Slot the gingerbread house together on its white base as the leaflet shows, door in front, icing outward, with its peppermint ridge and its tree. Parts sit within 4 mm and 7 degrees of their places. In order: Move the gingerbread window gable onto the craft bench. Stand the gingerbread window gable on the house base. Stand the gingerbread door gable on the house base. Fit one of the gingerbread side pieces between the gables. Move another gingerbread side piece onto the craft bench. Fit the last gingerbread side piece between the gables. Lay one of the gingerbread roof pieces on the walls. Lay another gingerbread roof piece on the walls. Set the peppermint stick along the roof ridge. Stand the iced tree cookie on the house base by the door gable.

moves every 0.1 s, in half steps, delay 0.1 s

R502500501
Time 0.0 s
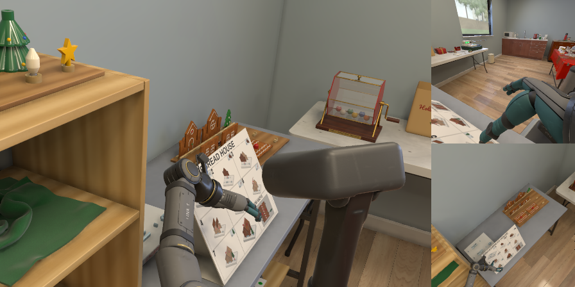C524 R529661510522573564594502466081t513490603i518589604m503590605e502657415

R502496501
R501490503e500490500
R501478503e500478500
R501466503e500464500
R502454501e500456500
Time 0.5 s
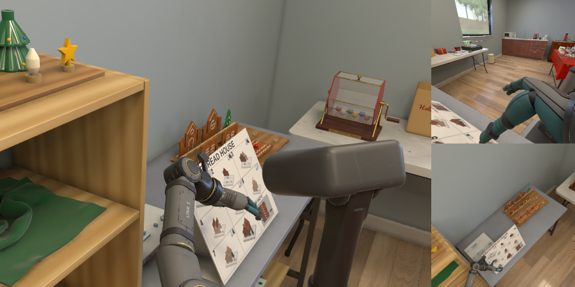C524 R529659510522573564594501466081t513490603i518589604m503590605e502655415

R500444500e501448503
R500436500e503444503
R501440503e501446503
R501446503e499448502
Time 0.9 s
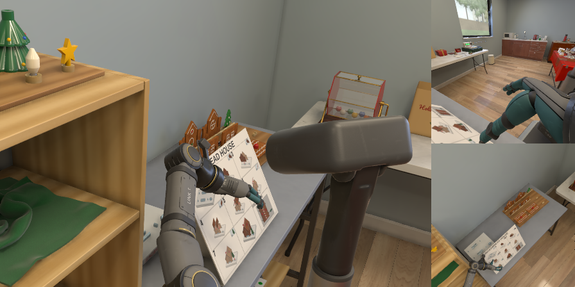C524 R529650510522573564594501466081t513490603i518589604m503590605e503647415

R501448503e500448500
R502448501e500448500
R502450501e500448500
R502448501e500448500
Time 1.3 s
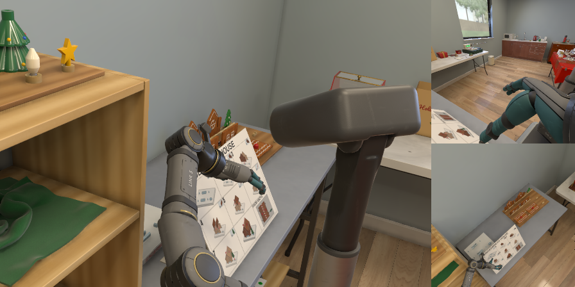C524 R529641510522573564594501466081t513490603i518589604m503590605e503638416

R501450503e500448500
R501448503e500448500
R501448503e500448500
R502448501e500448500
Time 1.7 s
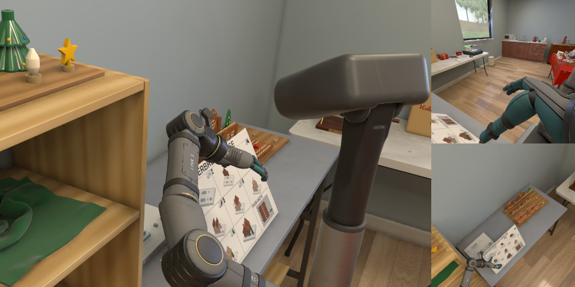C524 R529632510522573564594501466081t513490603i518589604m503590605e503629416

R502448501e500448500
R502448501e500448500
R501450503e500448500
R501448503e500448500
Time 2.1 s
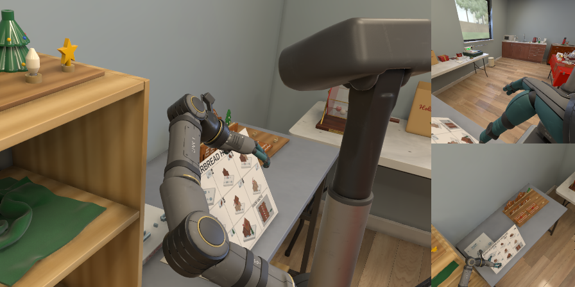C524 R529622510522573564594501466081t513490603i518589604m503590605e503618416

R501448503e500448500
R502448501e500448500
R502448501e500450500
R502450501e500450500
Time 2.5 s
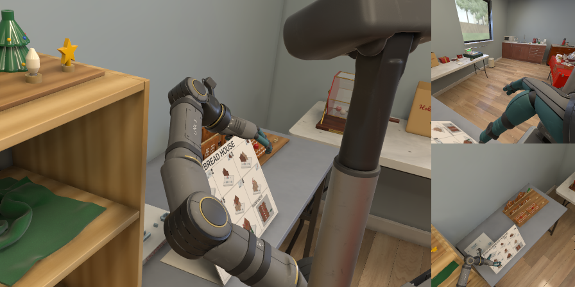C524 R529614510522573564594501466081t513490603i518589604m503590605e503611416

R499456502e498452499
R501466503e497458497
R501480503e497472497
R501490503
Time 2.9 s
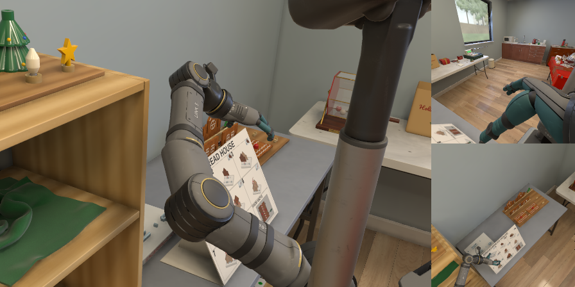C524 R529606510522573564594502466081t513490603i518589604m503590605e502602415

hold
hold
hold
B500499500
B502495502
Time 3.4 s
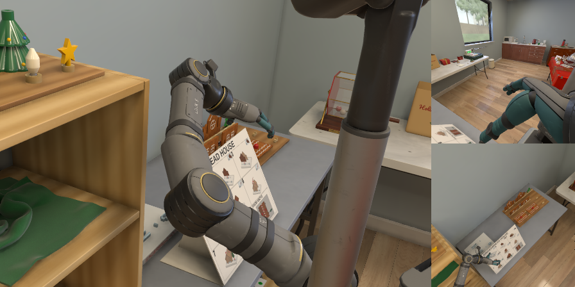C524 R529605510522573564594501466081t513490603i518589604m503590605e502601415

B504490504
B506483506
B508477508
B510472510
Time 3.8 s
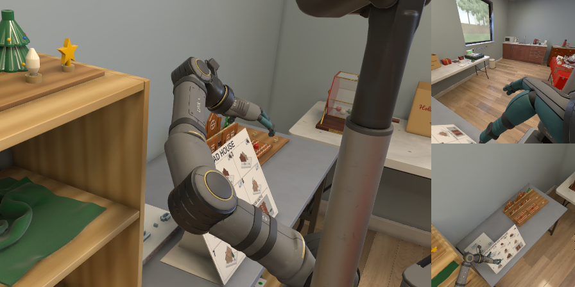C524 R530605514522573565594501467081t513490603i518589604m503590605e506601420

B512467512
B514461514
B517456516
B518451518
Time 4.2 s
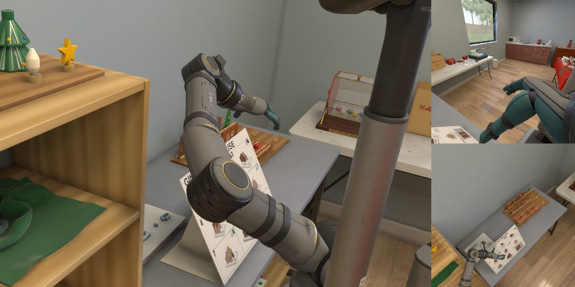C524 R534605524520573565595501470081t513490603i518589604m503590605e512601428

B520447519
B521443520
B522440522
R501500503 B524437523
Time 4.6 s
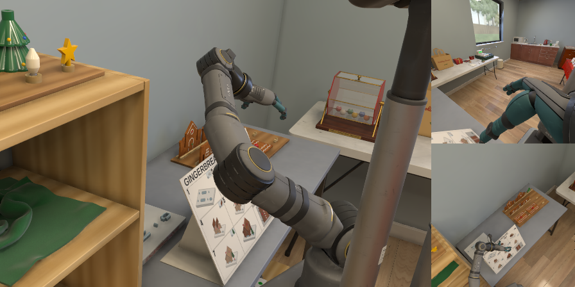C524 R541605546515573566597501476081t513490603i518589604m503590605e526601451

B525435524
B525433525
B526431525
B527429524
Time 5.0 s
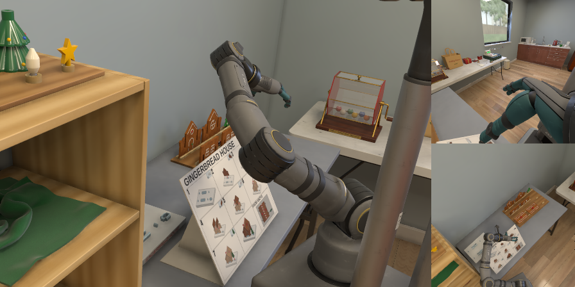C524 R545605566511573567598501482081t513490603i518589604m503590605e535601467

B527429525
B527430526
B526431526
B526432525
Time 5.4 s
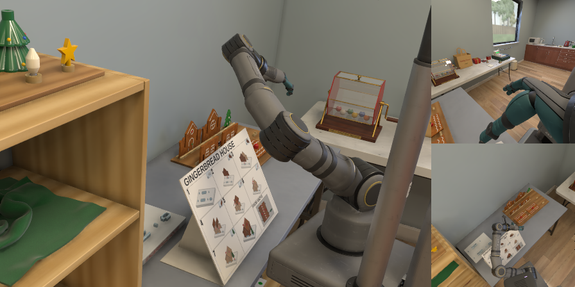C524 R550605595505573568600502491081t513490603i518589604m503590605e550601499

B525433524
B525435524
B524437523
B522440522
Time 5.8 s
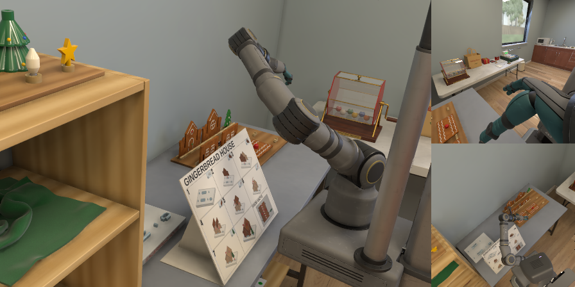C524 R552605616501573568600502497081t513490603i518589604m503590605e556601518

B520444520
B519448519
B518452517
B516457516
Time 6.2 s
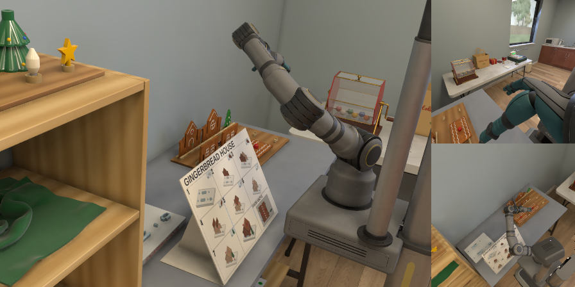C524 R553605637497573568600502503081t513490603i518589604m503590605e563601539

B514462514
B512467512
B510472510
B508478508
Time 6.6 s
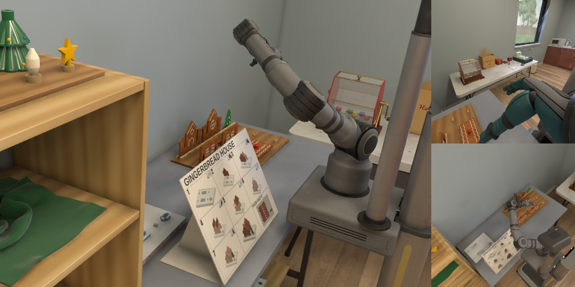C524 R552605652494573568600501507081t513490603i518589604m503590605e567601554

B506484506
B504490504
hold
hold
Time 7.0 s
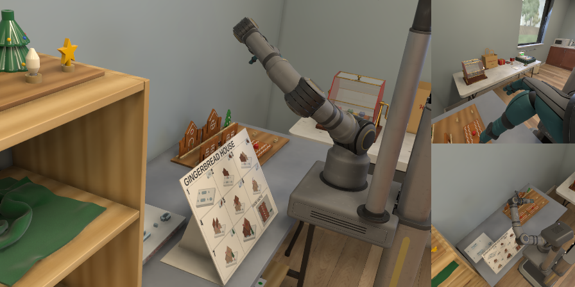C524 R551605658493573568600501509081t513490603i518589604m503590605e568601560

hold
hold
R498490501500496500500
R496476498500488500500
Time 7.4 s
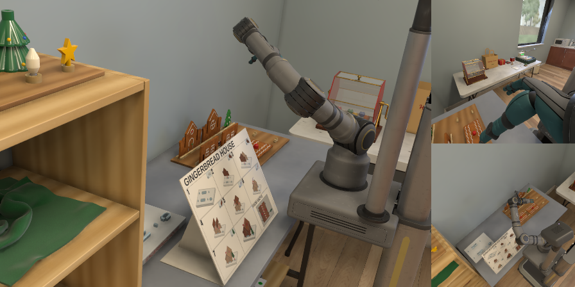C524 R551605658493573568600501509081t513490603i518589604m503590605e568601561

R492456497500480503500
R490438495500470503500e540460491
R493420495500462503500e554448492
R497406497500454500500e568438493
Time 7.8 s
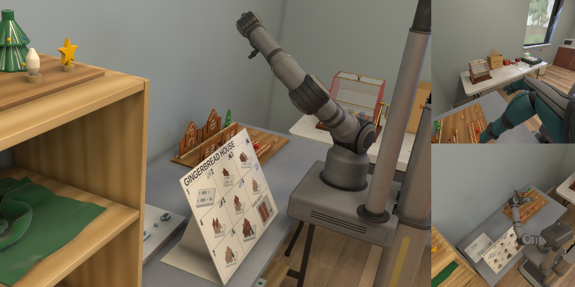C524 R550599657485573566598502519081t513490603i518589604m503590605e571597560

R505396503500448500500e578434501
R512390514502442499500e590430512
R522392528503440497500e597428526
R531400547505438493500e602430544
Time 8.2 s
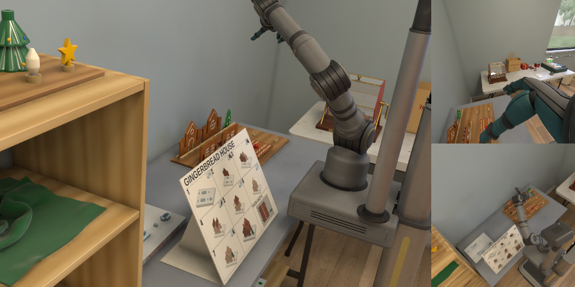C524 R549581656466573559588502548081t513490603i518589604m503590605e584586560

R535418570504438489500e601434563
R533442596504438483500e596442586
R526472621504440478500e584452605
R512510638506440471500e567466622
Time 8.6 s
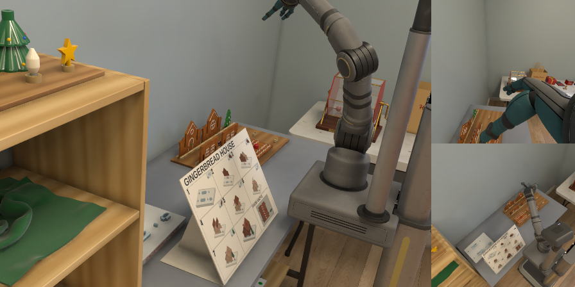C524 R555566666451575544564497576081t513490603i518589604m503590605e602574570

R493548650505442463500e545480633
R468586655506442455500
R443622651508442448500
R421652638511440440500e470528635
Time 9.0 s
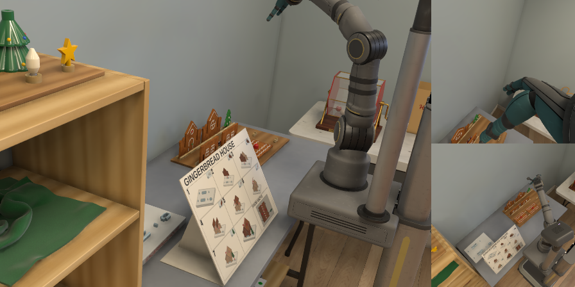C524 R555572690454584529532485594081t513490603i518589604m503590605e611570593

R404676616511438434500e447540621
R388692590515436429500e426552604
R381700564519434428500e416560589
R378698540520434429500e410568571
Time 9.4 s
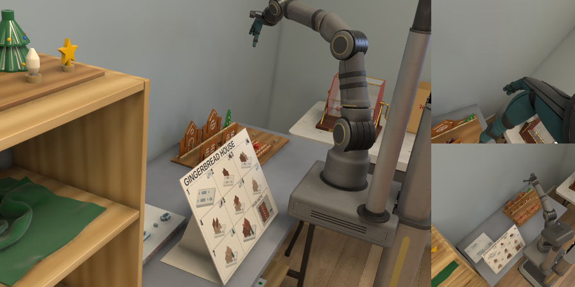C524 R541600711480596522488476596081t513490603i518589604m503590605e603576615

R383690518522434431500e407570552
R391678500521436433500e408570535
R400662486523440438500e416568520
R414642477521444445500e426564509
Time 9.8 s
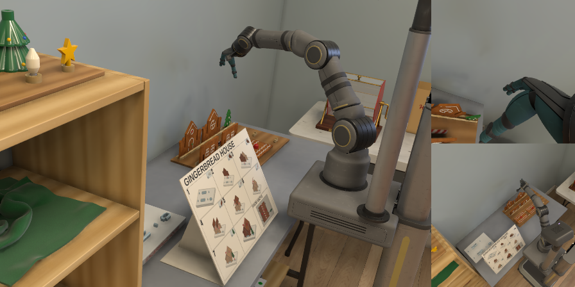C524 R522634717511594532442480579081t513490603i518589604m503590605e588588626

R428620473520452453500
R442598473517458461500
R456574477513468470500
R471550483508478479500
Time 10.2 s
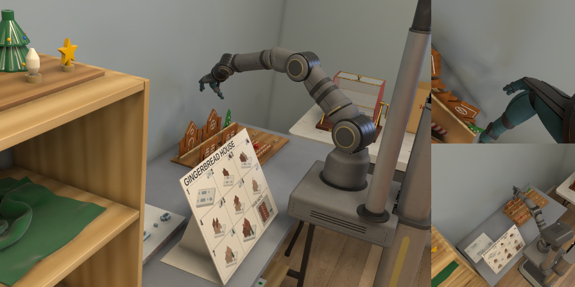C524 R508656713527583548417494556081t513490603i518589604m503590605e576598627

R484526490504488489500
hold
R499502498500498500500
hold
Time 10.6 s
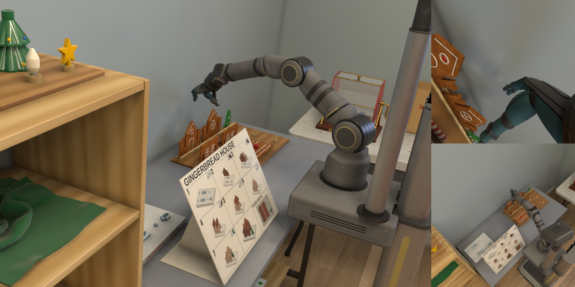C524 R505663711529579554412500547081t513490603i518589604m503590605e573602627

hold
hold
hold
R501498502
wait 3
R505510512498500501500t500502501i500498501m500497500
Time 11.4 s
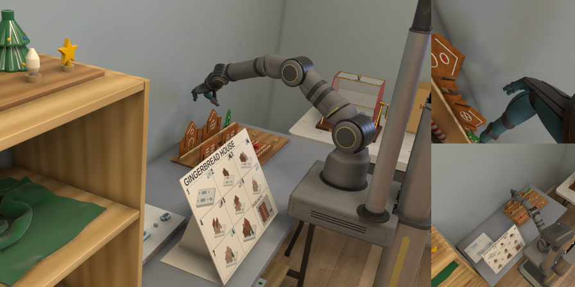C524 R505663711529579554412500547081t513490603i518589604m503590605e573601627

R510524526t500508501i500492501m500492500
R516540539497500503500t500511501i500489501m500488500
R520548547494500502500t500513500i500488500m500488500
R518546545494500502500t500512500i500489500m500488500
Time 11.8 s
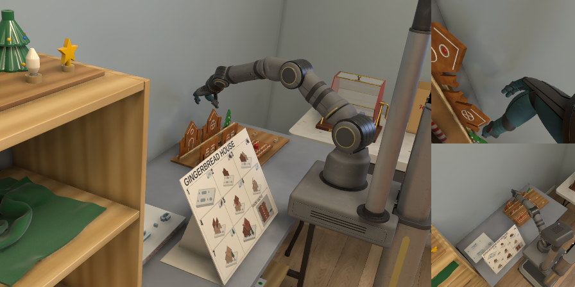C524 R507668716528580553412500547064t513501605i518577606m503578605e573606631

R517538538495500504500t500512500i500489500m500488500
R511524525t500513500i500489500m500488500
Rt500505500i500499500m500499500
Rt501518497i500490499m500495499
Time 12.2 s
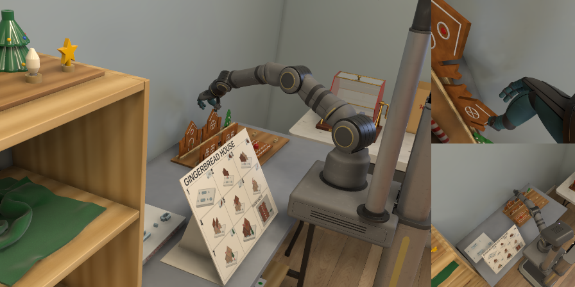C524 R509674721527582551412500547039t513514605i518566606m504565605e574611635

Rt500502500i500495500m500495500
Rt500501500m500495500
R501502502t500506499i500494499m500498500
R504512507t500498500i500500499m500499500
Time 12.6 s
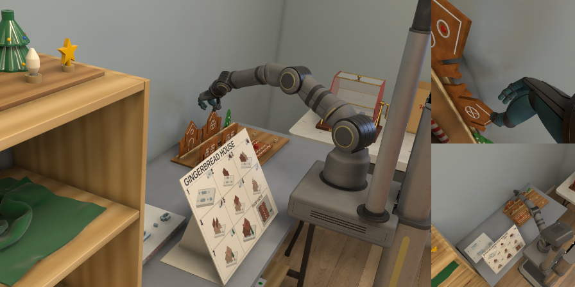C524 R509674721527582551412499547029t513519604i518560605m504561605e574611635

R508522515499500498500t500499500i500499500m500497500
R510532521t500499500i500499500m500499500
R513538524t500506499i500495499m500498499
R513538524t500500501i500501500m500499500
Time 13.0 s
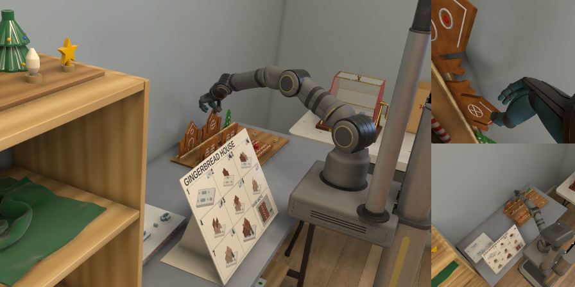C524 R510678724527582551412500547025t513521604i518557605m504559605e574614636

R513536524t500504500i500498500m500498500
R513534521t500499501i500502501m500500501
R511530519t500498500
R509520513
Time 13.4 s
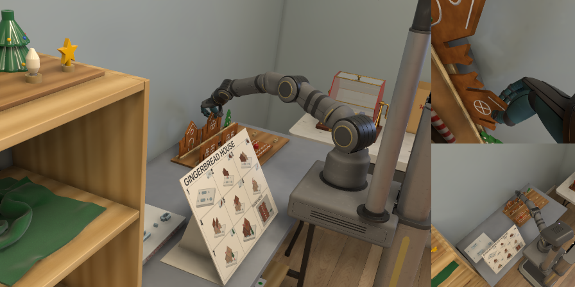C524 R512684728527582551412500547022t513523604i518557605m504558605e575620639

R504510507
hold
Rt500502500i500497500m500497500
Rt500504500i500495500m500494500
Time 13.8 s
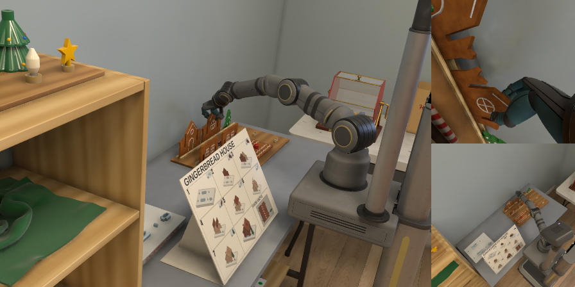C524 R513686729527582551412500547025t513521604i518558605m504559606e575623640

Ri500495500
Rt500504500i500495500m500494499
Rt500503500i500495500m500494499
Rt500503500i500495500m500495500
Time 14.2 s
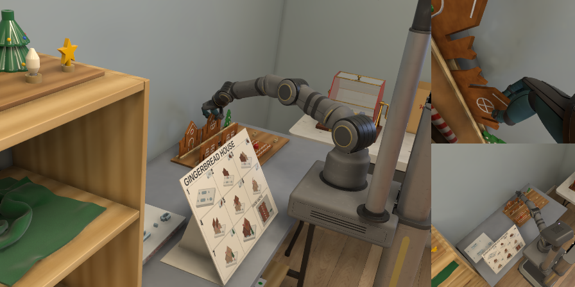C524 R513686729527582551412500547013t513525604i518551605m504551605e575623640

Rt500503500i500495500m500496500
Rt500504500i500494500m500495500
Rt500504500i500494500m500495500
Rt499500500i500498499m500499500
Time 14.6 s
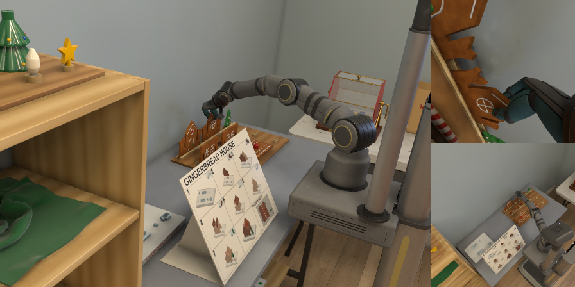C524 R513686729527582551412500547005t513528605i518546606m504546606e575623640

Rt500506498i500496498m500499499
Rt501511496i499493496m500498498
Rt502516494i499493496m500497498
Rt501515495
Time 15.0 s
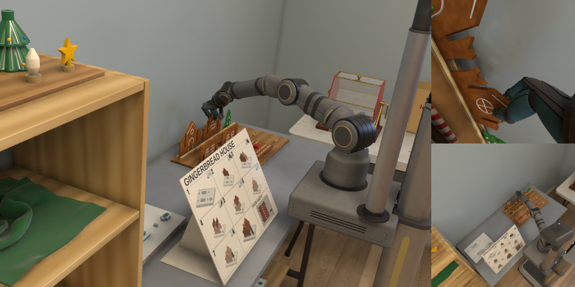C524 R513686729527582551412500547004t513528604i518544606m503545605e575623640

Ri499490496m500495498
hold
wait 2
R500472500
R500444500
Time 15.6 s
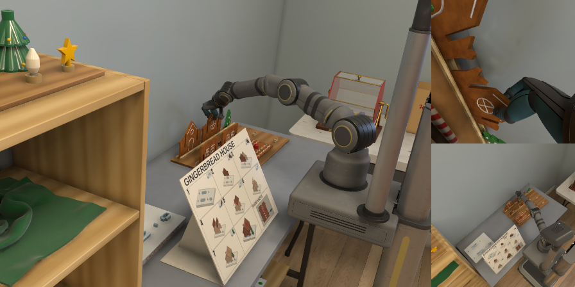C524 R513686729527582551412500547003t513529604i517545606m503545605e575623640

R500414500
R500400494500498500500
R496398477500488500500
R490404453500476500500
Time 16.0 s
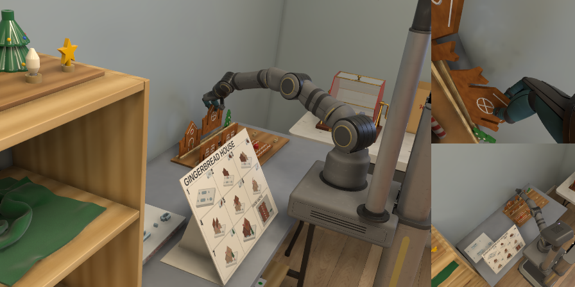C524 R513674729527582551412500547003t513529604i517545606m503545605e577616639

R484424424500458500500
R481442402500446500500
R478456389500438500500
R476460385499436498500
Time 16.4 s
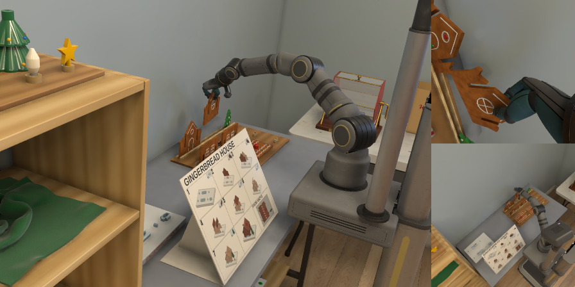C524 R510660718516582556404500527003t513529604i517545606m503545605e584600636

R475462386497436500500
R475462386497436500500
R476462388498434501500
R476462388500434500500
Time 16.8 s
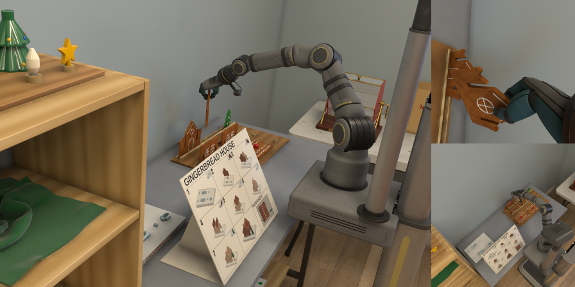C524 R505654699495582557401501490003t513529604i517545606m503545605e597592636

R475462389498434501500
R475462389498434501500
R473460391498436501500
R475460392498436501500
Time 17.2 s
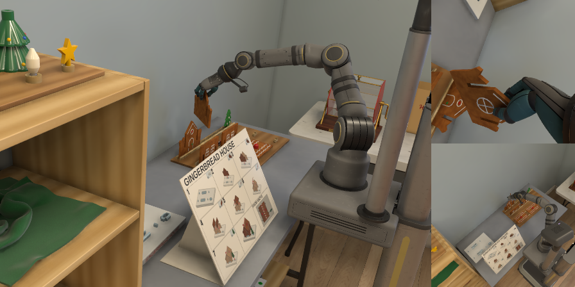C524 R501647679473582551412501453003t513529604i517545606m503545605e606593640

R475462392497436500500
R476468394497436500500
R477490403497440500500
R479520418498450501500
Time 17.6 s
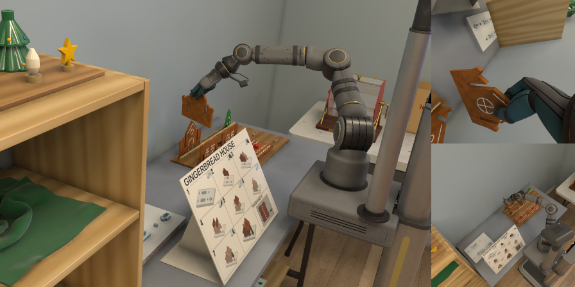C524 R496641660456582538436501424003t513529604i517545606m503545605e607598643

R486556448500468500500e481548524
R493580474500484500500e489546523
R498594491
R500598497
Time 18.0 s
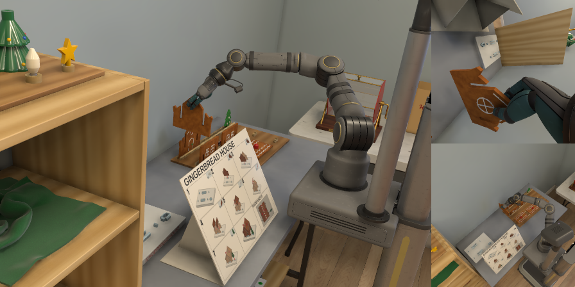C524 R493648648449582527455501411003t513529604i517545606m503545605e603605647

R500600500
R500598500
R501594502
R501584502
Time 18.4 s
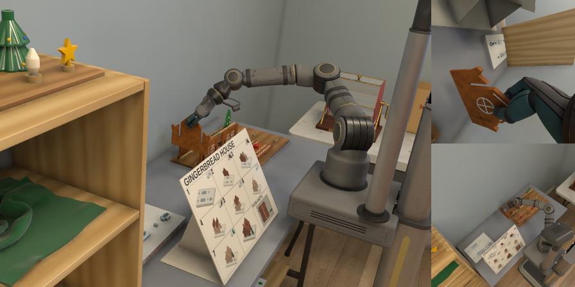C524 R493668648449582526455500411003t513529604i517545606m503545605e602614651

R503558500
R500528500
hold
hold
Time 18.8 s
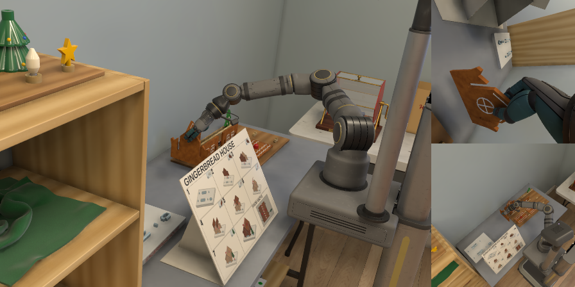C524 R493677648449582526455500411003t513529604i517545606m503545605e601618652

hold
B501504500
B502516501
B504531502
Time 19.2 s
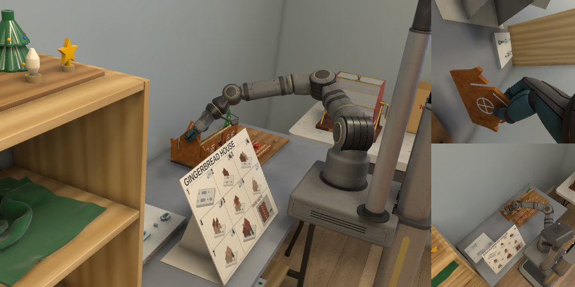C524 R493677648449582526455500411003t513529604i517545606m503545605e601618651

B506543503
B507545503
B506538502
B503524501
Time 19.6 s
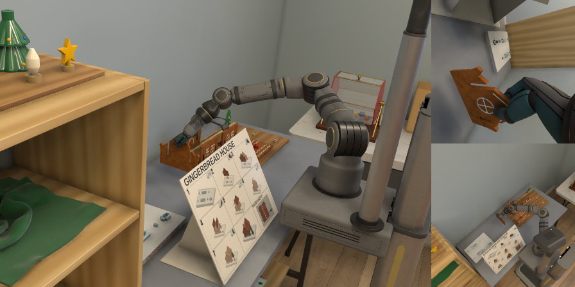C524 R483677633449582526456501410003t513529604i517545606m503545605e592618638

hold
hold
hold
hold
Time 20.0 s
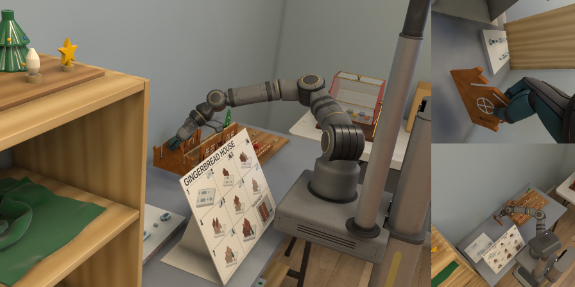C524 R480677628448582526456500410003t513529604i517545606m503545605e588618633

hold
hold
hold
R500508500t500514496i500490496m501496498
R500516497
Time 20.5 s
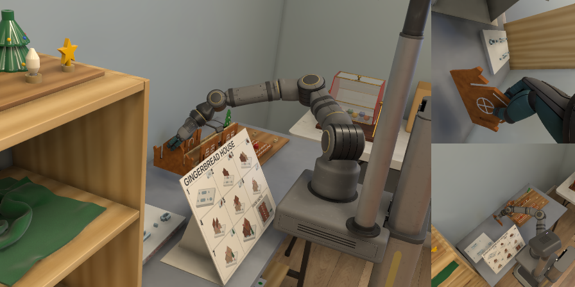C524 R479677628448582526456500410003t513529604i517545606m503545605e588618633

R500524497
R500526497
R500518500
hold
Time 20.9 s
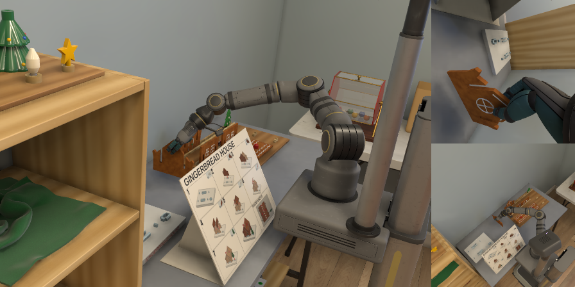C524 R479681628448582526456500410003t512529605i517545606m504545605e588619633

hold
hold
R500512500
R500524500498500501500
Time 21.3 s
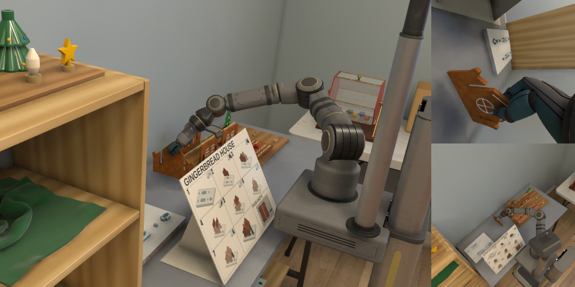C524 R479682628448582526456500410003t512529605i517545606m504545605e588620633

R500532500
R500530500
R500524500
R500518500
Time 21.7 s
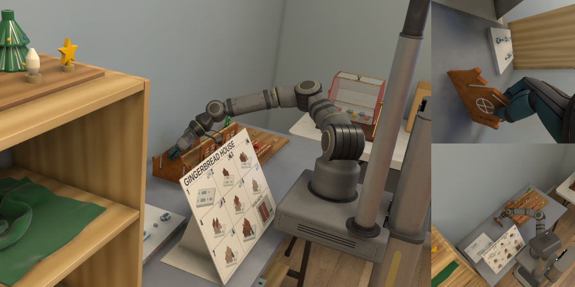C524 R479687628448582525456499410003t512529605i517545606m504545605e587624634

R500510500
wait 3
Rt502514495
R500502500t501507498i500495498m500497499
Rt499500500i500499500m500499500
Rt500499500i500501500m500501500
Rt500499500i500502500m500502500
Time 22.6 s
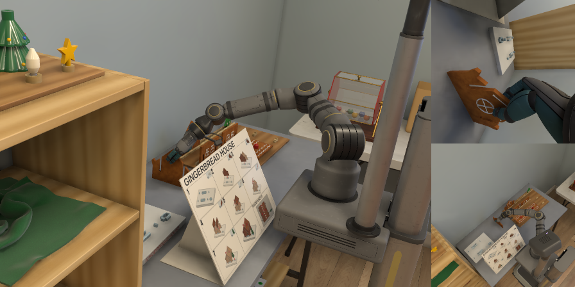C524 R479689628448582525456500410005t512528605i518545606m504546605e587624634

Rt500499500i500503500m500503500
Rt500498500i500503500m500503500
Rt501492500i500510500m500509500
Rt501494500i500510500m500509500
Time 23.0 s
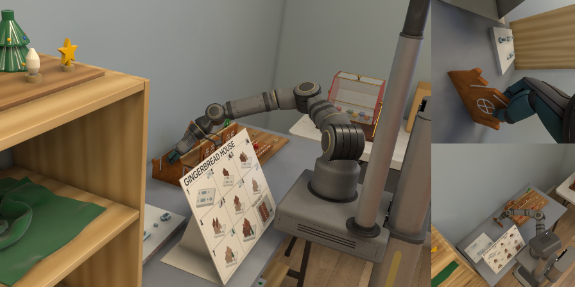C524 R479689628448582525456500410011t512526605i518549606m504549605e587624634

hold
hold
hold
hold
R504492499
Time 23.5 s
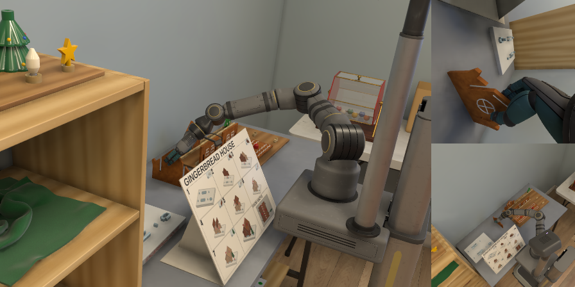C524 R479689628448582525456500410024t512521605i518558606m504557605e587624634

R512480495
R519462492t500498500i500502500m500502500
R522444489
R524428488
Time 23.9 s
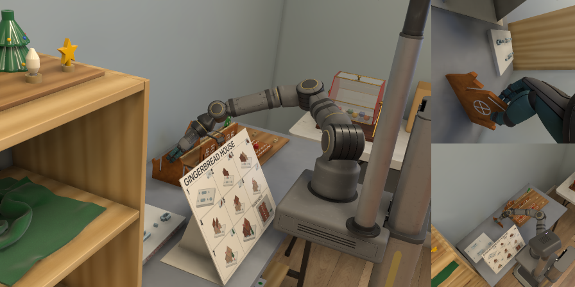C524 R481685627448582525456499410026t512520605i518559606m504558605e589622634

R524414488
R525412489
R522418489
R515438493
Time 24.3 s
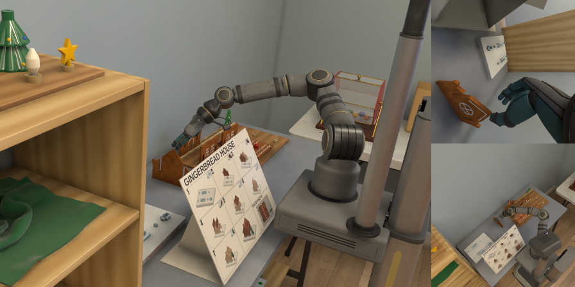C524 R486669625448582525456500410028t512519605i518560606m504559605e596611632

R507464496
hold
hold
hold
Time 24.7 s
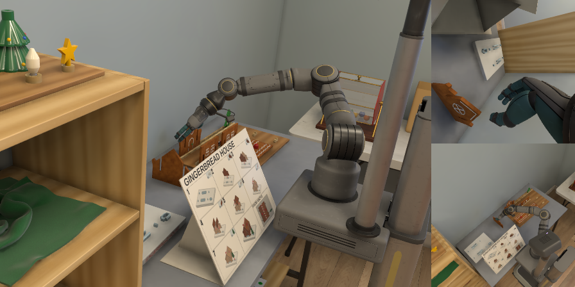C524 R487665624448582525456500410028t512519605i518560606m504559605e597608631

R498502501492520499500t500499500m500501500
R497504500485540495500
R497504500479554494500
R496504498478558493500
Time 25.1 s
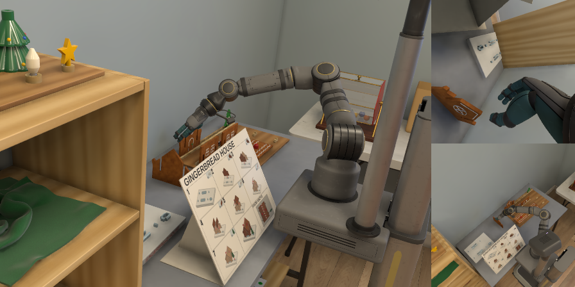C524 R487665624453584528444496417029t512518605i518560606m504560605e597606630

R496506501478560493500
R494506502479560491500
R494506502479560491500
R496504501481558493500
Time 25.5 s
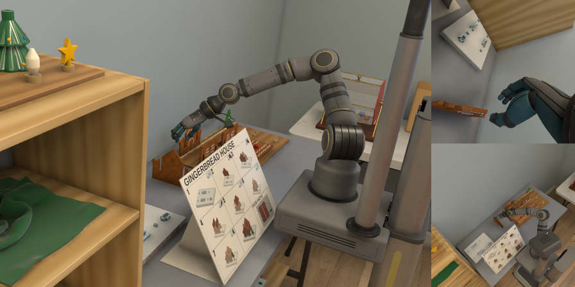C524 R487667624470590530416490447029t512518605i518560606m504560606e591591619

R497504503479558494500
R495504504479560494500
R495504504479560491500
R495502504479560491500
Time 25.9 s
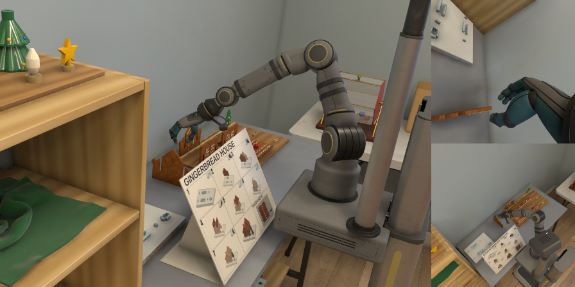C524 R486668624482595527403489477029t512518605i518560606m504560606e585584609

R495502504481560493500
R497502505479560494500
R497502505479560494500
R497502505479560494500
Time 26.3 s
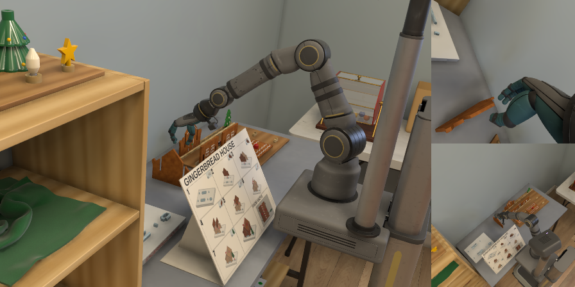C524 R486669625495598519401493513029t512518605i518560606m504560606e576580593

R497504505482560497500
R497506505483560502500
R500508506487560509500
R501508504490560516500
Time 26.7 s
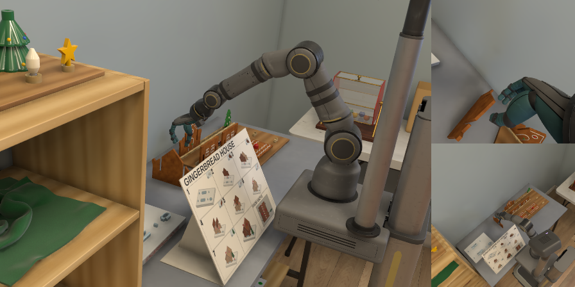C524 R486670625501600507412497548029t512518605i518560606m504560606e568580581

R503506503493558519500
R503506503494558521500
R501506504494560521500
R501506504494560521500
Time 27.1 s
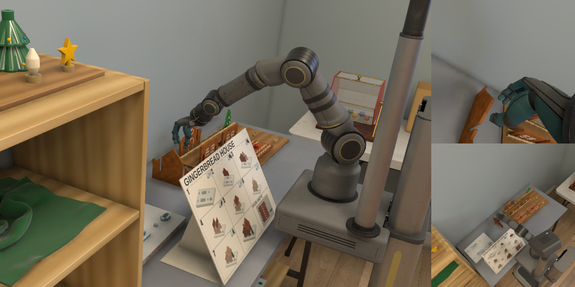C524 R486671625491600503435492576029t512518605i518560606m504560606e563583569

R500506503494560521500
R500506503494560521500
R501506502493560522500
R501506502493558522500
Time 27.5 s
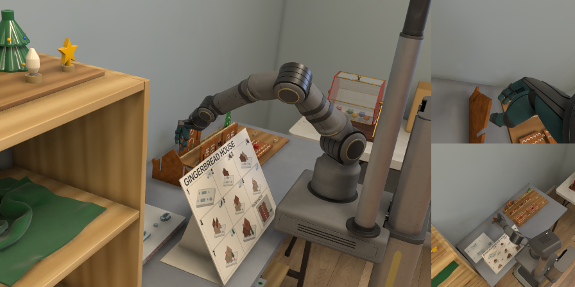C524 R485672626480598504468489594029t512518605i518560606m504560606e558590556

R501508502493558522500
R501508502493558519500
R501508502493560519500
R501508502491560521500
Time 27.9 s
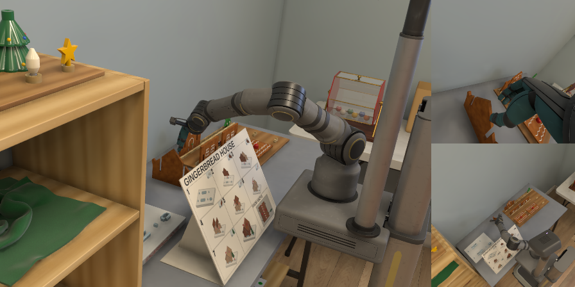C524 R485673626470595509503492600029t512518605i518560606m504560606e554600546

R501508502493560522500
R501508502493556519500
R501506502496540514500
hold
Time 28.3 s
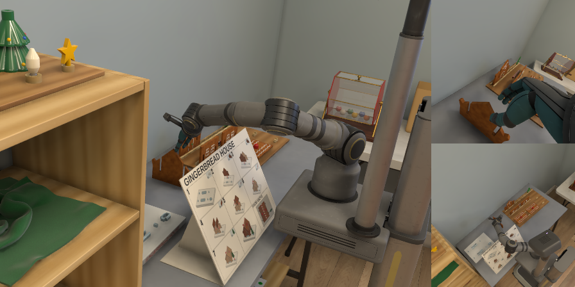C524 R485675626462591517538499593029t512518605i518560606m504560606e550609542

hold
hold
hold
R492518507t500502500i500498500m500498500
R487536509
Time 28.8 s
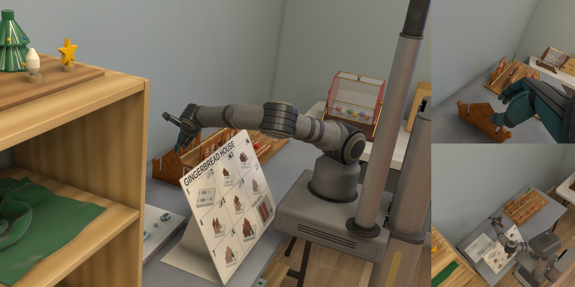C524 R485675626462590518543500590029t512518605i518560606m504560606e550611542

R482550513
R479552513
R479550513
R481546511
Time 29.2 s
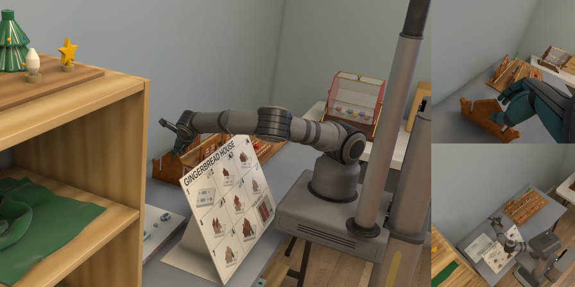C524 R482682628462591519543500590026t512520605i518558606m504558605e546616544

R488532508
hold
hold
Rt500504500i500495500m500497500
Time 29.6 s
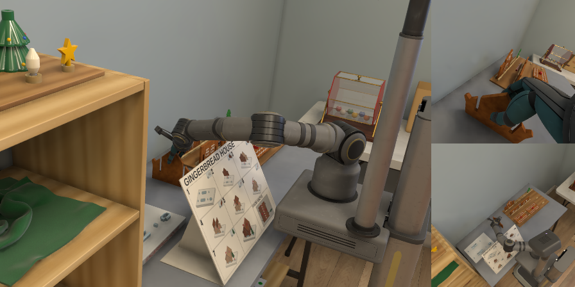C524 R480688629462591518543500590026t512520605i518558606m504558605e544621546

Rt500506500i500493500m500495500
Ri500492500m500494500
Rt500506500i500492500m500494500
Rt500505500i500492500m500494500
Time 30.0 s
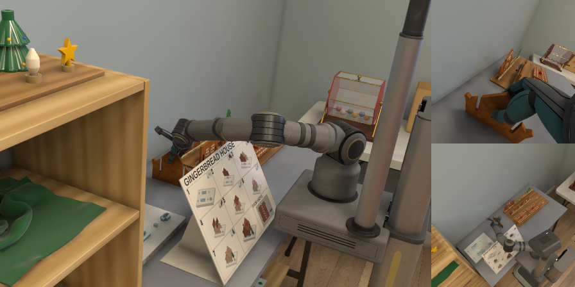C524 R480688629462591518543500590015t512525605i518552606m504554606e544621546

Rt500505500i500492499m500494500
Rt500506500m500494500
Rt500501500i500497499m500494500
Rt500505498i499495498m500499499
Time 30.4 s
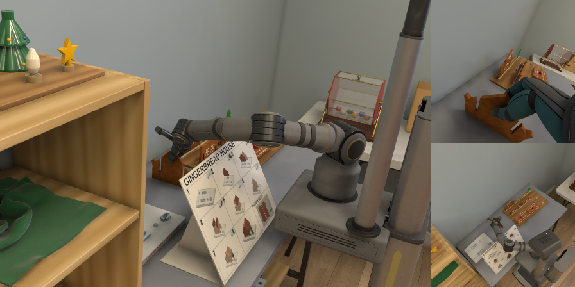C524 R480688629462591518543500590005t512528605i518545606m504547606e544621546

Rt501511496i499491497m500499498
Rt502517494i499489496m500498497
Rt502517494i499488495m500496498
hold
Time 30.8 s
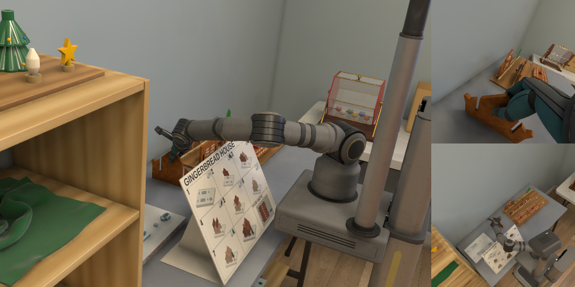C524 R480688629462591518543500590004t512529605i518545606m504546605e544621546

hold
R500478503
R500456500
R494434487499492498500
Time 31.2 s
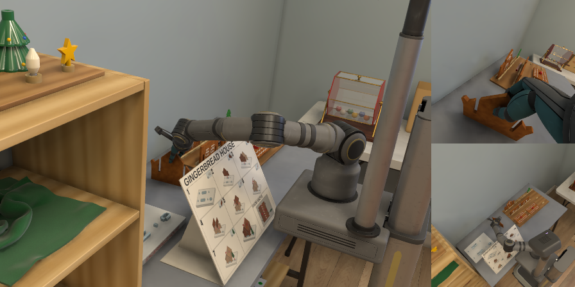C524 R480688629462591518543500590003t512529605i518544606m503546605e544620546

R486428465499480498500
R471442435498464501500
R463464411500450500500
R455482396500442500500
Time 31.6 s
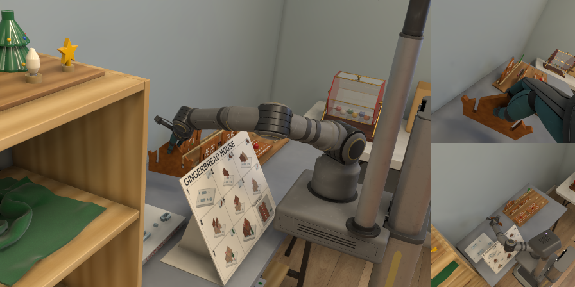C524 R477677623460591514534500594003t512529605i518544606m503546605e548612544

R453490390500438500500
R452492389498438501500
R452492389498438501500
R451490391498438501500
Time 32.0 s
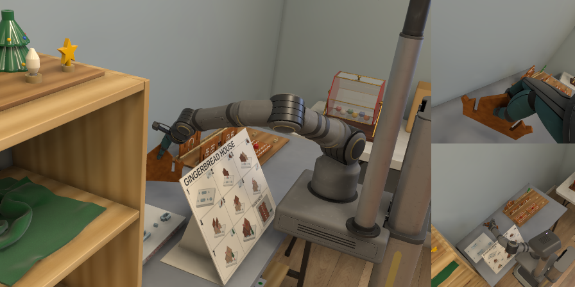C524 R468674602458591497494500600003t512529605i518544606m503546605e555603540

R450490390500438500500
R450490390500438500500
R450490390498438501500
R451492391498438501500
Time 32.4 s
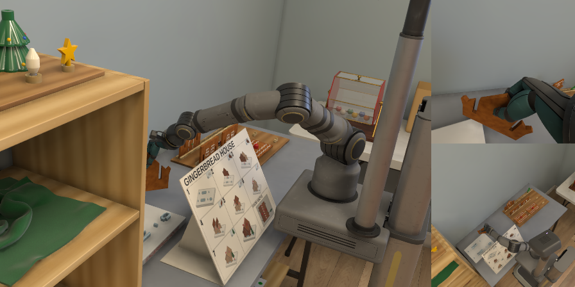C524 R461673584461591484462500593003t512529605i518544606m503546605e557598542

R450490390498438501500
R449490391498438501500
R449490391498438501500
R450492393498440501500
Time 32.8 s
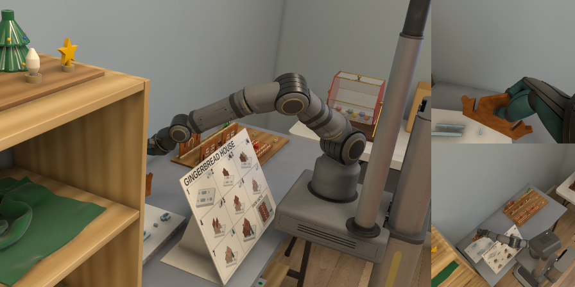C524 R452672564470591471431500572003t512529605i518544606m503546605e556595549

R454498400497444500500
R466514429497460500500
R480526462497476500500
R491526487
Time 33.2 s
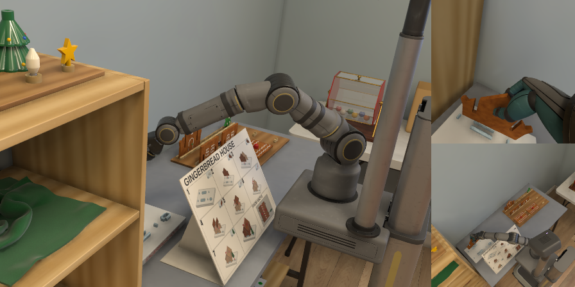C524 R444673545482591463411500545003t512529605i518544606m503546605e549600558

R497514497498496501500t504516495
hold
hold
hold
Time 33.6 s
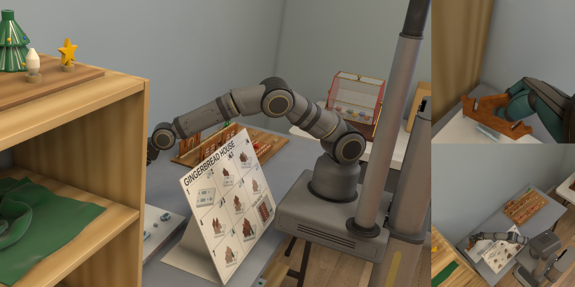C524 R443676544482591462409500542003t512529605i518544606m503546605e548602558

R504502507496506501500
R505506512493510501500
R506510513490514501500
R506510513490514501500
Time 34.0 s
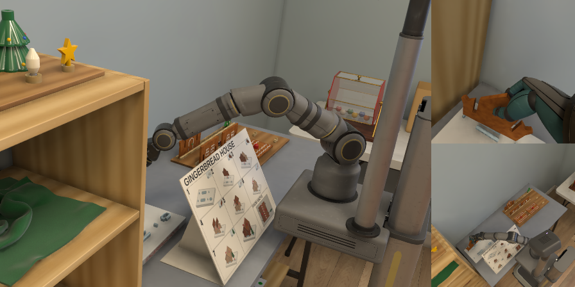C524 R444677545481590460411501545003t512530605i518544606m503546605e548601558

R505512509492510499500
R504512505
R501514502
R501514502
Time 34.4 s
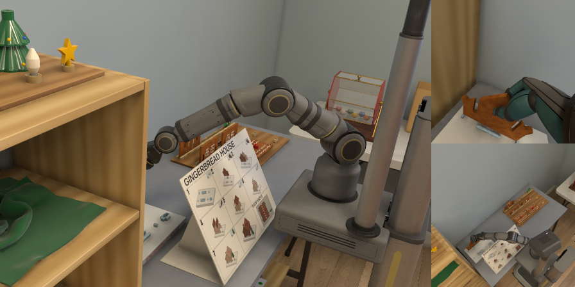C524 R444679546479588457413503550003t512530605i518544606m503546605e548602558

R502510506
R504506507
R502504506503500500500
R499506498506500498500
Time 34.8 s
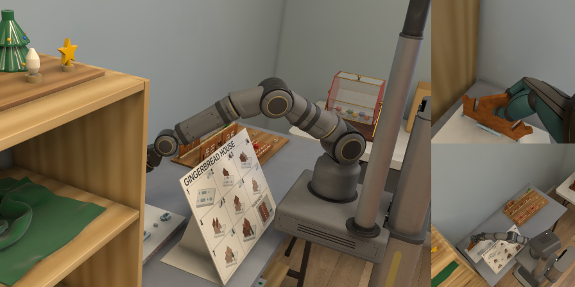C524 R445681546479588457413503550003t512530605i518544606m503546605e548602559

R498508494509500495500
R497506490509500495500
R498504494507500496500
R499504496
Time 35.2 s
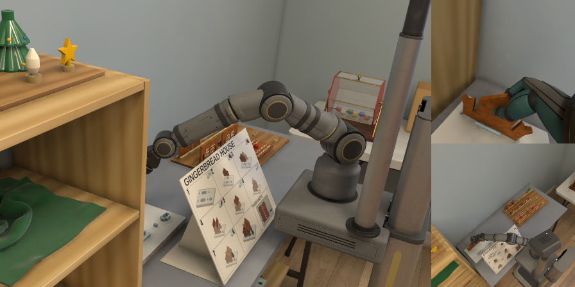C524 R444682545480590461413503550003t512530605i518544606m503546605e547604556

R500502500503500500500
hold
hold
hold
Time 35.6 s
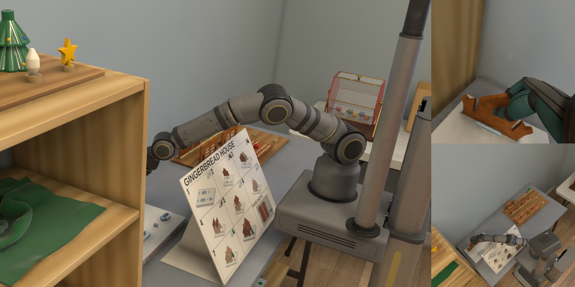C524 R444683545481591463413502550003t512530605i518544606m503546605e547605554

Rt502508498i499494498m500497499
Rt499500500i500499500m500499500
Rt500499500i500501500m500501500
Rt500499500i500501500m500502500
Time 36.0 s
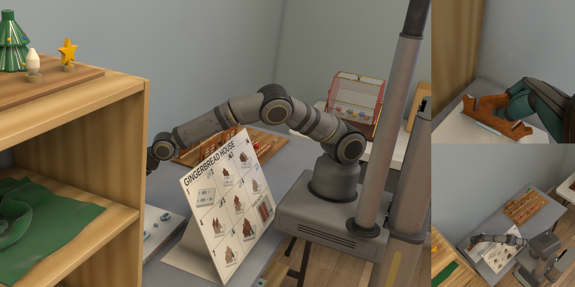C524 R444683545481591463413502550005t512528605i518545606m503547606e547605554

Rt501499499i500502499m500503499
Rt501498500i500506501m500503500
Rt501493499i500513499m500508500
Rt501491499i500519498m500508500
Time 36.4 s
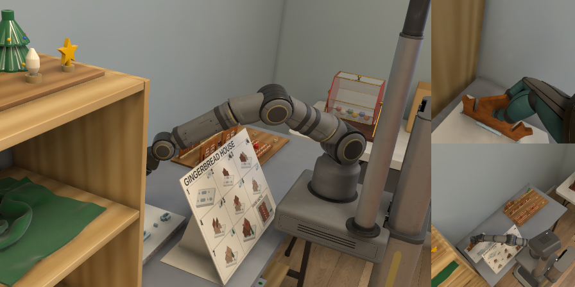C524 R444683545481591463413502550010t512525605i518546607m503550605e547605554

Rt500496500i500513499
Ri500504499
Rt500502500i500498500
hold
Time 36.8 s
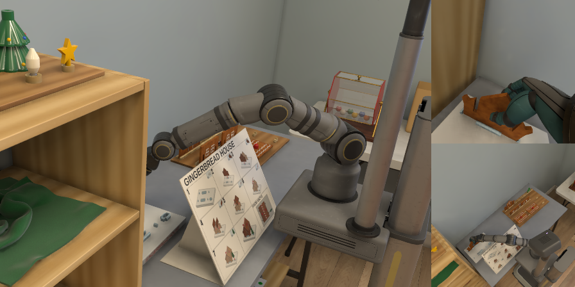C524 R444683545481591463413502550026t513520605i518559605m503557605e547605554

R502490506
R505474512
R510452518t500498500i500502500m500502500
R511432522
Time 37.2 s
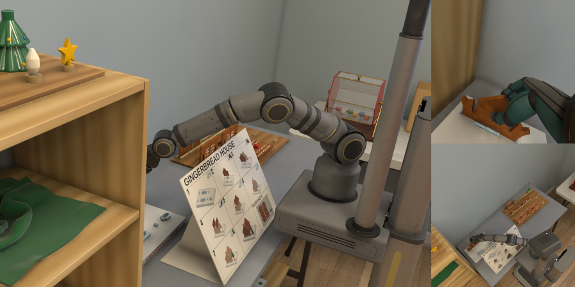C524 R444680545481591463413502550024t513521605i518558605m503557605e548604554

R512420524i500501500
R512418524
R511434519
R508460512
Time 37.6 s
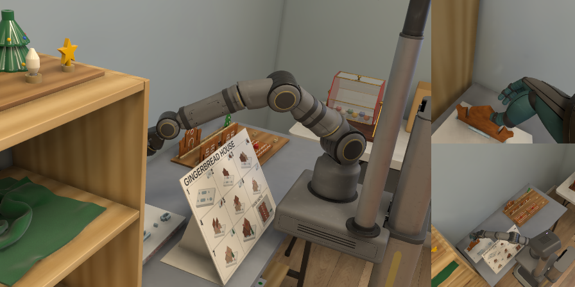C524 R446667549481591463413502550028t513519605i518560605m503559605e552597557

hold
R500494503
hold
hold
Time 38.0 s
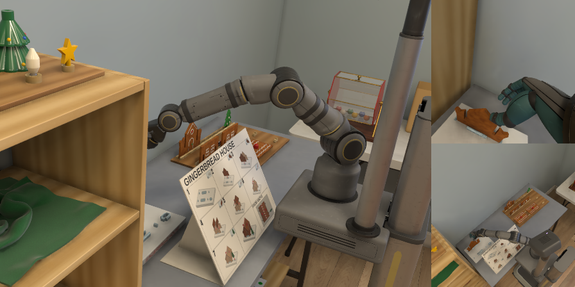C524 R447664550481591463413502550028t513519605i518560605m503559605e553594557

R516500549506500498500t500499500i500501500m500501500
R532502599510500494500
R544502637515500493500m500501500
R547500644516498491500
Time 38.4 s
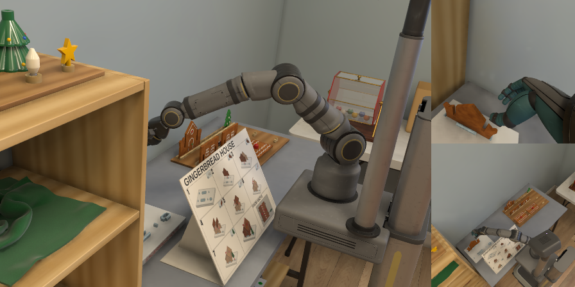C524 R450664560482593467413502550029t513518605i518560605m503560605e554592560

R546502642516498491500
R547502644516498491500
R547502644516500491500
R547502644515500490500
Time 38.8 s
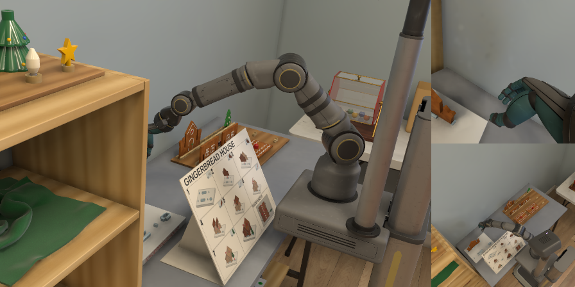C524 R458665585487596476413501549030t513518605i518560605m503560605e558588571

R547502644516500491500
R547502644516498491500
R547502644516498491500
R546502642516498491500
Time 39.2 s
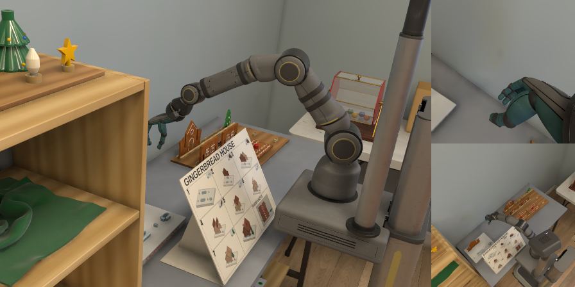C524 R466666610492599485413501549030t513518605i518560605m503560605e560586581

R546504642516500491500
R546504642516500491500
R547502644516500491500
R547502644516498491500
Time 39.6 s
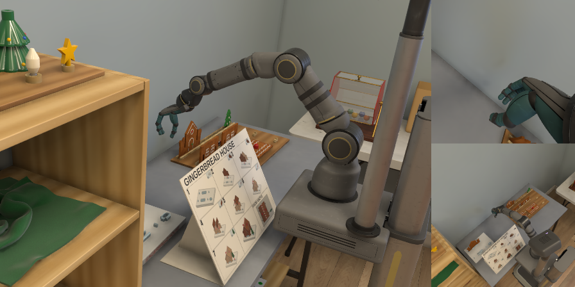C524 R474666635498600494413501548030t513518605i518560605m503560605e562588590

R547502644516498491500
R547504644516498491500
R546504642516500491500
R546502642518500493500
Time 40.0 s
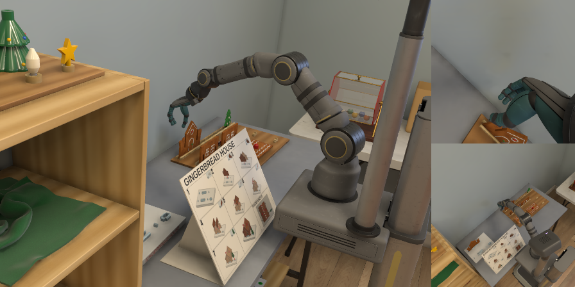C524 R483667663504600505412501547030t513518605i518560605m503560605e563595603

R546502642518500493500
R544502634516498494500
R531502595512500495500
R518502548
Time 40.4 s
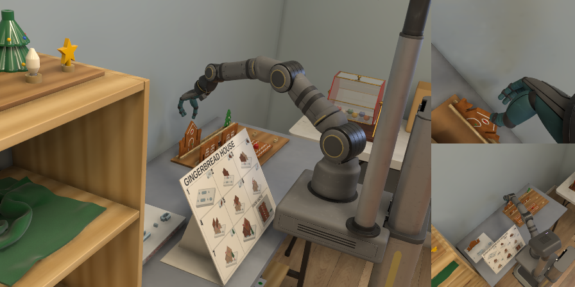C524 R491668686508599514412501547030t513518605i518560605m503560605e563604613

hold
hold
hold
R500512503
R501526504t500502500i500498500m500498500
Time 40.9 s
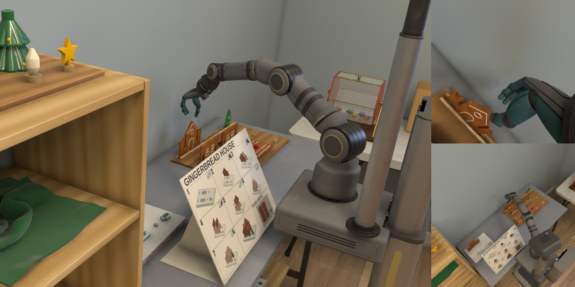C524 R491668688508599515412500547030t513518605i518560605m503560605e563605614

R502540506t500504500m500499500
R504544505t500502500m500498500
R505546506t500504499i500498499
R504544507t500499500i500499500
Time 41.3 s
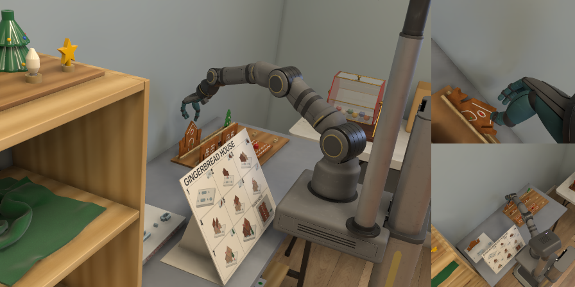C524 R492673689508599515412500547026t513521605i518559605m503559605e563608615

R502542506500498500500t500499500
R502536506
R503524503
hold
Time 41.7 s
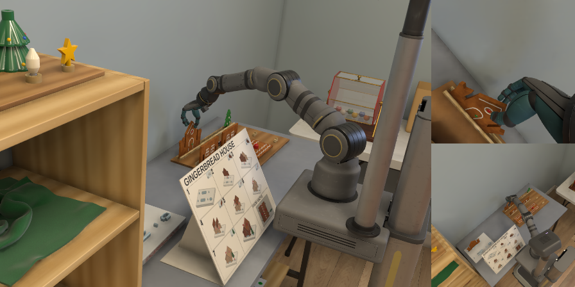C524 R492681690508599515412500547025t513521604i518558605m503558605e562611617

hold
Rt500502500i500498500m500497500
R500500500t500505500i500495500m500495500
Rm500495500
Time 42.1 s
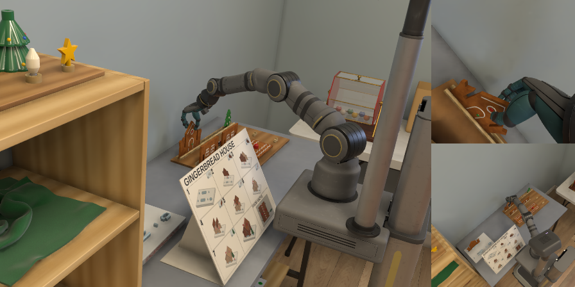C524 R492682690508599515412500547024t513521604i518557605m503557605e563612617

Rt500504500i500495500m500495500
Rt500504500i500495500m500495500
Rt500504500i500495500m500495500
Rt500504500i500495500m500495500
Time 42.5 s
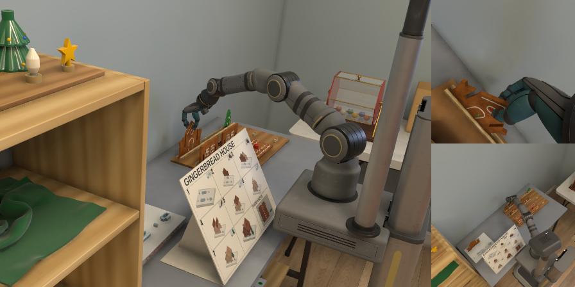C524 R492682690508599515412500547012t513526604i518551605m503551605e562612617

Rt500504500i500495500m500495500
Ri500495500m500494500
Rt500502499i500498499m500499499
Rt500508497i499496498m500498498
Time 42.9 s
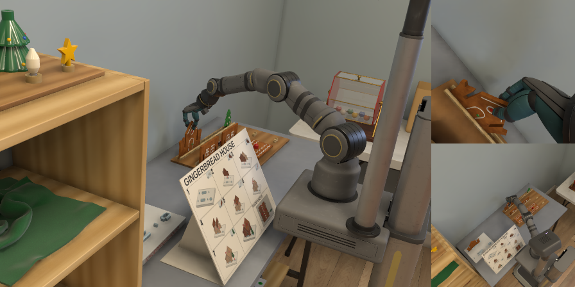C524 R492682690508599515412500547005t513528605i518546606m503546606e562612617

Rt501514495i499494497m500497498
Rt501515495i499492497m501496498
Rm501495498
hold
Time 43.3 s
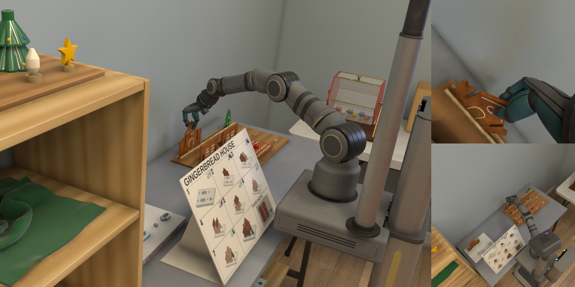C524 R492682690508599515412500547003t513530604i517546605m504546605e562612617

Ri500491496
hold
hold
R500478500
R500456497
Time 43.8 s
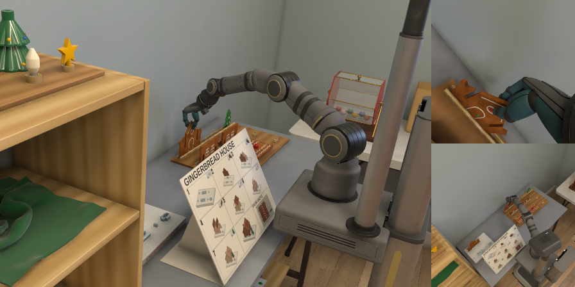C524 R492682690508599515412500547003t513530604i518546605m504546606e563612617

R497434479
R494428453
R485444415
R479468384
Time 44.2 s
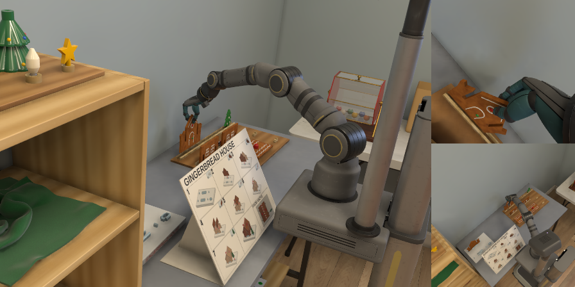C524 R492673687508599515412500547003t513530604i518546605m504546606e563605614

R476488362
R475496355500498500500
R475496355
R475496355499498498500
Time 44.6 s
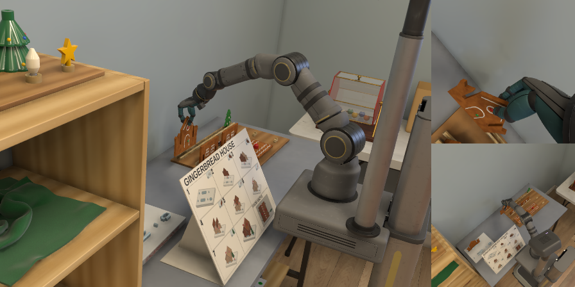C524 R488670665508598516411500546003t513530604i518546605m504546606e563592601

R475496355
R475498355499498498500
R475496358
R475496358e496488400
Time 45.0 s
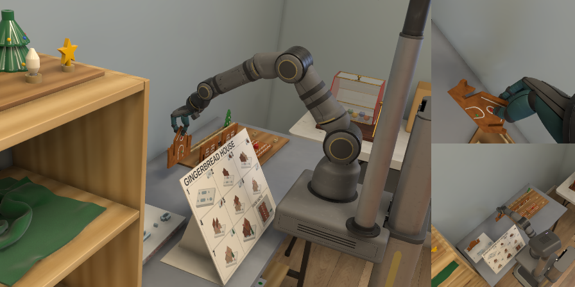C524 R484669640508598516411500545003t513530604i518546605m504546606e562586585

R477496356
R475498355500498500500
R475498355t502513495i499492497m500494497
R474498356
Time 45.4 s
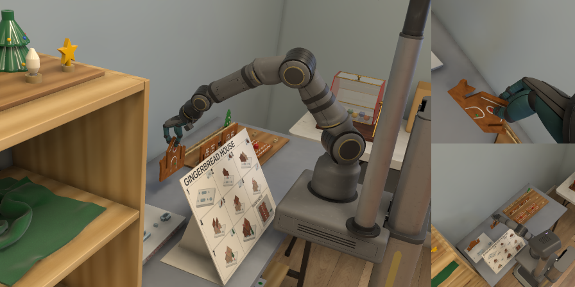C524 R480669615508598516411500545003t513530604i518546605m504546606e562584568

R475496355499498498500
R475496355
R475496355
R474498356500498500500
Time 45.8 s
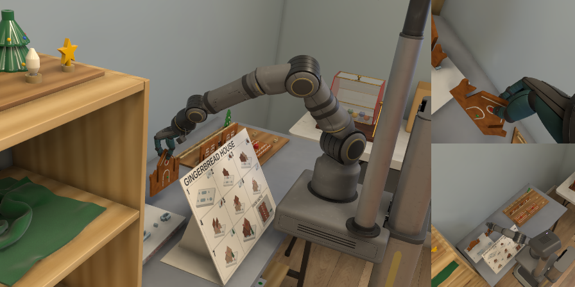C524 R475668590508598516410500544003t514530604i518546605m504546605e563586554

R475498358
R475496358500498500500
R475496358500498500500
R475498358
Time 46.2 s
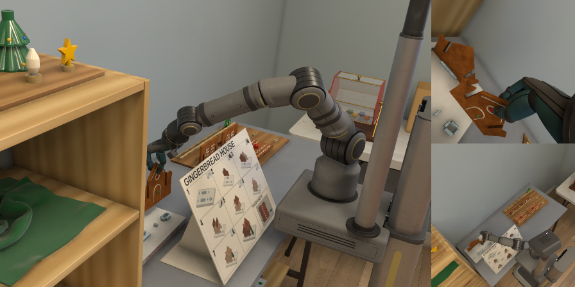C524 R471668565508598516410500543003t514530604i518546605m504546605e564590543

R478502364
R480506375498498501500
R487520411
R493530448
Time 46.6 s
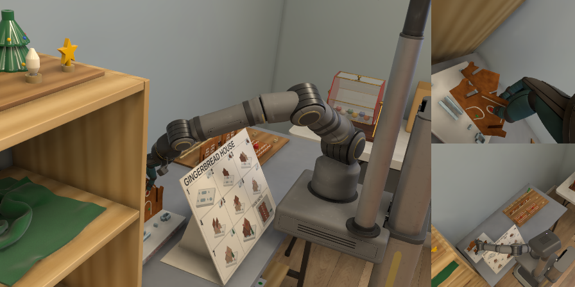C524 R466669538507598516409500542003t514530604i518546605m504546605e562600533

R497526481
hold
hold
hold
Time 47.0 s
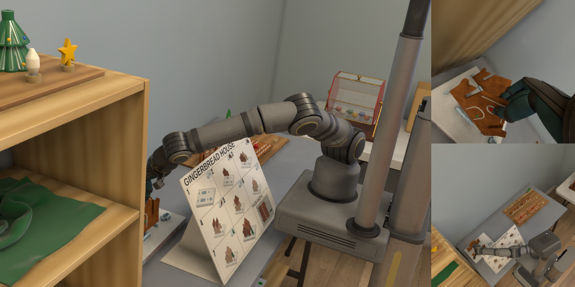C524 R466673534507598516409500542003t514530604i518546605m504546605e561603532

R498502501504496499500
R499506498507492499500
R499508498511490498500
R499508498510490499500
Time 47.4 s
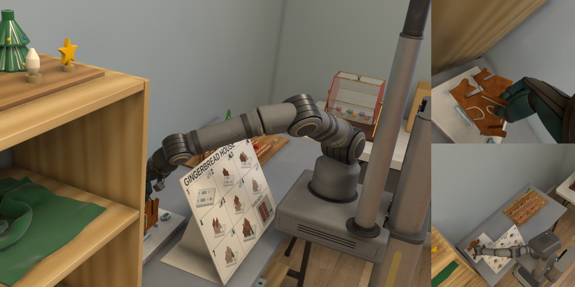C524 R465673533507598519408499539003t514530604i518546605m504546605e561603532

R499510498507494499500
R500512500
R501514502
R501514502
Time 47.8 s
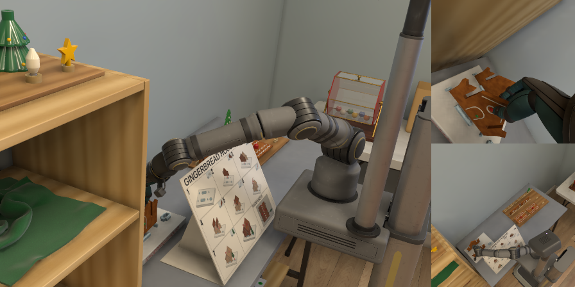C524 R465675533507597523407498536003t514530604i518546605m504546605e561605531

R499510498
R497508497
R498506501497500503500
R502506506495500504500t500512496
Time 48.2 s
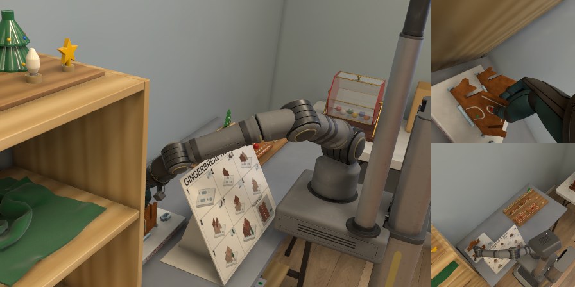C524 R465678533507597523407498536003t514530604i518546605m504546605e560606530

R505506512491500505500
R506506513491500505500
R505506512493500504500
R504504507496500501500
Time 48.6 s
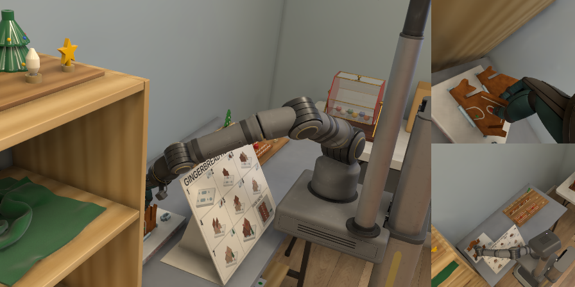C524 R466679534504598519407497536003t513530604i518546605m504546605e561605531

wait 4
Rt500506498i499496498m500497498
Rt499500500i500499500m500499500
Rt500499500i500501500m500501500
Rt500499500i500502500m500502500
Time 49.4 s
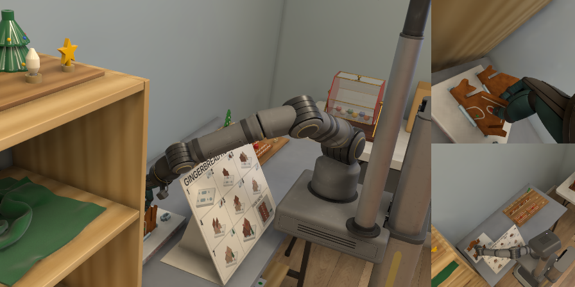C524 R466679534504598517407497536005t513529604i518547605m504546606e562604531

Rt500498500i500502500m500503500
Rt500498500i500503500m500503500
Rt500492500i500509500m500510500
Rt500494500
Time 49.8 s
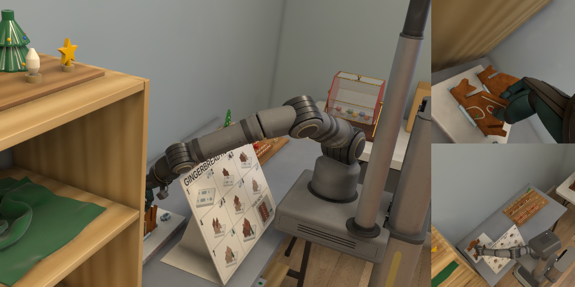C524 R466679534504598517407497536011t513526604i518550605m504550605e562604531

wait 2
Ri500501500
hold
R501492502
R500478500
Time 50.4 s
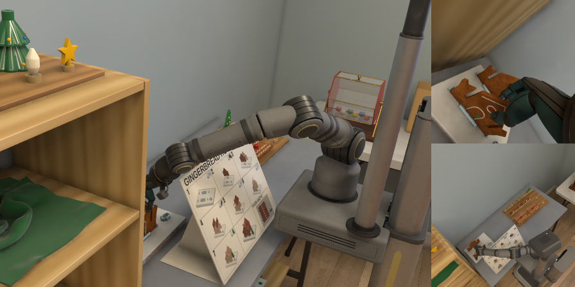C524 R466679534504598517407497536024t513521604i518557605m503558605e562604531

R499458496t500498500i500502500m500502500
R498442491
R498436491
R498436491
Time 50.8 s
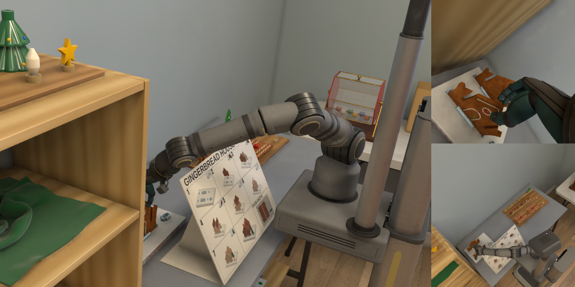C524 R466672533504598517407497536027t513520604i518559605m503560605e563601532

R499450496
R499468498
hold
hold
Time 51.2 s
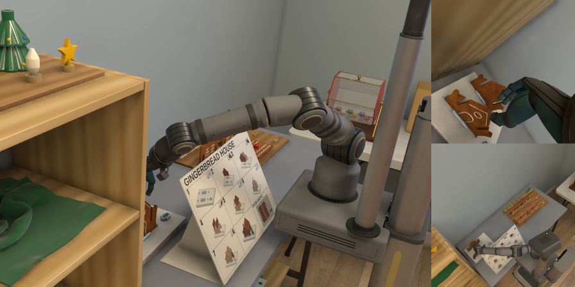C524 R465665532504598517407497536028t513519604i518559605m503560605e563599533

hold
R516504549498500501500
R531510597496502501500
R544512637e530444535
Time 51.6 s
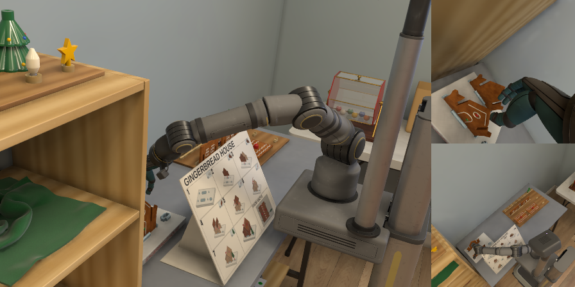C524 R466665534504598517407497536028t513519604i518559605m503560605e564598534

R546514645496504501500e525448542
R546514645496504501500e518452548
R546514645496504501500e511456556
R546514648496504501500e507460563
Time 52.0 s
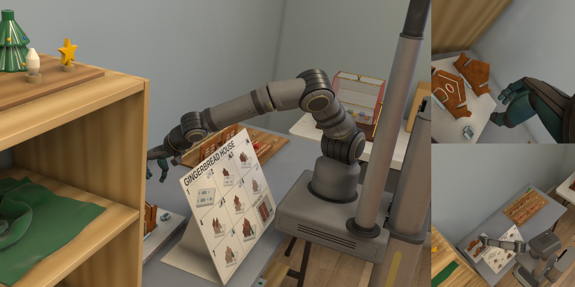C524 R473667557503599515408497538028t513519604i518559605m503560605e568588541

R546514648496504501500e505466570
R546514645494504500500e501470578
R546514645494502500500e501474584
R546514645496502501500e502478591
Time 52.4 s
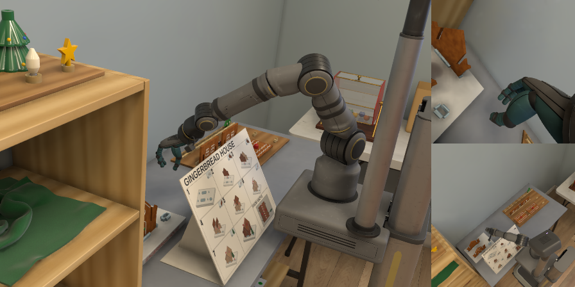C524 R481670582503599512408498540028t513519604i518559605m503560605e569582553

R544514647496504501500
R546514645496504501500
R546512645496504501500
R546512648494504502500
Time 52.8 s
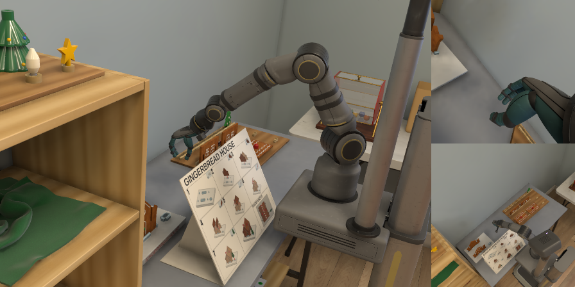C524 R488672607503600509409499542028t513519604i518559605m503560605e570579569

R546512648
R547512650494504502500
R548512648
R548514648494504502500
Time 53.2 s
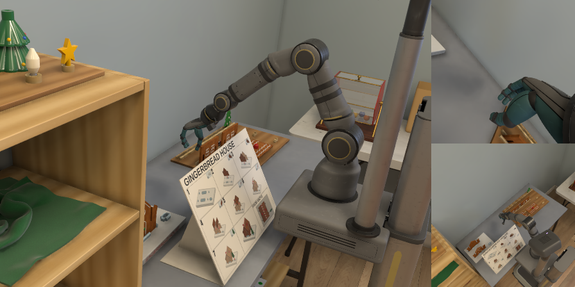C524 R496675632502600506410499543028t513519604i518559605m503560605e573580589

R548514648
R546514648495504504500
R547514647497504503500
R547514647496504501500
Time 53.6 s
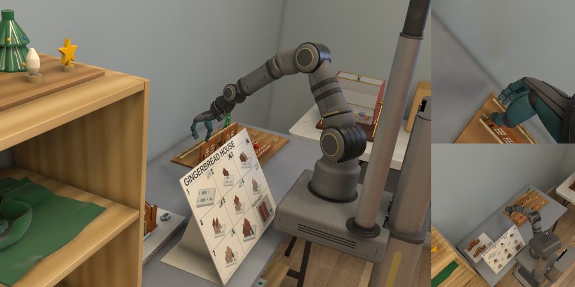C524 R505678660501600502411500545028t513519604i518559605m503560605e581588611

R545514638496504501500
R532510596
R518506548
hold
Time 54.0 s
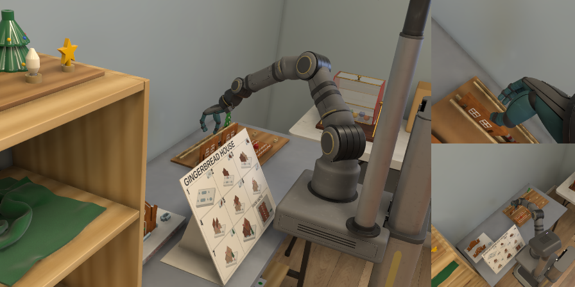C524 R511680680501600500411501546028t513519604i518559605m503560605e583596620

R501500502
hold
R499502498
R496512495
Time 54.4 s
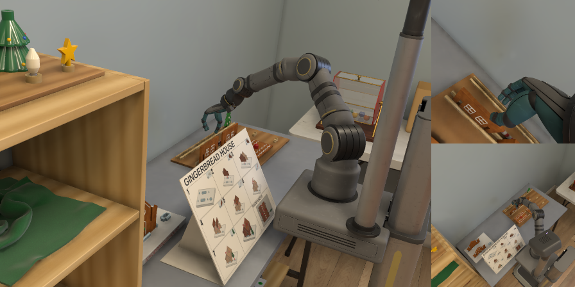C524 R512680682500600500412500547028t513519604i518559605m503560605e584597621

R495526491t500502500i500498500m500497500
R494540490t500505499i500497499m500498499
R496546493t500502500i500498500m500498500
R498546494t500504500i500498500m500499500
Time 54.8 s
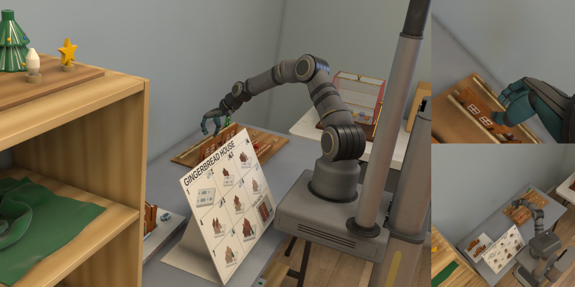C524 R511685681500600500412500547023t513522604i518557605m504558605e583598622

R499544498t500499500i500500501
R499542498t500499500
R500538500
R500526500
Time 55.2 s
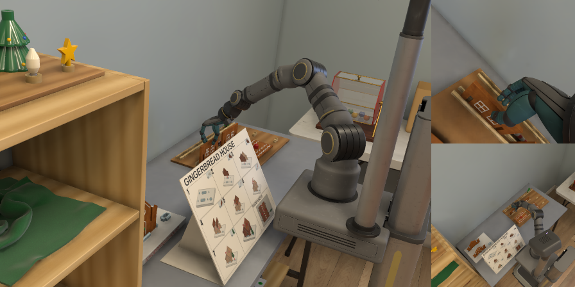C524 R511692680500600500412500547022t513522604i518557606m504557605e582602624

hold
hold
Rt500502500i500495499m500497500
Rt500504500i500493499m500495500
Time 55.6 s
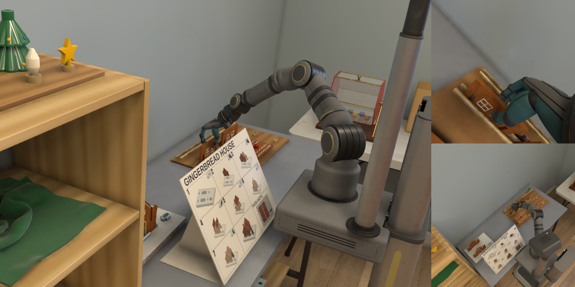C524 R511695680500600500412500547022t513522604i518557606m504557605e582604625

Rm500495500
Rt500504500i500495500m500495500
Rt500503500i500496500m500495500
Rt500503500i500496500m500495500
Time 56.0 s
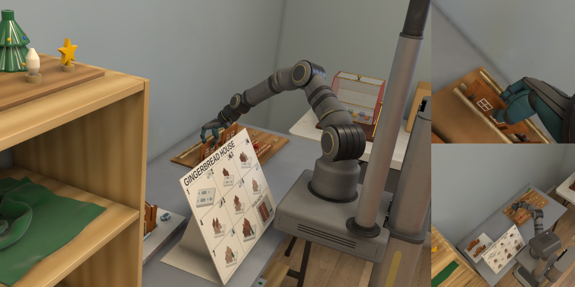C524 R511695680500600500412500547010t513527604i518549605m504550605e582604625

Rt500504500i500495500m500495500
Ri500495500m500495500
R500500500t499500500i500499500
Rt500505498i499497498m500499498
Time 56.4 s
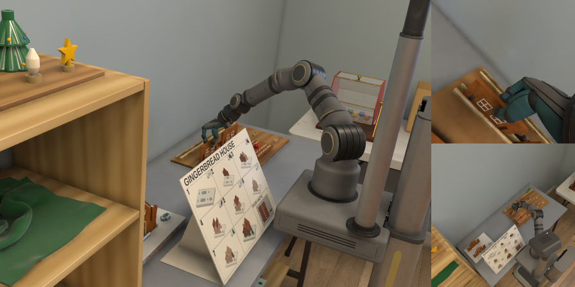C524 R511695680500600500412500547005t513527605i518545606m503545606e582604625

Rt501511496i499495497m500498498
Rt501515495i499493497m500497498
Rt501513496
Ri499492497
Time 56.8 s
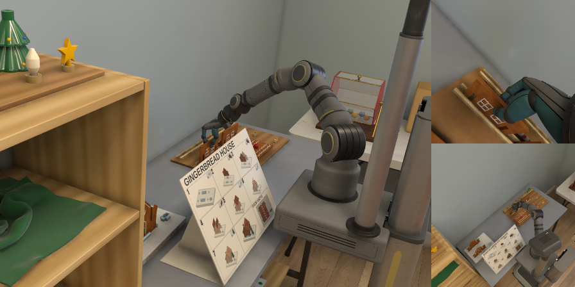C524 R511695680500600500412500547004t513530604i518546605m503546605e582604625

hold
hold
R500476500
R499452496
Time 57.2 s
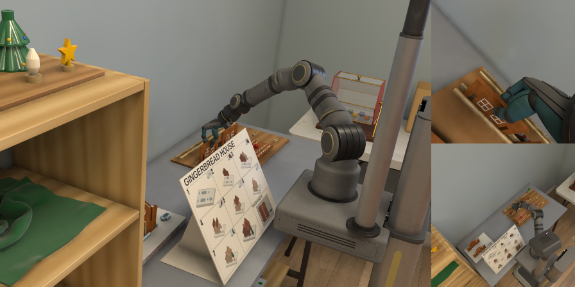C524 R511695680500600500412500547003t513530604i517546605m503546605e582604625

R492430478500494500500
R481422453500484500500
R467436415499470498500
R455456386499458498500
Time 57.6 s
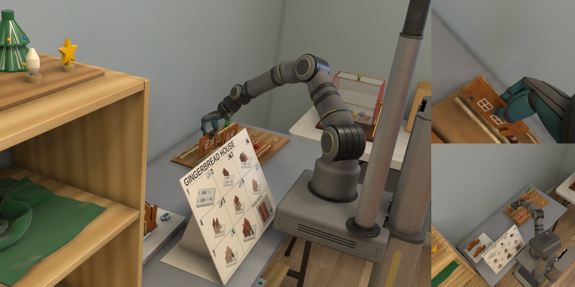C524 R509684675500600500409500542003t513530604i517546605m503546605e583598621

R448472366500452500500
R445476360498450501500
R444478358498448501500
R444478358497448500500
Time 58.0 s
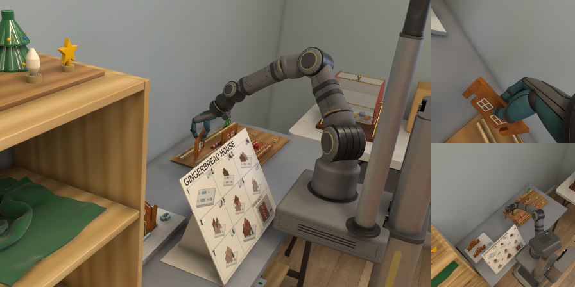C524 R500678653500600501401500515003t513530604i517546605m503546605e584592617

R444478358499448498500
R444476358500450500500
R444478358500450500500
R445478360498450501500
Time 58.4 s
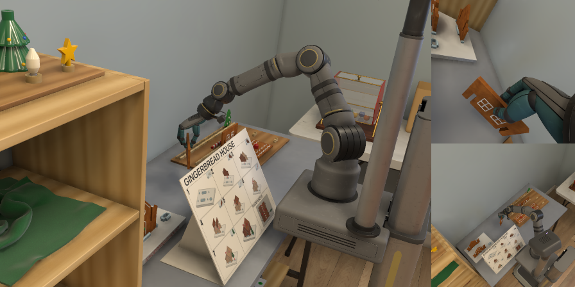C524 R490674628500600501401501484003t513530604i517546605m503546605e581590613

R444478361497448500500
R445478360497448500500
R445478360500448500500
R445478360500450500500
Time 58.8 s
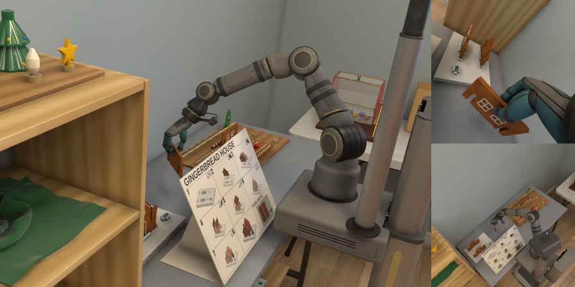C524 R481671603501600500411501455003t513530604i517546605m503546605e574591610

R445478360500450500500
R444478358498450501500
R444476358498450501500
R445476360498450501500
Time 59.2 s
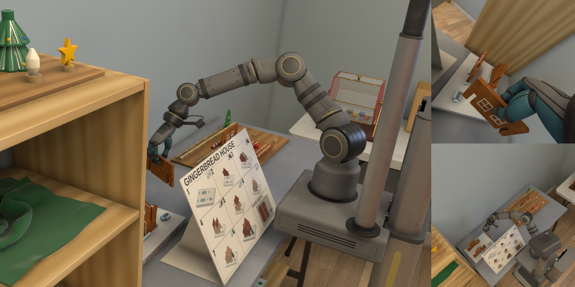C524 R471667579500600500428501430003t513530604i517546605m503546605e564595605

R448478366498452501500
R451482376498456501500
R463492402500466500500
R475502434500476500500
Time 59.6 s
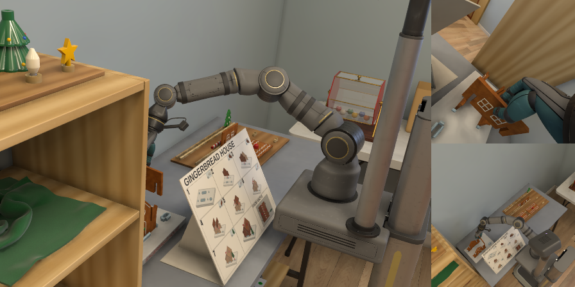C524 R462664556501600500451500413003t513530604i517546605m503546605e550604595

R487506466
Rt500511496
hold
R501498502500500503500
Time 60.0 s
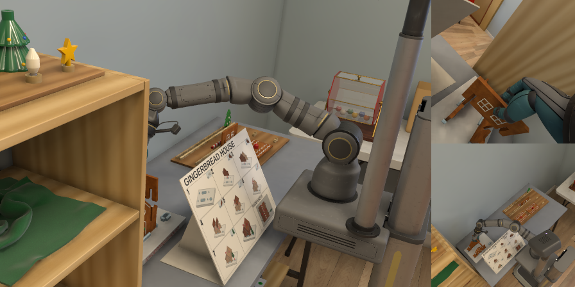C524 R460665549501600500458500409003t512530604i517546605m503546605e545610588

hold
hold
hold
R503508503496498501500
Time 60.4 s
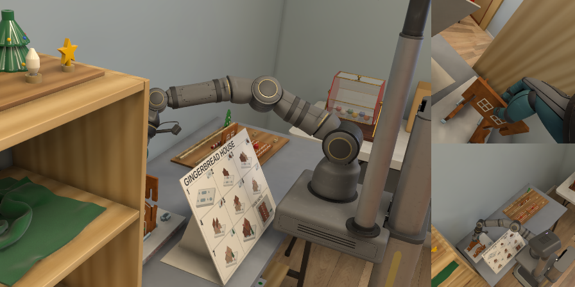C524 R460665549500600500458500409003t512530604i517546605m503546605e545610588

R504514505491498502500
R504520505
R503518503
R501516502
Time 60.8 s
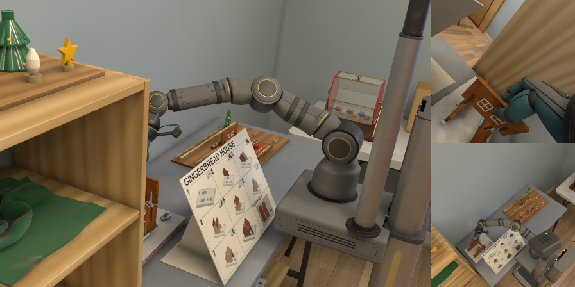C524 R460667549499600497459496409003t512530604i517546605m503546605e545611590

R500512500
R500510500
R500510500
R500512500
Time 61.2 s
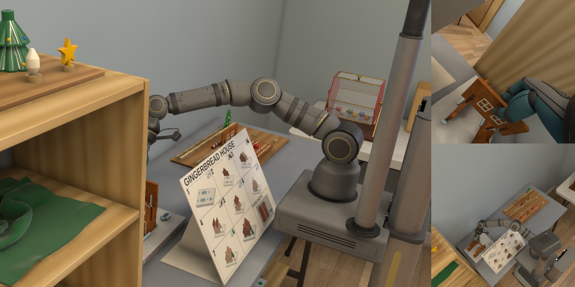C524 R460670549499600496459496409003t512530604i517546605m503546605e545612590

R501516502
R501522502
R503524503
R503522503
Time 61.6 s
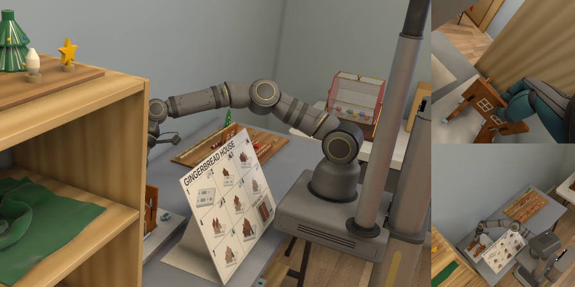C524 R460673549499600496459496409003t512530604i517546605m503546605e544613591

R503516503
R501508502
hold
hold
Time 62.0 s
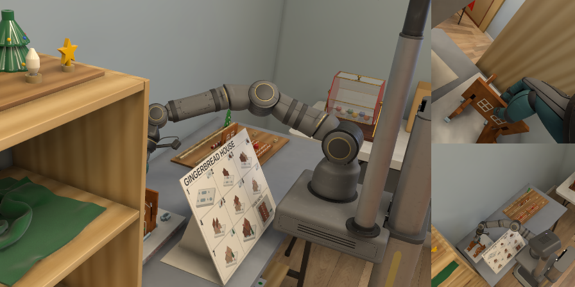C524 R460676549499600496459496409003t512530604i517546605m503546605e544614591

hold
R501502502498502501500
R501506502
R501510502
R501510502
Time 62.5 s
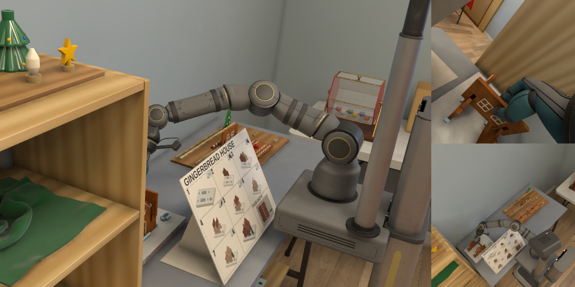C524 R460677549498600496458495409003t512530604i517546605m503546605e544615592

R500510500
R500508500
R499506498
R500506500
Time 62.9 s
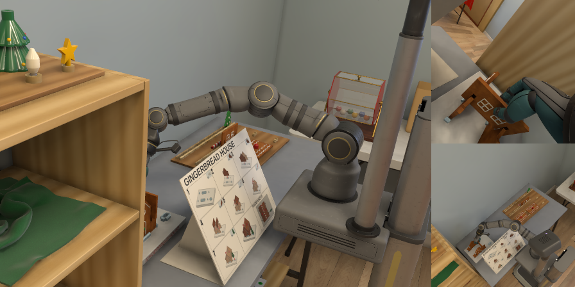C524 R460679549498600496458496409003t512530604i517546605m503546605e544615592

R500508500
R501510502
R501512502
R501512502
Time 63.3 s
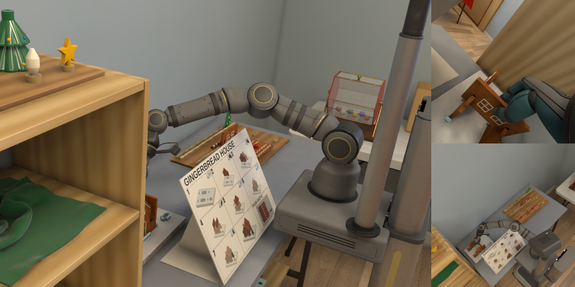C524 R460680549498600496458496409003t512530604i517545605m503546605e544616591

R501512502
R503512503
R503510503
R501510502
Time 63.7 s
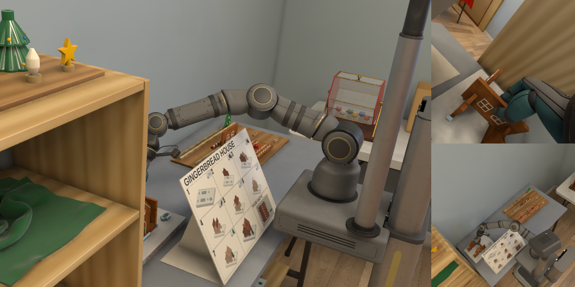C524 R460683549498600496458495409003t512530604i517545605m503546605e543617592

hold
hold
hold
R501498502
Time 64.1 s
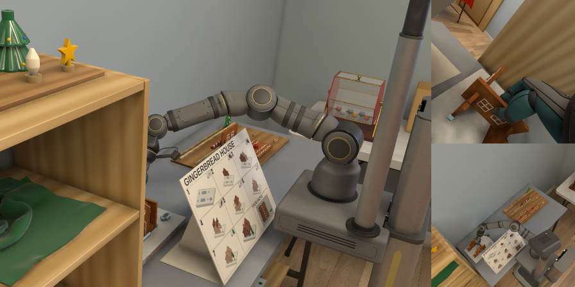C524 R460684549498600496458496409003t512530604i517545605m503546605e543618592

hold
R501500502
R501506502
R501516502498502501500
R501524502
R501528502
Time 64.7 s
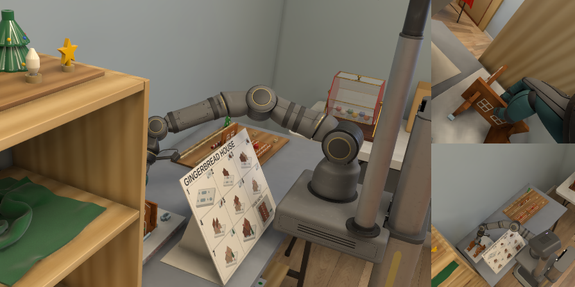C524 R460686549498600495458495410003t512530604i517545605m503546605e543618592

R501530502
R501530502
R501522502
hold
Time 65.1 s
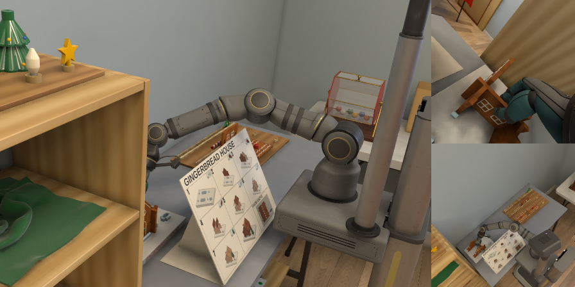C524 R460692549498600495457495410003t512530604i517545605m503546605e542622592

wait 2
Rt501508497i500494497
Rt500503499i500498499m500499499
Rt500499500i500501500m500501500
Rt500499500i500501500m500502500
Rt500498500i500502500m500502500
Rt500498500i500502500m500503500
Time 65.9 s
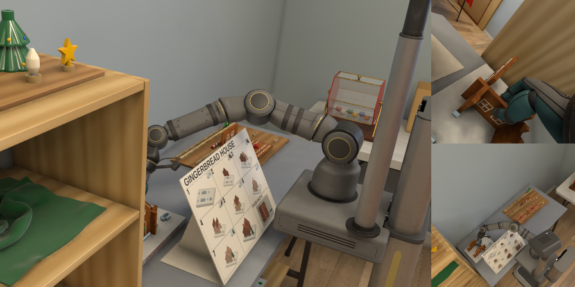C524 R460692549498600495457495410007t512528604i517547605m503548605e542622592

Rt500495500i500507500m500507500
Rt501494500i500508500m500508500
Rt501497500
Ri501504500
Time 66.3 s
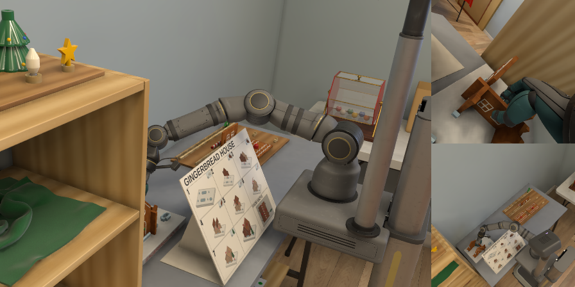C524 R460692549498600495457495410020t512522604i517555605m503556605e542622592

R501496502
R500482503
R500464503t500498500i500502500m500502500
R501442504
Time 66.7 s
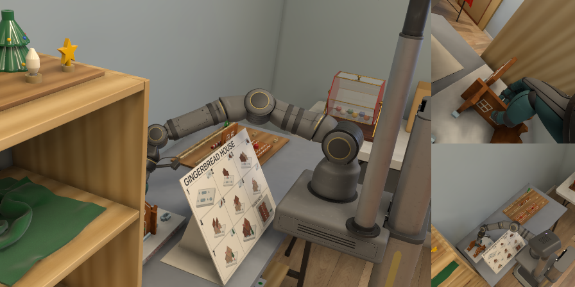C524 R460691549498600495457495410022t513523604i518557605m503557605e542621592

R503426503
R504410505
R504402505
R503404503
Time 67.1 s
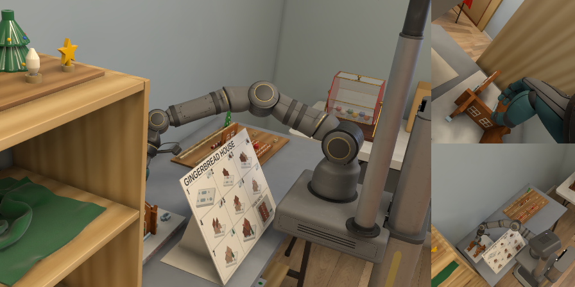C524 R460678550498600495457495410025t513521604i518558605m503558605e544615592

R503416503
R501444502500498500500
R501470502
hold
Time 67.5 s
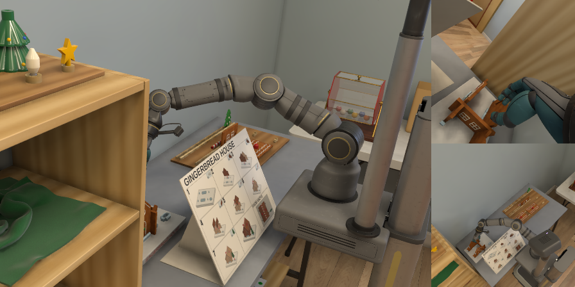C524 R460664550497600495458495410025t513521604i518558605m503558605e546609591

hold
hold
R519504547501514502500t500498500i500501500m500501500
R540508592504526502500
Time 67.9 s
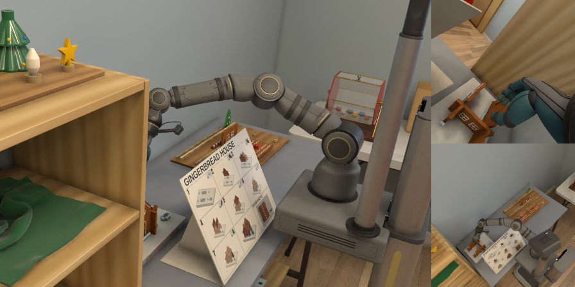C524 R461664550498600495458495410025t513521604i518558605m503559605e546609591

R557512630506536500500
R561512638506538500500
R561514638504538499500
R559514636504538499500
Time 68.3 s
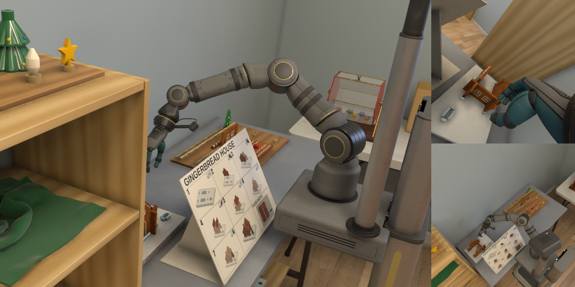C524 R470667574496600499438497422028t512519604i518559605m503559605e561597604

R559514636504538499500
R559512636507538499500e570472535
R559512636507538499500e566476528
R559512636507538499500
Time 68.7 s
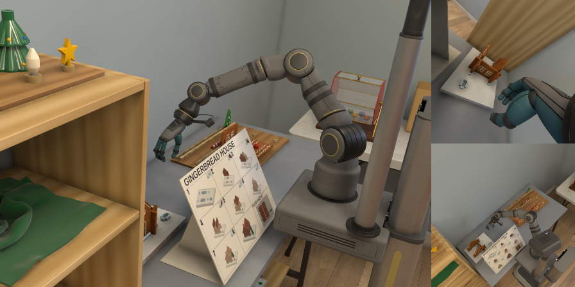C524 R479669595496600503423499436028t512519604i518559605m503559605e570593609

R558512635506538500500
R558512635506538500500
R558514635506538500500
R556514636506538500500
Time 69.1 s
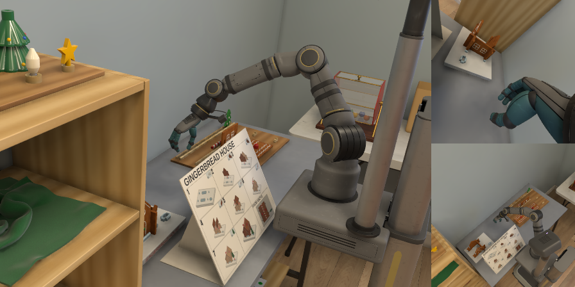C524 R489671618497600507411500455028t512519604i518559605m503559605e580590613

R556514636506538500500
R558512638506538500500
R558512635507538499500
R558512635506538498500
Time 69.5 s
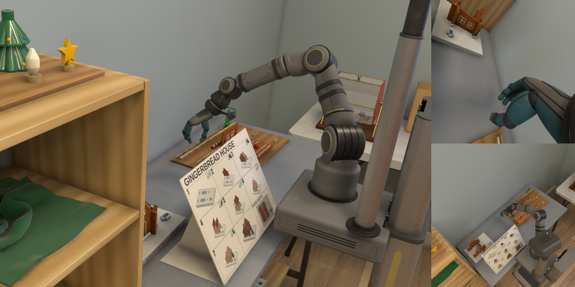C524 R501674645499599511402501479028t512519604i518559605m503559605e588590617

R558514635506540500500
R558514635506540500500
R558514635506538500500
R556512636507538499500
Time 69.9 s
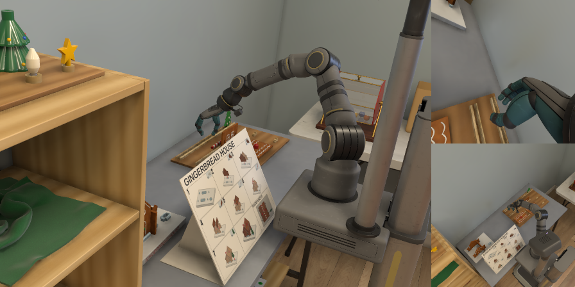C524 R509676666502599514400501500028t512519604i518559605m503559605e590593620

R556514636507538499500
R556514636507538499500
R558514635506538500500
R556512636507540502500
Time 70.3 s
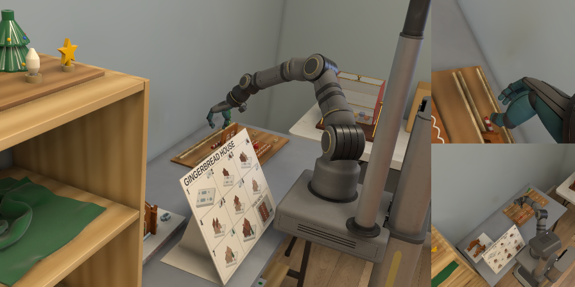C524 R519678690505599516403502523028t512519604i518559605m503559605e590598624

R555512635507540502500
R551512627508536501500
R536508588506526500500
R518504545
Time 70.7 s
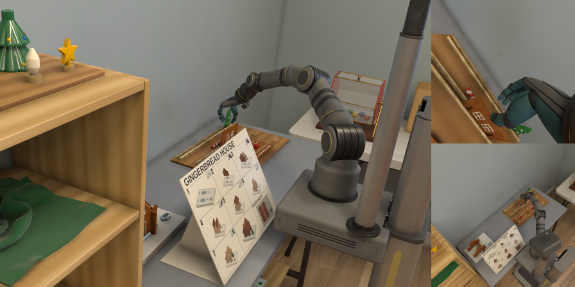C524 R529681713509598518410500544028t512519604i518559605m503559605e587610630

hold
hold
hold
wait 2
R499500498
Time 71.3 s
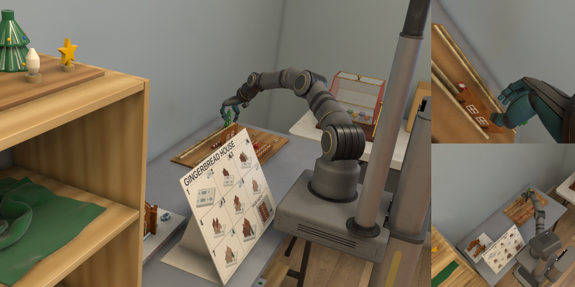C524 R530681716509598518412499547028t512519604i518559605m503559605e586614631

R497500497
hold
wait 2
R500512503
R502526506499500498500t500502500i500498500m500498500
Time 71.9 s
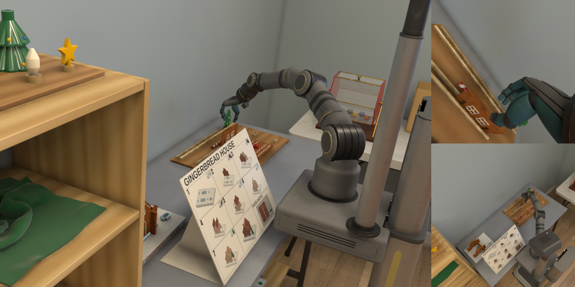C524 R530681716509598518412499547028t512519604i518559605m503559605e586614631

R504540507i500499500m500499500
R505542509t501507499i500496499m500497499
R504544507t500499500i500501500m500499500
R504544507t500503500i500498500m500498500
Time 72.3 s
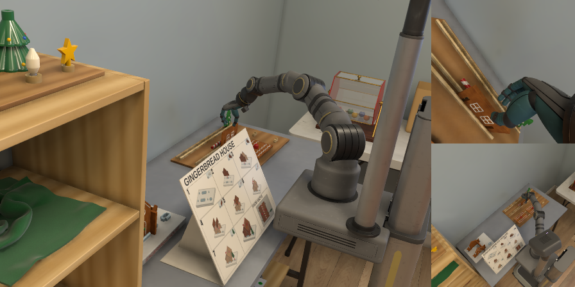C524 R531686717510598518412500547023t513522604i518557605m503558605e585618632

R504540507t500499501i500501501m500500501
R504536507t500502500i500499500m500499500
R502524506t500499500m500501500
Rt500499500
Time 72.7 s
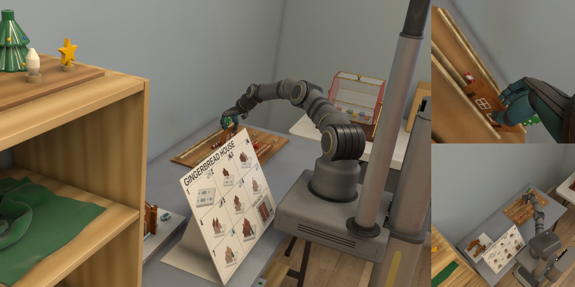C524 R532694718510598518412500547021t513523604i518557605m503557605e585625633

hold
Rt500501501i500499501m500497500
Rt500504501i500497501m500495500
Ri500496500m500495500
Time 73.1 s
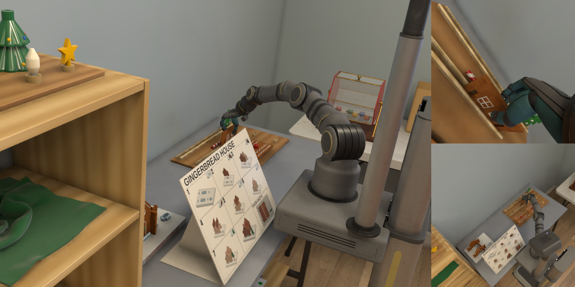C524 R532695718510598518412500547022t513522604i518556605m503557605e585625633

Rt500506500i500494500m500495500
Rt500506500i500494500m500495500
Rt500506500i500494500m500495500
Rt500506500i500493500m500494500
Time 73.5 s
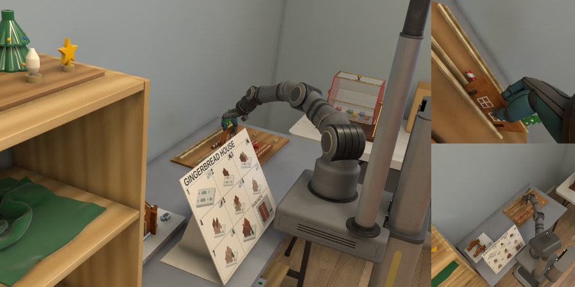C524 R532695718510598518412500547010t513528605i518550606m503550605e585625633

Rt500502500i500493500m500494500
Rt500507498i500496498m501499499
Rt501513495i499494497m501498498
Rt502518493i499493496m501497497
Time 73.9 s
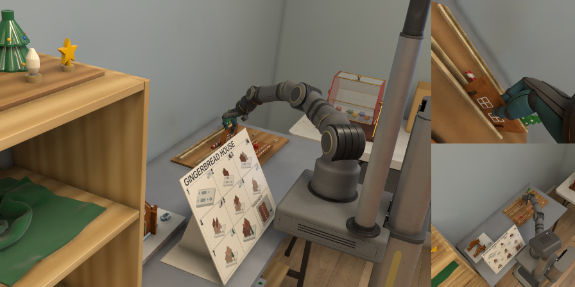C524 R532695718510598518412500547004t513530606i518546606m503547606e585625633

Rt501516494i499491496
Rt501514495
hold
hold
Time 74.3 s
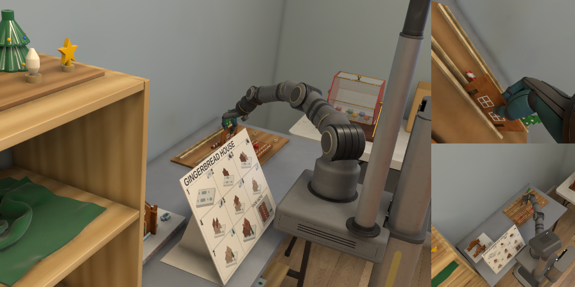C524 R532695718510598518412500547003t513532605i517547606m504548605e585625633

R499476498
R499452496502502499500
R499430480502514499500
R497428460500530500500
R498446439500546500500
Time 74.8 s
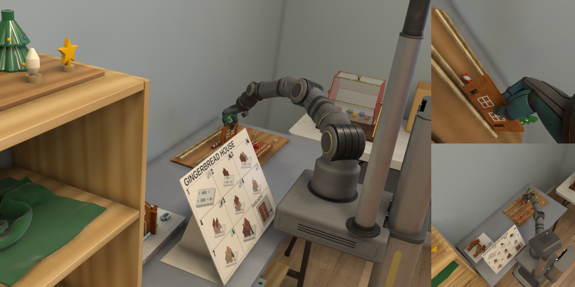C524 R531688717511598518414500551003t513532605i517547606m504548605e585614630

R500468426499558498500
R503484421499564498500
R503490421500568500500
R503490421500568500500
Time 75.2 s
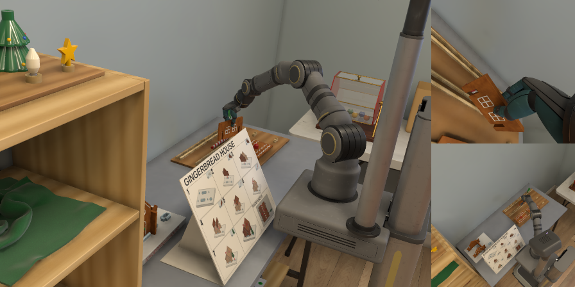C524 R531683706516598514432501573003t513532605i517547606m504548605e577600620

R500490421500568500500
R500490421502568499500
R499490419502568499500
R497490420502566499500
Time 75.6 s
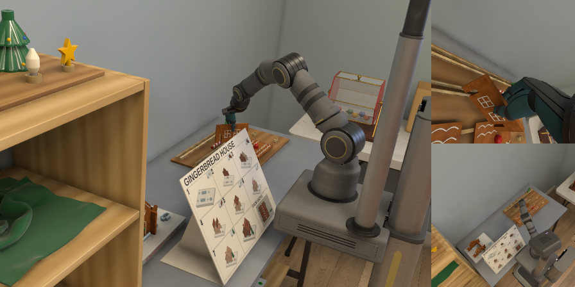C524 R532681692519598506466501594003t513532605i517547606m504548605e561595602

R497492420500566497500
R499494419500566497500
R499494419500568497500
R499494419500568497500
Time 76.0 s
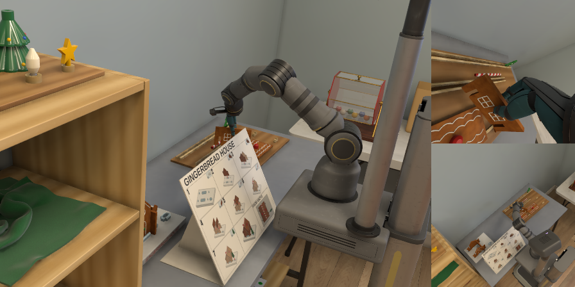C524 R532680678520598499505500600003t513532605i517547606m504548605e551598587

R500494423500564497500
R500496445499544498500
hold
hold
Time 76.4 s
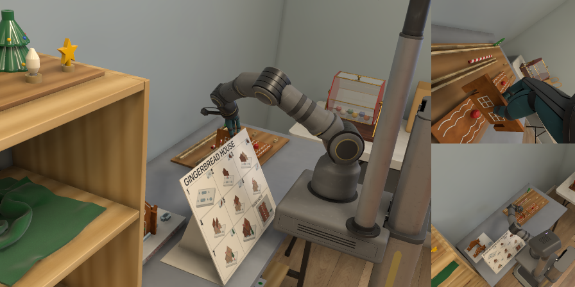C524 R533679665518598492541500591003t513532605i517547606m504548605e547601578

hold
hold
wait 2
R501500502
hold
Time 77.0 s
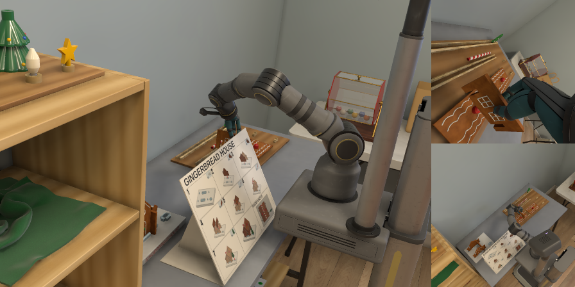C524 R533679664519598491543500590003t513532605i517547606m504548605e547601578

hold
R501500502 B500504500
B500516500
B499531500
B499545500
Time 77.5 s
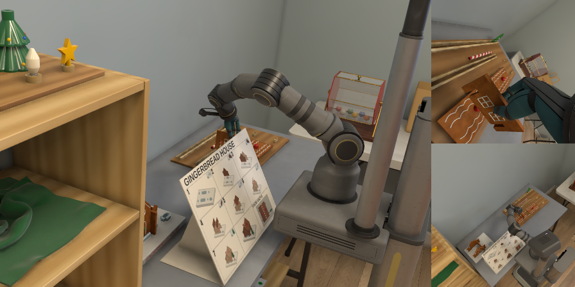C524 R530679659518598491543500590003t513532605i517547606m504548605e544601573

B499553500
B499555500
Rt502513495i500490496 B499550499
B499539499
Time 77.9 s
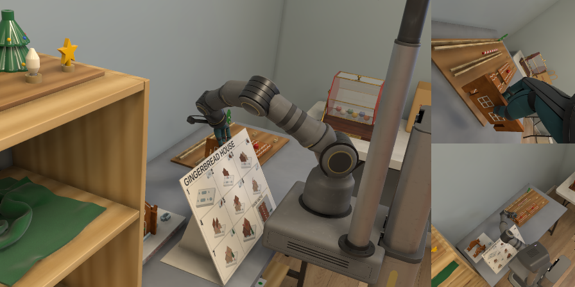C524 R522679640519598491543500590003t513532605i517547606m504548605e537601557

B499524500
hold
hold
hold
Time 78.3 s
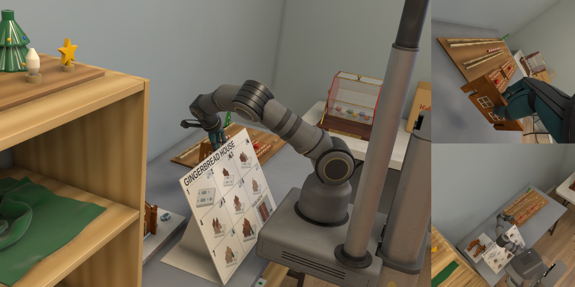C524 R519679632519598491543500590003t513531605i518547606m504548605e533602547

hold
hold
hold
hold
R500512500
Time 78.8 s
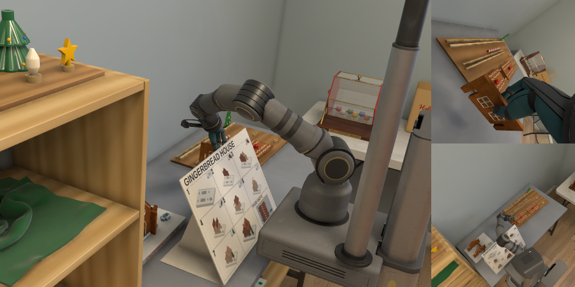C524 R518679632519598491543500590003t513531605i518547606m504548605e533601547

R500526500
R500544500
R497552500
R497550500
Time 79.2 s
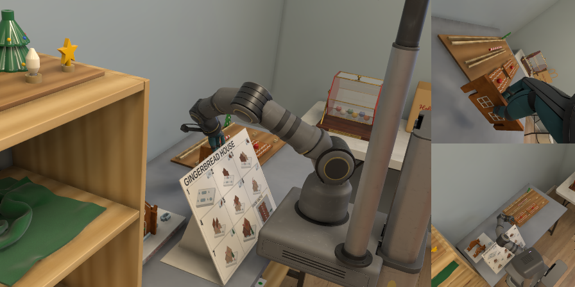C524 R518684632519598491543500590003t513531605i518547606m504548605e532603547

R498538501
R500524500
hold
hold
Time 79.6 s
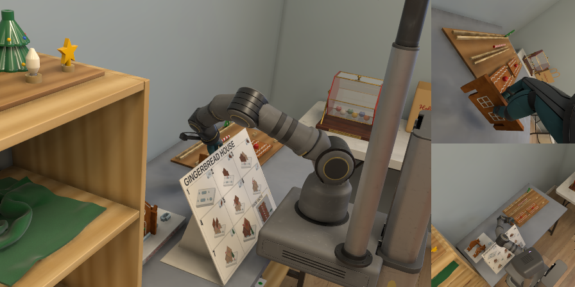C524 R518690632519598491543500590003t513531605i518547606m504548605e530607548

hold
Rt503514495
R501498502
hold
hold
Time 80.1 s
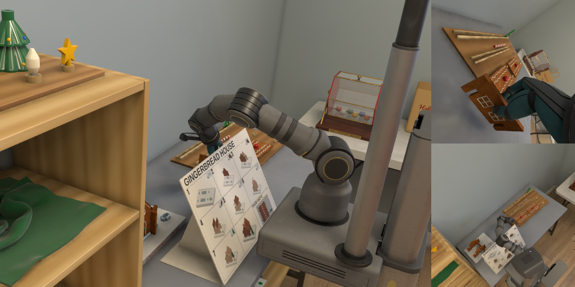C524 R518691632519598491543500590003t514531605i518547606m504548605e530607548

R501496502
hold
hold
hold
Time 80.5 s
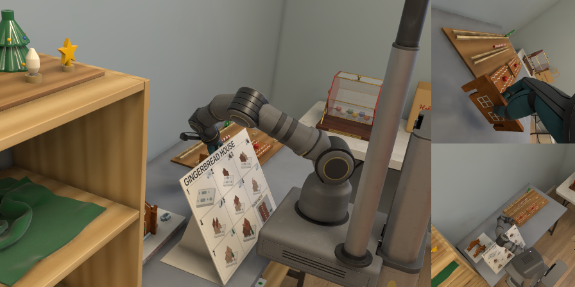C524 R518690632519598491543500590003t514531605i518547606m504548605e530607548

R500510500
R500520500502500499500
R500528497
R500530497502500499500
R500526497502500499500
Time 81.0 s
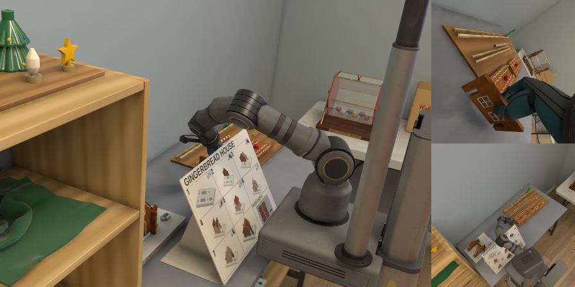C524 R518694632519598492543499590003t514531605i518547606m504548605e529610548

R500520500
R500514500
R500512500
R500508500
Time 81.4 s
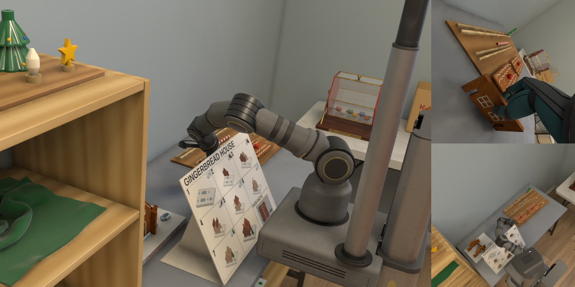C524 R518697632520598492543498590003t514531605i518547606m504548605e528611549

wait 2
R501502502t501507498i499495498m500498499
Rt501500500i500499500m500500501
Rt500499500i500501500m500501500
Rt500499500i500502500m500502500
Rt500498500i500502500m500503500
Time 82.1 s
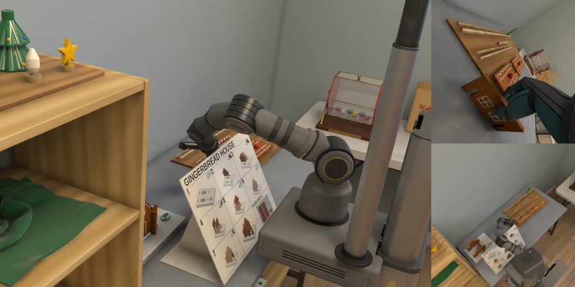C524 R518698632520598492543498590006t514530605i518548606m504548606e528612549

Rt500498500i500503500m500503500
Rt500493500i500508500m500508500
Rm500506500
Rt499495500
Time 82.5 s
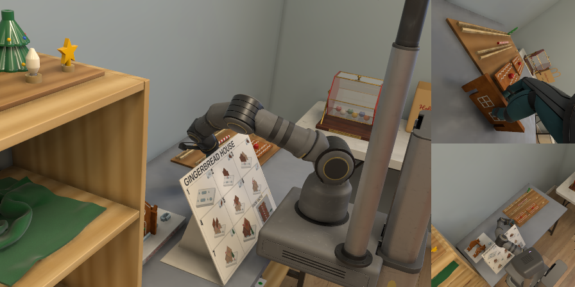C524 R518698632520598492543498590013t514527605i518552606m504553605e528612549

hold
hold
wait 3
R498492501
R494478502
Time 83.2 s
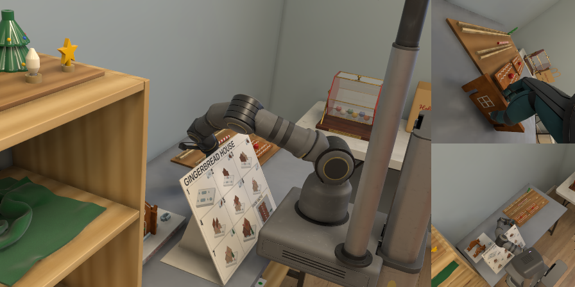C524 R518698632520598492543498590022t513522605i518557606m504557606e528612549

R493458504t500498500i499502500m500502500
R493442504
R493426504
R493414504
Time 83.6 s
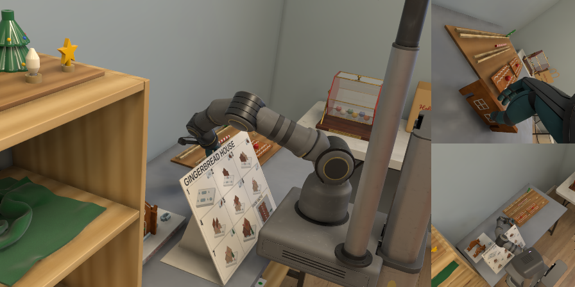C524 R517692632520598492543498590025t513521605i518558606m504558606e529609548

R493406504
R493402504
R493406504
R494412505
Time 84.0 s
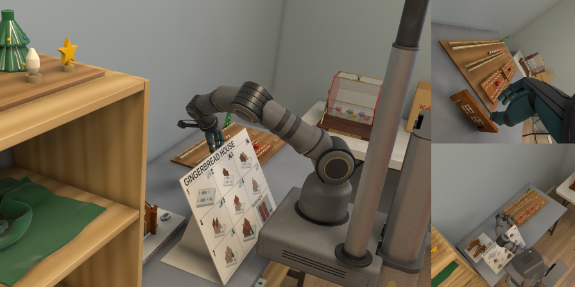C524 R516677632519598492543498590026t513520605i517559606m504559606e532602547

R495434504
R497462503
hold
hold
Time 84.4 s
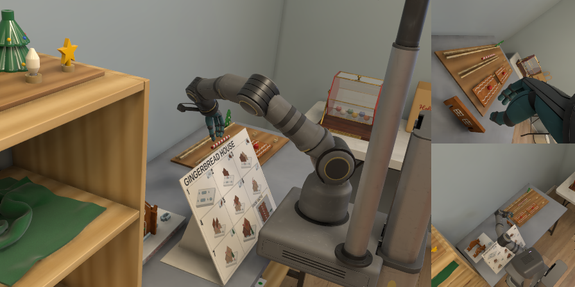C524 R515665633520598492543498590026t513520605i517559606m504559606e535597547

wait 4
R500502500
hold
hold
hold
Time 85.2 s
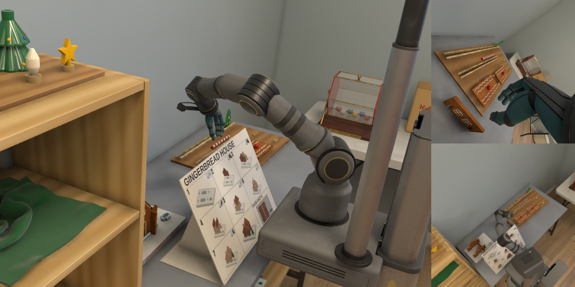C524 R515665633520598492543498590026t513520605i517559606m504559606e535598547

R500482500500492500500t500499500m500501500
R500468500498484501500
R502468499500468503500
R504480499498452504500
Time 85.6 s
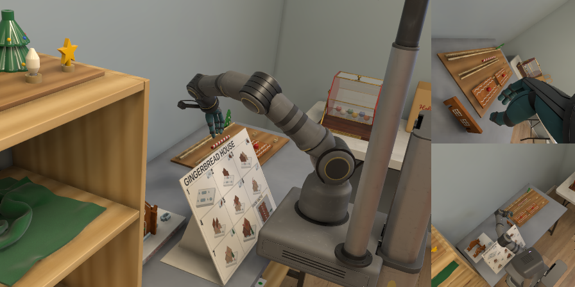C524 R514661633520598493538499592027t513519605i517559606m504559606e537596546

R504492499498442504500
R503498497498438504500
R503500497498436504500
R503502497498436504500
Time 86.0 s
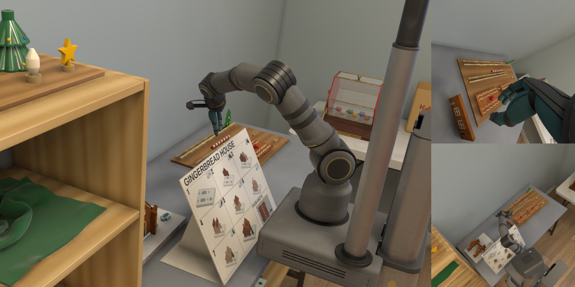C524 R515660633519598499505500600027t513519605i517559606m504560606e544587543

R504502499498436504500
R504502499498438504500
R504502499497438505500
R504502499497438505500
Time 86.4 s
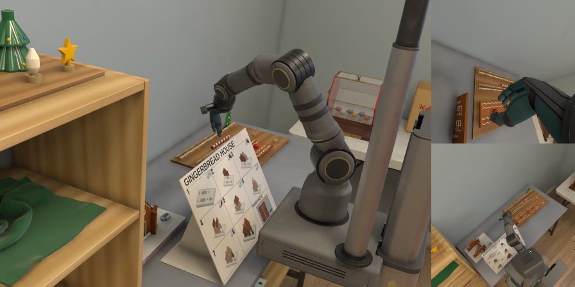C524 R516660632516599504467501594027t513519605i517559606m504560606e554579546

R504500499497436505500
R504500499498436504500
R504498499500436506500
R504500499498436504500
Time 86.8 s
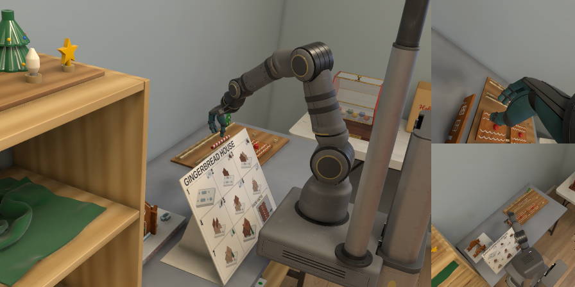C524 R516661632511599508431502572027t513519605i517559606m504560606e569574555

R504498502498436504500
R503498500497436505500
R500500500495436504500
R500502500494436502500
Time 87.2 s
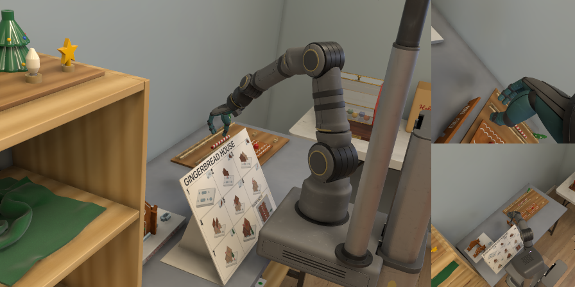C524 R517661632506599510411501546027t513519605i517559606m504560606e575574561

R500502500494436500500
R503502500494436500500
R503502500494436500500
R503502500494436500500
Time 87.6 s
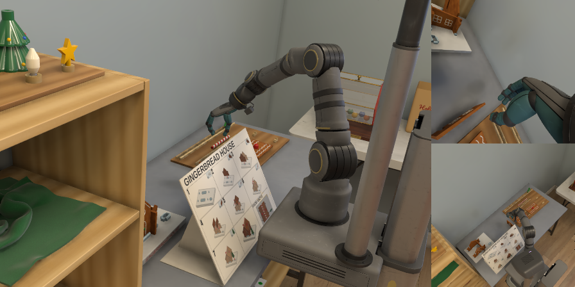C524 R517661632502600508400502504027t513519605i517559606m504560606e577578570

R503502500494436500500
R503502500496436498500
R503504500496436498500
R503504500495436497500
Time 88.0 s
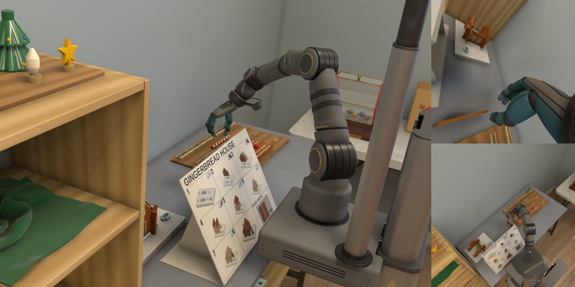C524 R517662632500600506404502471027t513519605i517559606m504560606e577582576

R503504500495436497500
R503502500495438497500
R503504500496438498500
R502510499496438498500
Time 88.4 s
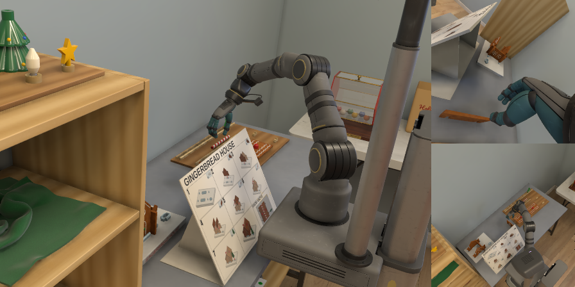C524 R518662631500600503423502437027t513519605i517559606m504560606e574589584

R502524499496438498500
R502542499495442497500
R500566500496458498500
R500584500499476498500
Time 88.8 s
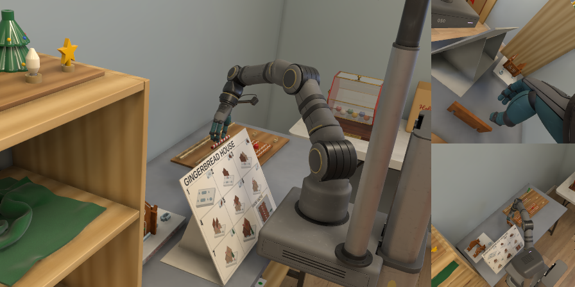C524 R518667631500600501450500413027t513519605i517559606m504560606e570598591

R500586500
R500574500
R500548500
hold
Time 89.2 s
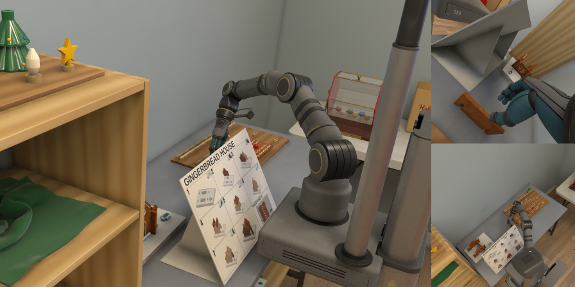C524 R518681631500600500456500410027t513519605i517559606m504560606e567606595

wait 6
R500498500
hold
hold
R500514500
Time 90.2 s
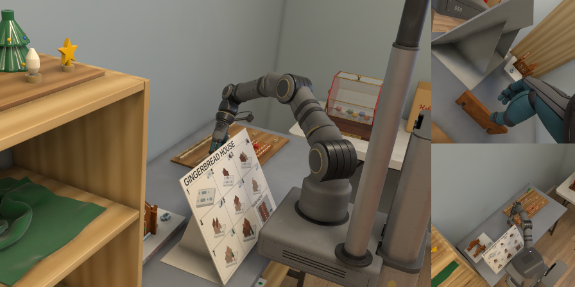C524 R518682631500600500456500410027t513519605i517559606m504560606e567607595

R499528498t500502500i500498500m500498500
R499540498
R499544498
R500546500
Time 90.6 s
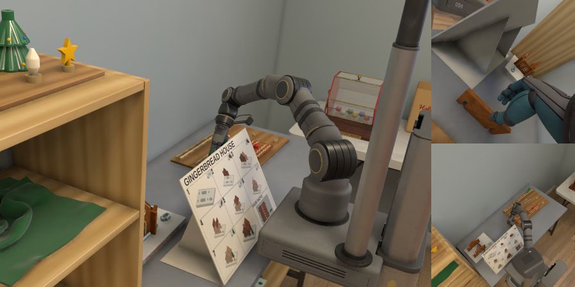C524 R518686631500600500456500410025t513520605i517558606m504558606e566609596

R500544500
R500542500
R500538500
R500526500
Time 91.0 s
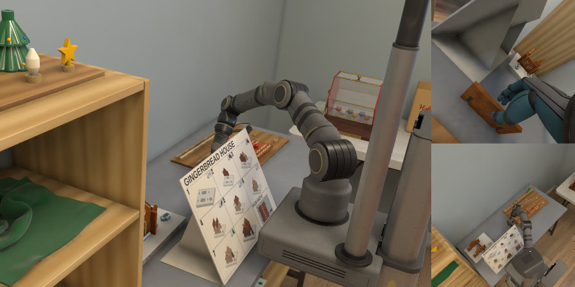C524 R518694631500600500456500410024t513521605i517557606m504558606e566613597

hold
hold
Rt500504500i500495500m500497500
Rt500506500i500493500m500494500
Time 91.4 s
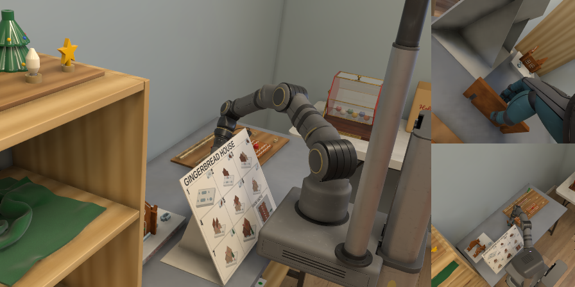C524 R518698631500600500456500410023t513521605i517557606m504557606e565615598

Rt500507500i500493500
Rt500507499i500493499m500494499
Rt500506499i500493499m500494499
Rt500505500i500494500m499495500
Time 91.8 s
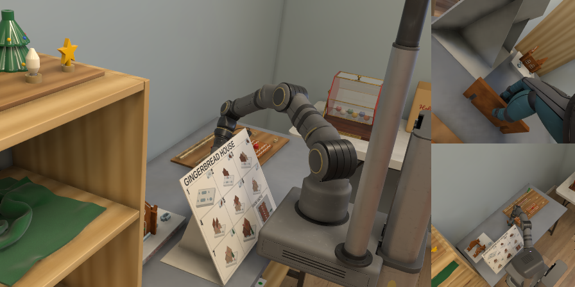C524 R518698631500600500456500410009t513528605i517549606m504551605e565615598

Rt499500500i500499500m499496500
Rt500502499i500498499m500499500
Rt501508497i500494497
Rt501513496i500491497m500498499
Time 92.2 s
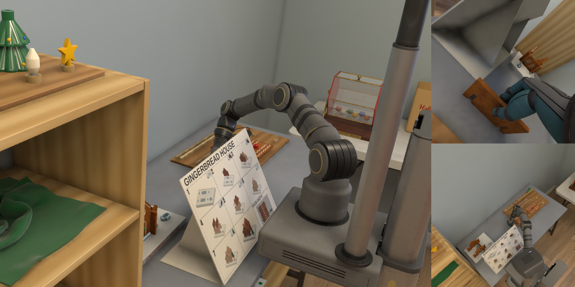C524 R518697631500600500456500410005t513529605i518547606m503547605e565615598

Rt501516495i499489496m500496498
hold
hold
R498474501t502514495
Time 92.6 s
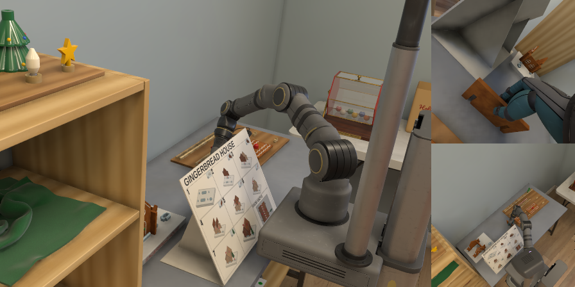C524 R518697631500600500456500410003t512531605i517546606m503547605e565615598

R498448501
R500418500e501456483
R499404496
R487400482
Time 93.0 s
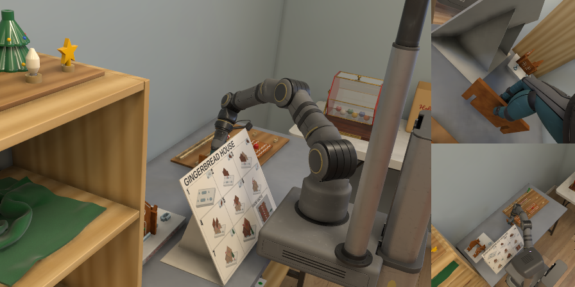C524 R518688631500600500456500410003t512531605i517546606m503547605e566611596

R473408460
R451430428
R435452403
R425466388
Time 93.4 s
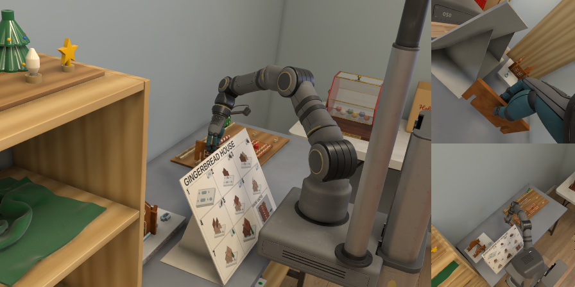C524 R513674623500600501456501410003t512531605i517546606m503547605e566601591

R422472382
R421472381
R420474379497498500500
R420474379
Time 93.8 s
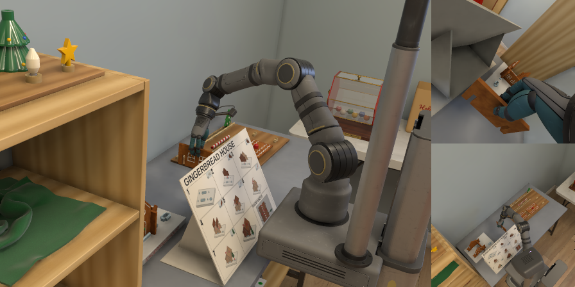C524 R499669603500600501456501410003t512531605i517546606m503547605e563592582

R421474381
R421472381
R421472381
R421472381
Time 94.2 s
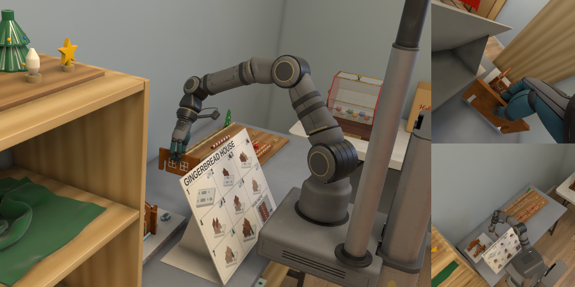C524 R485664582501600500457500410003t512531605i517546606m503547605e559588574

R421472381
R422472382
R422472382500498503500
R422472382
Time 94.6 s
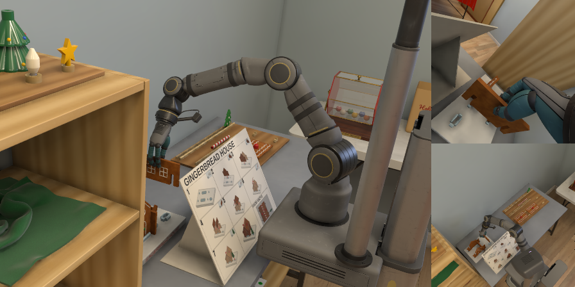C524 R472660561501600500457500410003t512531605i517546606m503547605e553588568

R421472381
R421474381m501495497
R425480385
R439504405
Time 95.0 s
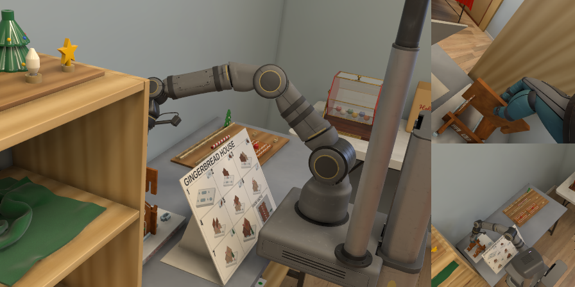C524 R456655538500600500458500409003t513531605i517546606m504547605e541594558

R454532431
R473554463
R490556485
R499540498
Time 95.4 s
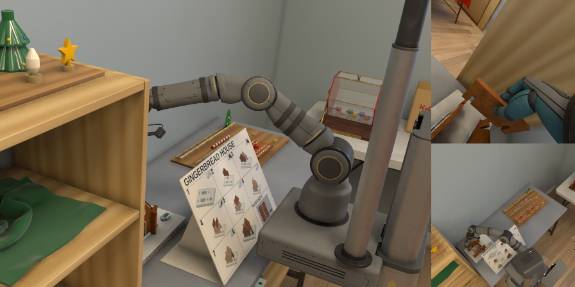C524 R450662528500600500458500409003t513531605i517546606m504547605e535600555

R501518502
R501504502500498500500
hold
hold
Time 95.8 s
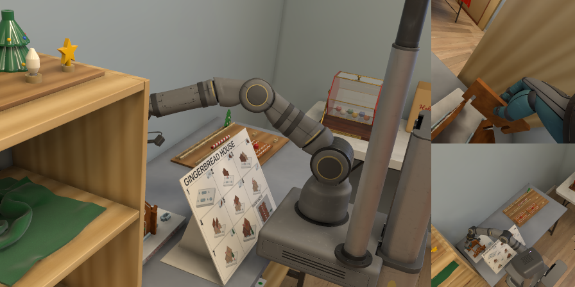C524 R450665528500600500458500409003t513531605i517546606m504547605e535601555

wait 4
R501498504
hold
hold
R501498502
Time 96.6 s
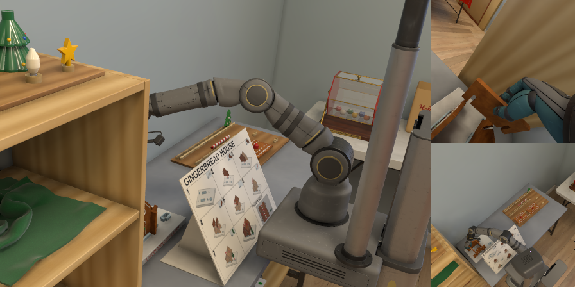C524 R450665529500600500459500409003t513531605i517546606m504547605e535601555

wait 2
R503508500497506497500
R502516499495508494500
R503522500495508494500
R501520502
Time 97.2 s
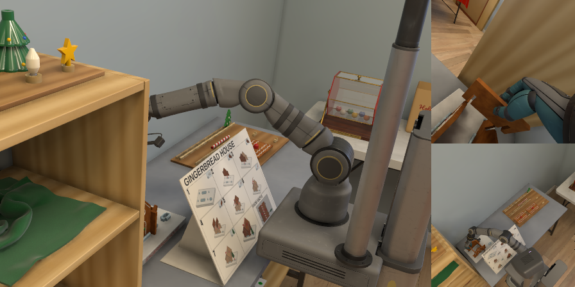C524 R451666528502600498456500410003t513531605i517546606m504547605e535601555

R503516503
R503512503
R503510503
R503510503
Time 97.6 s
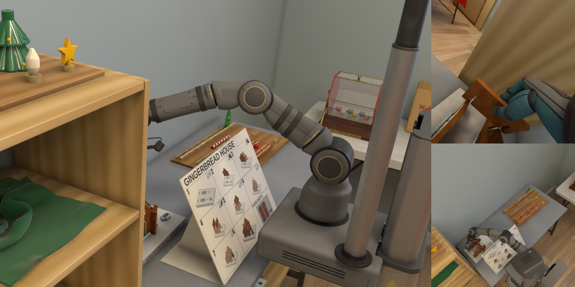C524 R451669528503600498455499411003t513531605i517546606m504547605e534603556

R501514502
R501518502
R500522500
R500522500
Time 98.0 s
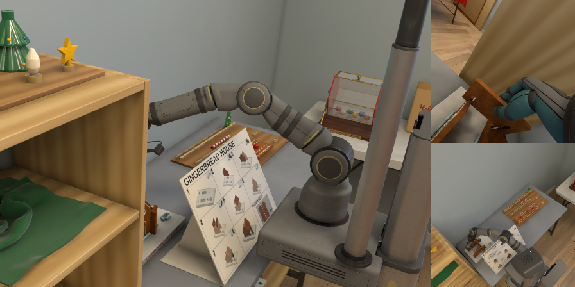C524 R451672528503600498455499411003t513531605i517546606m504547605e534603556

R500520500
R500516500
R501510502
hold
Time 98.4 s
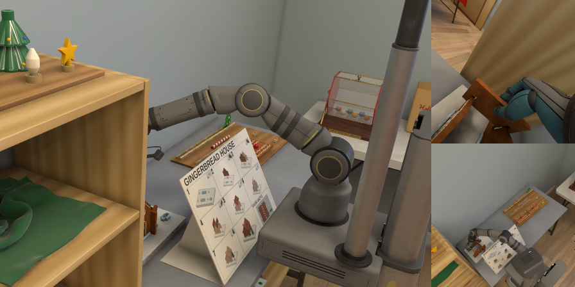C524 R451676528503600498455499411003t513531605i517546606m504547605e533605556

hold
hold
R498500501
R498504501
R498508501
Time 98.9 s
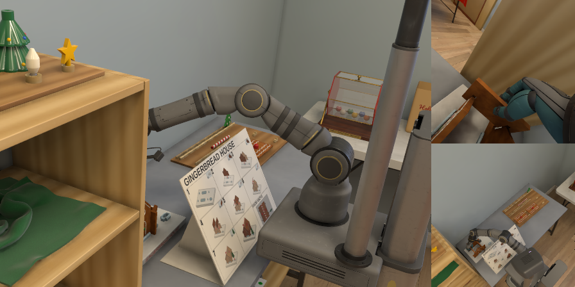C524 R451676528503600498455499411003t513531605i517546606m504547605e533605556

R501510502
R501510502
R503508503
R501506504
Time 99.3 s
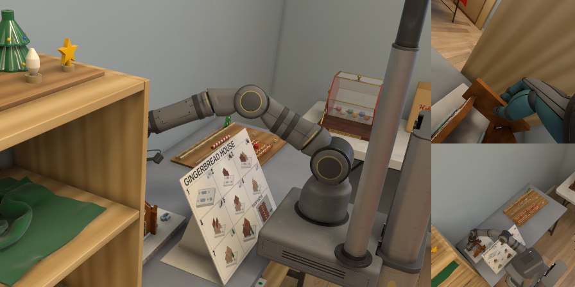C524 R451678528503600498455499411003t513531605i517546606m504547605e532606557

R501506504
R503508503
R503510503501500502500
R506510498504500507500
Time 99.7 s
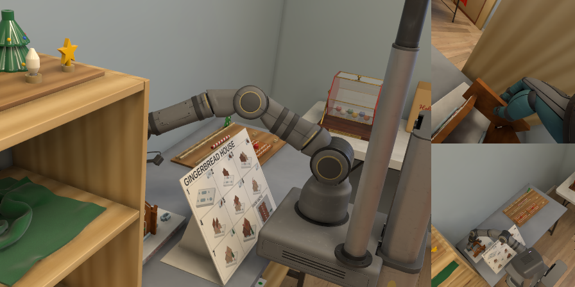C524 R451680529503600498455499411003t513531605i517546606m504547605e532607557

R509510495506500510500t503514495m499496498
R509508495506500510500
R506508498502500506500
R501506502
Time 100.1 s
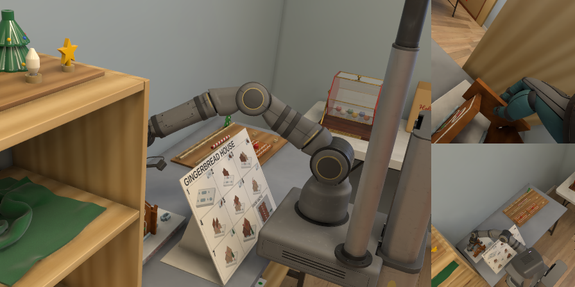C524 R452682528498600501455500411003t513531605i517546606m503547605e534604557

R501506502
R498504501
hold
R498500501
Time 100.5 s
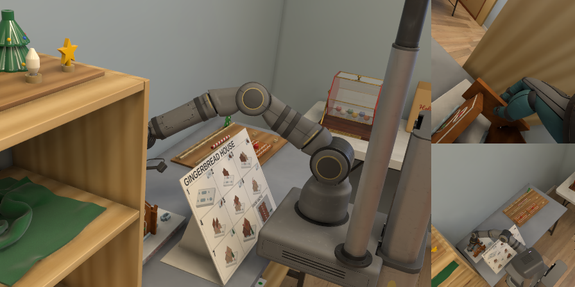C524 R452683528497600500455499411003t513531605i517546606m503547605e534604558

R500500503
R498502504
R498502504497500497500
R497504503499500496500
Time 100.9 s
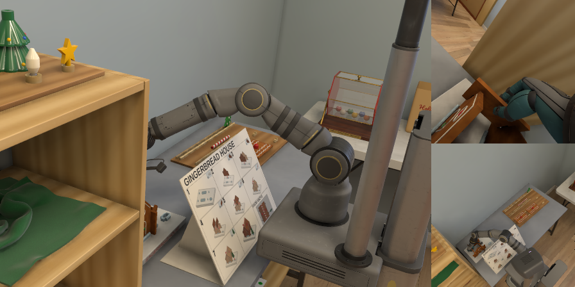C524 R451683528498600500455499411003t513531605i517546606m503547605e533605558

R497504503498500494500
hold
hold
hold
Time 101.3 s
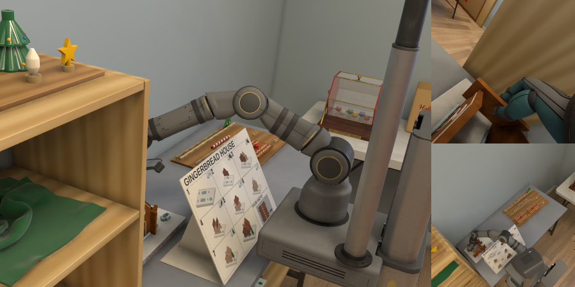C524 R451684528500600499455500411003t513531605i517546606m503547605e532607557

R500506500
R500516500502498499500
R500524500
R500528500
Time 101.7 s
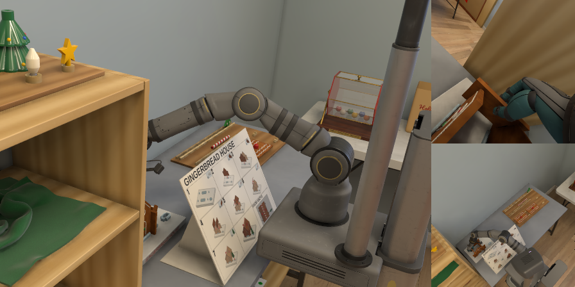C524 R451686528501600500456500410003t513531605i517546606m503547605e531609557

R500530503
R501530502
R501520502
hold
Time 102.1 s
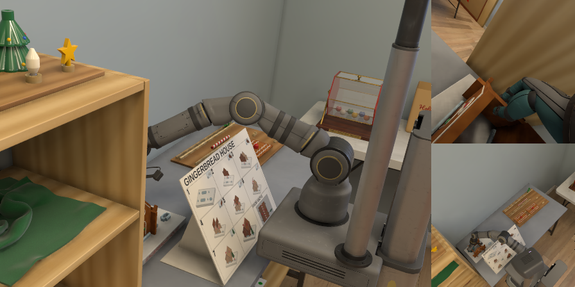C524 R451691528501600500456500410003t513531605i517546606m503547605e530611557

hold
Rt501514495
hold
Rt501511496i500492497m501497499
Rt501504499i500497499m500499500
Rt500499500i500501500m500501500
Rt500499500i499501500
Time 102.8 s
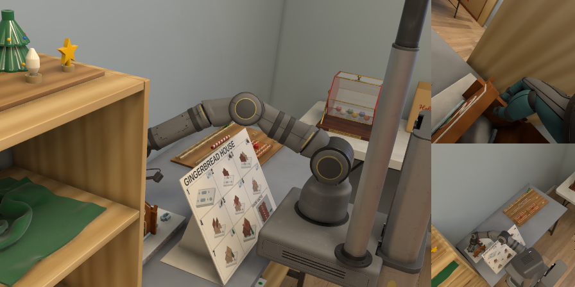C524 R451692528501600500456500410005t513530605i518547606m503548605e530612557

Rt500498500i500502500m500502500
Rt500498500i500502500m500503500
Rt500495500i500507500m500506500
Rt500494500i500509500m500507500
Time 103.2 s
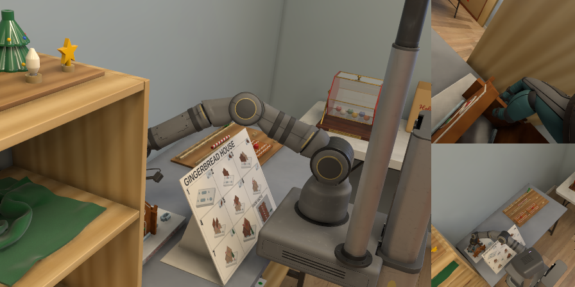C524 R451692528501600500456500410010t512527605i517549606m503550605e530612557

Ri500507499
Ri500503499
hold
hold
R501496502
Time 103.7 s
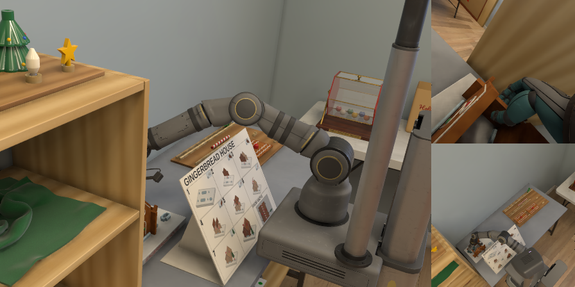C524 R451692528501600500456500410022t512522605i517557605m503557605e530612557

R501484502m501500500
R500466503t500498499i500502500m501502500
R500444503
R500424500t500498500
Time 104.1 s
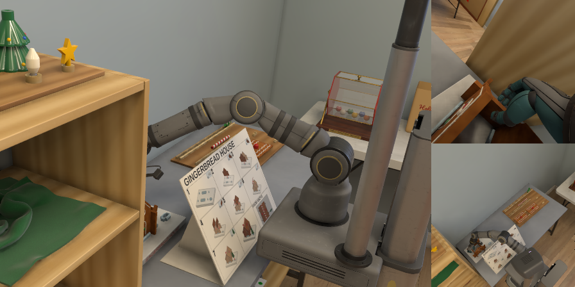C524 R451687528501600500456500410024t512521604i517558605m504558605e531609557

R500410500e518456487
R500402500e519456486
R501404502e518462487
R501416502e516472491
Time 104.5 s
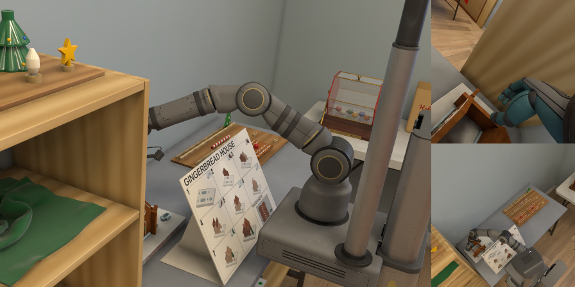C524 R450673528501600500455500410026t512520605i517559605m504559605e533604556

R501444502e510482494
hold
R501492502
hold
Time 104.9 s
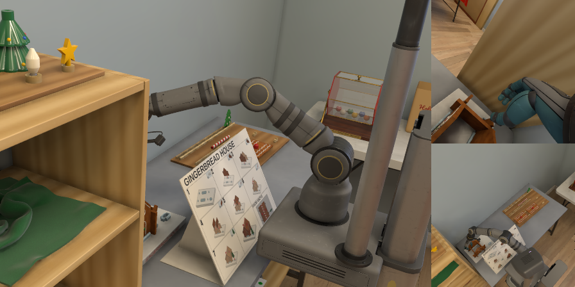C524 R451664528501600500456500410026t512520605i517559605m504559605e535600554

hold
R527496543498518501500t501495500i500505500m500505500
R555494585500534503500
R576492619500548503500t500496500
R584494625500552503500
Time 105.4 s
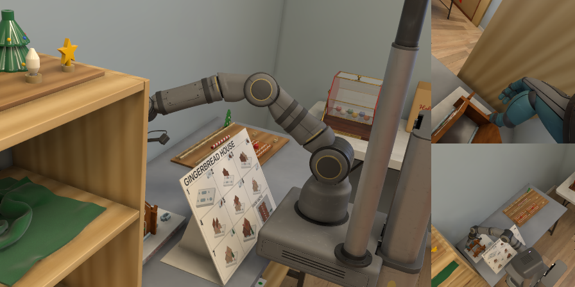C524 R454664534500600500448500415033t513517605i517562605m504562605e540595557

R583494627500552503500
R581494625500552503500
R581494625500550503500
R581494625500552503500
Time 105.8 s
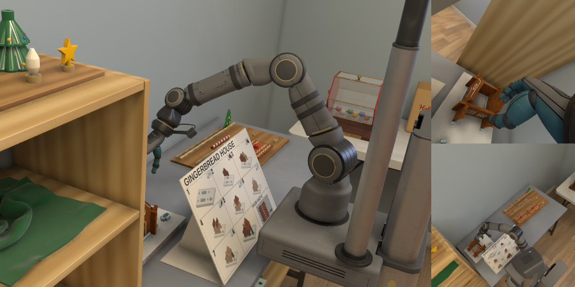C524 R468663556497600499424498435036t513515605i517563605m504563605e556582562

R581494625498552501500
R581494625500552500500
R581494625501550502500
R580494624501550502500
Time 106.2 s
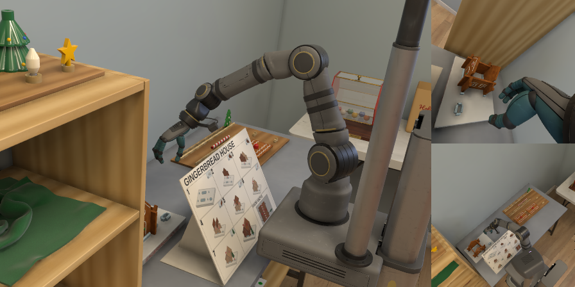C524 R482662577496600500408496461036t513515605i517563605m504563605e568577561

R581494625500552503500
R580494624500552503500
R580494624500552503500
R580496624500552503500
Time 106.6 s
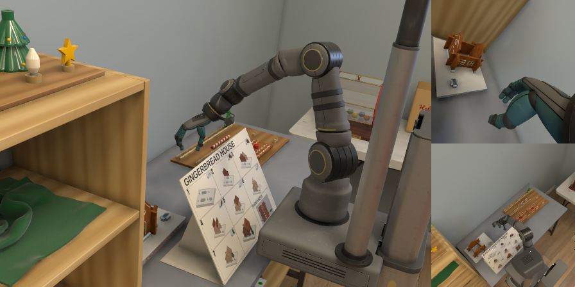C524 R497661602494600502400494495036t513515605i517563605m504563605e576574561

R580494624500552503500
R580494624500552503500
R580494624500552503500
R580494624500552503500
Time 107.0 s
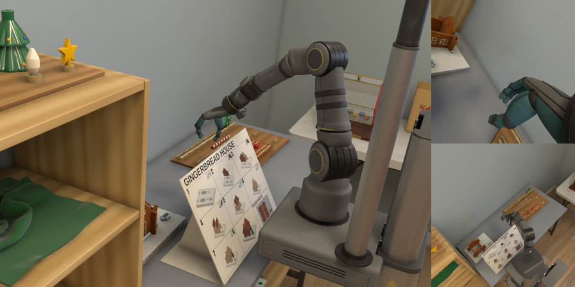C524 R510660621493600503403492522036t513515605i517564605m504563605e578574562

R580494626501552502500
R579494625501552502500
R580496624501552502500
R578498621501550504500
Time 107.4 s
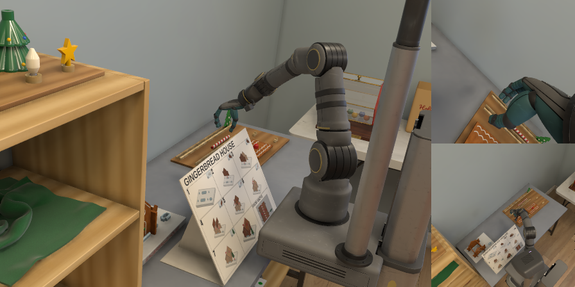C524 R523659642493600505415491551036t513515605i517564605m504563605e579576567

R566518604501544504500
R552544582501534502500
R532570549
R515586524502510499500
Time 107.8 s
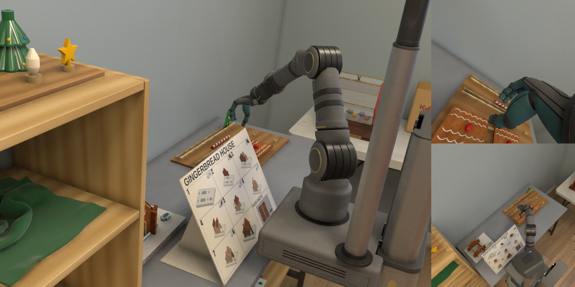C524 R536661661492599507431490572036t513515605i517564605m504563605e579580575

R504594507
R498596501
R497590500e528542547
R499580498e531542545
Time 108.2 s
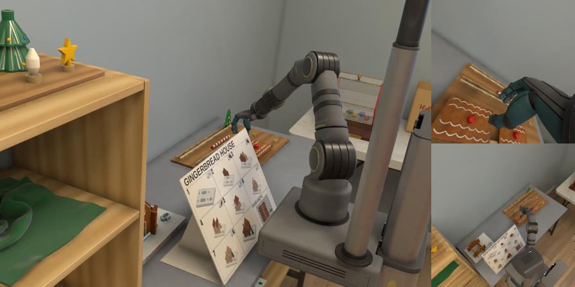C524 R537679664493599507435490575036t513515605i517564605m504563605e582588586

R499552498
R500526500
hold
hold
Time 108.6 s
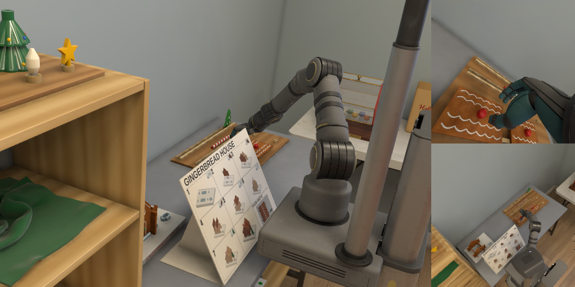C524 R537688664493599508435490575036t513515605i517564605m504563605e585592589

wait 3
R499500498
R496500498
hold
hold
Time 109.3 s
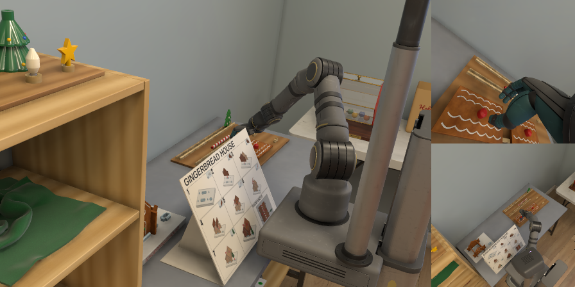C524 R537688664493599508435490575036t513515605i517564605m504563605e585592590

hold
hold
R498514501
R498528501t500503500i500498500m500498500
R497542503t500505499m500499500
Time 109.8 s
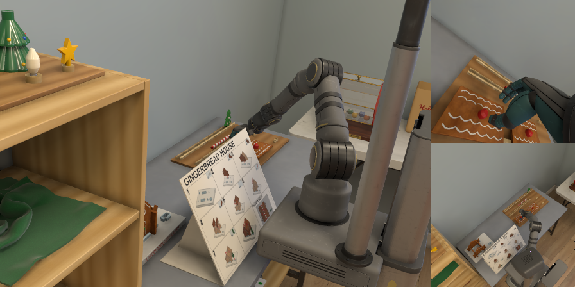C524 R537689664493599508435490575036t513515605i517563605m504563605e585593590

R497546503t501509499i500496500m500498500
R495546504t500501500i501500500m499500500
R497542505t500498500i501500500m500499500
R497540505
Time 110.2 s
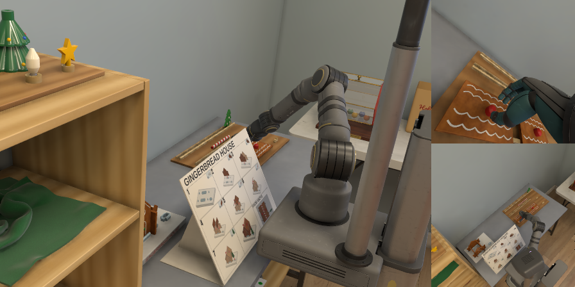C524 R536697664493599508435490575028t513520604i518561605m503562605e591599595

R497536505
R497524503i499500500
hold
hold
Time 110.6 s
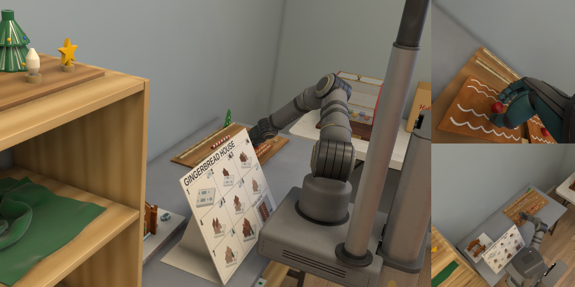C524 R536702665493599508435490575031t513518604i518561605m504561605e596607599

Rt500501500i500498500m500498500
Rt500503500i500496500m500495500
Ri500496500
Ri500496500m500495500
Rt500503500i500496500m500495500
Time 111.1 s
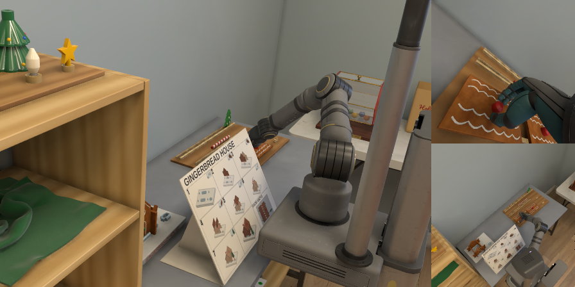C524 R536702665493599508435490575026t513519604i517558605m504557605e596607599

Ri500496500m500495500
Rt500503500i500496500m500495500
Rt500504500i500496500m500495500
Ri500501500m499500500
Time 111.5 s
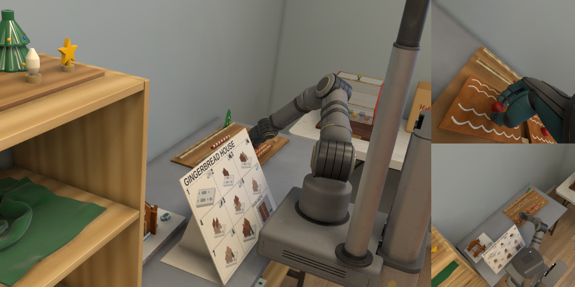C524 R536702665493599508435490575020t513521604i517554605m504552605e596607599

Rt500504501i500501500m500501500
Rt500504501
Rt500505500
Rt500507500
Rt500506498i500496499m500497499
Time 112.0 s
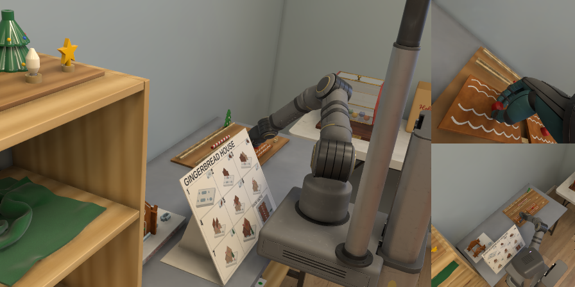C524 R536702665493599508435490575016t513525605i517554606m504553606e596607599

Rt501510497i500493498m500495498
Rt501513495i500491497m500494497
Rt501513496m500495498
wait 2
R498474501
R498442501
R498406501
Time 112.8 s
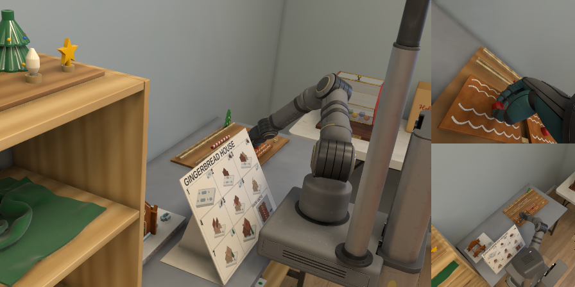C524 R536701665493599508435490575013t513526604i518552605m503551605e593603597

R498388501
R498380501
R499382498
R496384495500498500500
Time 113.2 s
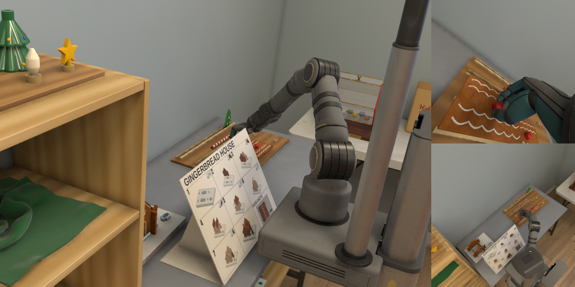C524 R536685665493599508434489575013t513526604i518552605m503551605e582591588

R491390487500496497500
R472414455502486493500
R449440420504474486500
R429468390506464482500
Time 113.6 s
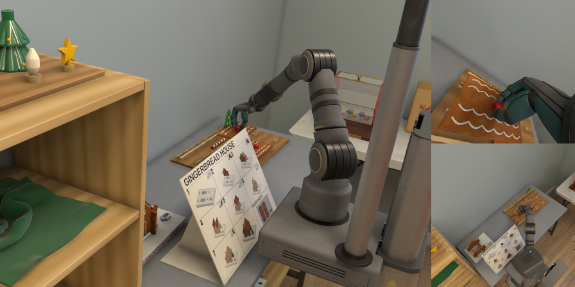C524 R534666663494599508432490573013t513526604i518552605m503551605e577582577

R420484376507460478500
R416492372506458476500
R416494369506458476500
R416494369507458478500
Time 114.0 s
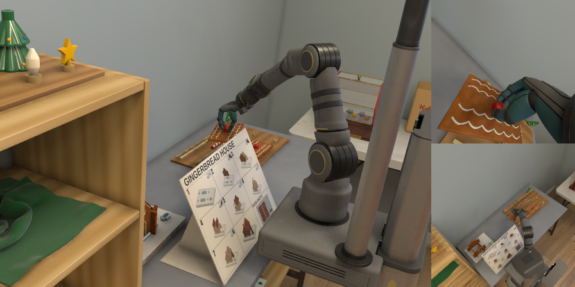C524 R520662640505599513415497553013t513526604i518552605m503551605e574575562

R415494367507458478500
R416494369507458478500
R416494369506458476500
R416494369506458476500
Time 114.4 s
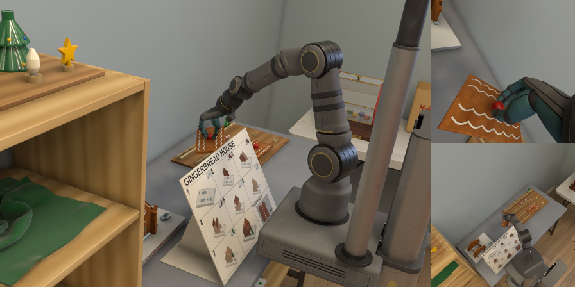C524 R508661620513597519406506533013t513526604i518552605m503551605e572573555

R416494369507458478500
R416494369507458478500
R418494368507458478500
R417492370507458478500
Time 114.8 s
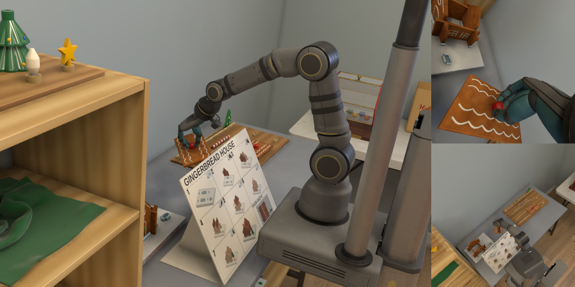C524 R492660594521593529402520506013t513526604i518552605m503551605e567573548

R417492370507458478500
R419494369507458478500
R418496368507458478500
R418496368507458478500
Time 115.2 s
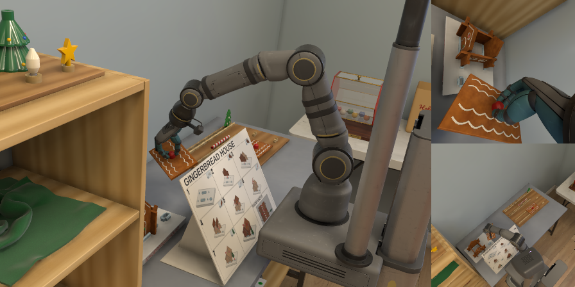C524 R479659575525589538406532486013t513526604i518552605m503551605e561576545

R419494369507458478500e425548465
R419494369507458478500
R420494368507458478500
R422498372506458479500
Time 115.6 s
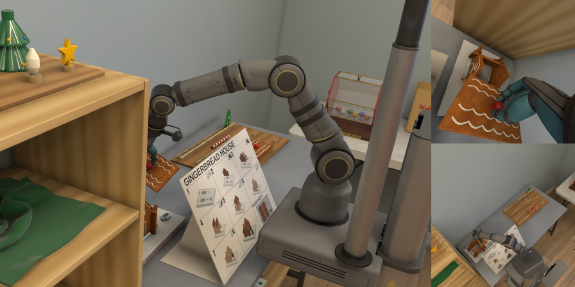C524 R463657549526583550420547463013t513526604i518552605m503551605e544587538

R427508381507462481500
R444534411504470486500
R465560441503480492500
R482572473
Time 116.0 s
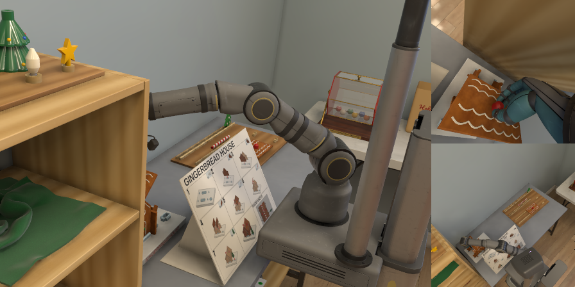C524 R452659531524578558434557450013t513526604i518552605m503551605e533601532

R494568490
R497544500
hold
R500504503
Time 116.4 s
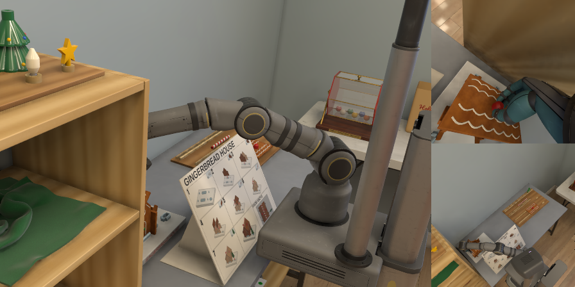C524 R450671527523577559437558448013t513526604i518552605m503551605e530608530

hold
hold
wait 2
R503496503
R504496505
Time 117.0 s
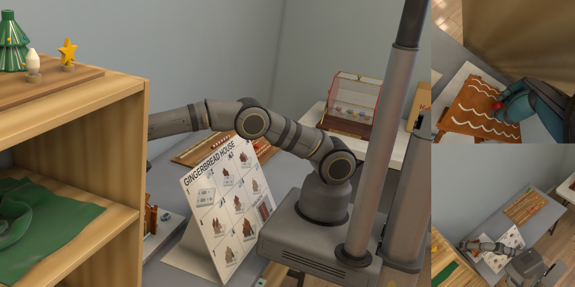C524 R450672528522577559437558448013t513526604i518552605m503551605e530608530

hold
hold
hold
R501508502504500499500
R501516502507502499500
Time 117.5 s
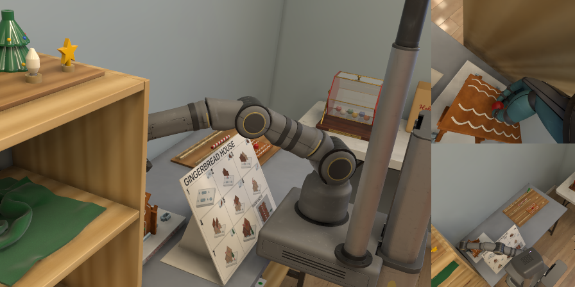C524 R450671528522577559437558448013t513526604i518552605m503551605e530607530

R501522502
R501520502504500499500
R501518502
R501516502
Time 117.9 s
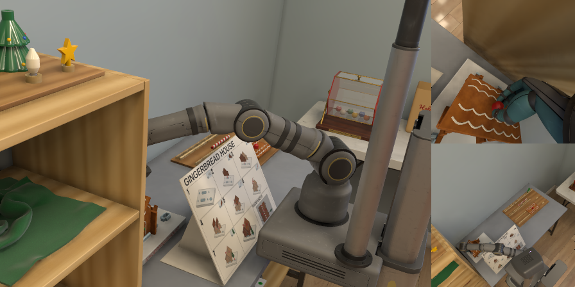C524 R451675528523575562437560451013t513526604i518552605m503551605e529609529

R501510502
hold
R501500502
hold
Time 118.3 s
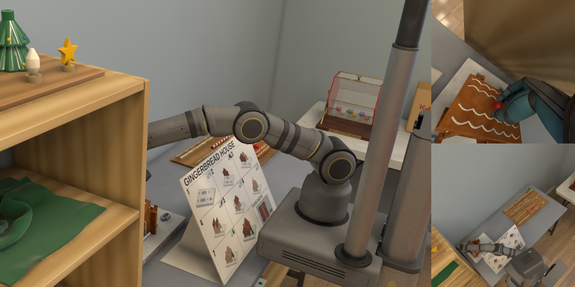C524 R451677528523575562438560451013t513526604i518552605m503551605e529610529

hold
Rt501506498i499496499m500498499
Rt500499500i500499500m500499500
Ri500501500m500501500
Rt500499500i500502500m500502500
Rt500499500i500502500m500503500
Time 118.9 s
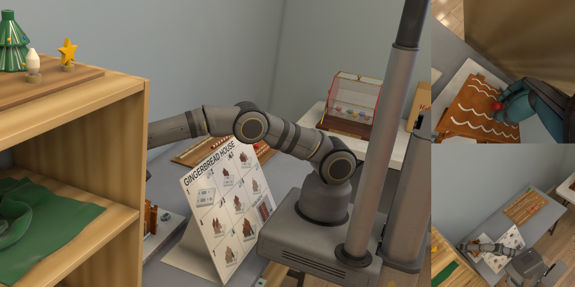C524 R451677528523575562438560451017t513524605i518554605m503552605e529610529

Rt500497500i500503500m500503500
Rt500493500i500508500m500508500
Ri500507500
Ri500503500
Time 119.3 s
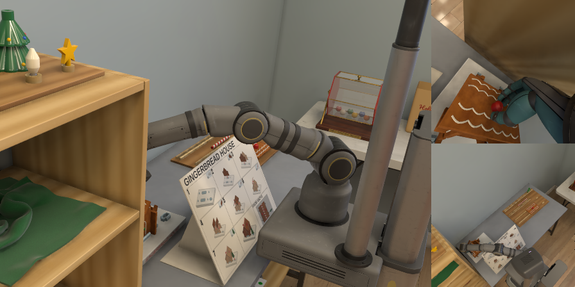C524 R451677528523575562438561451027t513520605i518560605m503558605e529610529

hold
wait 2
R499492498496500501500
R497482490493500504500
R494464487488500505500t500498500i500502500m500503500
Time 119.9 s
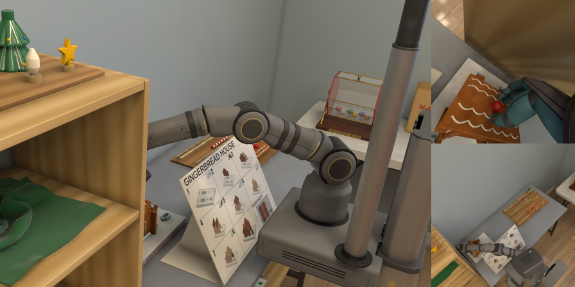C524 R451677528523575562438560450031t513517605i518561605m503561605e529610529

R498444491487500506500
R501434502487500506500i500502500
R504432507490502506500
R504446507491500505500
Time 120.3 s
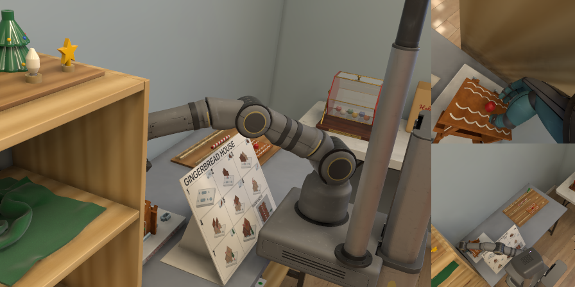C524 R450669526521580556436554446035t512516605i518563605m503564605e531605531

hold
R501486504
hold
hold
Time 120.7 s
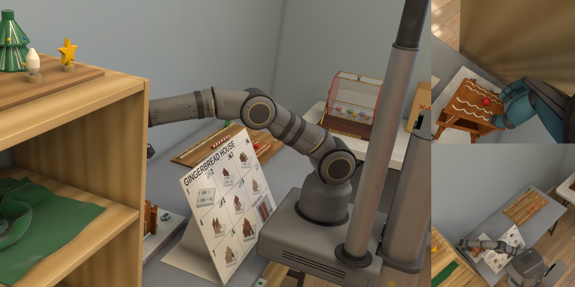C524 R450663526519582553435551444036t512516605i518563605m503564605e533602532

hold
B500497500
B500486500
B501471500
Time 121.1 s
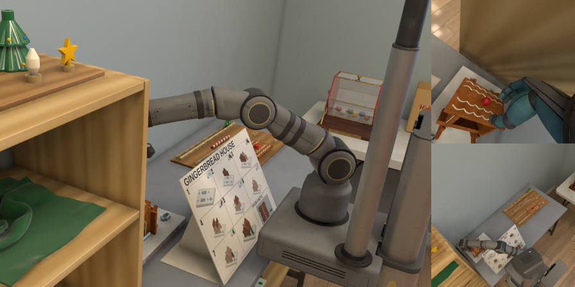C524 R451663528519582554435551444036t512516605i518563605m503564605e534602534

B501458500
B501448500
B501442500
B501440499
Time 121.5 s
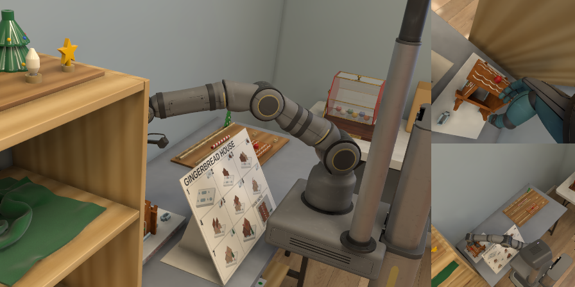C524 R458662544519582553435551444036t512516605i518563605m503564605e540601548

B501444499
B501451500
B501463500
B500477500
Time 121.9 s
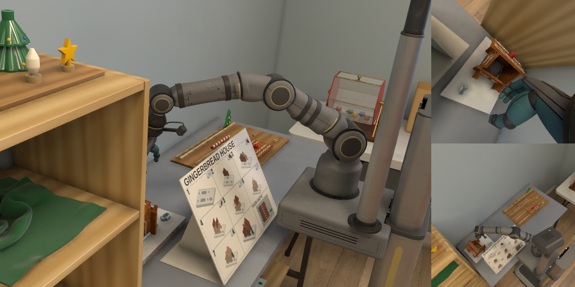C524 R468662565519583553434551444036t512516605i518563605m503564605e550602569

hold
hold
hold
hold
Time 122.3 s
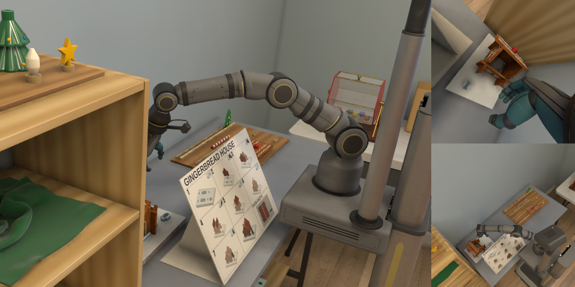C524 R469662568519582553434551444036t512516605i518563605m503564605e552602574

hold
hold
hold
R527506543495506504500
R555512585492510507500
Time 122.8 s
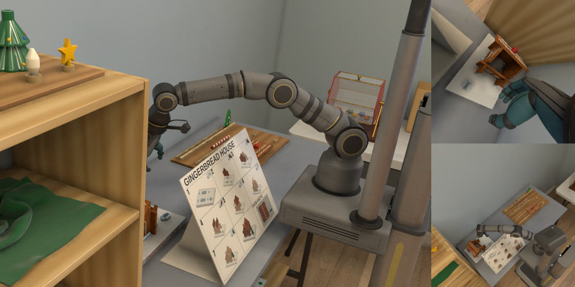C524 R469662568519582553434551444036t512516605i518563605m503564605e552602574

R578518618488514508500
R583520624487514509500
R583522624487516509500
R583520624487516509500
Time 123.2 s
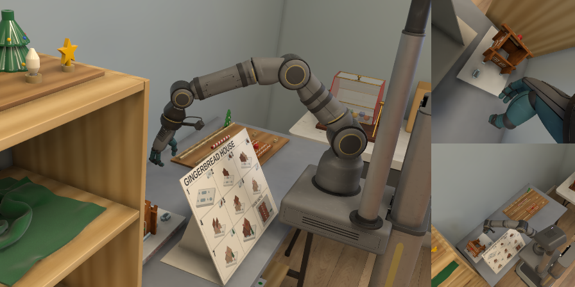C524 R480665584518586547429545446036t512515605i518563605m503564605e562588583

R583520624488516508500
R582520625488516508500
R580522624488516508500
R580522624487516509500
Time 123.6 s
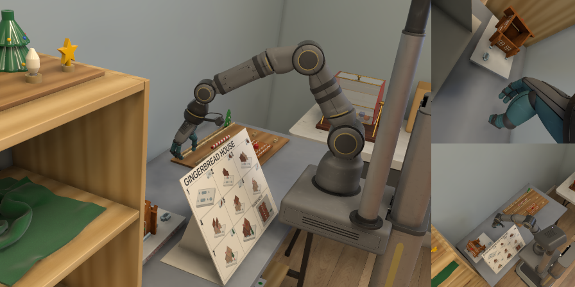C524 R494669605517591539421536450036t512515605i518563605m503564605e573581592

R580522624487516509500
R582522625488516508500
R580520624489516509500
R582520622489516509500
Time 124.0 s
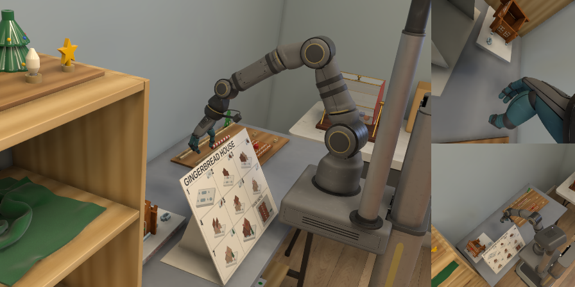C524 R507673627516594530415528456036t512515605i518563605m503564605e581578601

R582520622488514510500
R582522622487514509500
R582522625487514509500
R580522624488516508500
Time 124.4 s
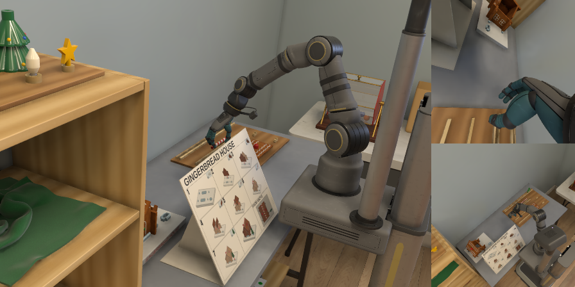C524 R521677647512597522410520462036t512515605i518563605m503564605e588580610

R580522624489516509500
R580522624489516509500
R582522625488516510500
R582522622488516510500
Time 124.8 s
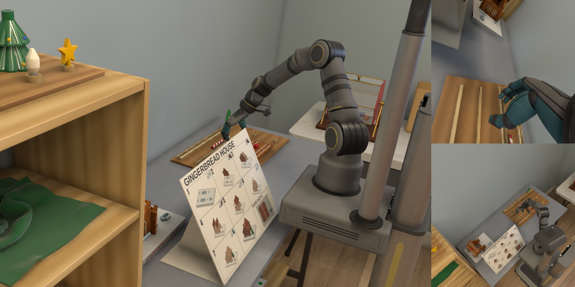C524 R537681671508599512405512470036t512515605i518563605m503564605e594588625

R582522622488516510500
R582522622489516509500
R582524622489516509500
R577522613489514509500
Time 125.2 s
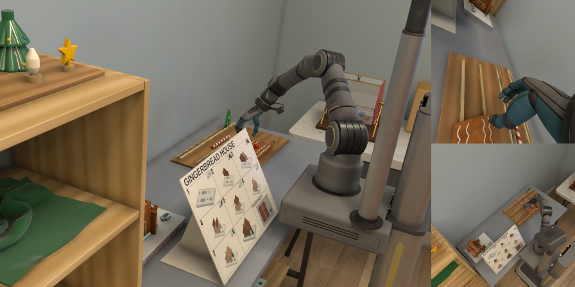C524 R551685693503600504402504479036t512515605i518563605m503564605e600601637

R555516579492510507500
hold
R508500512
hold
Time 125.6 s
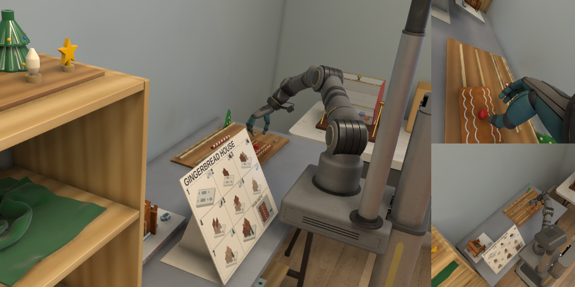C524 R559688705499600499401499484036t512515605i518563605m503564605e602612642

hold
R497514500
R497528500t500502500i500498500m500497500
R496540498t500505500m500498500
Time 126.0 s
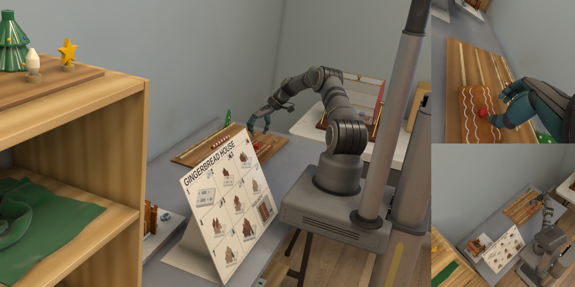C524 R560688705499600500401499484036t512515605i518563605m503564605e602612642

R497544500t500502500m500498500
R497544500
R497544500
R499542498
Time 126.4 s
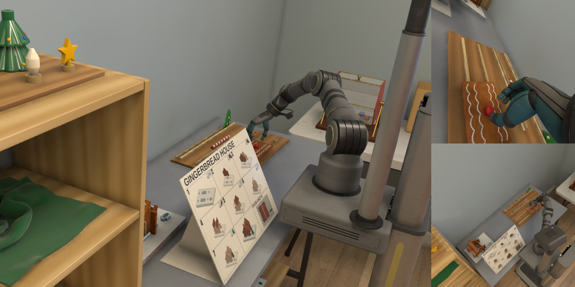C524 R559695705499600500401499484031t513518605i518562605m503562605e602616644

R500538500
R500526500
hold
hold
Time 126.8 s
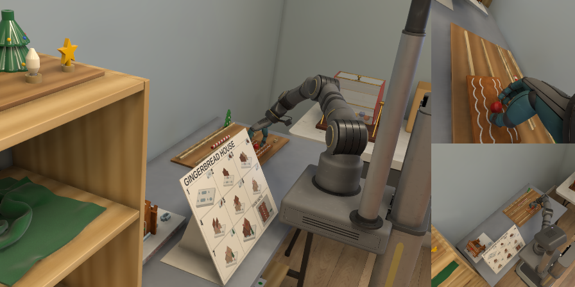C524 R559702705499600500401499484031t512518605i518562605m503562605e602620645

Rt500503500i500498500m500497500
Rt500505500i500495500m500495500
Rm500495500
Rt500505500i500495500m500494500
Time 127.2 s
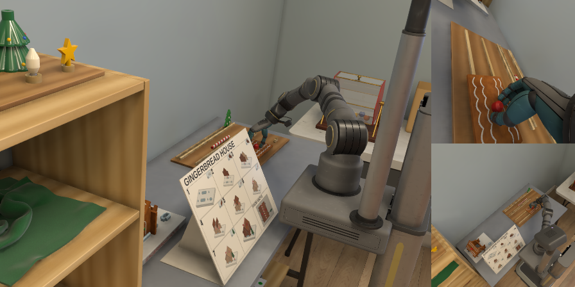C524 R559703705499600500401499484024t513521605i518558605m503558605e602620645

Rt500504500i500495500m500494500
Rt500504500i500495500m500494500
Rt500499500i500495500m500494500
Rt500499500i499500500m500494500
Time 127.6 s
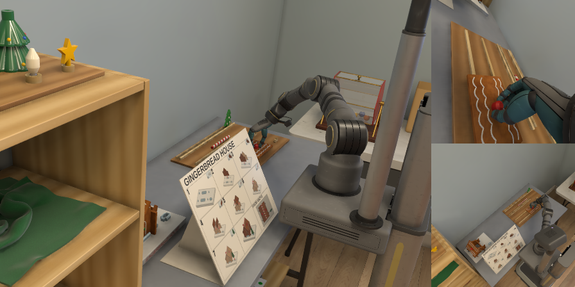C524 R559703705499600500401499484015t513524605i518553606m503551606e601620645

Rt500504499i500498499m500499499
Rt501510498i500496499m500500499
Rt501512497i500494498m501499498
hold
Ri499493498m500497499
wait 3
Rt501510497
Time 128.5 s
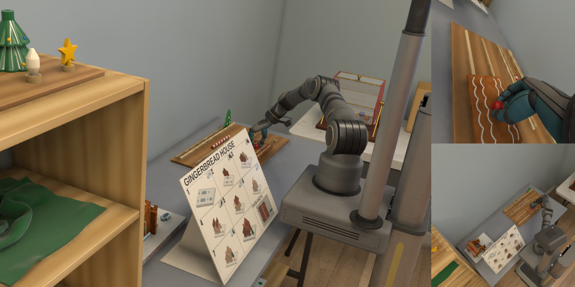C524 R559703705499600500401499484013t512526604i518553605m503550605e602620645

R499500498
Rt501511497i500492498m501497499
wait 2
R499478498m500496498
R495454494499502498500t501512496
R478438469495508497500i499492497e488430476
R458436439490516495500e480408462
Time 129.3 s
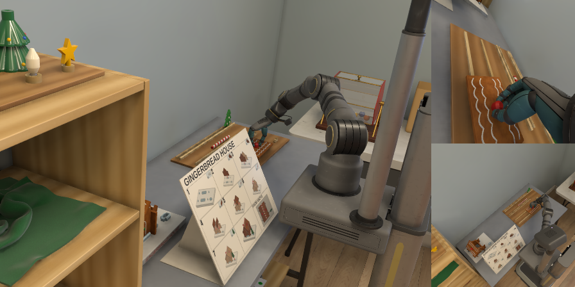C524 R559700705500600500401499484013t512526604i518553606m503549605e602618644

R439450408486524493500t502513496i499491497e475398450
R426462387483530493500e473404444
R420472376481534493500e470414438
R417476373479534494500e469426437
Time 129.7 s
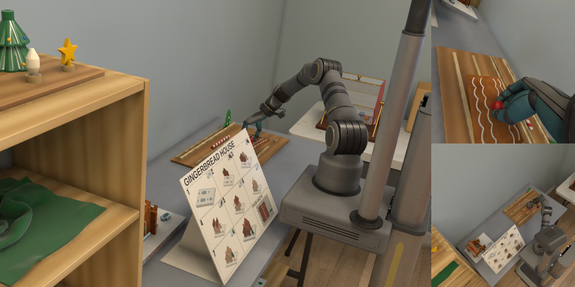C524 R550691691502600493400502497012t513526604i518553605m503549605e598601637

R416478372479534494500
R416478372479534494500
R416478372479534494500
R417478373481534493500
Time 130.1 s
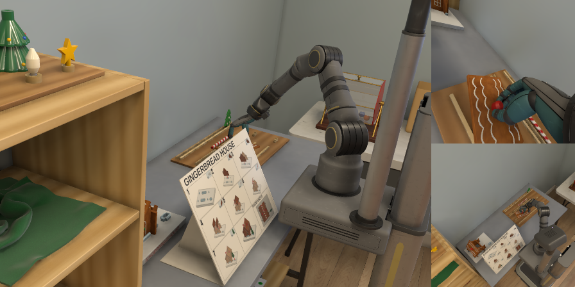C524 R534686666503598479402507520012t513526604i518553605m503549605e591587623

R418478375481534493500
R418478375479534494500
R417478373479534494500
R417478373479534494500
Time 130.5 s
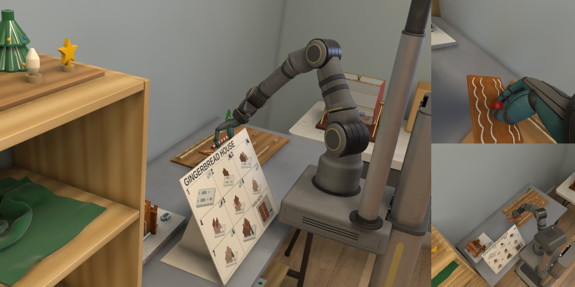C524 R519682643501594467409515538012t513526604i518553605m503549605e586582612

R417478373479534494500
R417478373479534494500
R417478373479534494500
R417478373481534493500
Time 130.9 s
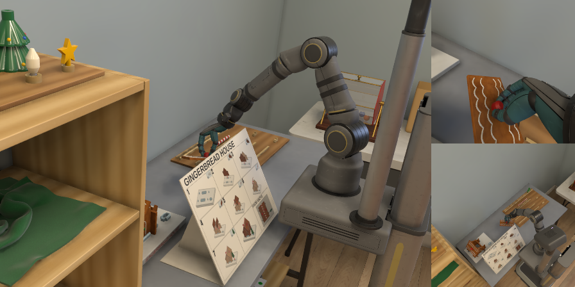C524 R507679624498590457417522552012t513526604i518553605m503549605e581579603

R417478373481534493500
R419478372479536494500
R419478372479536494500
R419478372479536494500
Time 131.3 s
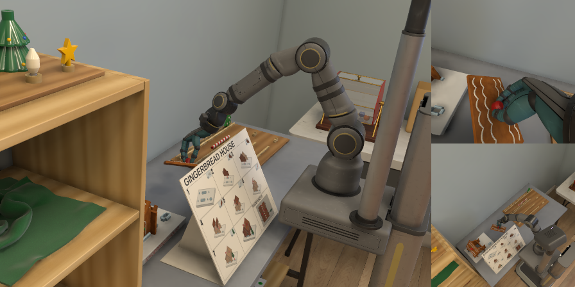C524 R492675601492585448430532564012t513526604i518553605m503549605e575580591

R419476372481534493500
R419478372479534494500
R419478372479536494500
R420480374479536494500
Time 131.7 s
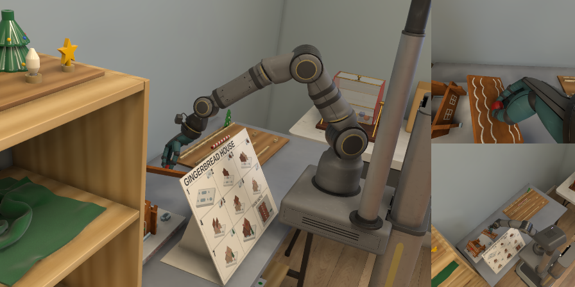C524 R478672579484579441446543572012t513526604i518553605m503549605e568584578

R423482377482534494500
R430488386483532496500
R448506415487524498500
R468522451492514499500
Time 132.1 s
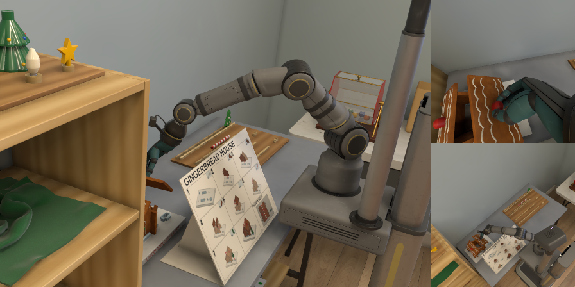C524 R464669557474573437463553576012t513526604i518553605m503549605e561592566

R487522482494506500500
R496512495
hold
hold
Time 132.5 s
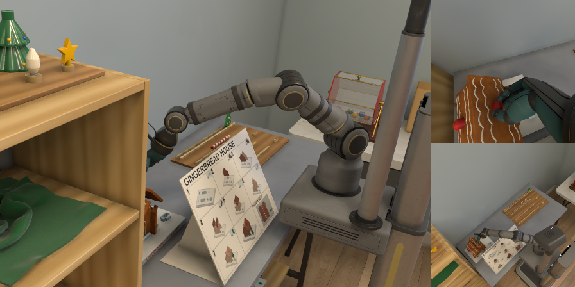C524 R460672550471571436469556576012t513526604i518553605m503549605e558598563

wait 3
R503498503
hold
hold
R501498504
hold
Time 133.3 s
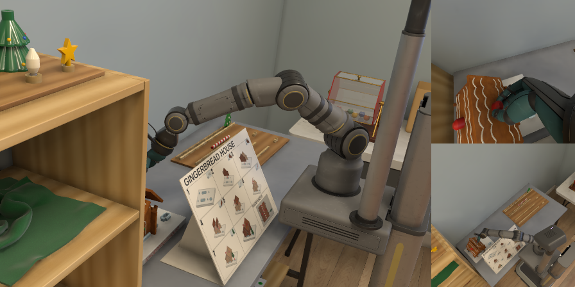C524 R460672550471571436469557576012t513526604i518553605m503549605e558597563

Rt501512497
hold
R503504500501502502500
R506514500502504506500
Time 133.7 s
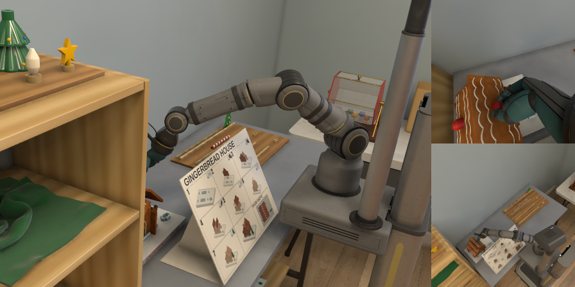C524 R460672551471571436469557576012t513526604i518553605m503549605e558597563

R508520501504504507500
R507520502504502507500
R504518502
R501518502
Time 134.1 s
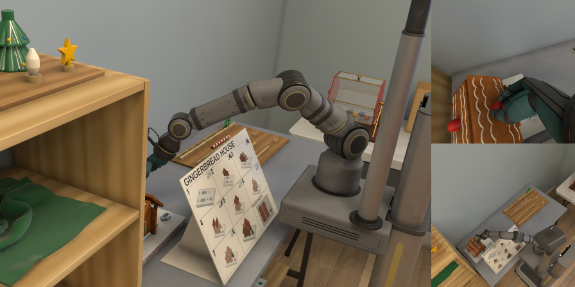C524 R461675550467571438468554578012t513526605i518553605m503549605e559597561

R501514502
R501508502
hold
hold
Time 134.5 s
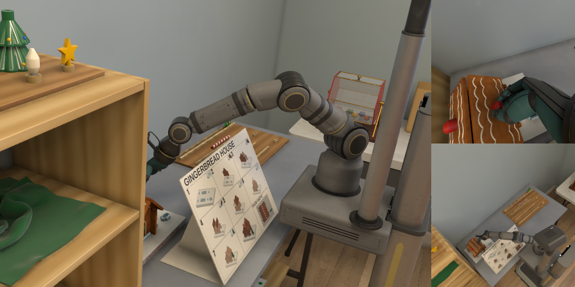C524 R461678550467571438468553578012t513526605i518553605m503549605e558598561

hold
Rt500509498i499493498m500498500
Rt500503499i500498499m500499500
Rt500499500i500501500m500501500
Rt500499500i500501500
Rt500499500i500502500m500502500
Rt500498500i500502500m500503500
Rt500494500i500505500m500508500
Rt500493500i500507500m500510500
hold
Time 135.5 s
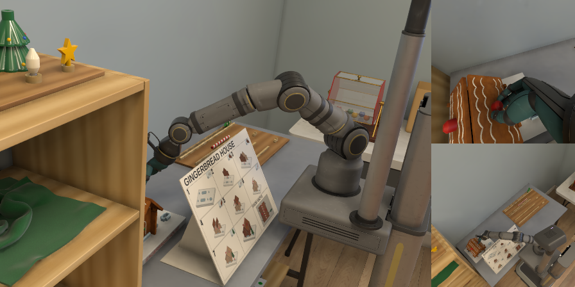C524 R461678550467571438468553578021t513522605i518557606m503554605e558598561

Rt500498500
hold
Ri499500500
R501498504
R505488512
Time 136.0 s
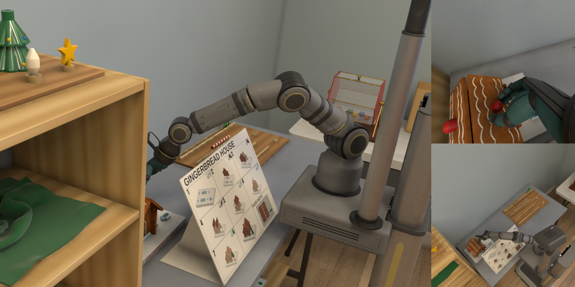C524 R461678550467571438468553578032t513517605i518562605m503562605e558598561

R511476522t500498500i500501500m500502500
R515460529i500502500
R516446531
R515440529
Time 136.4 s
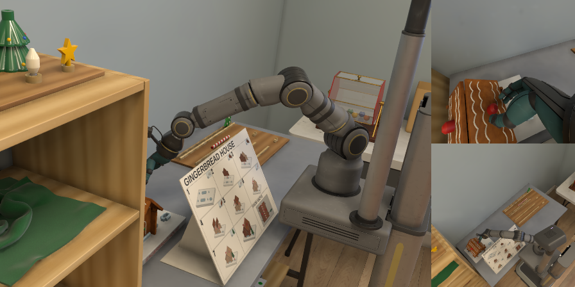C524 R462673554467571438468553578035t512516605i517563605m503563605e560595562

R514444525
R510462518
hold
hold
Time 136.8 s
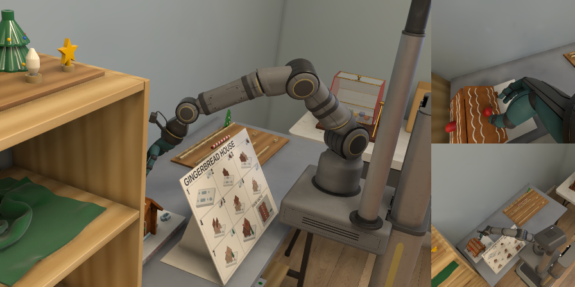C524 R465665557467571438468553578036t512515605i517564605m503564605e564589565

R500498503
hold
R504500510t500504500i500497500m500497500
R516506547506494500500i500498500m500499500
R532514592513486500500t501508498i500495499m500497499
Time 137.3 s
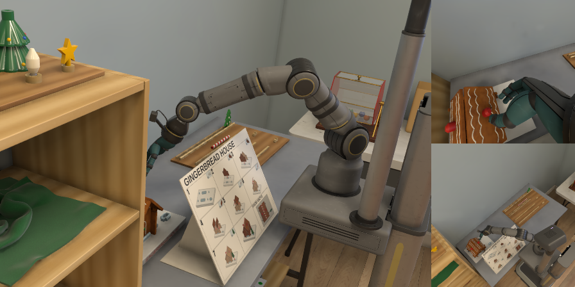C524 R465665559467571438467553578032t513518605i517562605m503562605e564589566

R543518624517482498500t500502500i500499500m500499500
R550522637520480499500t500504499i500497499m500498499
R550522637520480499500t500498500i500499500m500498500
R550522637521478497500t500502500i500498500m500499500e509486550
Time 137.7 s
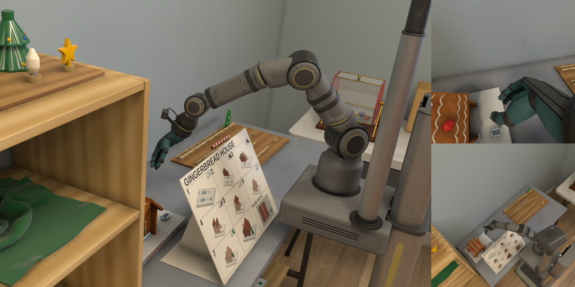C524 R472668579473577442459545579025t513522604i517559605m503560605e566586573

R550522637521480497500t500498501i500500501
R550522637521480497500
R550524637520480499500t500498500
R550522637520478499500
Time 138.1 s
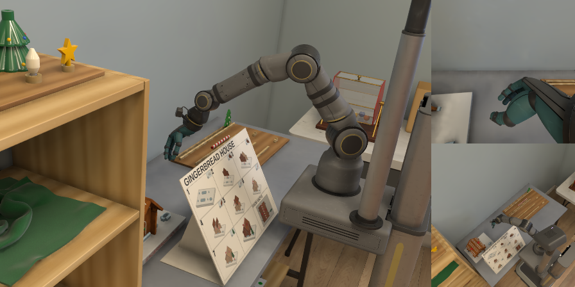C524 R481673602481584450450536579026t513520605i517559606m503560605e568583582

R550524637520478499500
R550522637523480499500
R550522637523480499500
R551522636521480497500
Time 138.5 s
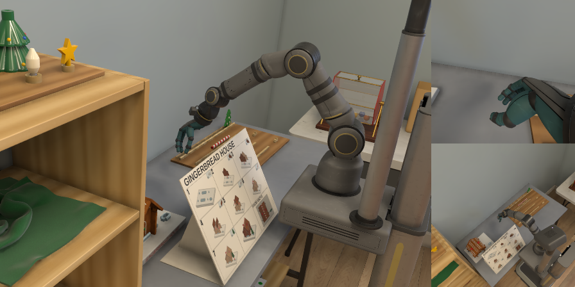C524 R489677626487590458440527576027t513520604i517559606m503560605e569584594

R551524636520480499500
R550524634520480499500
R550524634521480500500
R550522634521478500500
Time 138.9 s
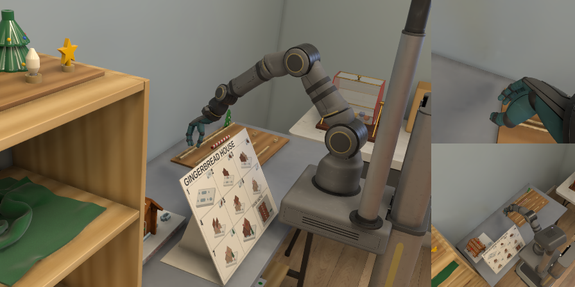C524 R498681650493595468432518571027t513520604i517559606m503560605e571587606

R551522636521480500500
R551522636521480497500
R551524636521480497500
R550524634521480497500
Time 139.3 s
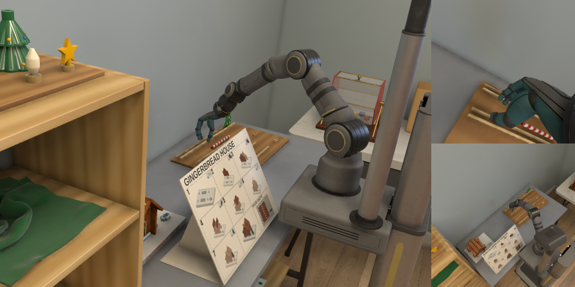C524 R508686677498598481422510562027t513520604i517559606m503560605e576596623

R550524634521480500500
R550524634521480500500
R550524634521480500500
R549524627520480499500
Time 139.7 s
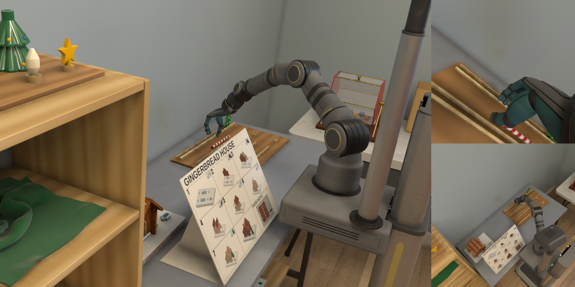C524 R515690698499600492416504554027t513520604i517559606m503560605e579605632

R535516589516486500500
R518508545
hold
hold
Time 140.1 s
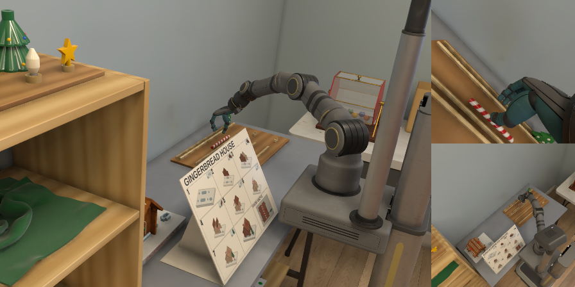C524 R521692712500600500412500547027t513520604i517559606m503560605e582618639

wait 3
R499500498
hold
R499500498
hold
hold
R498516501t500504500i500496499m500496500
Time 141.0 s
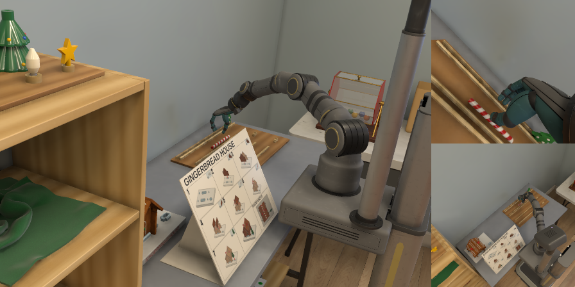C524 R520692712500600500412500547027t513520604i517559606m503560605e582618639

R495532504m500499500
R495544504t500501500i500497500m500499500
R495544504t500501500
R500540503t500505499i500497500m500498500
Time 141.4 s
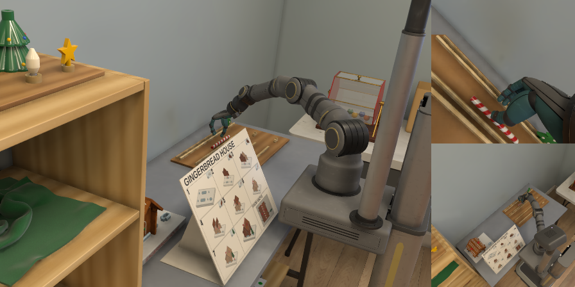C524 R520698713500600500412500547022t513522604i517555605m503558605e581622640

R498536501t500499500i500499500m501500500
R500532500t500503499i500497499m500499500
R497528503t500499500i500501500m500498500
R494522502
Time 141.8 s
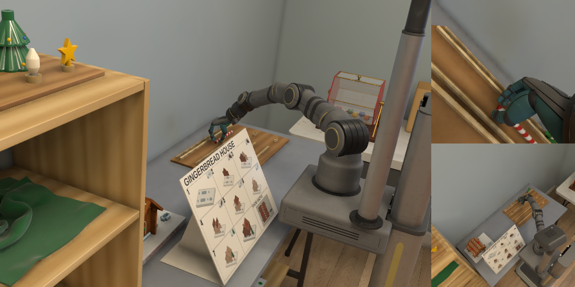C524 R520704713500600500412500547018t513524604i517553605m503557605e581627640

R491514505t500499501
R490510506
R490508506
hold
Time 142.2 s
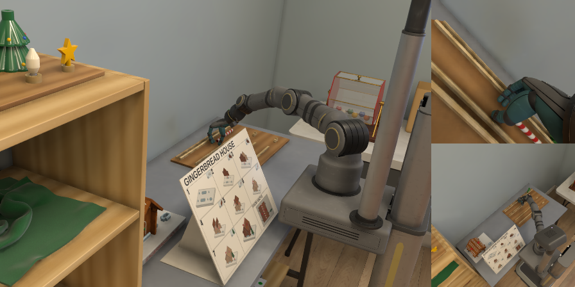C524 R518707714500600500412500547019t513523605i517555605m503555605e579633640

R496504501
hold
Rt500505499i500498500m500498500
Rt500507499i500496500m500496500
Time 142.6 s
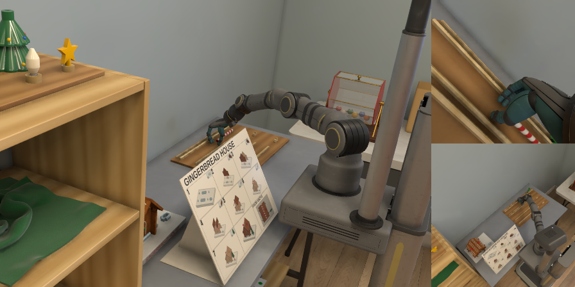C524 R518707714500600500412500547020t513522605i517555605m503555605e579635640

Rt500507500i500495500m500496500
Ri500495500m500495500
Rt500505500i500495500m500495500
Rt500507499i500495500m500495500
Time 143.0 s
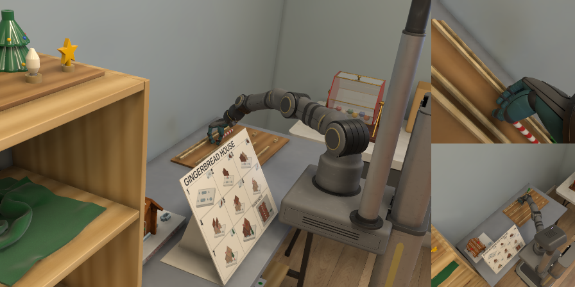C524 R518707714500600500412500547010t513527605i517549605m503550605e579635640

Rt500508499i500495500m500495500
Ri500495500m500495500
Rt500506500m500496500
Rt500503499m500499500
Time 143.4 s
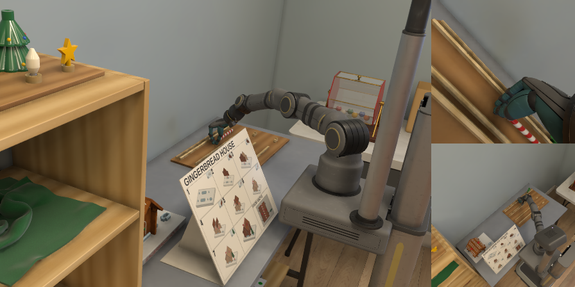C524 R518707714500600500412500547000t513532605i517544606m503543605e579635640

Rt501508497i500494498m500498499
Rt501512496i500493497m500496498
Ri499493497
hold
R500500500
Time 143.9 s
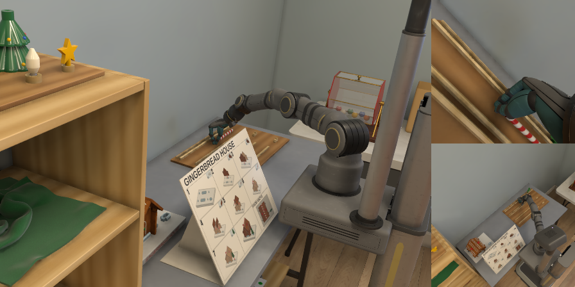C524 R518707714500600500412500547000t512535604i518542605m503540604e579635640

R500482500t501503498i500499499m500503500
R499460496t501492500i501510501m500511501
R489436478500498500500t501485500i501517501m500516501
R477426459t500485501i500515500m500515501
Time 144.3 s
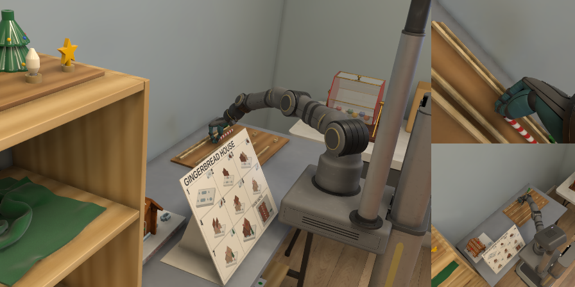C524 R517705714500600500412500547000t512534604i517544605m503544604e579632640

R470438447500496500500
R471456448500496500500
R481478463t500498500
R490490482
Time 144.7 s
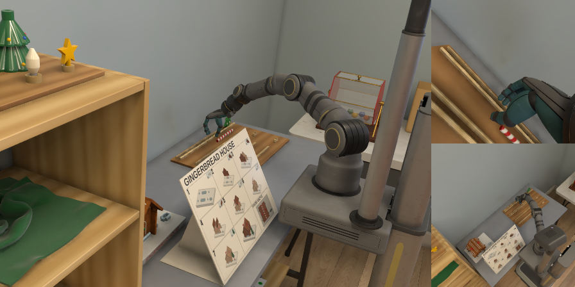C524 R513693705500600501411500545026t512520605i518559605m503559605e579615636

R498498494
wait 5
R501500502
hold
hold
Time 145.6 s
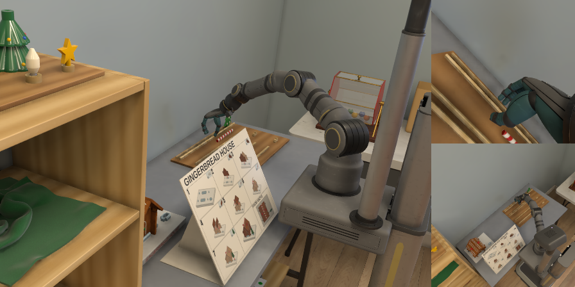C524 R512693704500600500411500545027t512519605i517559605m503559605e579615636

hold
B500499500
B500491500
B500477500
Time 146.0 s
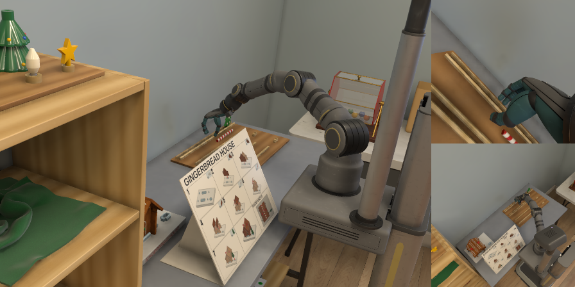C524 R512693704500600500411500545027t512519605i517559605m503559605e579615636

B499462500
B499451500
B499445500
B499445500
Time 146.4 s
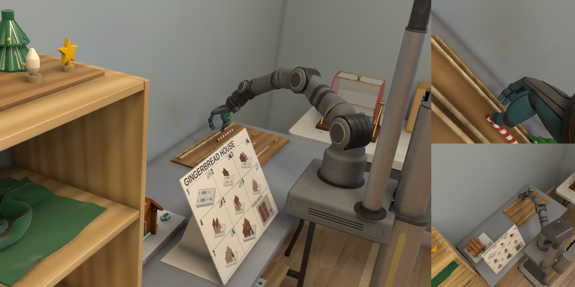C524 R520693720500600500411500545027t512519605i517559605m503559605e585615649

B499451500
B499462500
B500476500
hold
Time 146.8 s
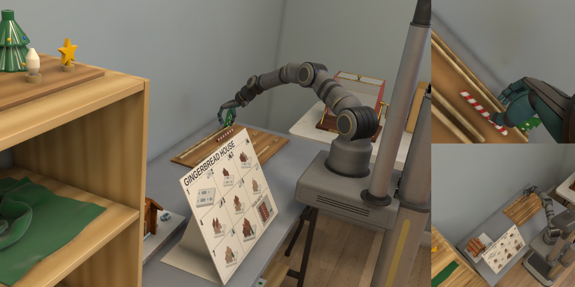C524 R529693737500600500411500545027t512519605i517559605m503559605e594615667

hold
hold
hold
hold
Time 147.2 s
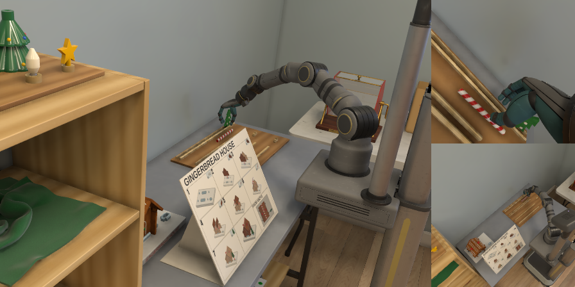C524 R529693737500600500411500545027t512519605i517559605m503559605e595615669

hold
hold
R496498495
R493496492
R495496494500498500500
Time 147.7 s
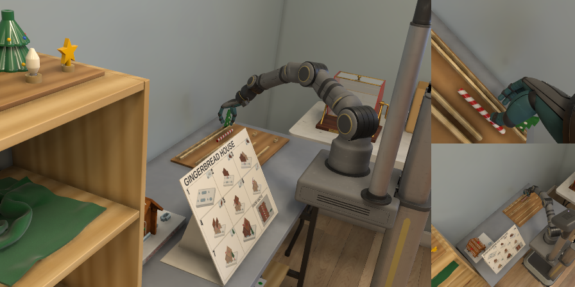C524 R529693737500600500411500545027t512519605i517559605m503559605e595614669

hold
hold
hold
R500516497t500502500i500499500m500499500
R502534496t501506499i500496499m501498499
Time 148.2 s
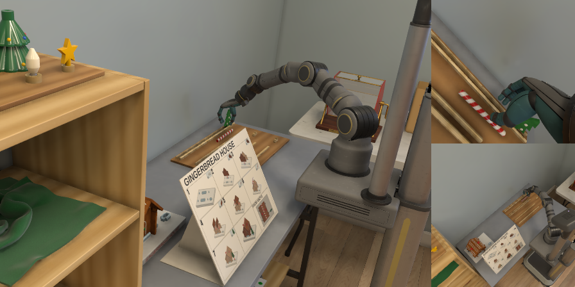C524 R528693737500600500410500544027t512519605i517559605m503559605e595615669

R503544495t500503500i500497500m500497500
R503544497t500502500i500499500m500499500
R502540499t500505499i500497500m500498500
R500536500t500500499i500499500m500499500
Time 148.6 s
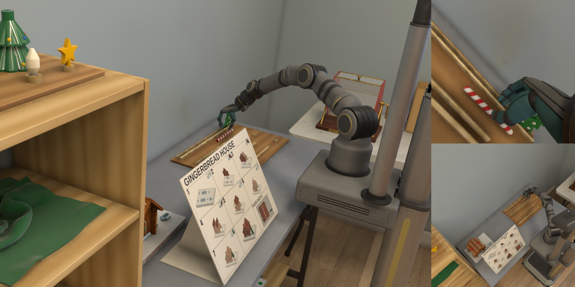C524 R529699736500600500410500544021t513523604i517557605m503557605e595617670

R500534500t500503499i500497499m500498499
R502528499t500498501i501500500m500499500
R502524499
R502516499i500501501
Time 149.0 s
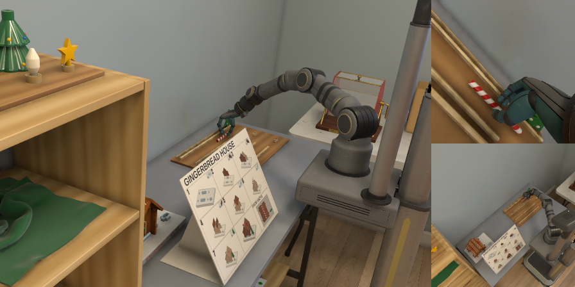C524 R529705736500600500410500544017t513525604i518554605m503555605e595621671

R502510499
hold
hold
R500504500t500503500i500496500m500498500
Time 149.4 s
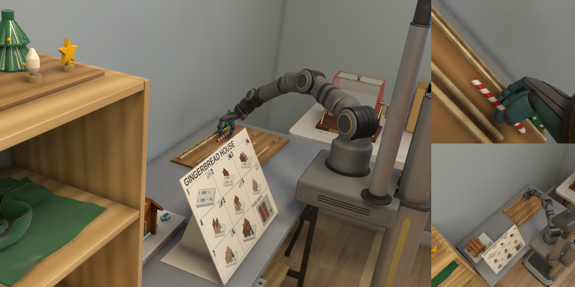C524 R529707736500600500410500544018t513524605i518555606m503555605e595622672

Rt500505500i500494500m500495500
Ri500493500
Rt500505500i500492499m500495500
Rt500505500i500492499m500495500
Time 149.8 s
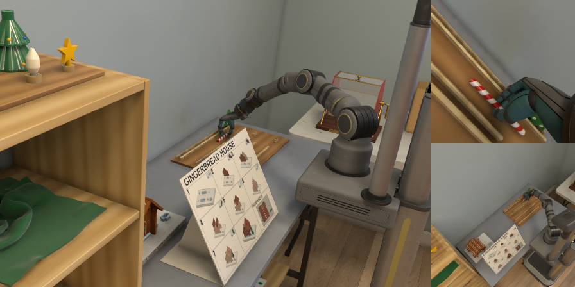C524 R529707736499600501410499545011t513527605i518552606m503551605e595623672

Rt500501500m500499500
Rt500505498i499495498m500499499
Rt501509496i499493497m500498498
Rt501511496
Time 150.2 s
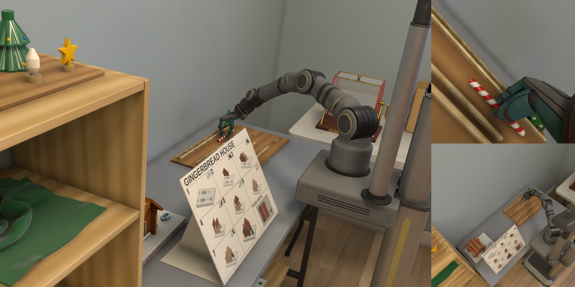C524 R529707736500600500410499545008t513528605i518548606m503549605e595623672

Rt501511497i500493498m500497499
hold
hold
hold
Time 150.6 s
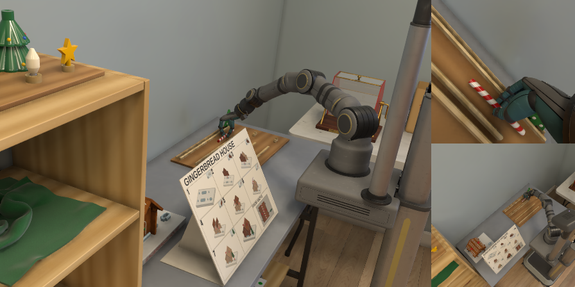C524 R529707736499600501411499545007t513529605i518548606m503549605e595623672

R500482497
R500462497
R499442498499500498500
R500438500
R500456500
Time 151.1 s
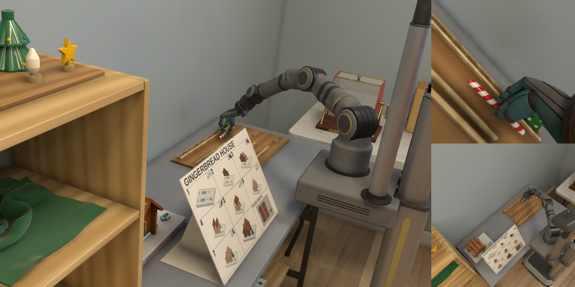C524 R529702736500600500410500545007t513529605i519548606m503549605e595619671

hold
hold
hold
hold
B500507500
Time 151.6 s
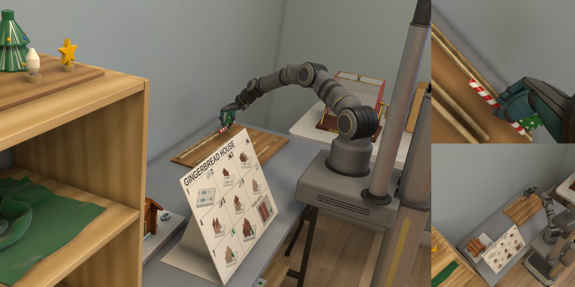C524 R529696736500600500410500545007t513529605i519548606m503549605e595616670

B500519500
B500533500
B500544500
B500554500
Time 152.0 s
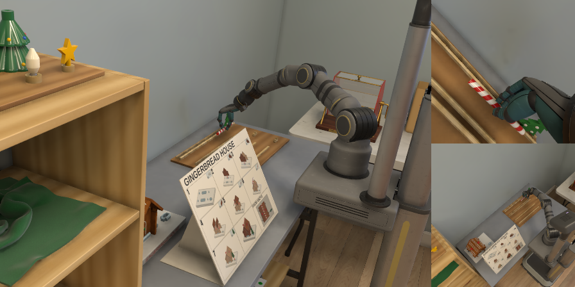C524 R526697729500600499410501544007t513529605i519548606m503549605e592616663

R500498497 B500560500
Ri499492497 B500564500
B500564500
B500561500
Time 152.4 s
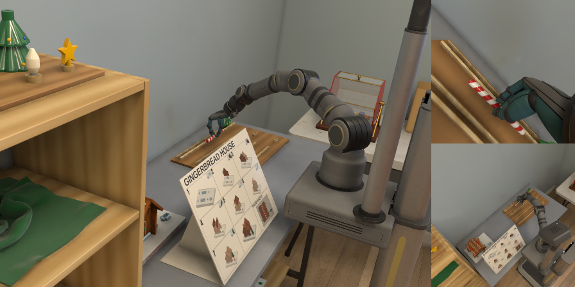C524 R515696707500600500410501545007t513529605i518548606m503549605e582615641

B500554500
B500545500
B500534500
B500521500
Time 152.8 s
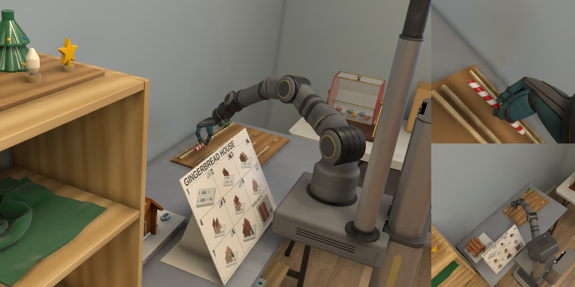C524 R505696686501600500410500545007t513529605i518548606m503549605e571615620

hold
hold
hold
hold
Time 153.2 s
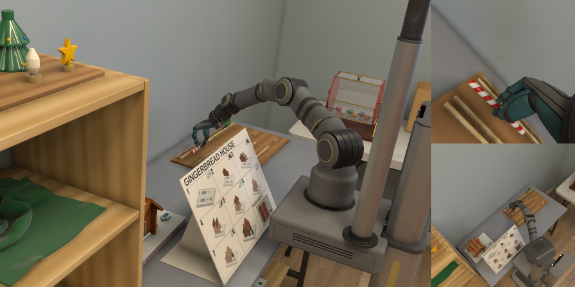C524 R503696681500600500410501545007t513529605i518548606m503549605e569615615

hold
hold
R485488455500486500500
R468476408500470500500
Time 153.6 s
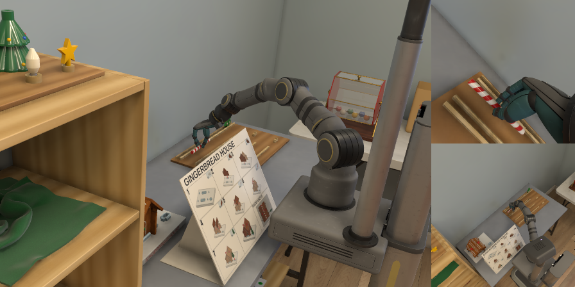C524 R503696681500600500410501545007t513529605i518548606m503549605e569615615

R457464373500458500500
R456464364500456500500
R455464362500456500500
R455464362500456500500
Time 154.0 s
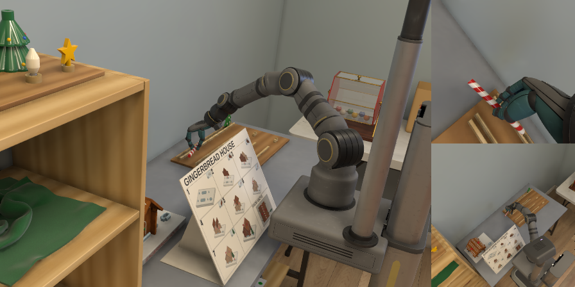C524 R497692663500600500403500526007t513529605i518548606m503549605e571605612

R455464362499454498500
R455464362499454498500
R455464362497454500500
R455464365498456501500
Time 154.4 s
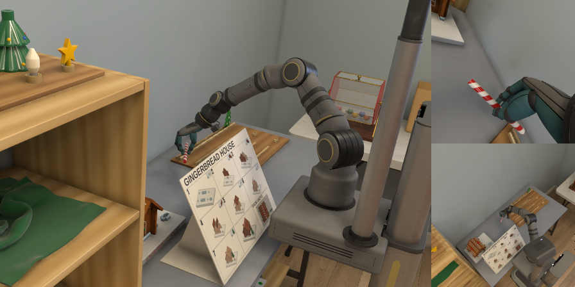C524 R489686639501600500400501499007t513529605i518548606m503549605e571597606

R455464365498456501500
R455464365500456500500
R456464364499456498500t502511496
R456464364499456498500
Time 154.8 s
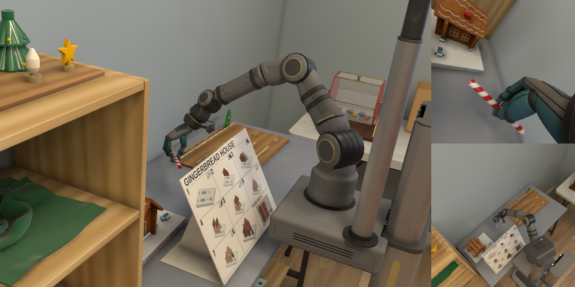C524 R480679613500600500405500470007t513529605i518548606m503549605e567593599

R455464365499456498500
R455464365500454500500
R455464365498456501500
R455464365498456501500
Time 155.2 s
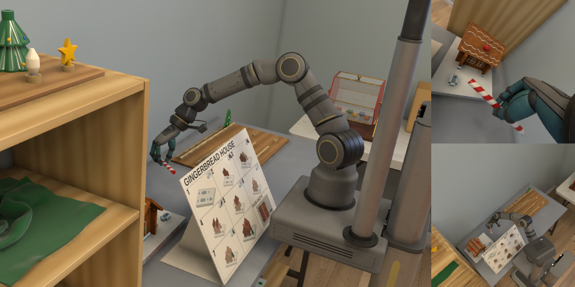C524 R472673589501600501416501445007t513529604i518548606m503549605e561592593

R455464365498456501500
R455464365500456500500
R456464364500456500500
R457464365500456500500
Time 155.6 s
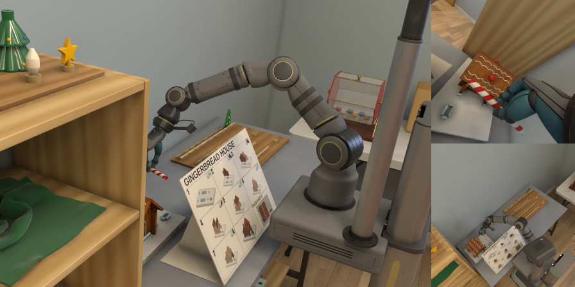C524 R465667568500600500431500428007t513529604i518548606m503549605e555595588

R457468371498458501500
R462476382498462501500
R472498416498472501500
R485518449500484500500
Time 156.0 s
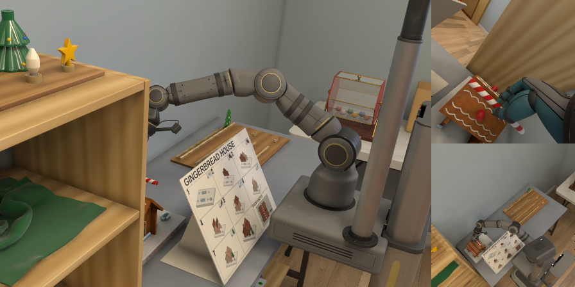C524 R457662543500600500454500411007t513529604i518548606m503549605e543605576

R493522480
hold
hold
hold
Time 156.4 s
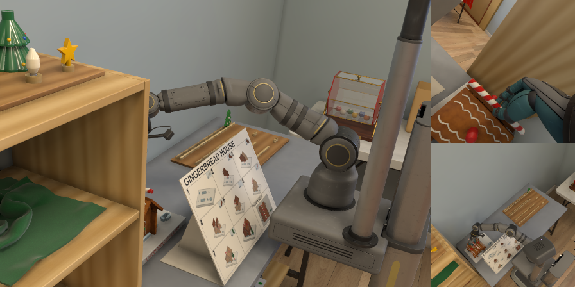C524 R456665539501600500458501409007t513529604i518548606m503549605e541607574

hold
hold
hold
R503498503
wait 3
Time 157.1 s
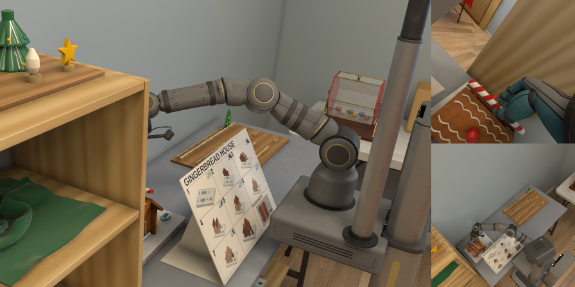C524 R456665539500600500458500409007t513529604i518548606m503549605e541607574

R500504500500504503500
R500510500501508504500
R500514500501510504500
R501516502
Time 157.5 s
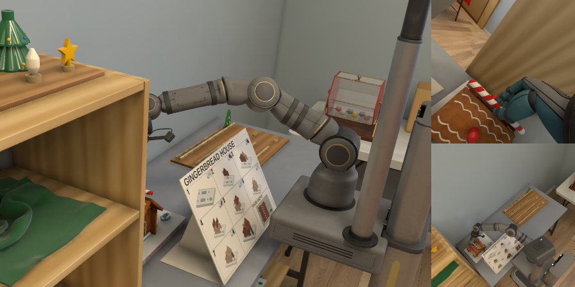C524 R456666539499600501455500410007t513529604i518548606m503549605e541606575

R501516502
R501514502t503510497m501496498
R501510502
hold
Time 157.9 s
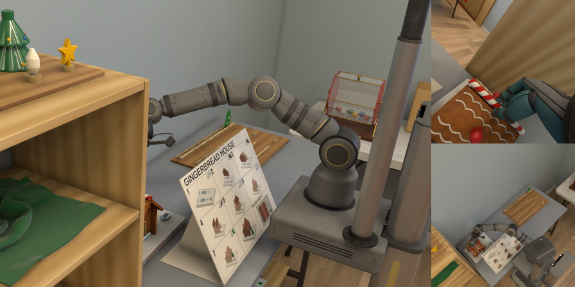C524 R456669539498600501454500411007t514528604i518548606m504549605e542606575

hold
hold
Rt501508498i499494498m500498499
Rt500503499i500498499m500499499
Rt500499500i500501500m500501500
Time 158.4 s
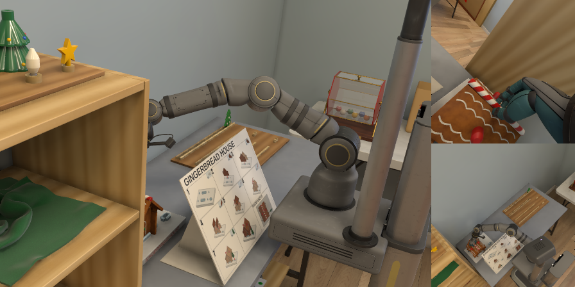C524 R456669539498600501454500411008t514528605i518548606m504549605e542606575

Ri500501500m500501500
Rt500499500i500502500m500502500
Rt500498500i500502500m500503500
Rt500494500i500507500m500506500
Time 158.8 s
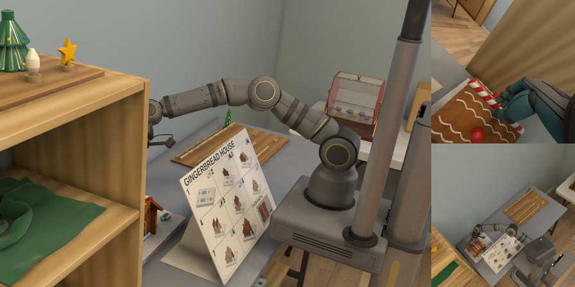C524 R456669539498600501454500411011t513526605i518550606m504551605e542606575

Ri500508500m500506501
hold
Rm500502500
hold
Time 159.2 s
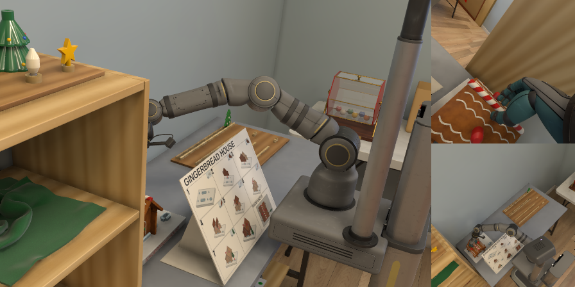C524 R456669539498600501454500411024t513521605i518558606m504557605e542606575

Ri499500500
R501496502i499499499
R501486502
R501476502t500498500i500502500m500502500
R501464502
R501460502i500502500
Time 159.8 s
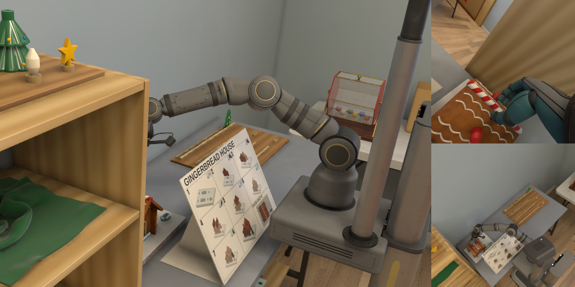C524 R456668539498600501454500411025t513520605i518558605m504558605e542605575

R501458502
R501462502
R501474502
hold
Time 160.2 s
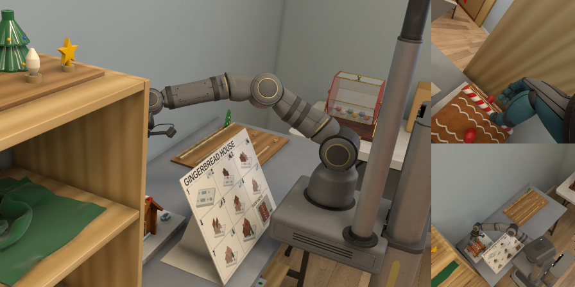C524 R456661539498600501454500411028t513519605i518560605m504559605e543603574

hold
R500498500
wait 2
R501498502
B500494500
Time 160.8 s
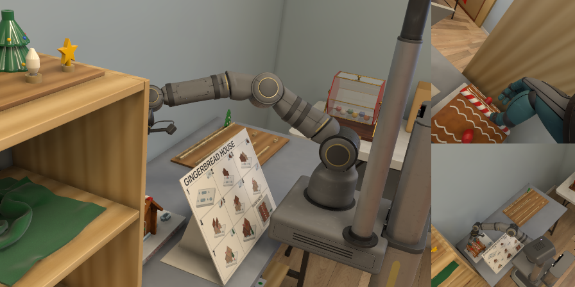C524 R456659539498600501454500411028t513519605i518560605m504559605e543603574

B500484500
B500472500
B500460501
B500451501
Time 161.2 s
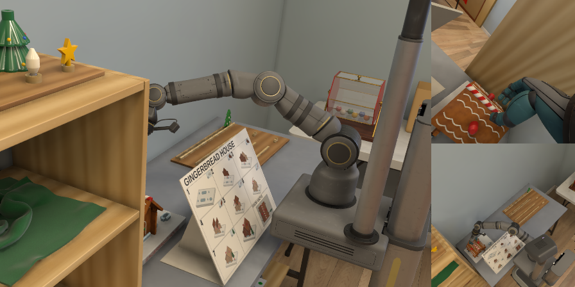C524 R459659546498600501454500411028t513519605i518560605m504559605e548603584

B500443501
B500438501
B500434501
B500433500
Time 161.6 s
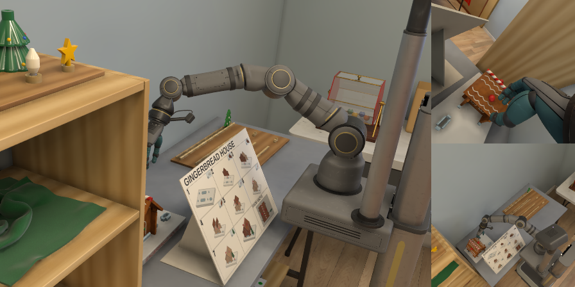C524 R469659565498600501454500411028t513519605i518560605m504559605e556603601

B500433501
B500436501
B500442501
B500450500
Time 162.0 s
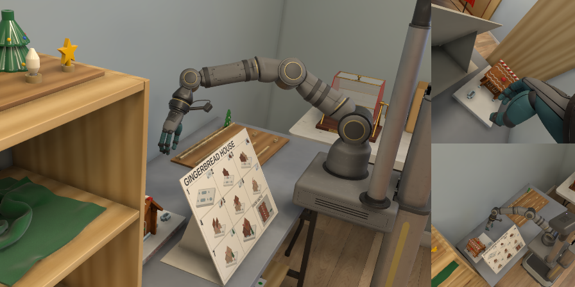C524 R483659593498600501454500411028t513519605i518560605m504559605e571603631

B500459500
B500469500
B500481501
hold
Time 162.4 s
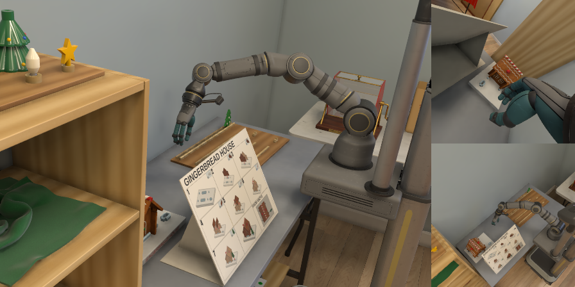C524 R489659606498600501454500411028t513519605i518560605m504559605e576603642

hold
hold
hold
hold
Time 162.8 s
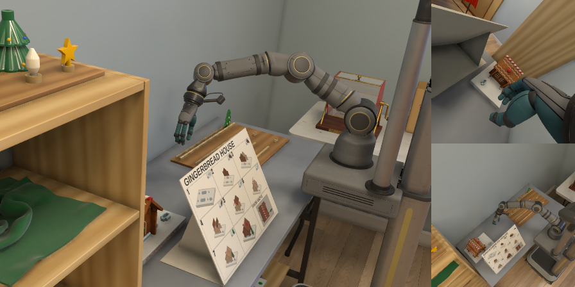C524 R490659607498600501454500411028t513519605i518560605m504559605e577603643

hold
R502500509500502500500
R513506549504514502500
R525514594511528504500
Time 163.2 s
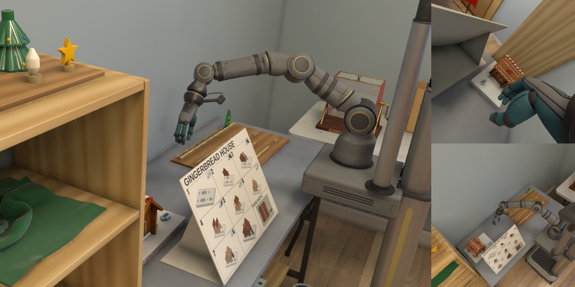C524 R490660609498600501452500412028t513519605i518560605m504559605e578602644

R536520629515538505500
R540522639515542505500
R540524642517542504500
R537524642517542504500
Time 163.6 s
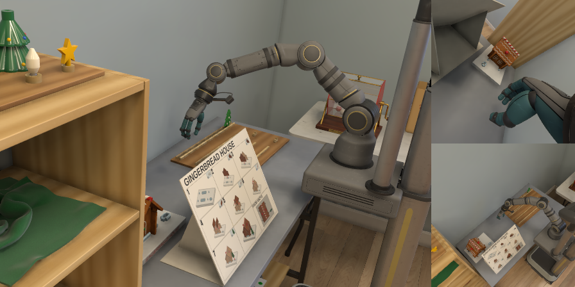C524 R495663629496599510435505424028t513519605i518560605m504559605e585594650

R537524642517542504500
R538522641515542505500
R538522641515542505500
R538522641517542504500
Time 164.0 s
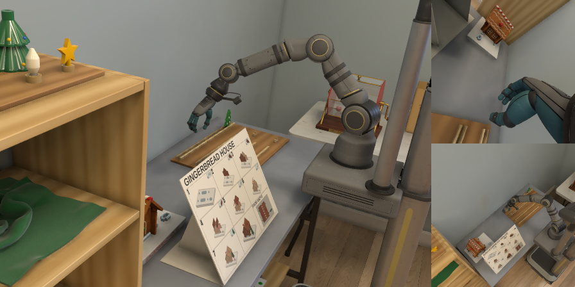C524 R502667654497598520418509443028t513519605i518560605m504559605e593588654

R537524642517542504500
R537524642517542504500
R535524640517542504500
R535524640517542504500
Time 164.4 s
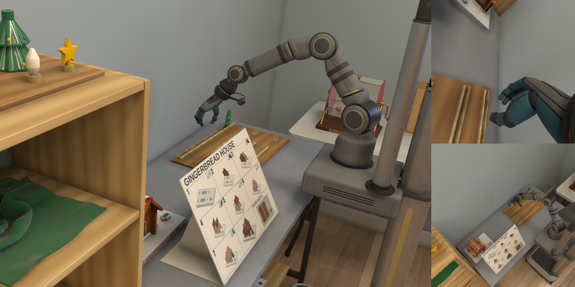C524 R508671679501596529406511467028t513519605i518560605m504559605e597586656

R535524640517542504500
R537524642515542505500
R535524640515542505500
R535524640517542504500
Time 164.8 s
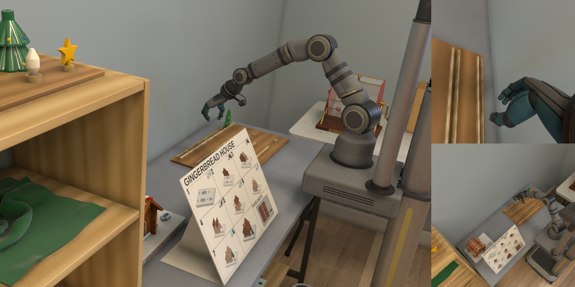C524 R514676703506593537401510492028t513519605i518560605m504559605e596588658

R535524640517542504500
R535524640518542506500
R535524640518542506500
R534524642518542506500
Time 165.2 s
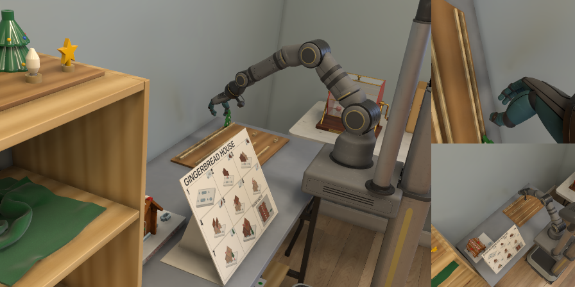C524 R521680728514589543402507518028t513519605i518560605m504559605e592594661

R533524640518542506500
R532522633517538504500
R521516592513526502500
R510508546507514502500
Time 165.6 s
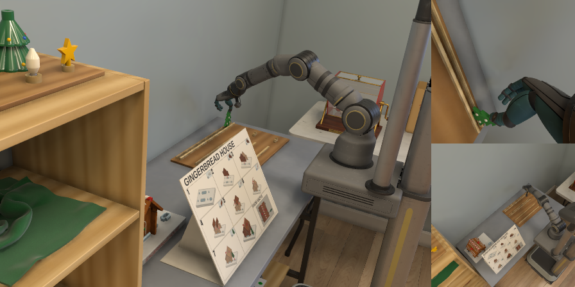C524 R527684752523586547409501542028t513519605i518560605m504559605e585606665

hold
hold
hold
hold
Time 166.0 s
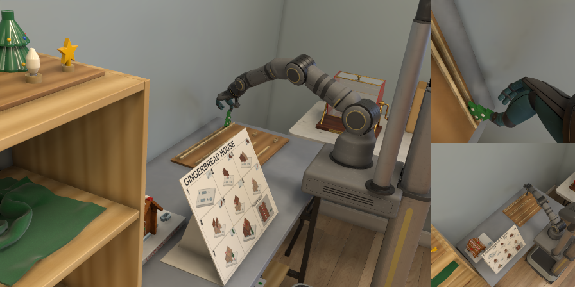C524 R528684755524585547411500545028t513519605i518560605m504559605e584610666

hold
R500500500
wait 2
R504512507
R506524513t500503500i500498500m500498500
R510534521t500504499m500499500
R510538521t500508498i500496499m500498499
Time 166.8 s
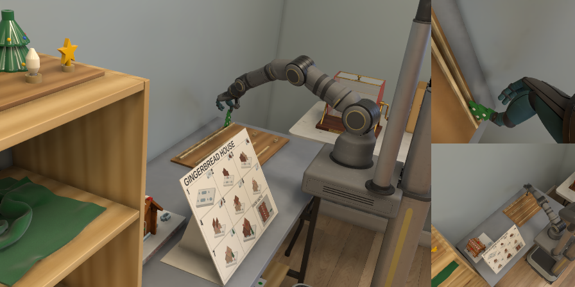C524 R528686756524585547411500545027t513519605i518559605m504559605e584612667

R511538522t500501500i500499500m499500500
R513538521t500504500i500498500m500499500
R511536519t500507498i500496499m500497499
R510532518t500497500i500501500m500499500
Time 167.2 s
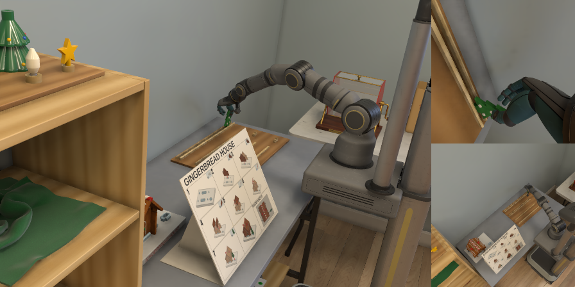C524 R530693760524585547411500545021t513524604i518557605m503558605e584617671

R506522513i500502501
Rm500501501
hold
Rt500501501i500497500m500498501
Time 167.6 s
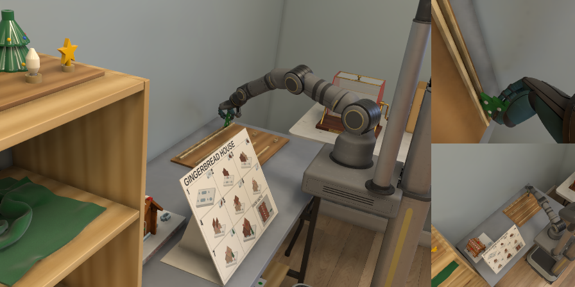C524 R531697763524585547411500545023t513522604i518557606m504557605e585621673

Rt500504501i500494500m500495500
Ri500494500m500495500
Rt500505500i500494500m500494500
Rt500506500i500493500m500495500
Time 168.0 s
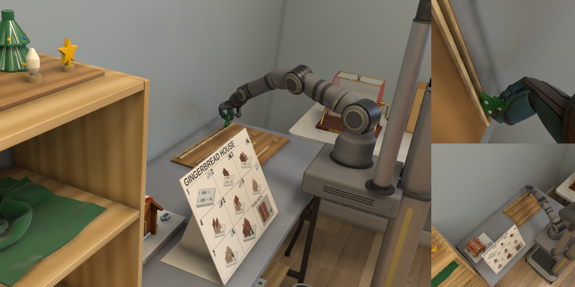C524 R531697762524585547411500545016t513524605i518552606m504553605e585621673

Rt500505500i500493500m500494500
Rt500505500i500493500m500494500
Rt500501500i500498499m500494500
Rt500505498i500495498m500499499
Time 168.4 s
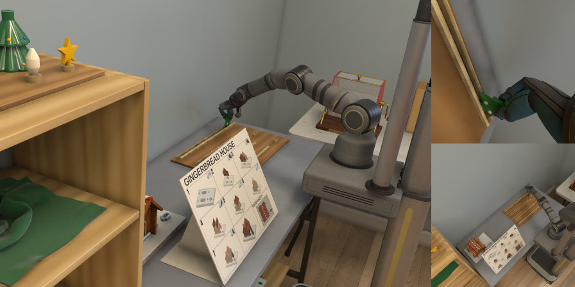C524 R531697762524585547411500545005t513528605i518546607m504547606e585621673

Rt501511496i500494497m500499498
Rt501517494i499493497m500499498
Ri499493497
Ri499493497m500498499
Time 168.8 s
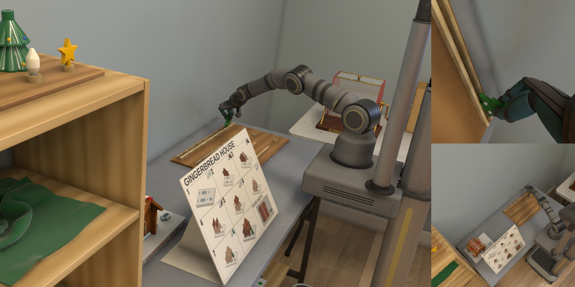C524 R531697762524585547411500545004t513528605i518544606m503545605e585621673

Rt502515495i500493497
Ri500493497
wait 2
R502476499
R500452497498502501500
R497430487491510505500
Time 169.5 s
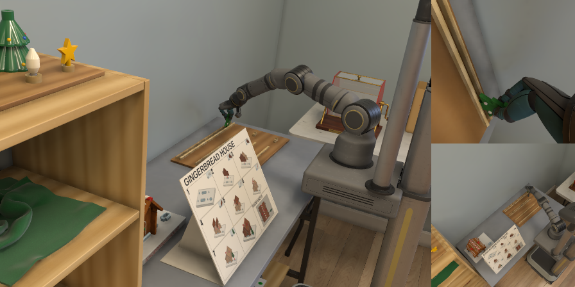C524 R531697762524585547411500545004t513528605i518544606m503545605e585621673

R491430471479522510500
R488452455467534517500
R485476445460544521500
R484494438457548523500
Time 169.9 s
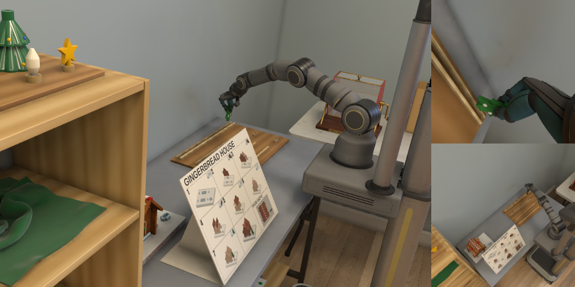C524 R530686758524590536416500555004t512528605i518543606m503546605e585613670

R483498433456552522500
R483498431456552522500
R483498431456554519500
R483496431456556516500
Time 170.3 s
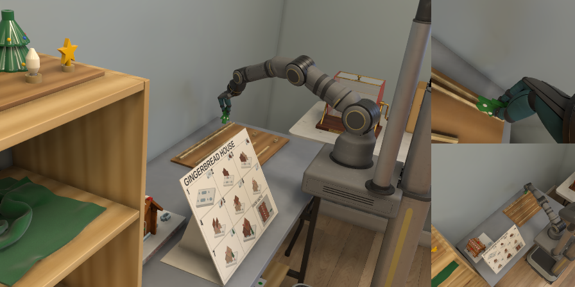C524 R527686746517598505436507576004t512528605i518543606m503546605e584611667

R484496432456556514500
R483494431459558511500
R486494431460558508500
R486494431460560505500t504515495
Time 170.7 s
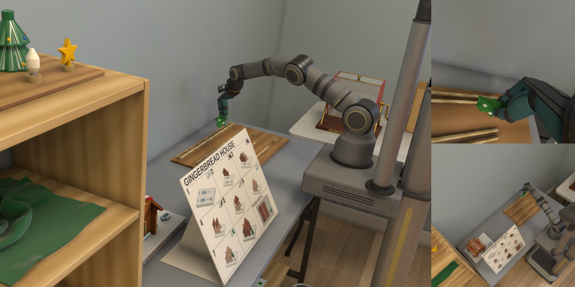C524 R523685733504597476463524590004t512528605i518543606m503546605e582610664

R487494429460560502500
R487494429460560500500
R490494430463560497500
R492494428464562494500
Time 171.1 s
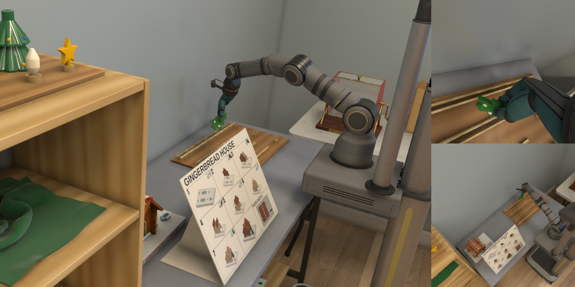C524 R520684720489589455495545589004t512528605i518543606m503546605e580610661

R492494428464562491500
R494496429466562487500
R497498429466562484500
R500498429468560480500
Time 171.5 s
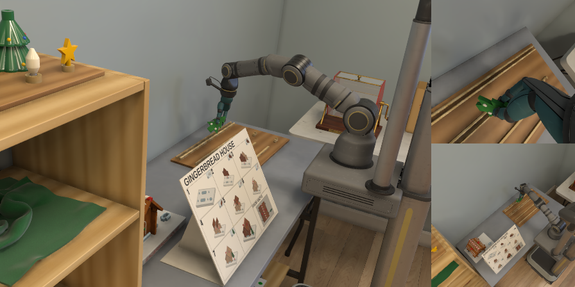C524 R518683707474579444529562573004t512528605i518543606m503546605e579609658

R501498431469560476500
R503500429471560472500
R506500430473560471500e486510483
R509500430474558467500
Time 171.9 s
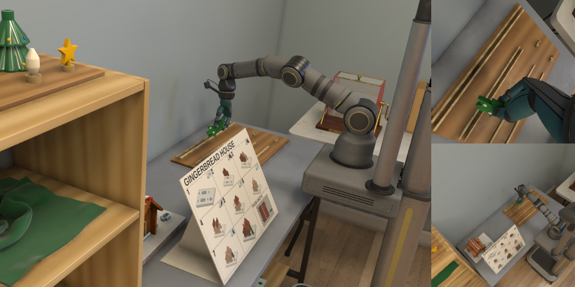C524 R518683694462573442560567545004t512528605i518543606m503546605e578610656

R511500430476556463500
R513500431476554460500t505516495i499493497
R515500432479552457500
R518498432481552453500
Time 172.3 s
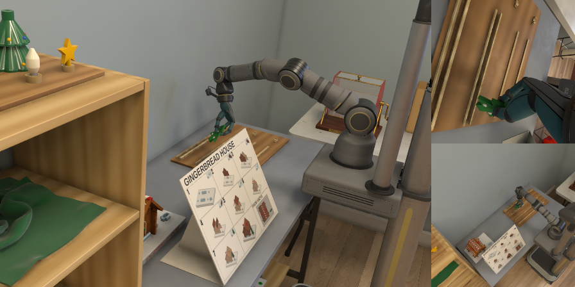C524 R520683682458573446583555511004t513528605i518543606m503546605e576611653

R521498432484550450500
R522496434486546446500
R525494437487542445500
R525494442488538449500
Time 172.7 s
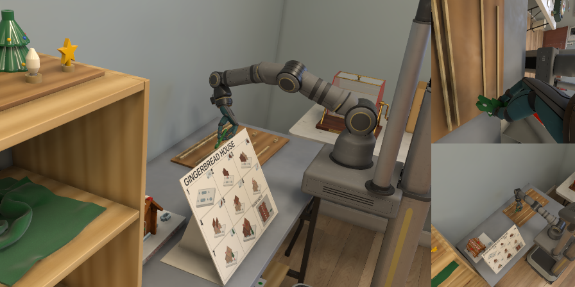C524 R523683670464579451593529479004t513528605i519543606m503546605e574613650

R522494452491532455500
R515496469494520471500
hold
hold
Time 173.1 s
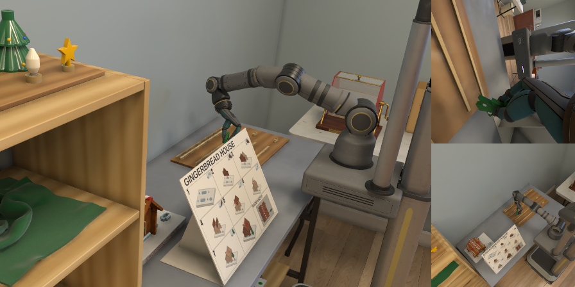C524 R527682661478585452591501459004t513528605i519543606m503546605e573615649

R503500500499500498500
hold
hold
B500505500
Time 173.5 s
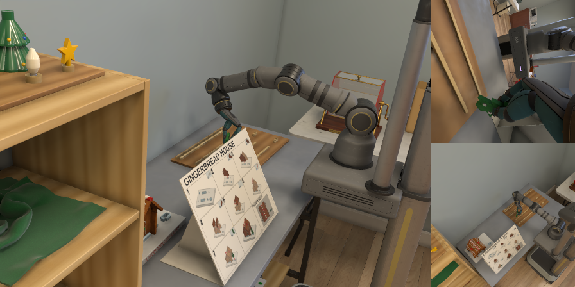C524 R528682661478585452591500459004t513528605i519543606m503546605e573615649

B500513500
B500523500
B500533500
B500542500
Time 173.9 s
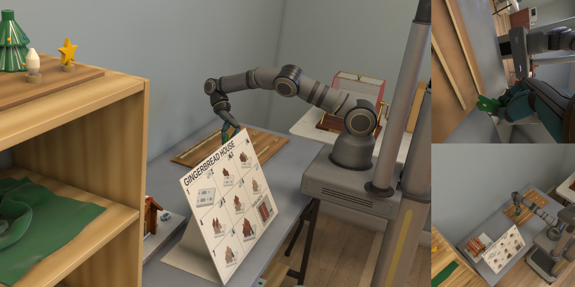C524 R526682657478585451591500459004t513528605i519543606m503546605e570615644

B500549500
R499498498 B500556500
B500562500
B500566500
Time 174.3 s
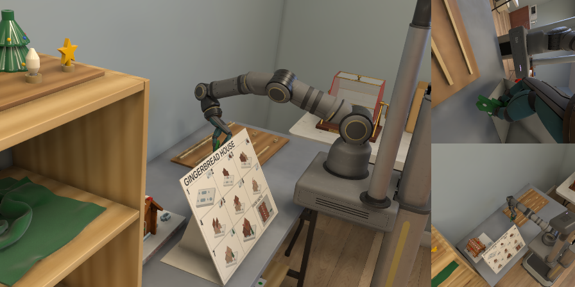C524 R517682638478585452591500459004t513528605i519543606m503546605e562615626

B500569500
B500571500
B500571500
B500569500
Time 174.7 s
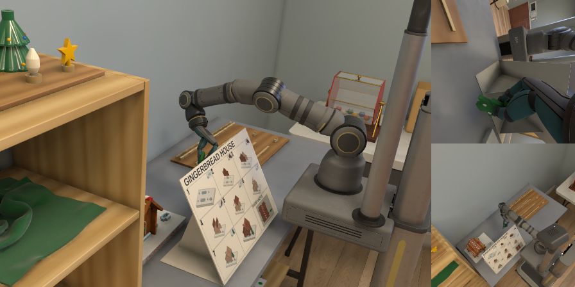C524 R504682612478585452591500459004t513528605i519543606m503546605e549615600

B500566500
B500563500
B500558501
B500551501
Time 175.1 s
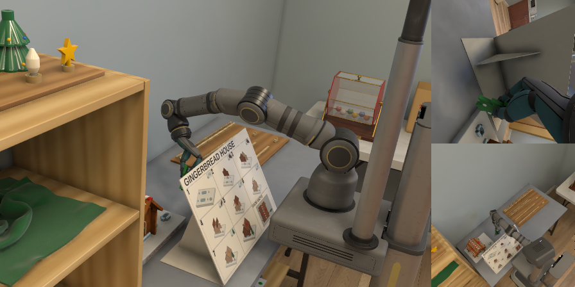C524 R492682586478585452591500459004t513528605i519543606m503546605e537615574

B500543500
B500534500
B500525500
B500515500
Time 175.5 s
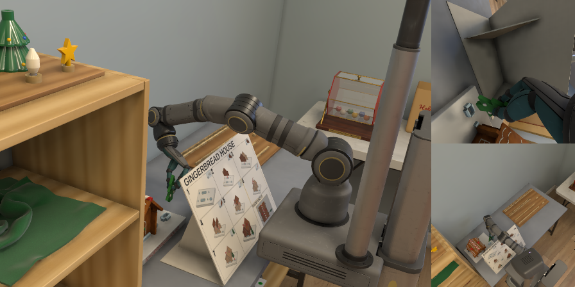C524 R484682569479585452591500459004t513528605i519543606m503546605e529615557

hold
hold
R501500502 B500500500
R500510497503506497500
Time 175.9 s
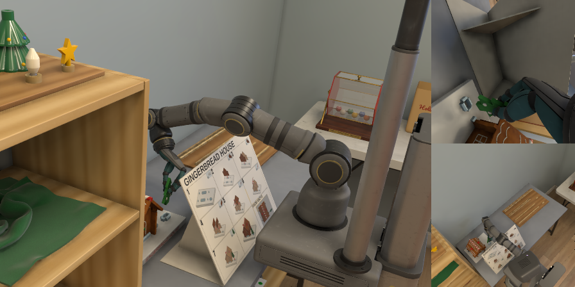C524 R482682566478585452591500459004t513528605i519543606m503546605e527615554

R499522493505512496500
R499530496505518493500
R499530496505518493500
R499522496
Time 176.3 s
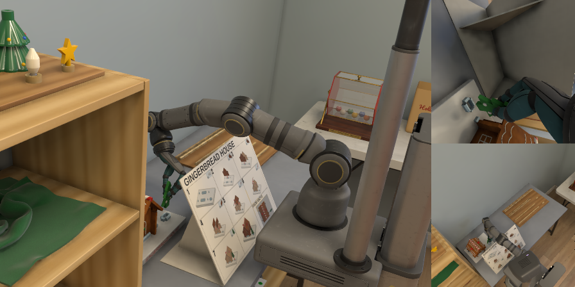C524 R482685565478586455589499454004t513529605i519543606m503546605e527616553

R500510497503506497500
hold
hold
hold
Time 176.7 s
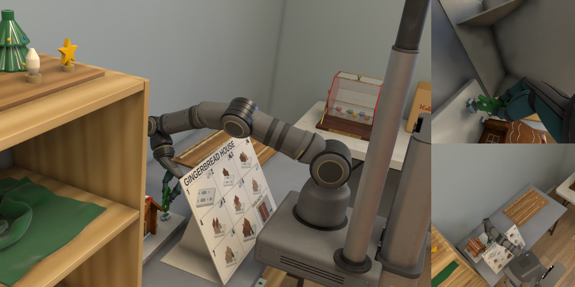C524 R482688564477588458586498449004t513529605i519543606m503546605e527616553

R500504500498498501500
R500510500
R500514500500498503500
R500514503
R501514502
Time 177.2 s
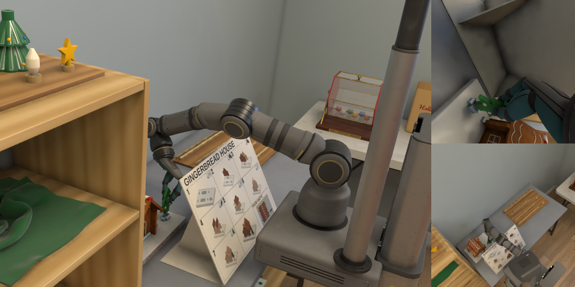C524 R482689564477587457586498450003t513529605i519543606m503546605e526617553

R501514502
R500514500
R500514500
R500512503
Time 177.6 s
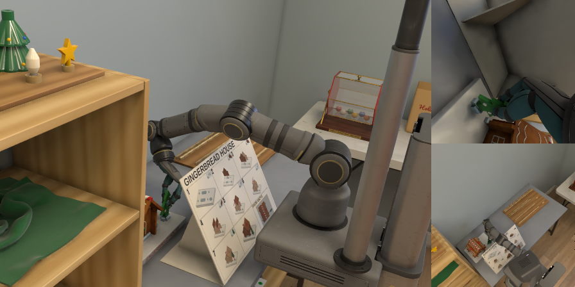C524 R481692564477587457587499450003t513529605i519544606m503546605e526619553

R501510502
R501506502
Rt504516494i498492496
hold
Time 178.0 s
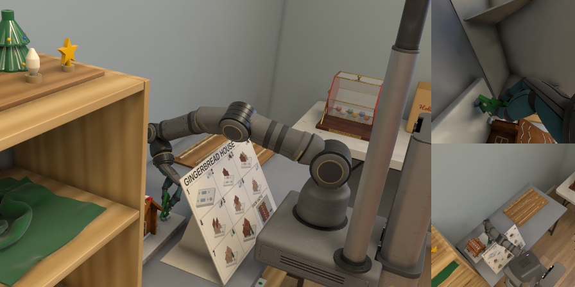C524 R481694564477587457587499450003t514529605i519544606m503546605e526620553

hold
Rt503512496i500494498
Rt501504499i500498500m500499500
Rt500499500i500501500m500501500
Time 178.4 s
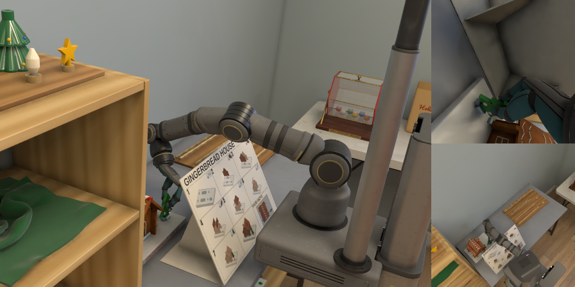C524 R481694564477587457587499450004t513528605i518544606m503546605e526620553

Rt500499500i500502501m500502500
Rt500499500i500503501m500503500
Rt501499500i500504501m500503500
Rt500496499i500508500m500506500
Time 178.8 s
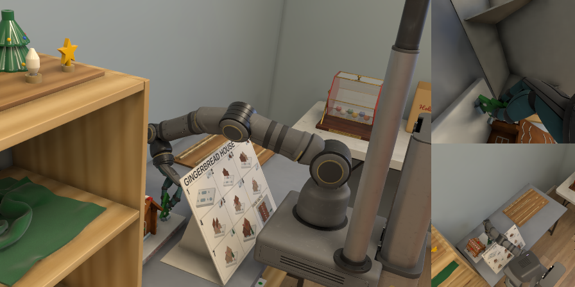C524 R482694564477587457587499450008t513526605i518545606m503547605e526620553

Rt500493499i500515500m500509500
Rt499496499m500507500
Rt500499500i500505499
Rt500501500
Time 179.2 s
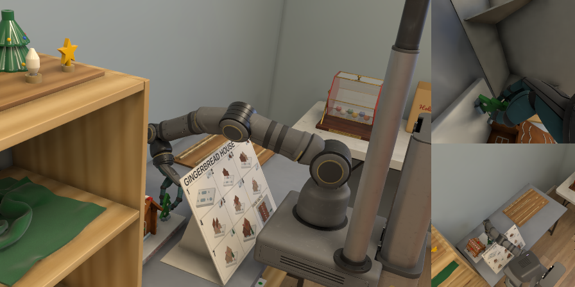C524 R482694564477587457587499450023t513521604i518558607m503556605e526620553

hold
R501498502
R504488507
R507474515t500497500i500502499m500503500
R511458522
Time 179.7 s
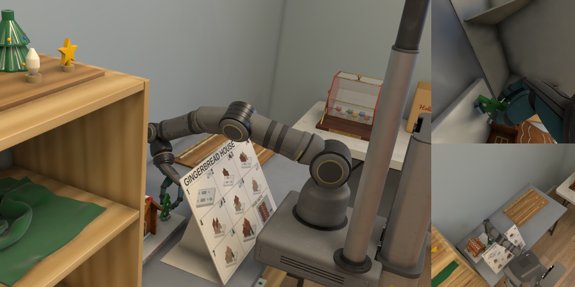C524 R482692565476587457587499450024t513521604i518557605m503557605e526619554

R515448527i500502500
R514440535501500504500
R513434544502502512500
R508434556505508525500
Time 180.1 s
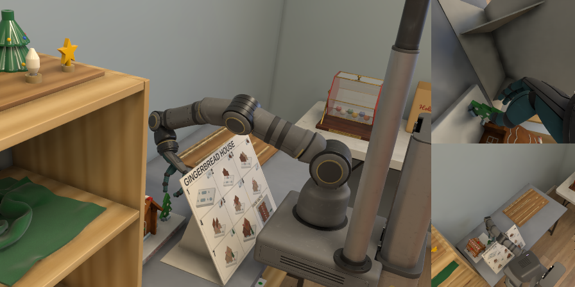C524 R484684570475587458586500450028t513519604i518559605m503560605e528615554

R503440566507512536500
R499450564508514538500
R498462554507510533500
R499476535505506522500
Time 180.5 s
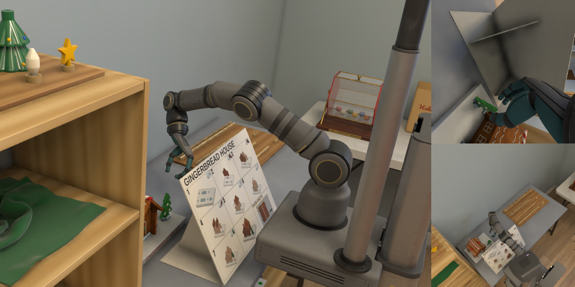C524 R484674580456582463581519445028t513519604i518559605m503560605e533605557

hold
hold
hold
hold
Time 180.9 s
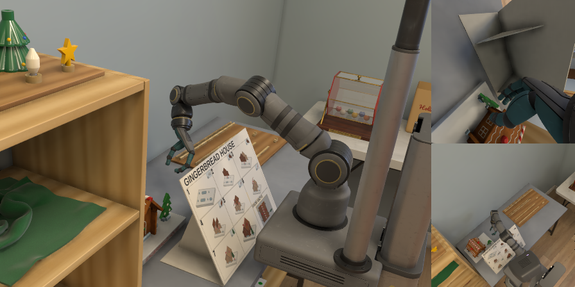C524 R483672584450579465579525444028t513519604i518559605m503560605e535602558

hold
hold
hold
hold
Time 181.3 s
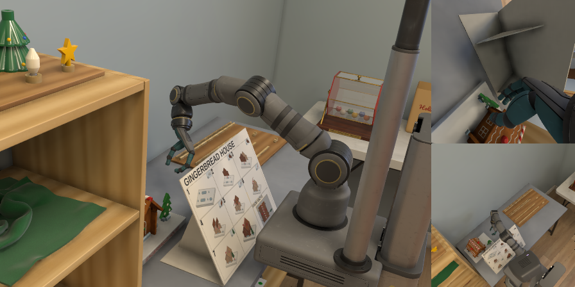C524 R483672584450579465579525444028t513519604i518559605m503560605e535602558

hold
hold
hold
hold
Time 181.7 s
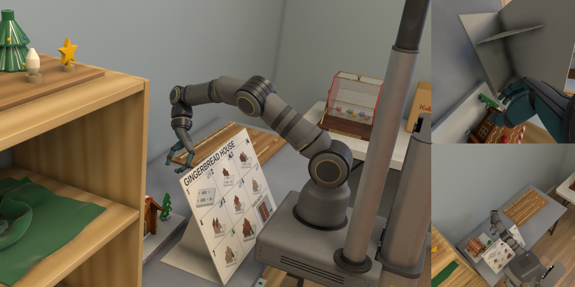C524 R483672584450579465579525444028t513519604i518559605m503560605e535602558

done
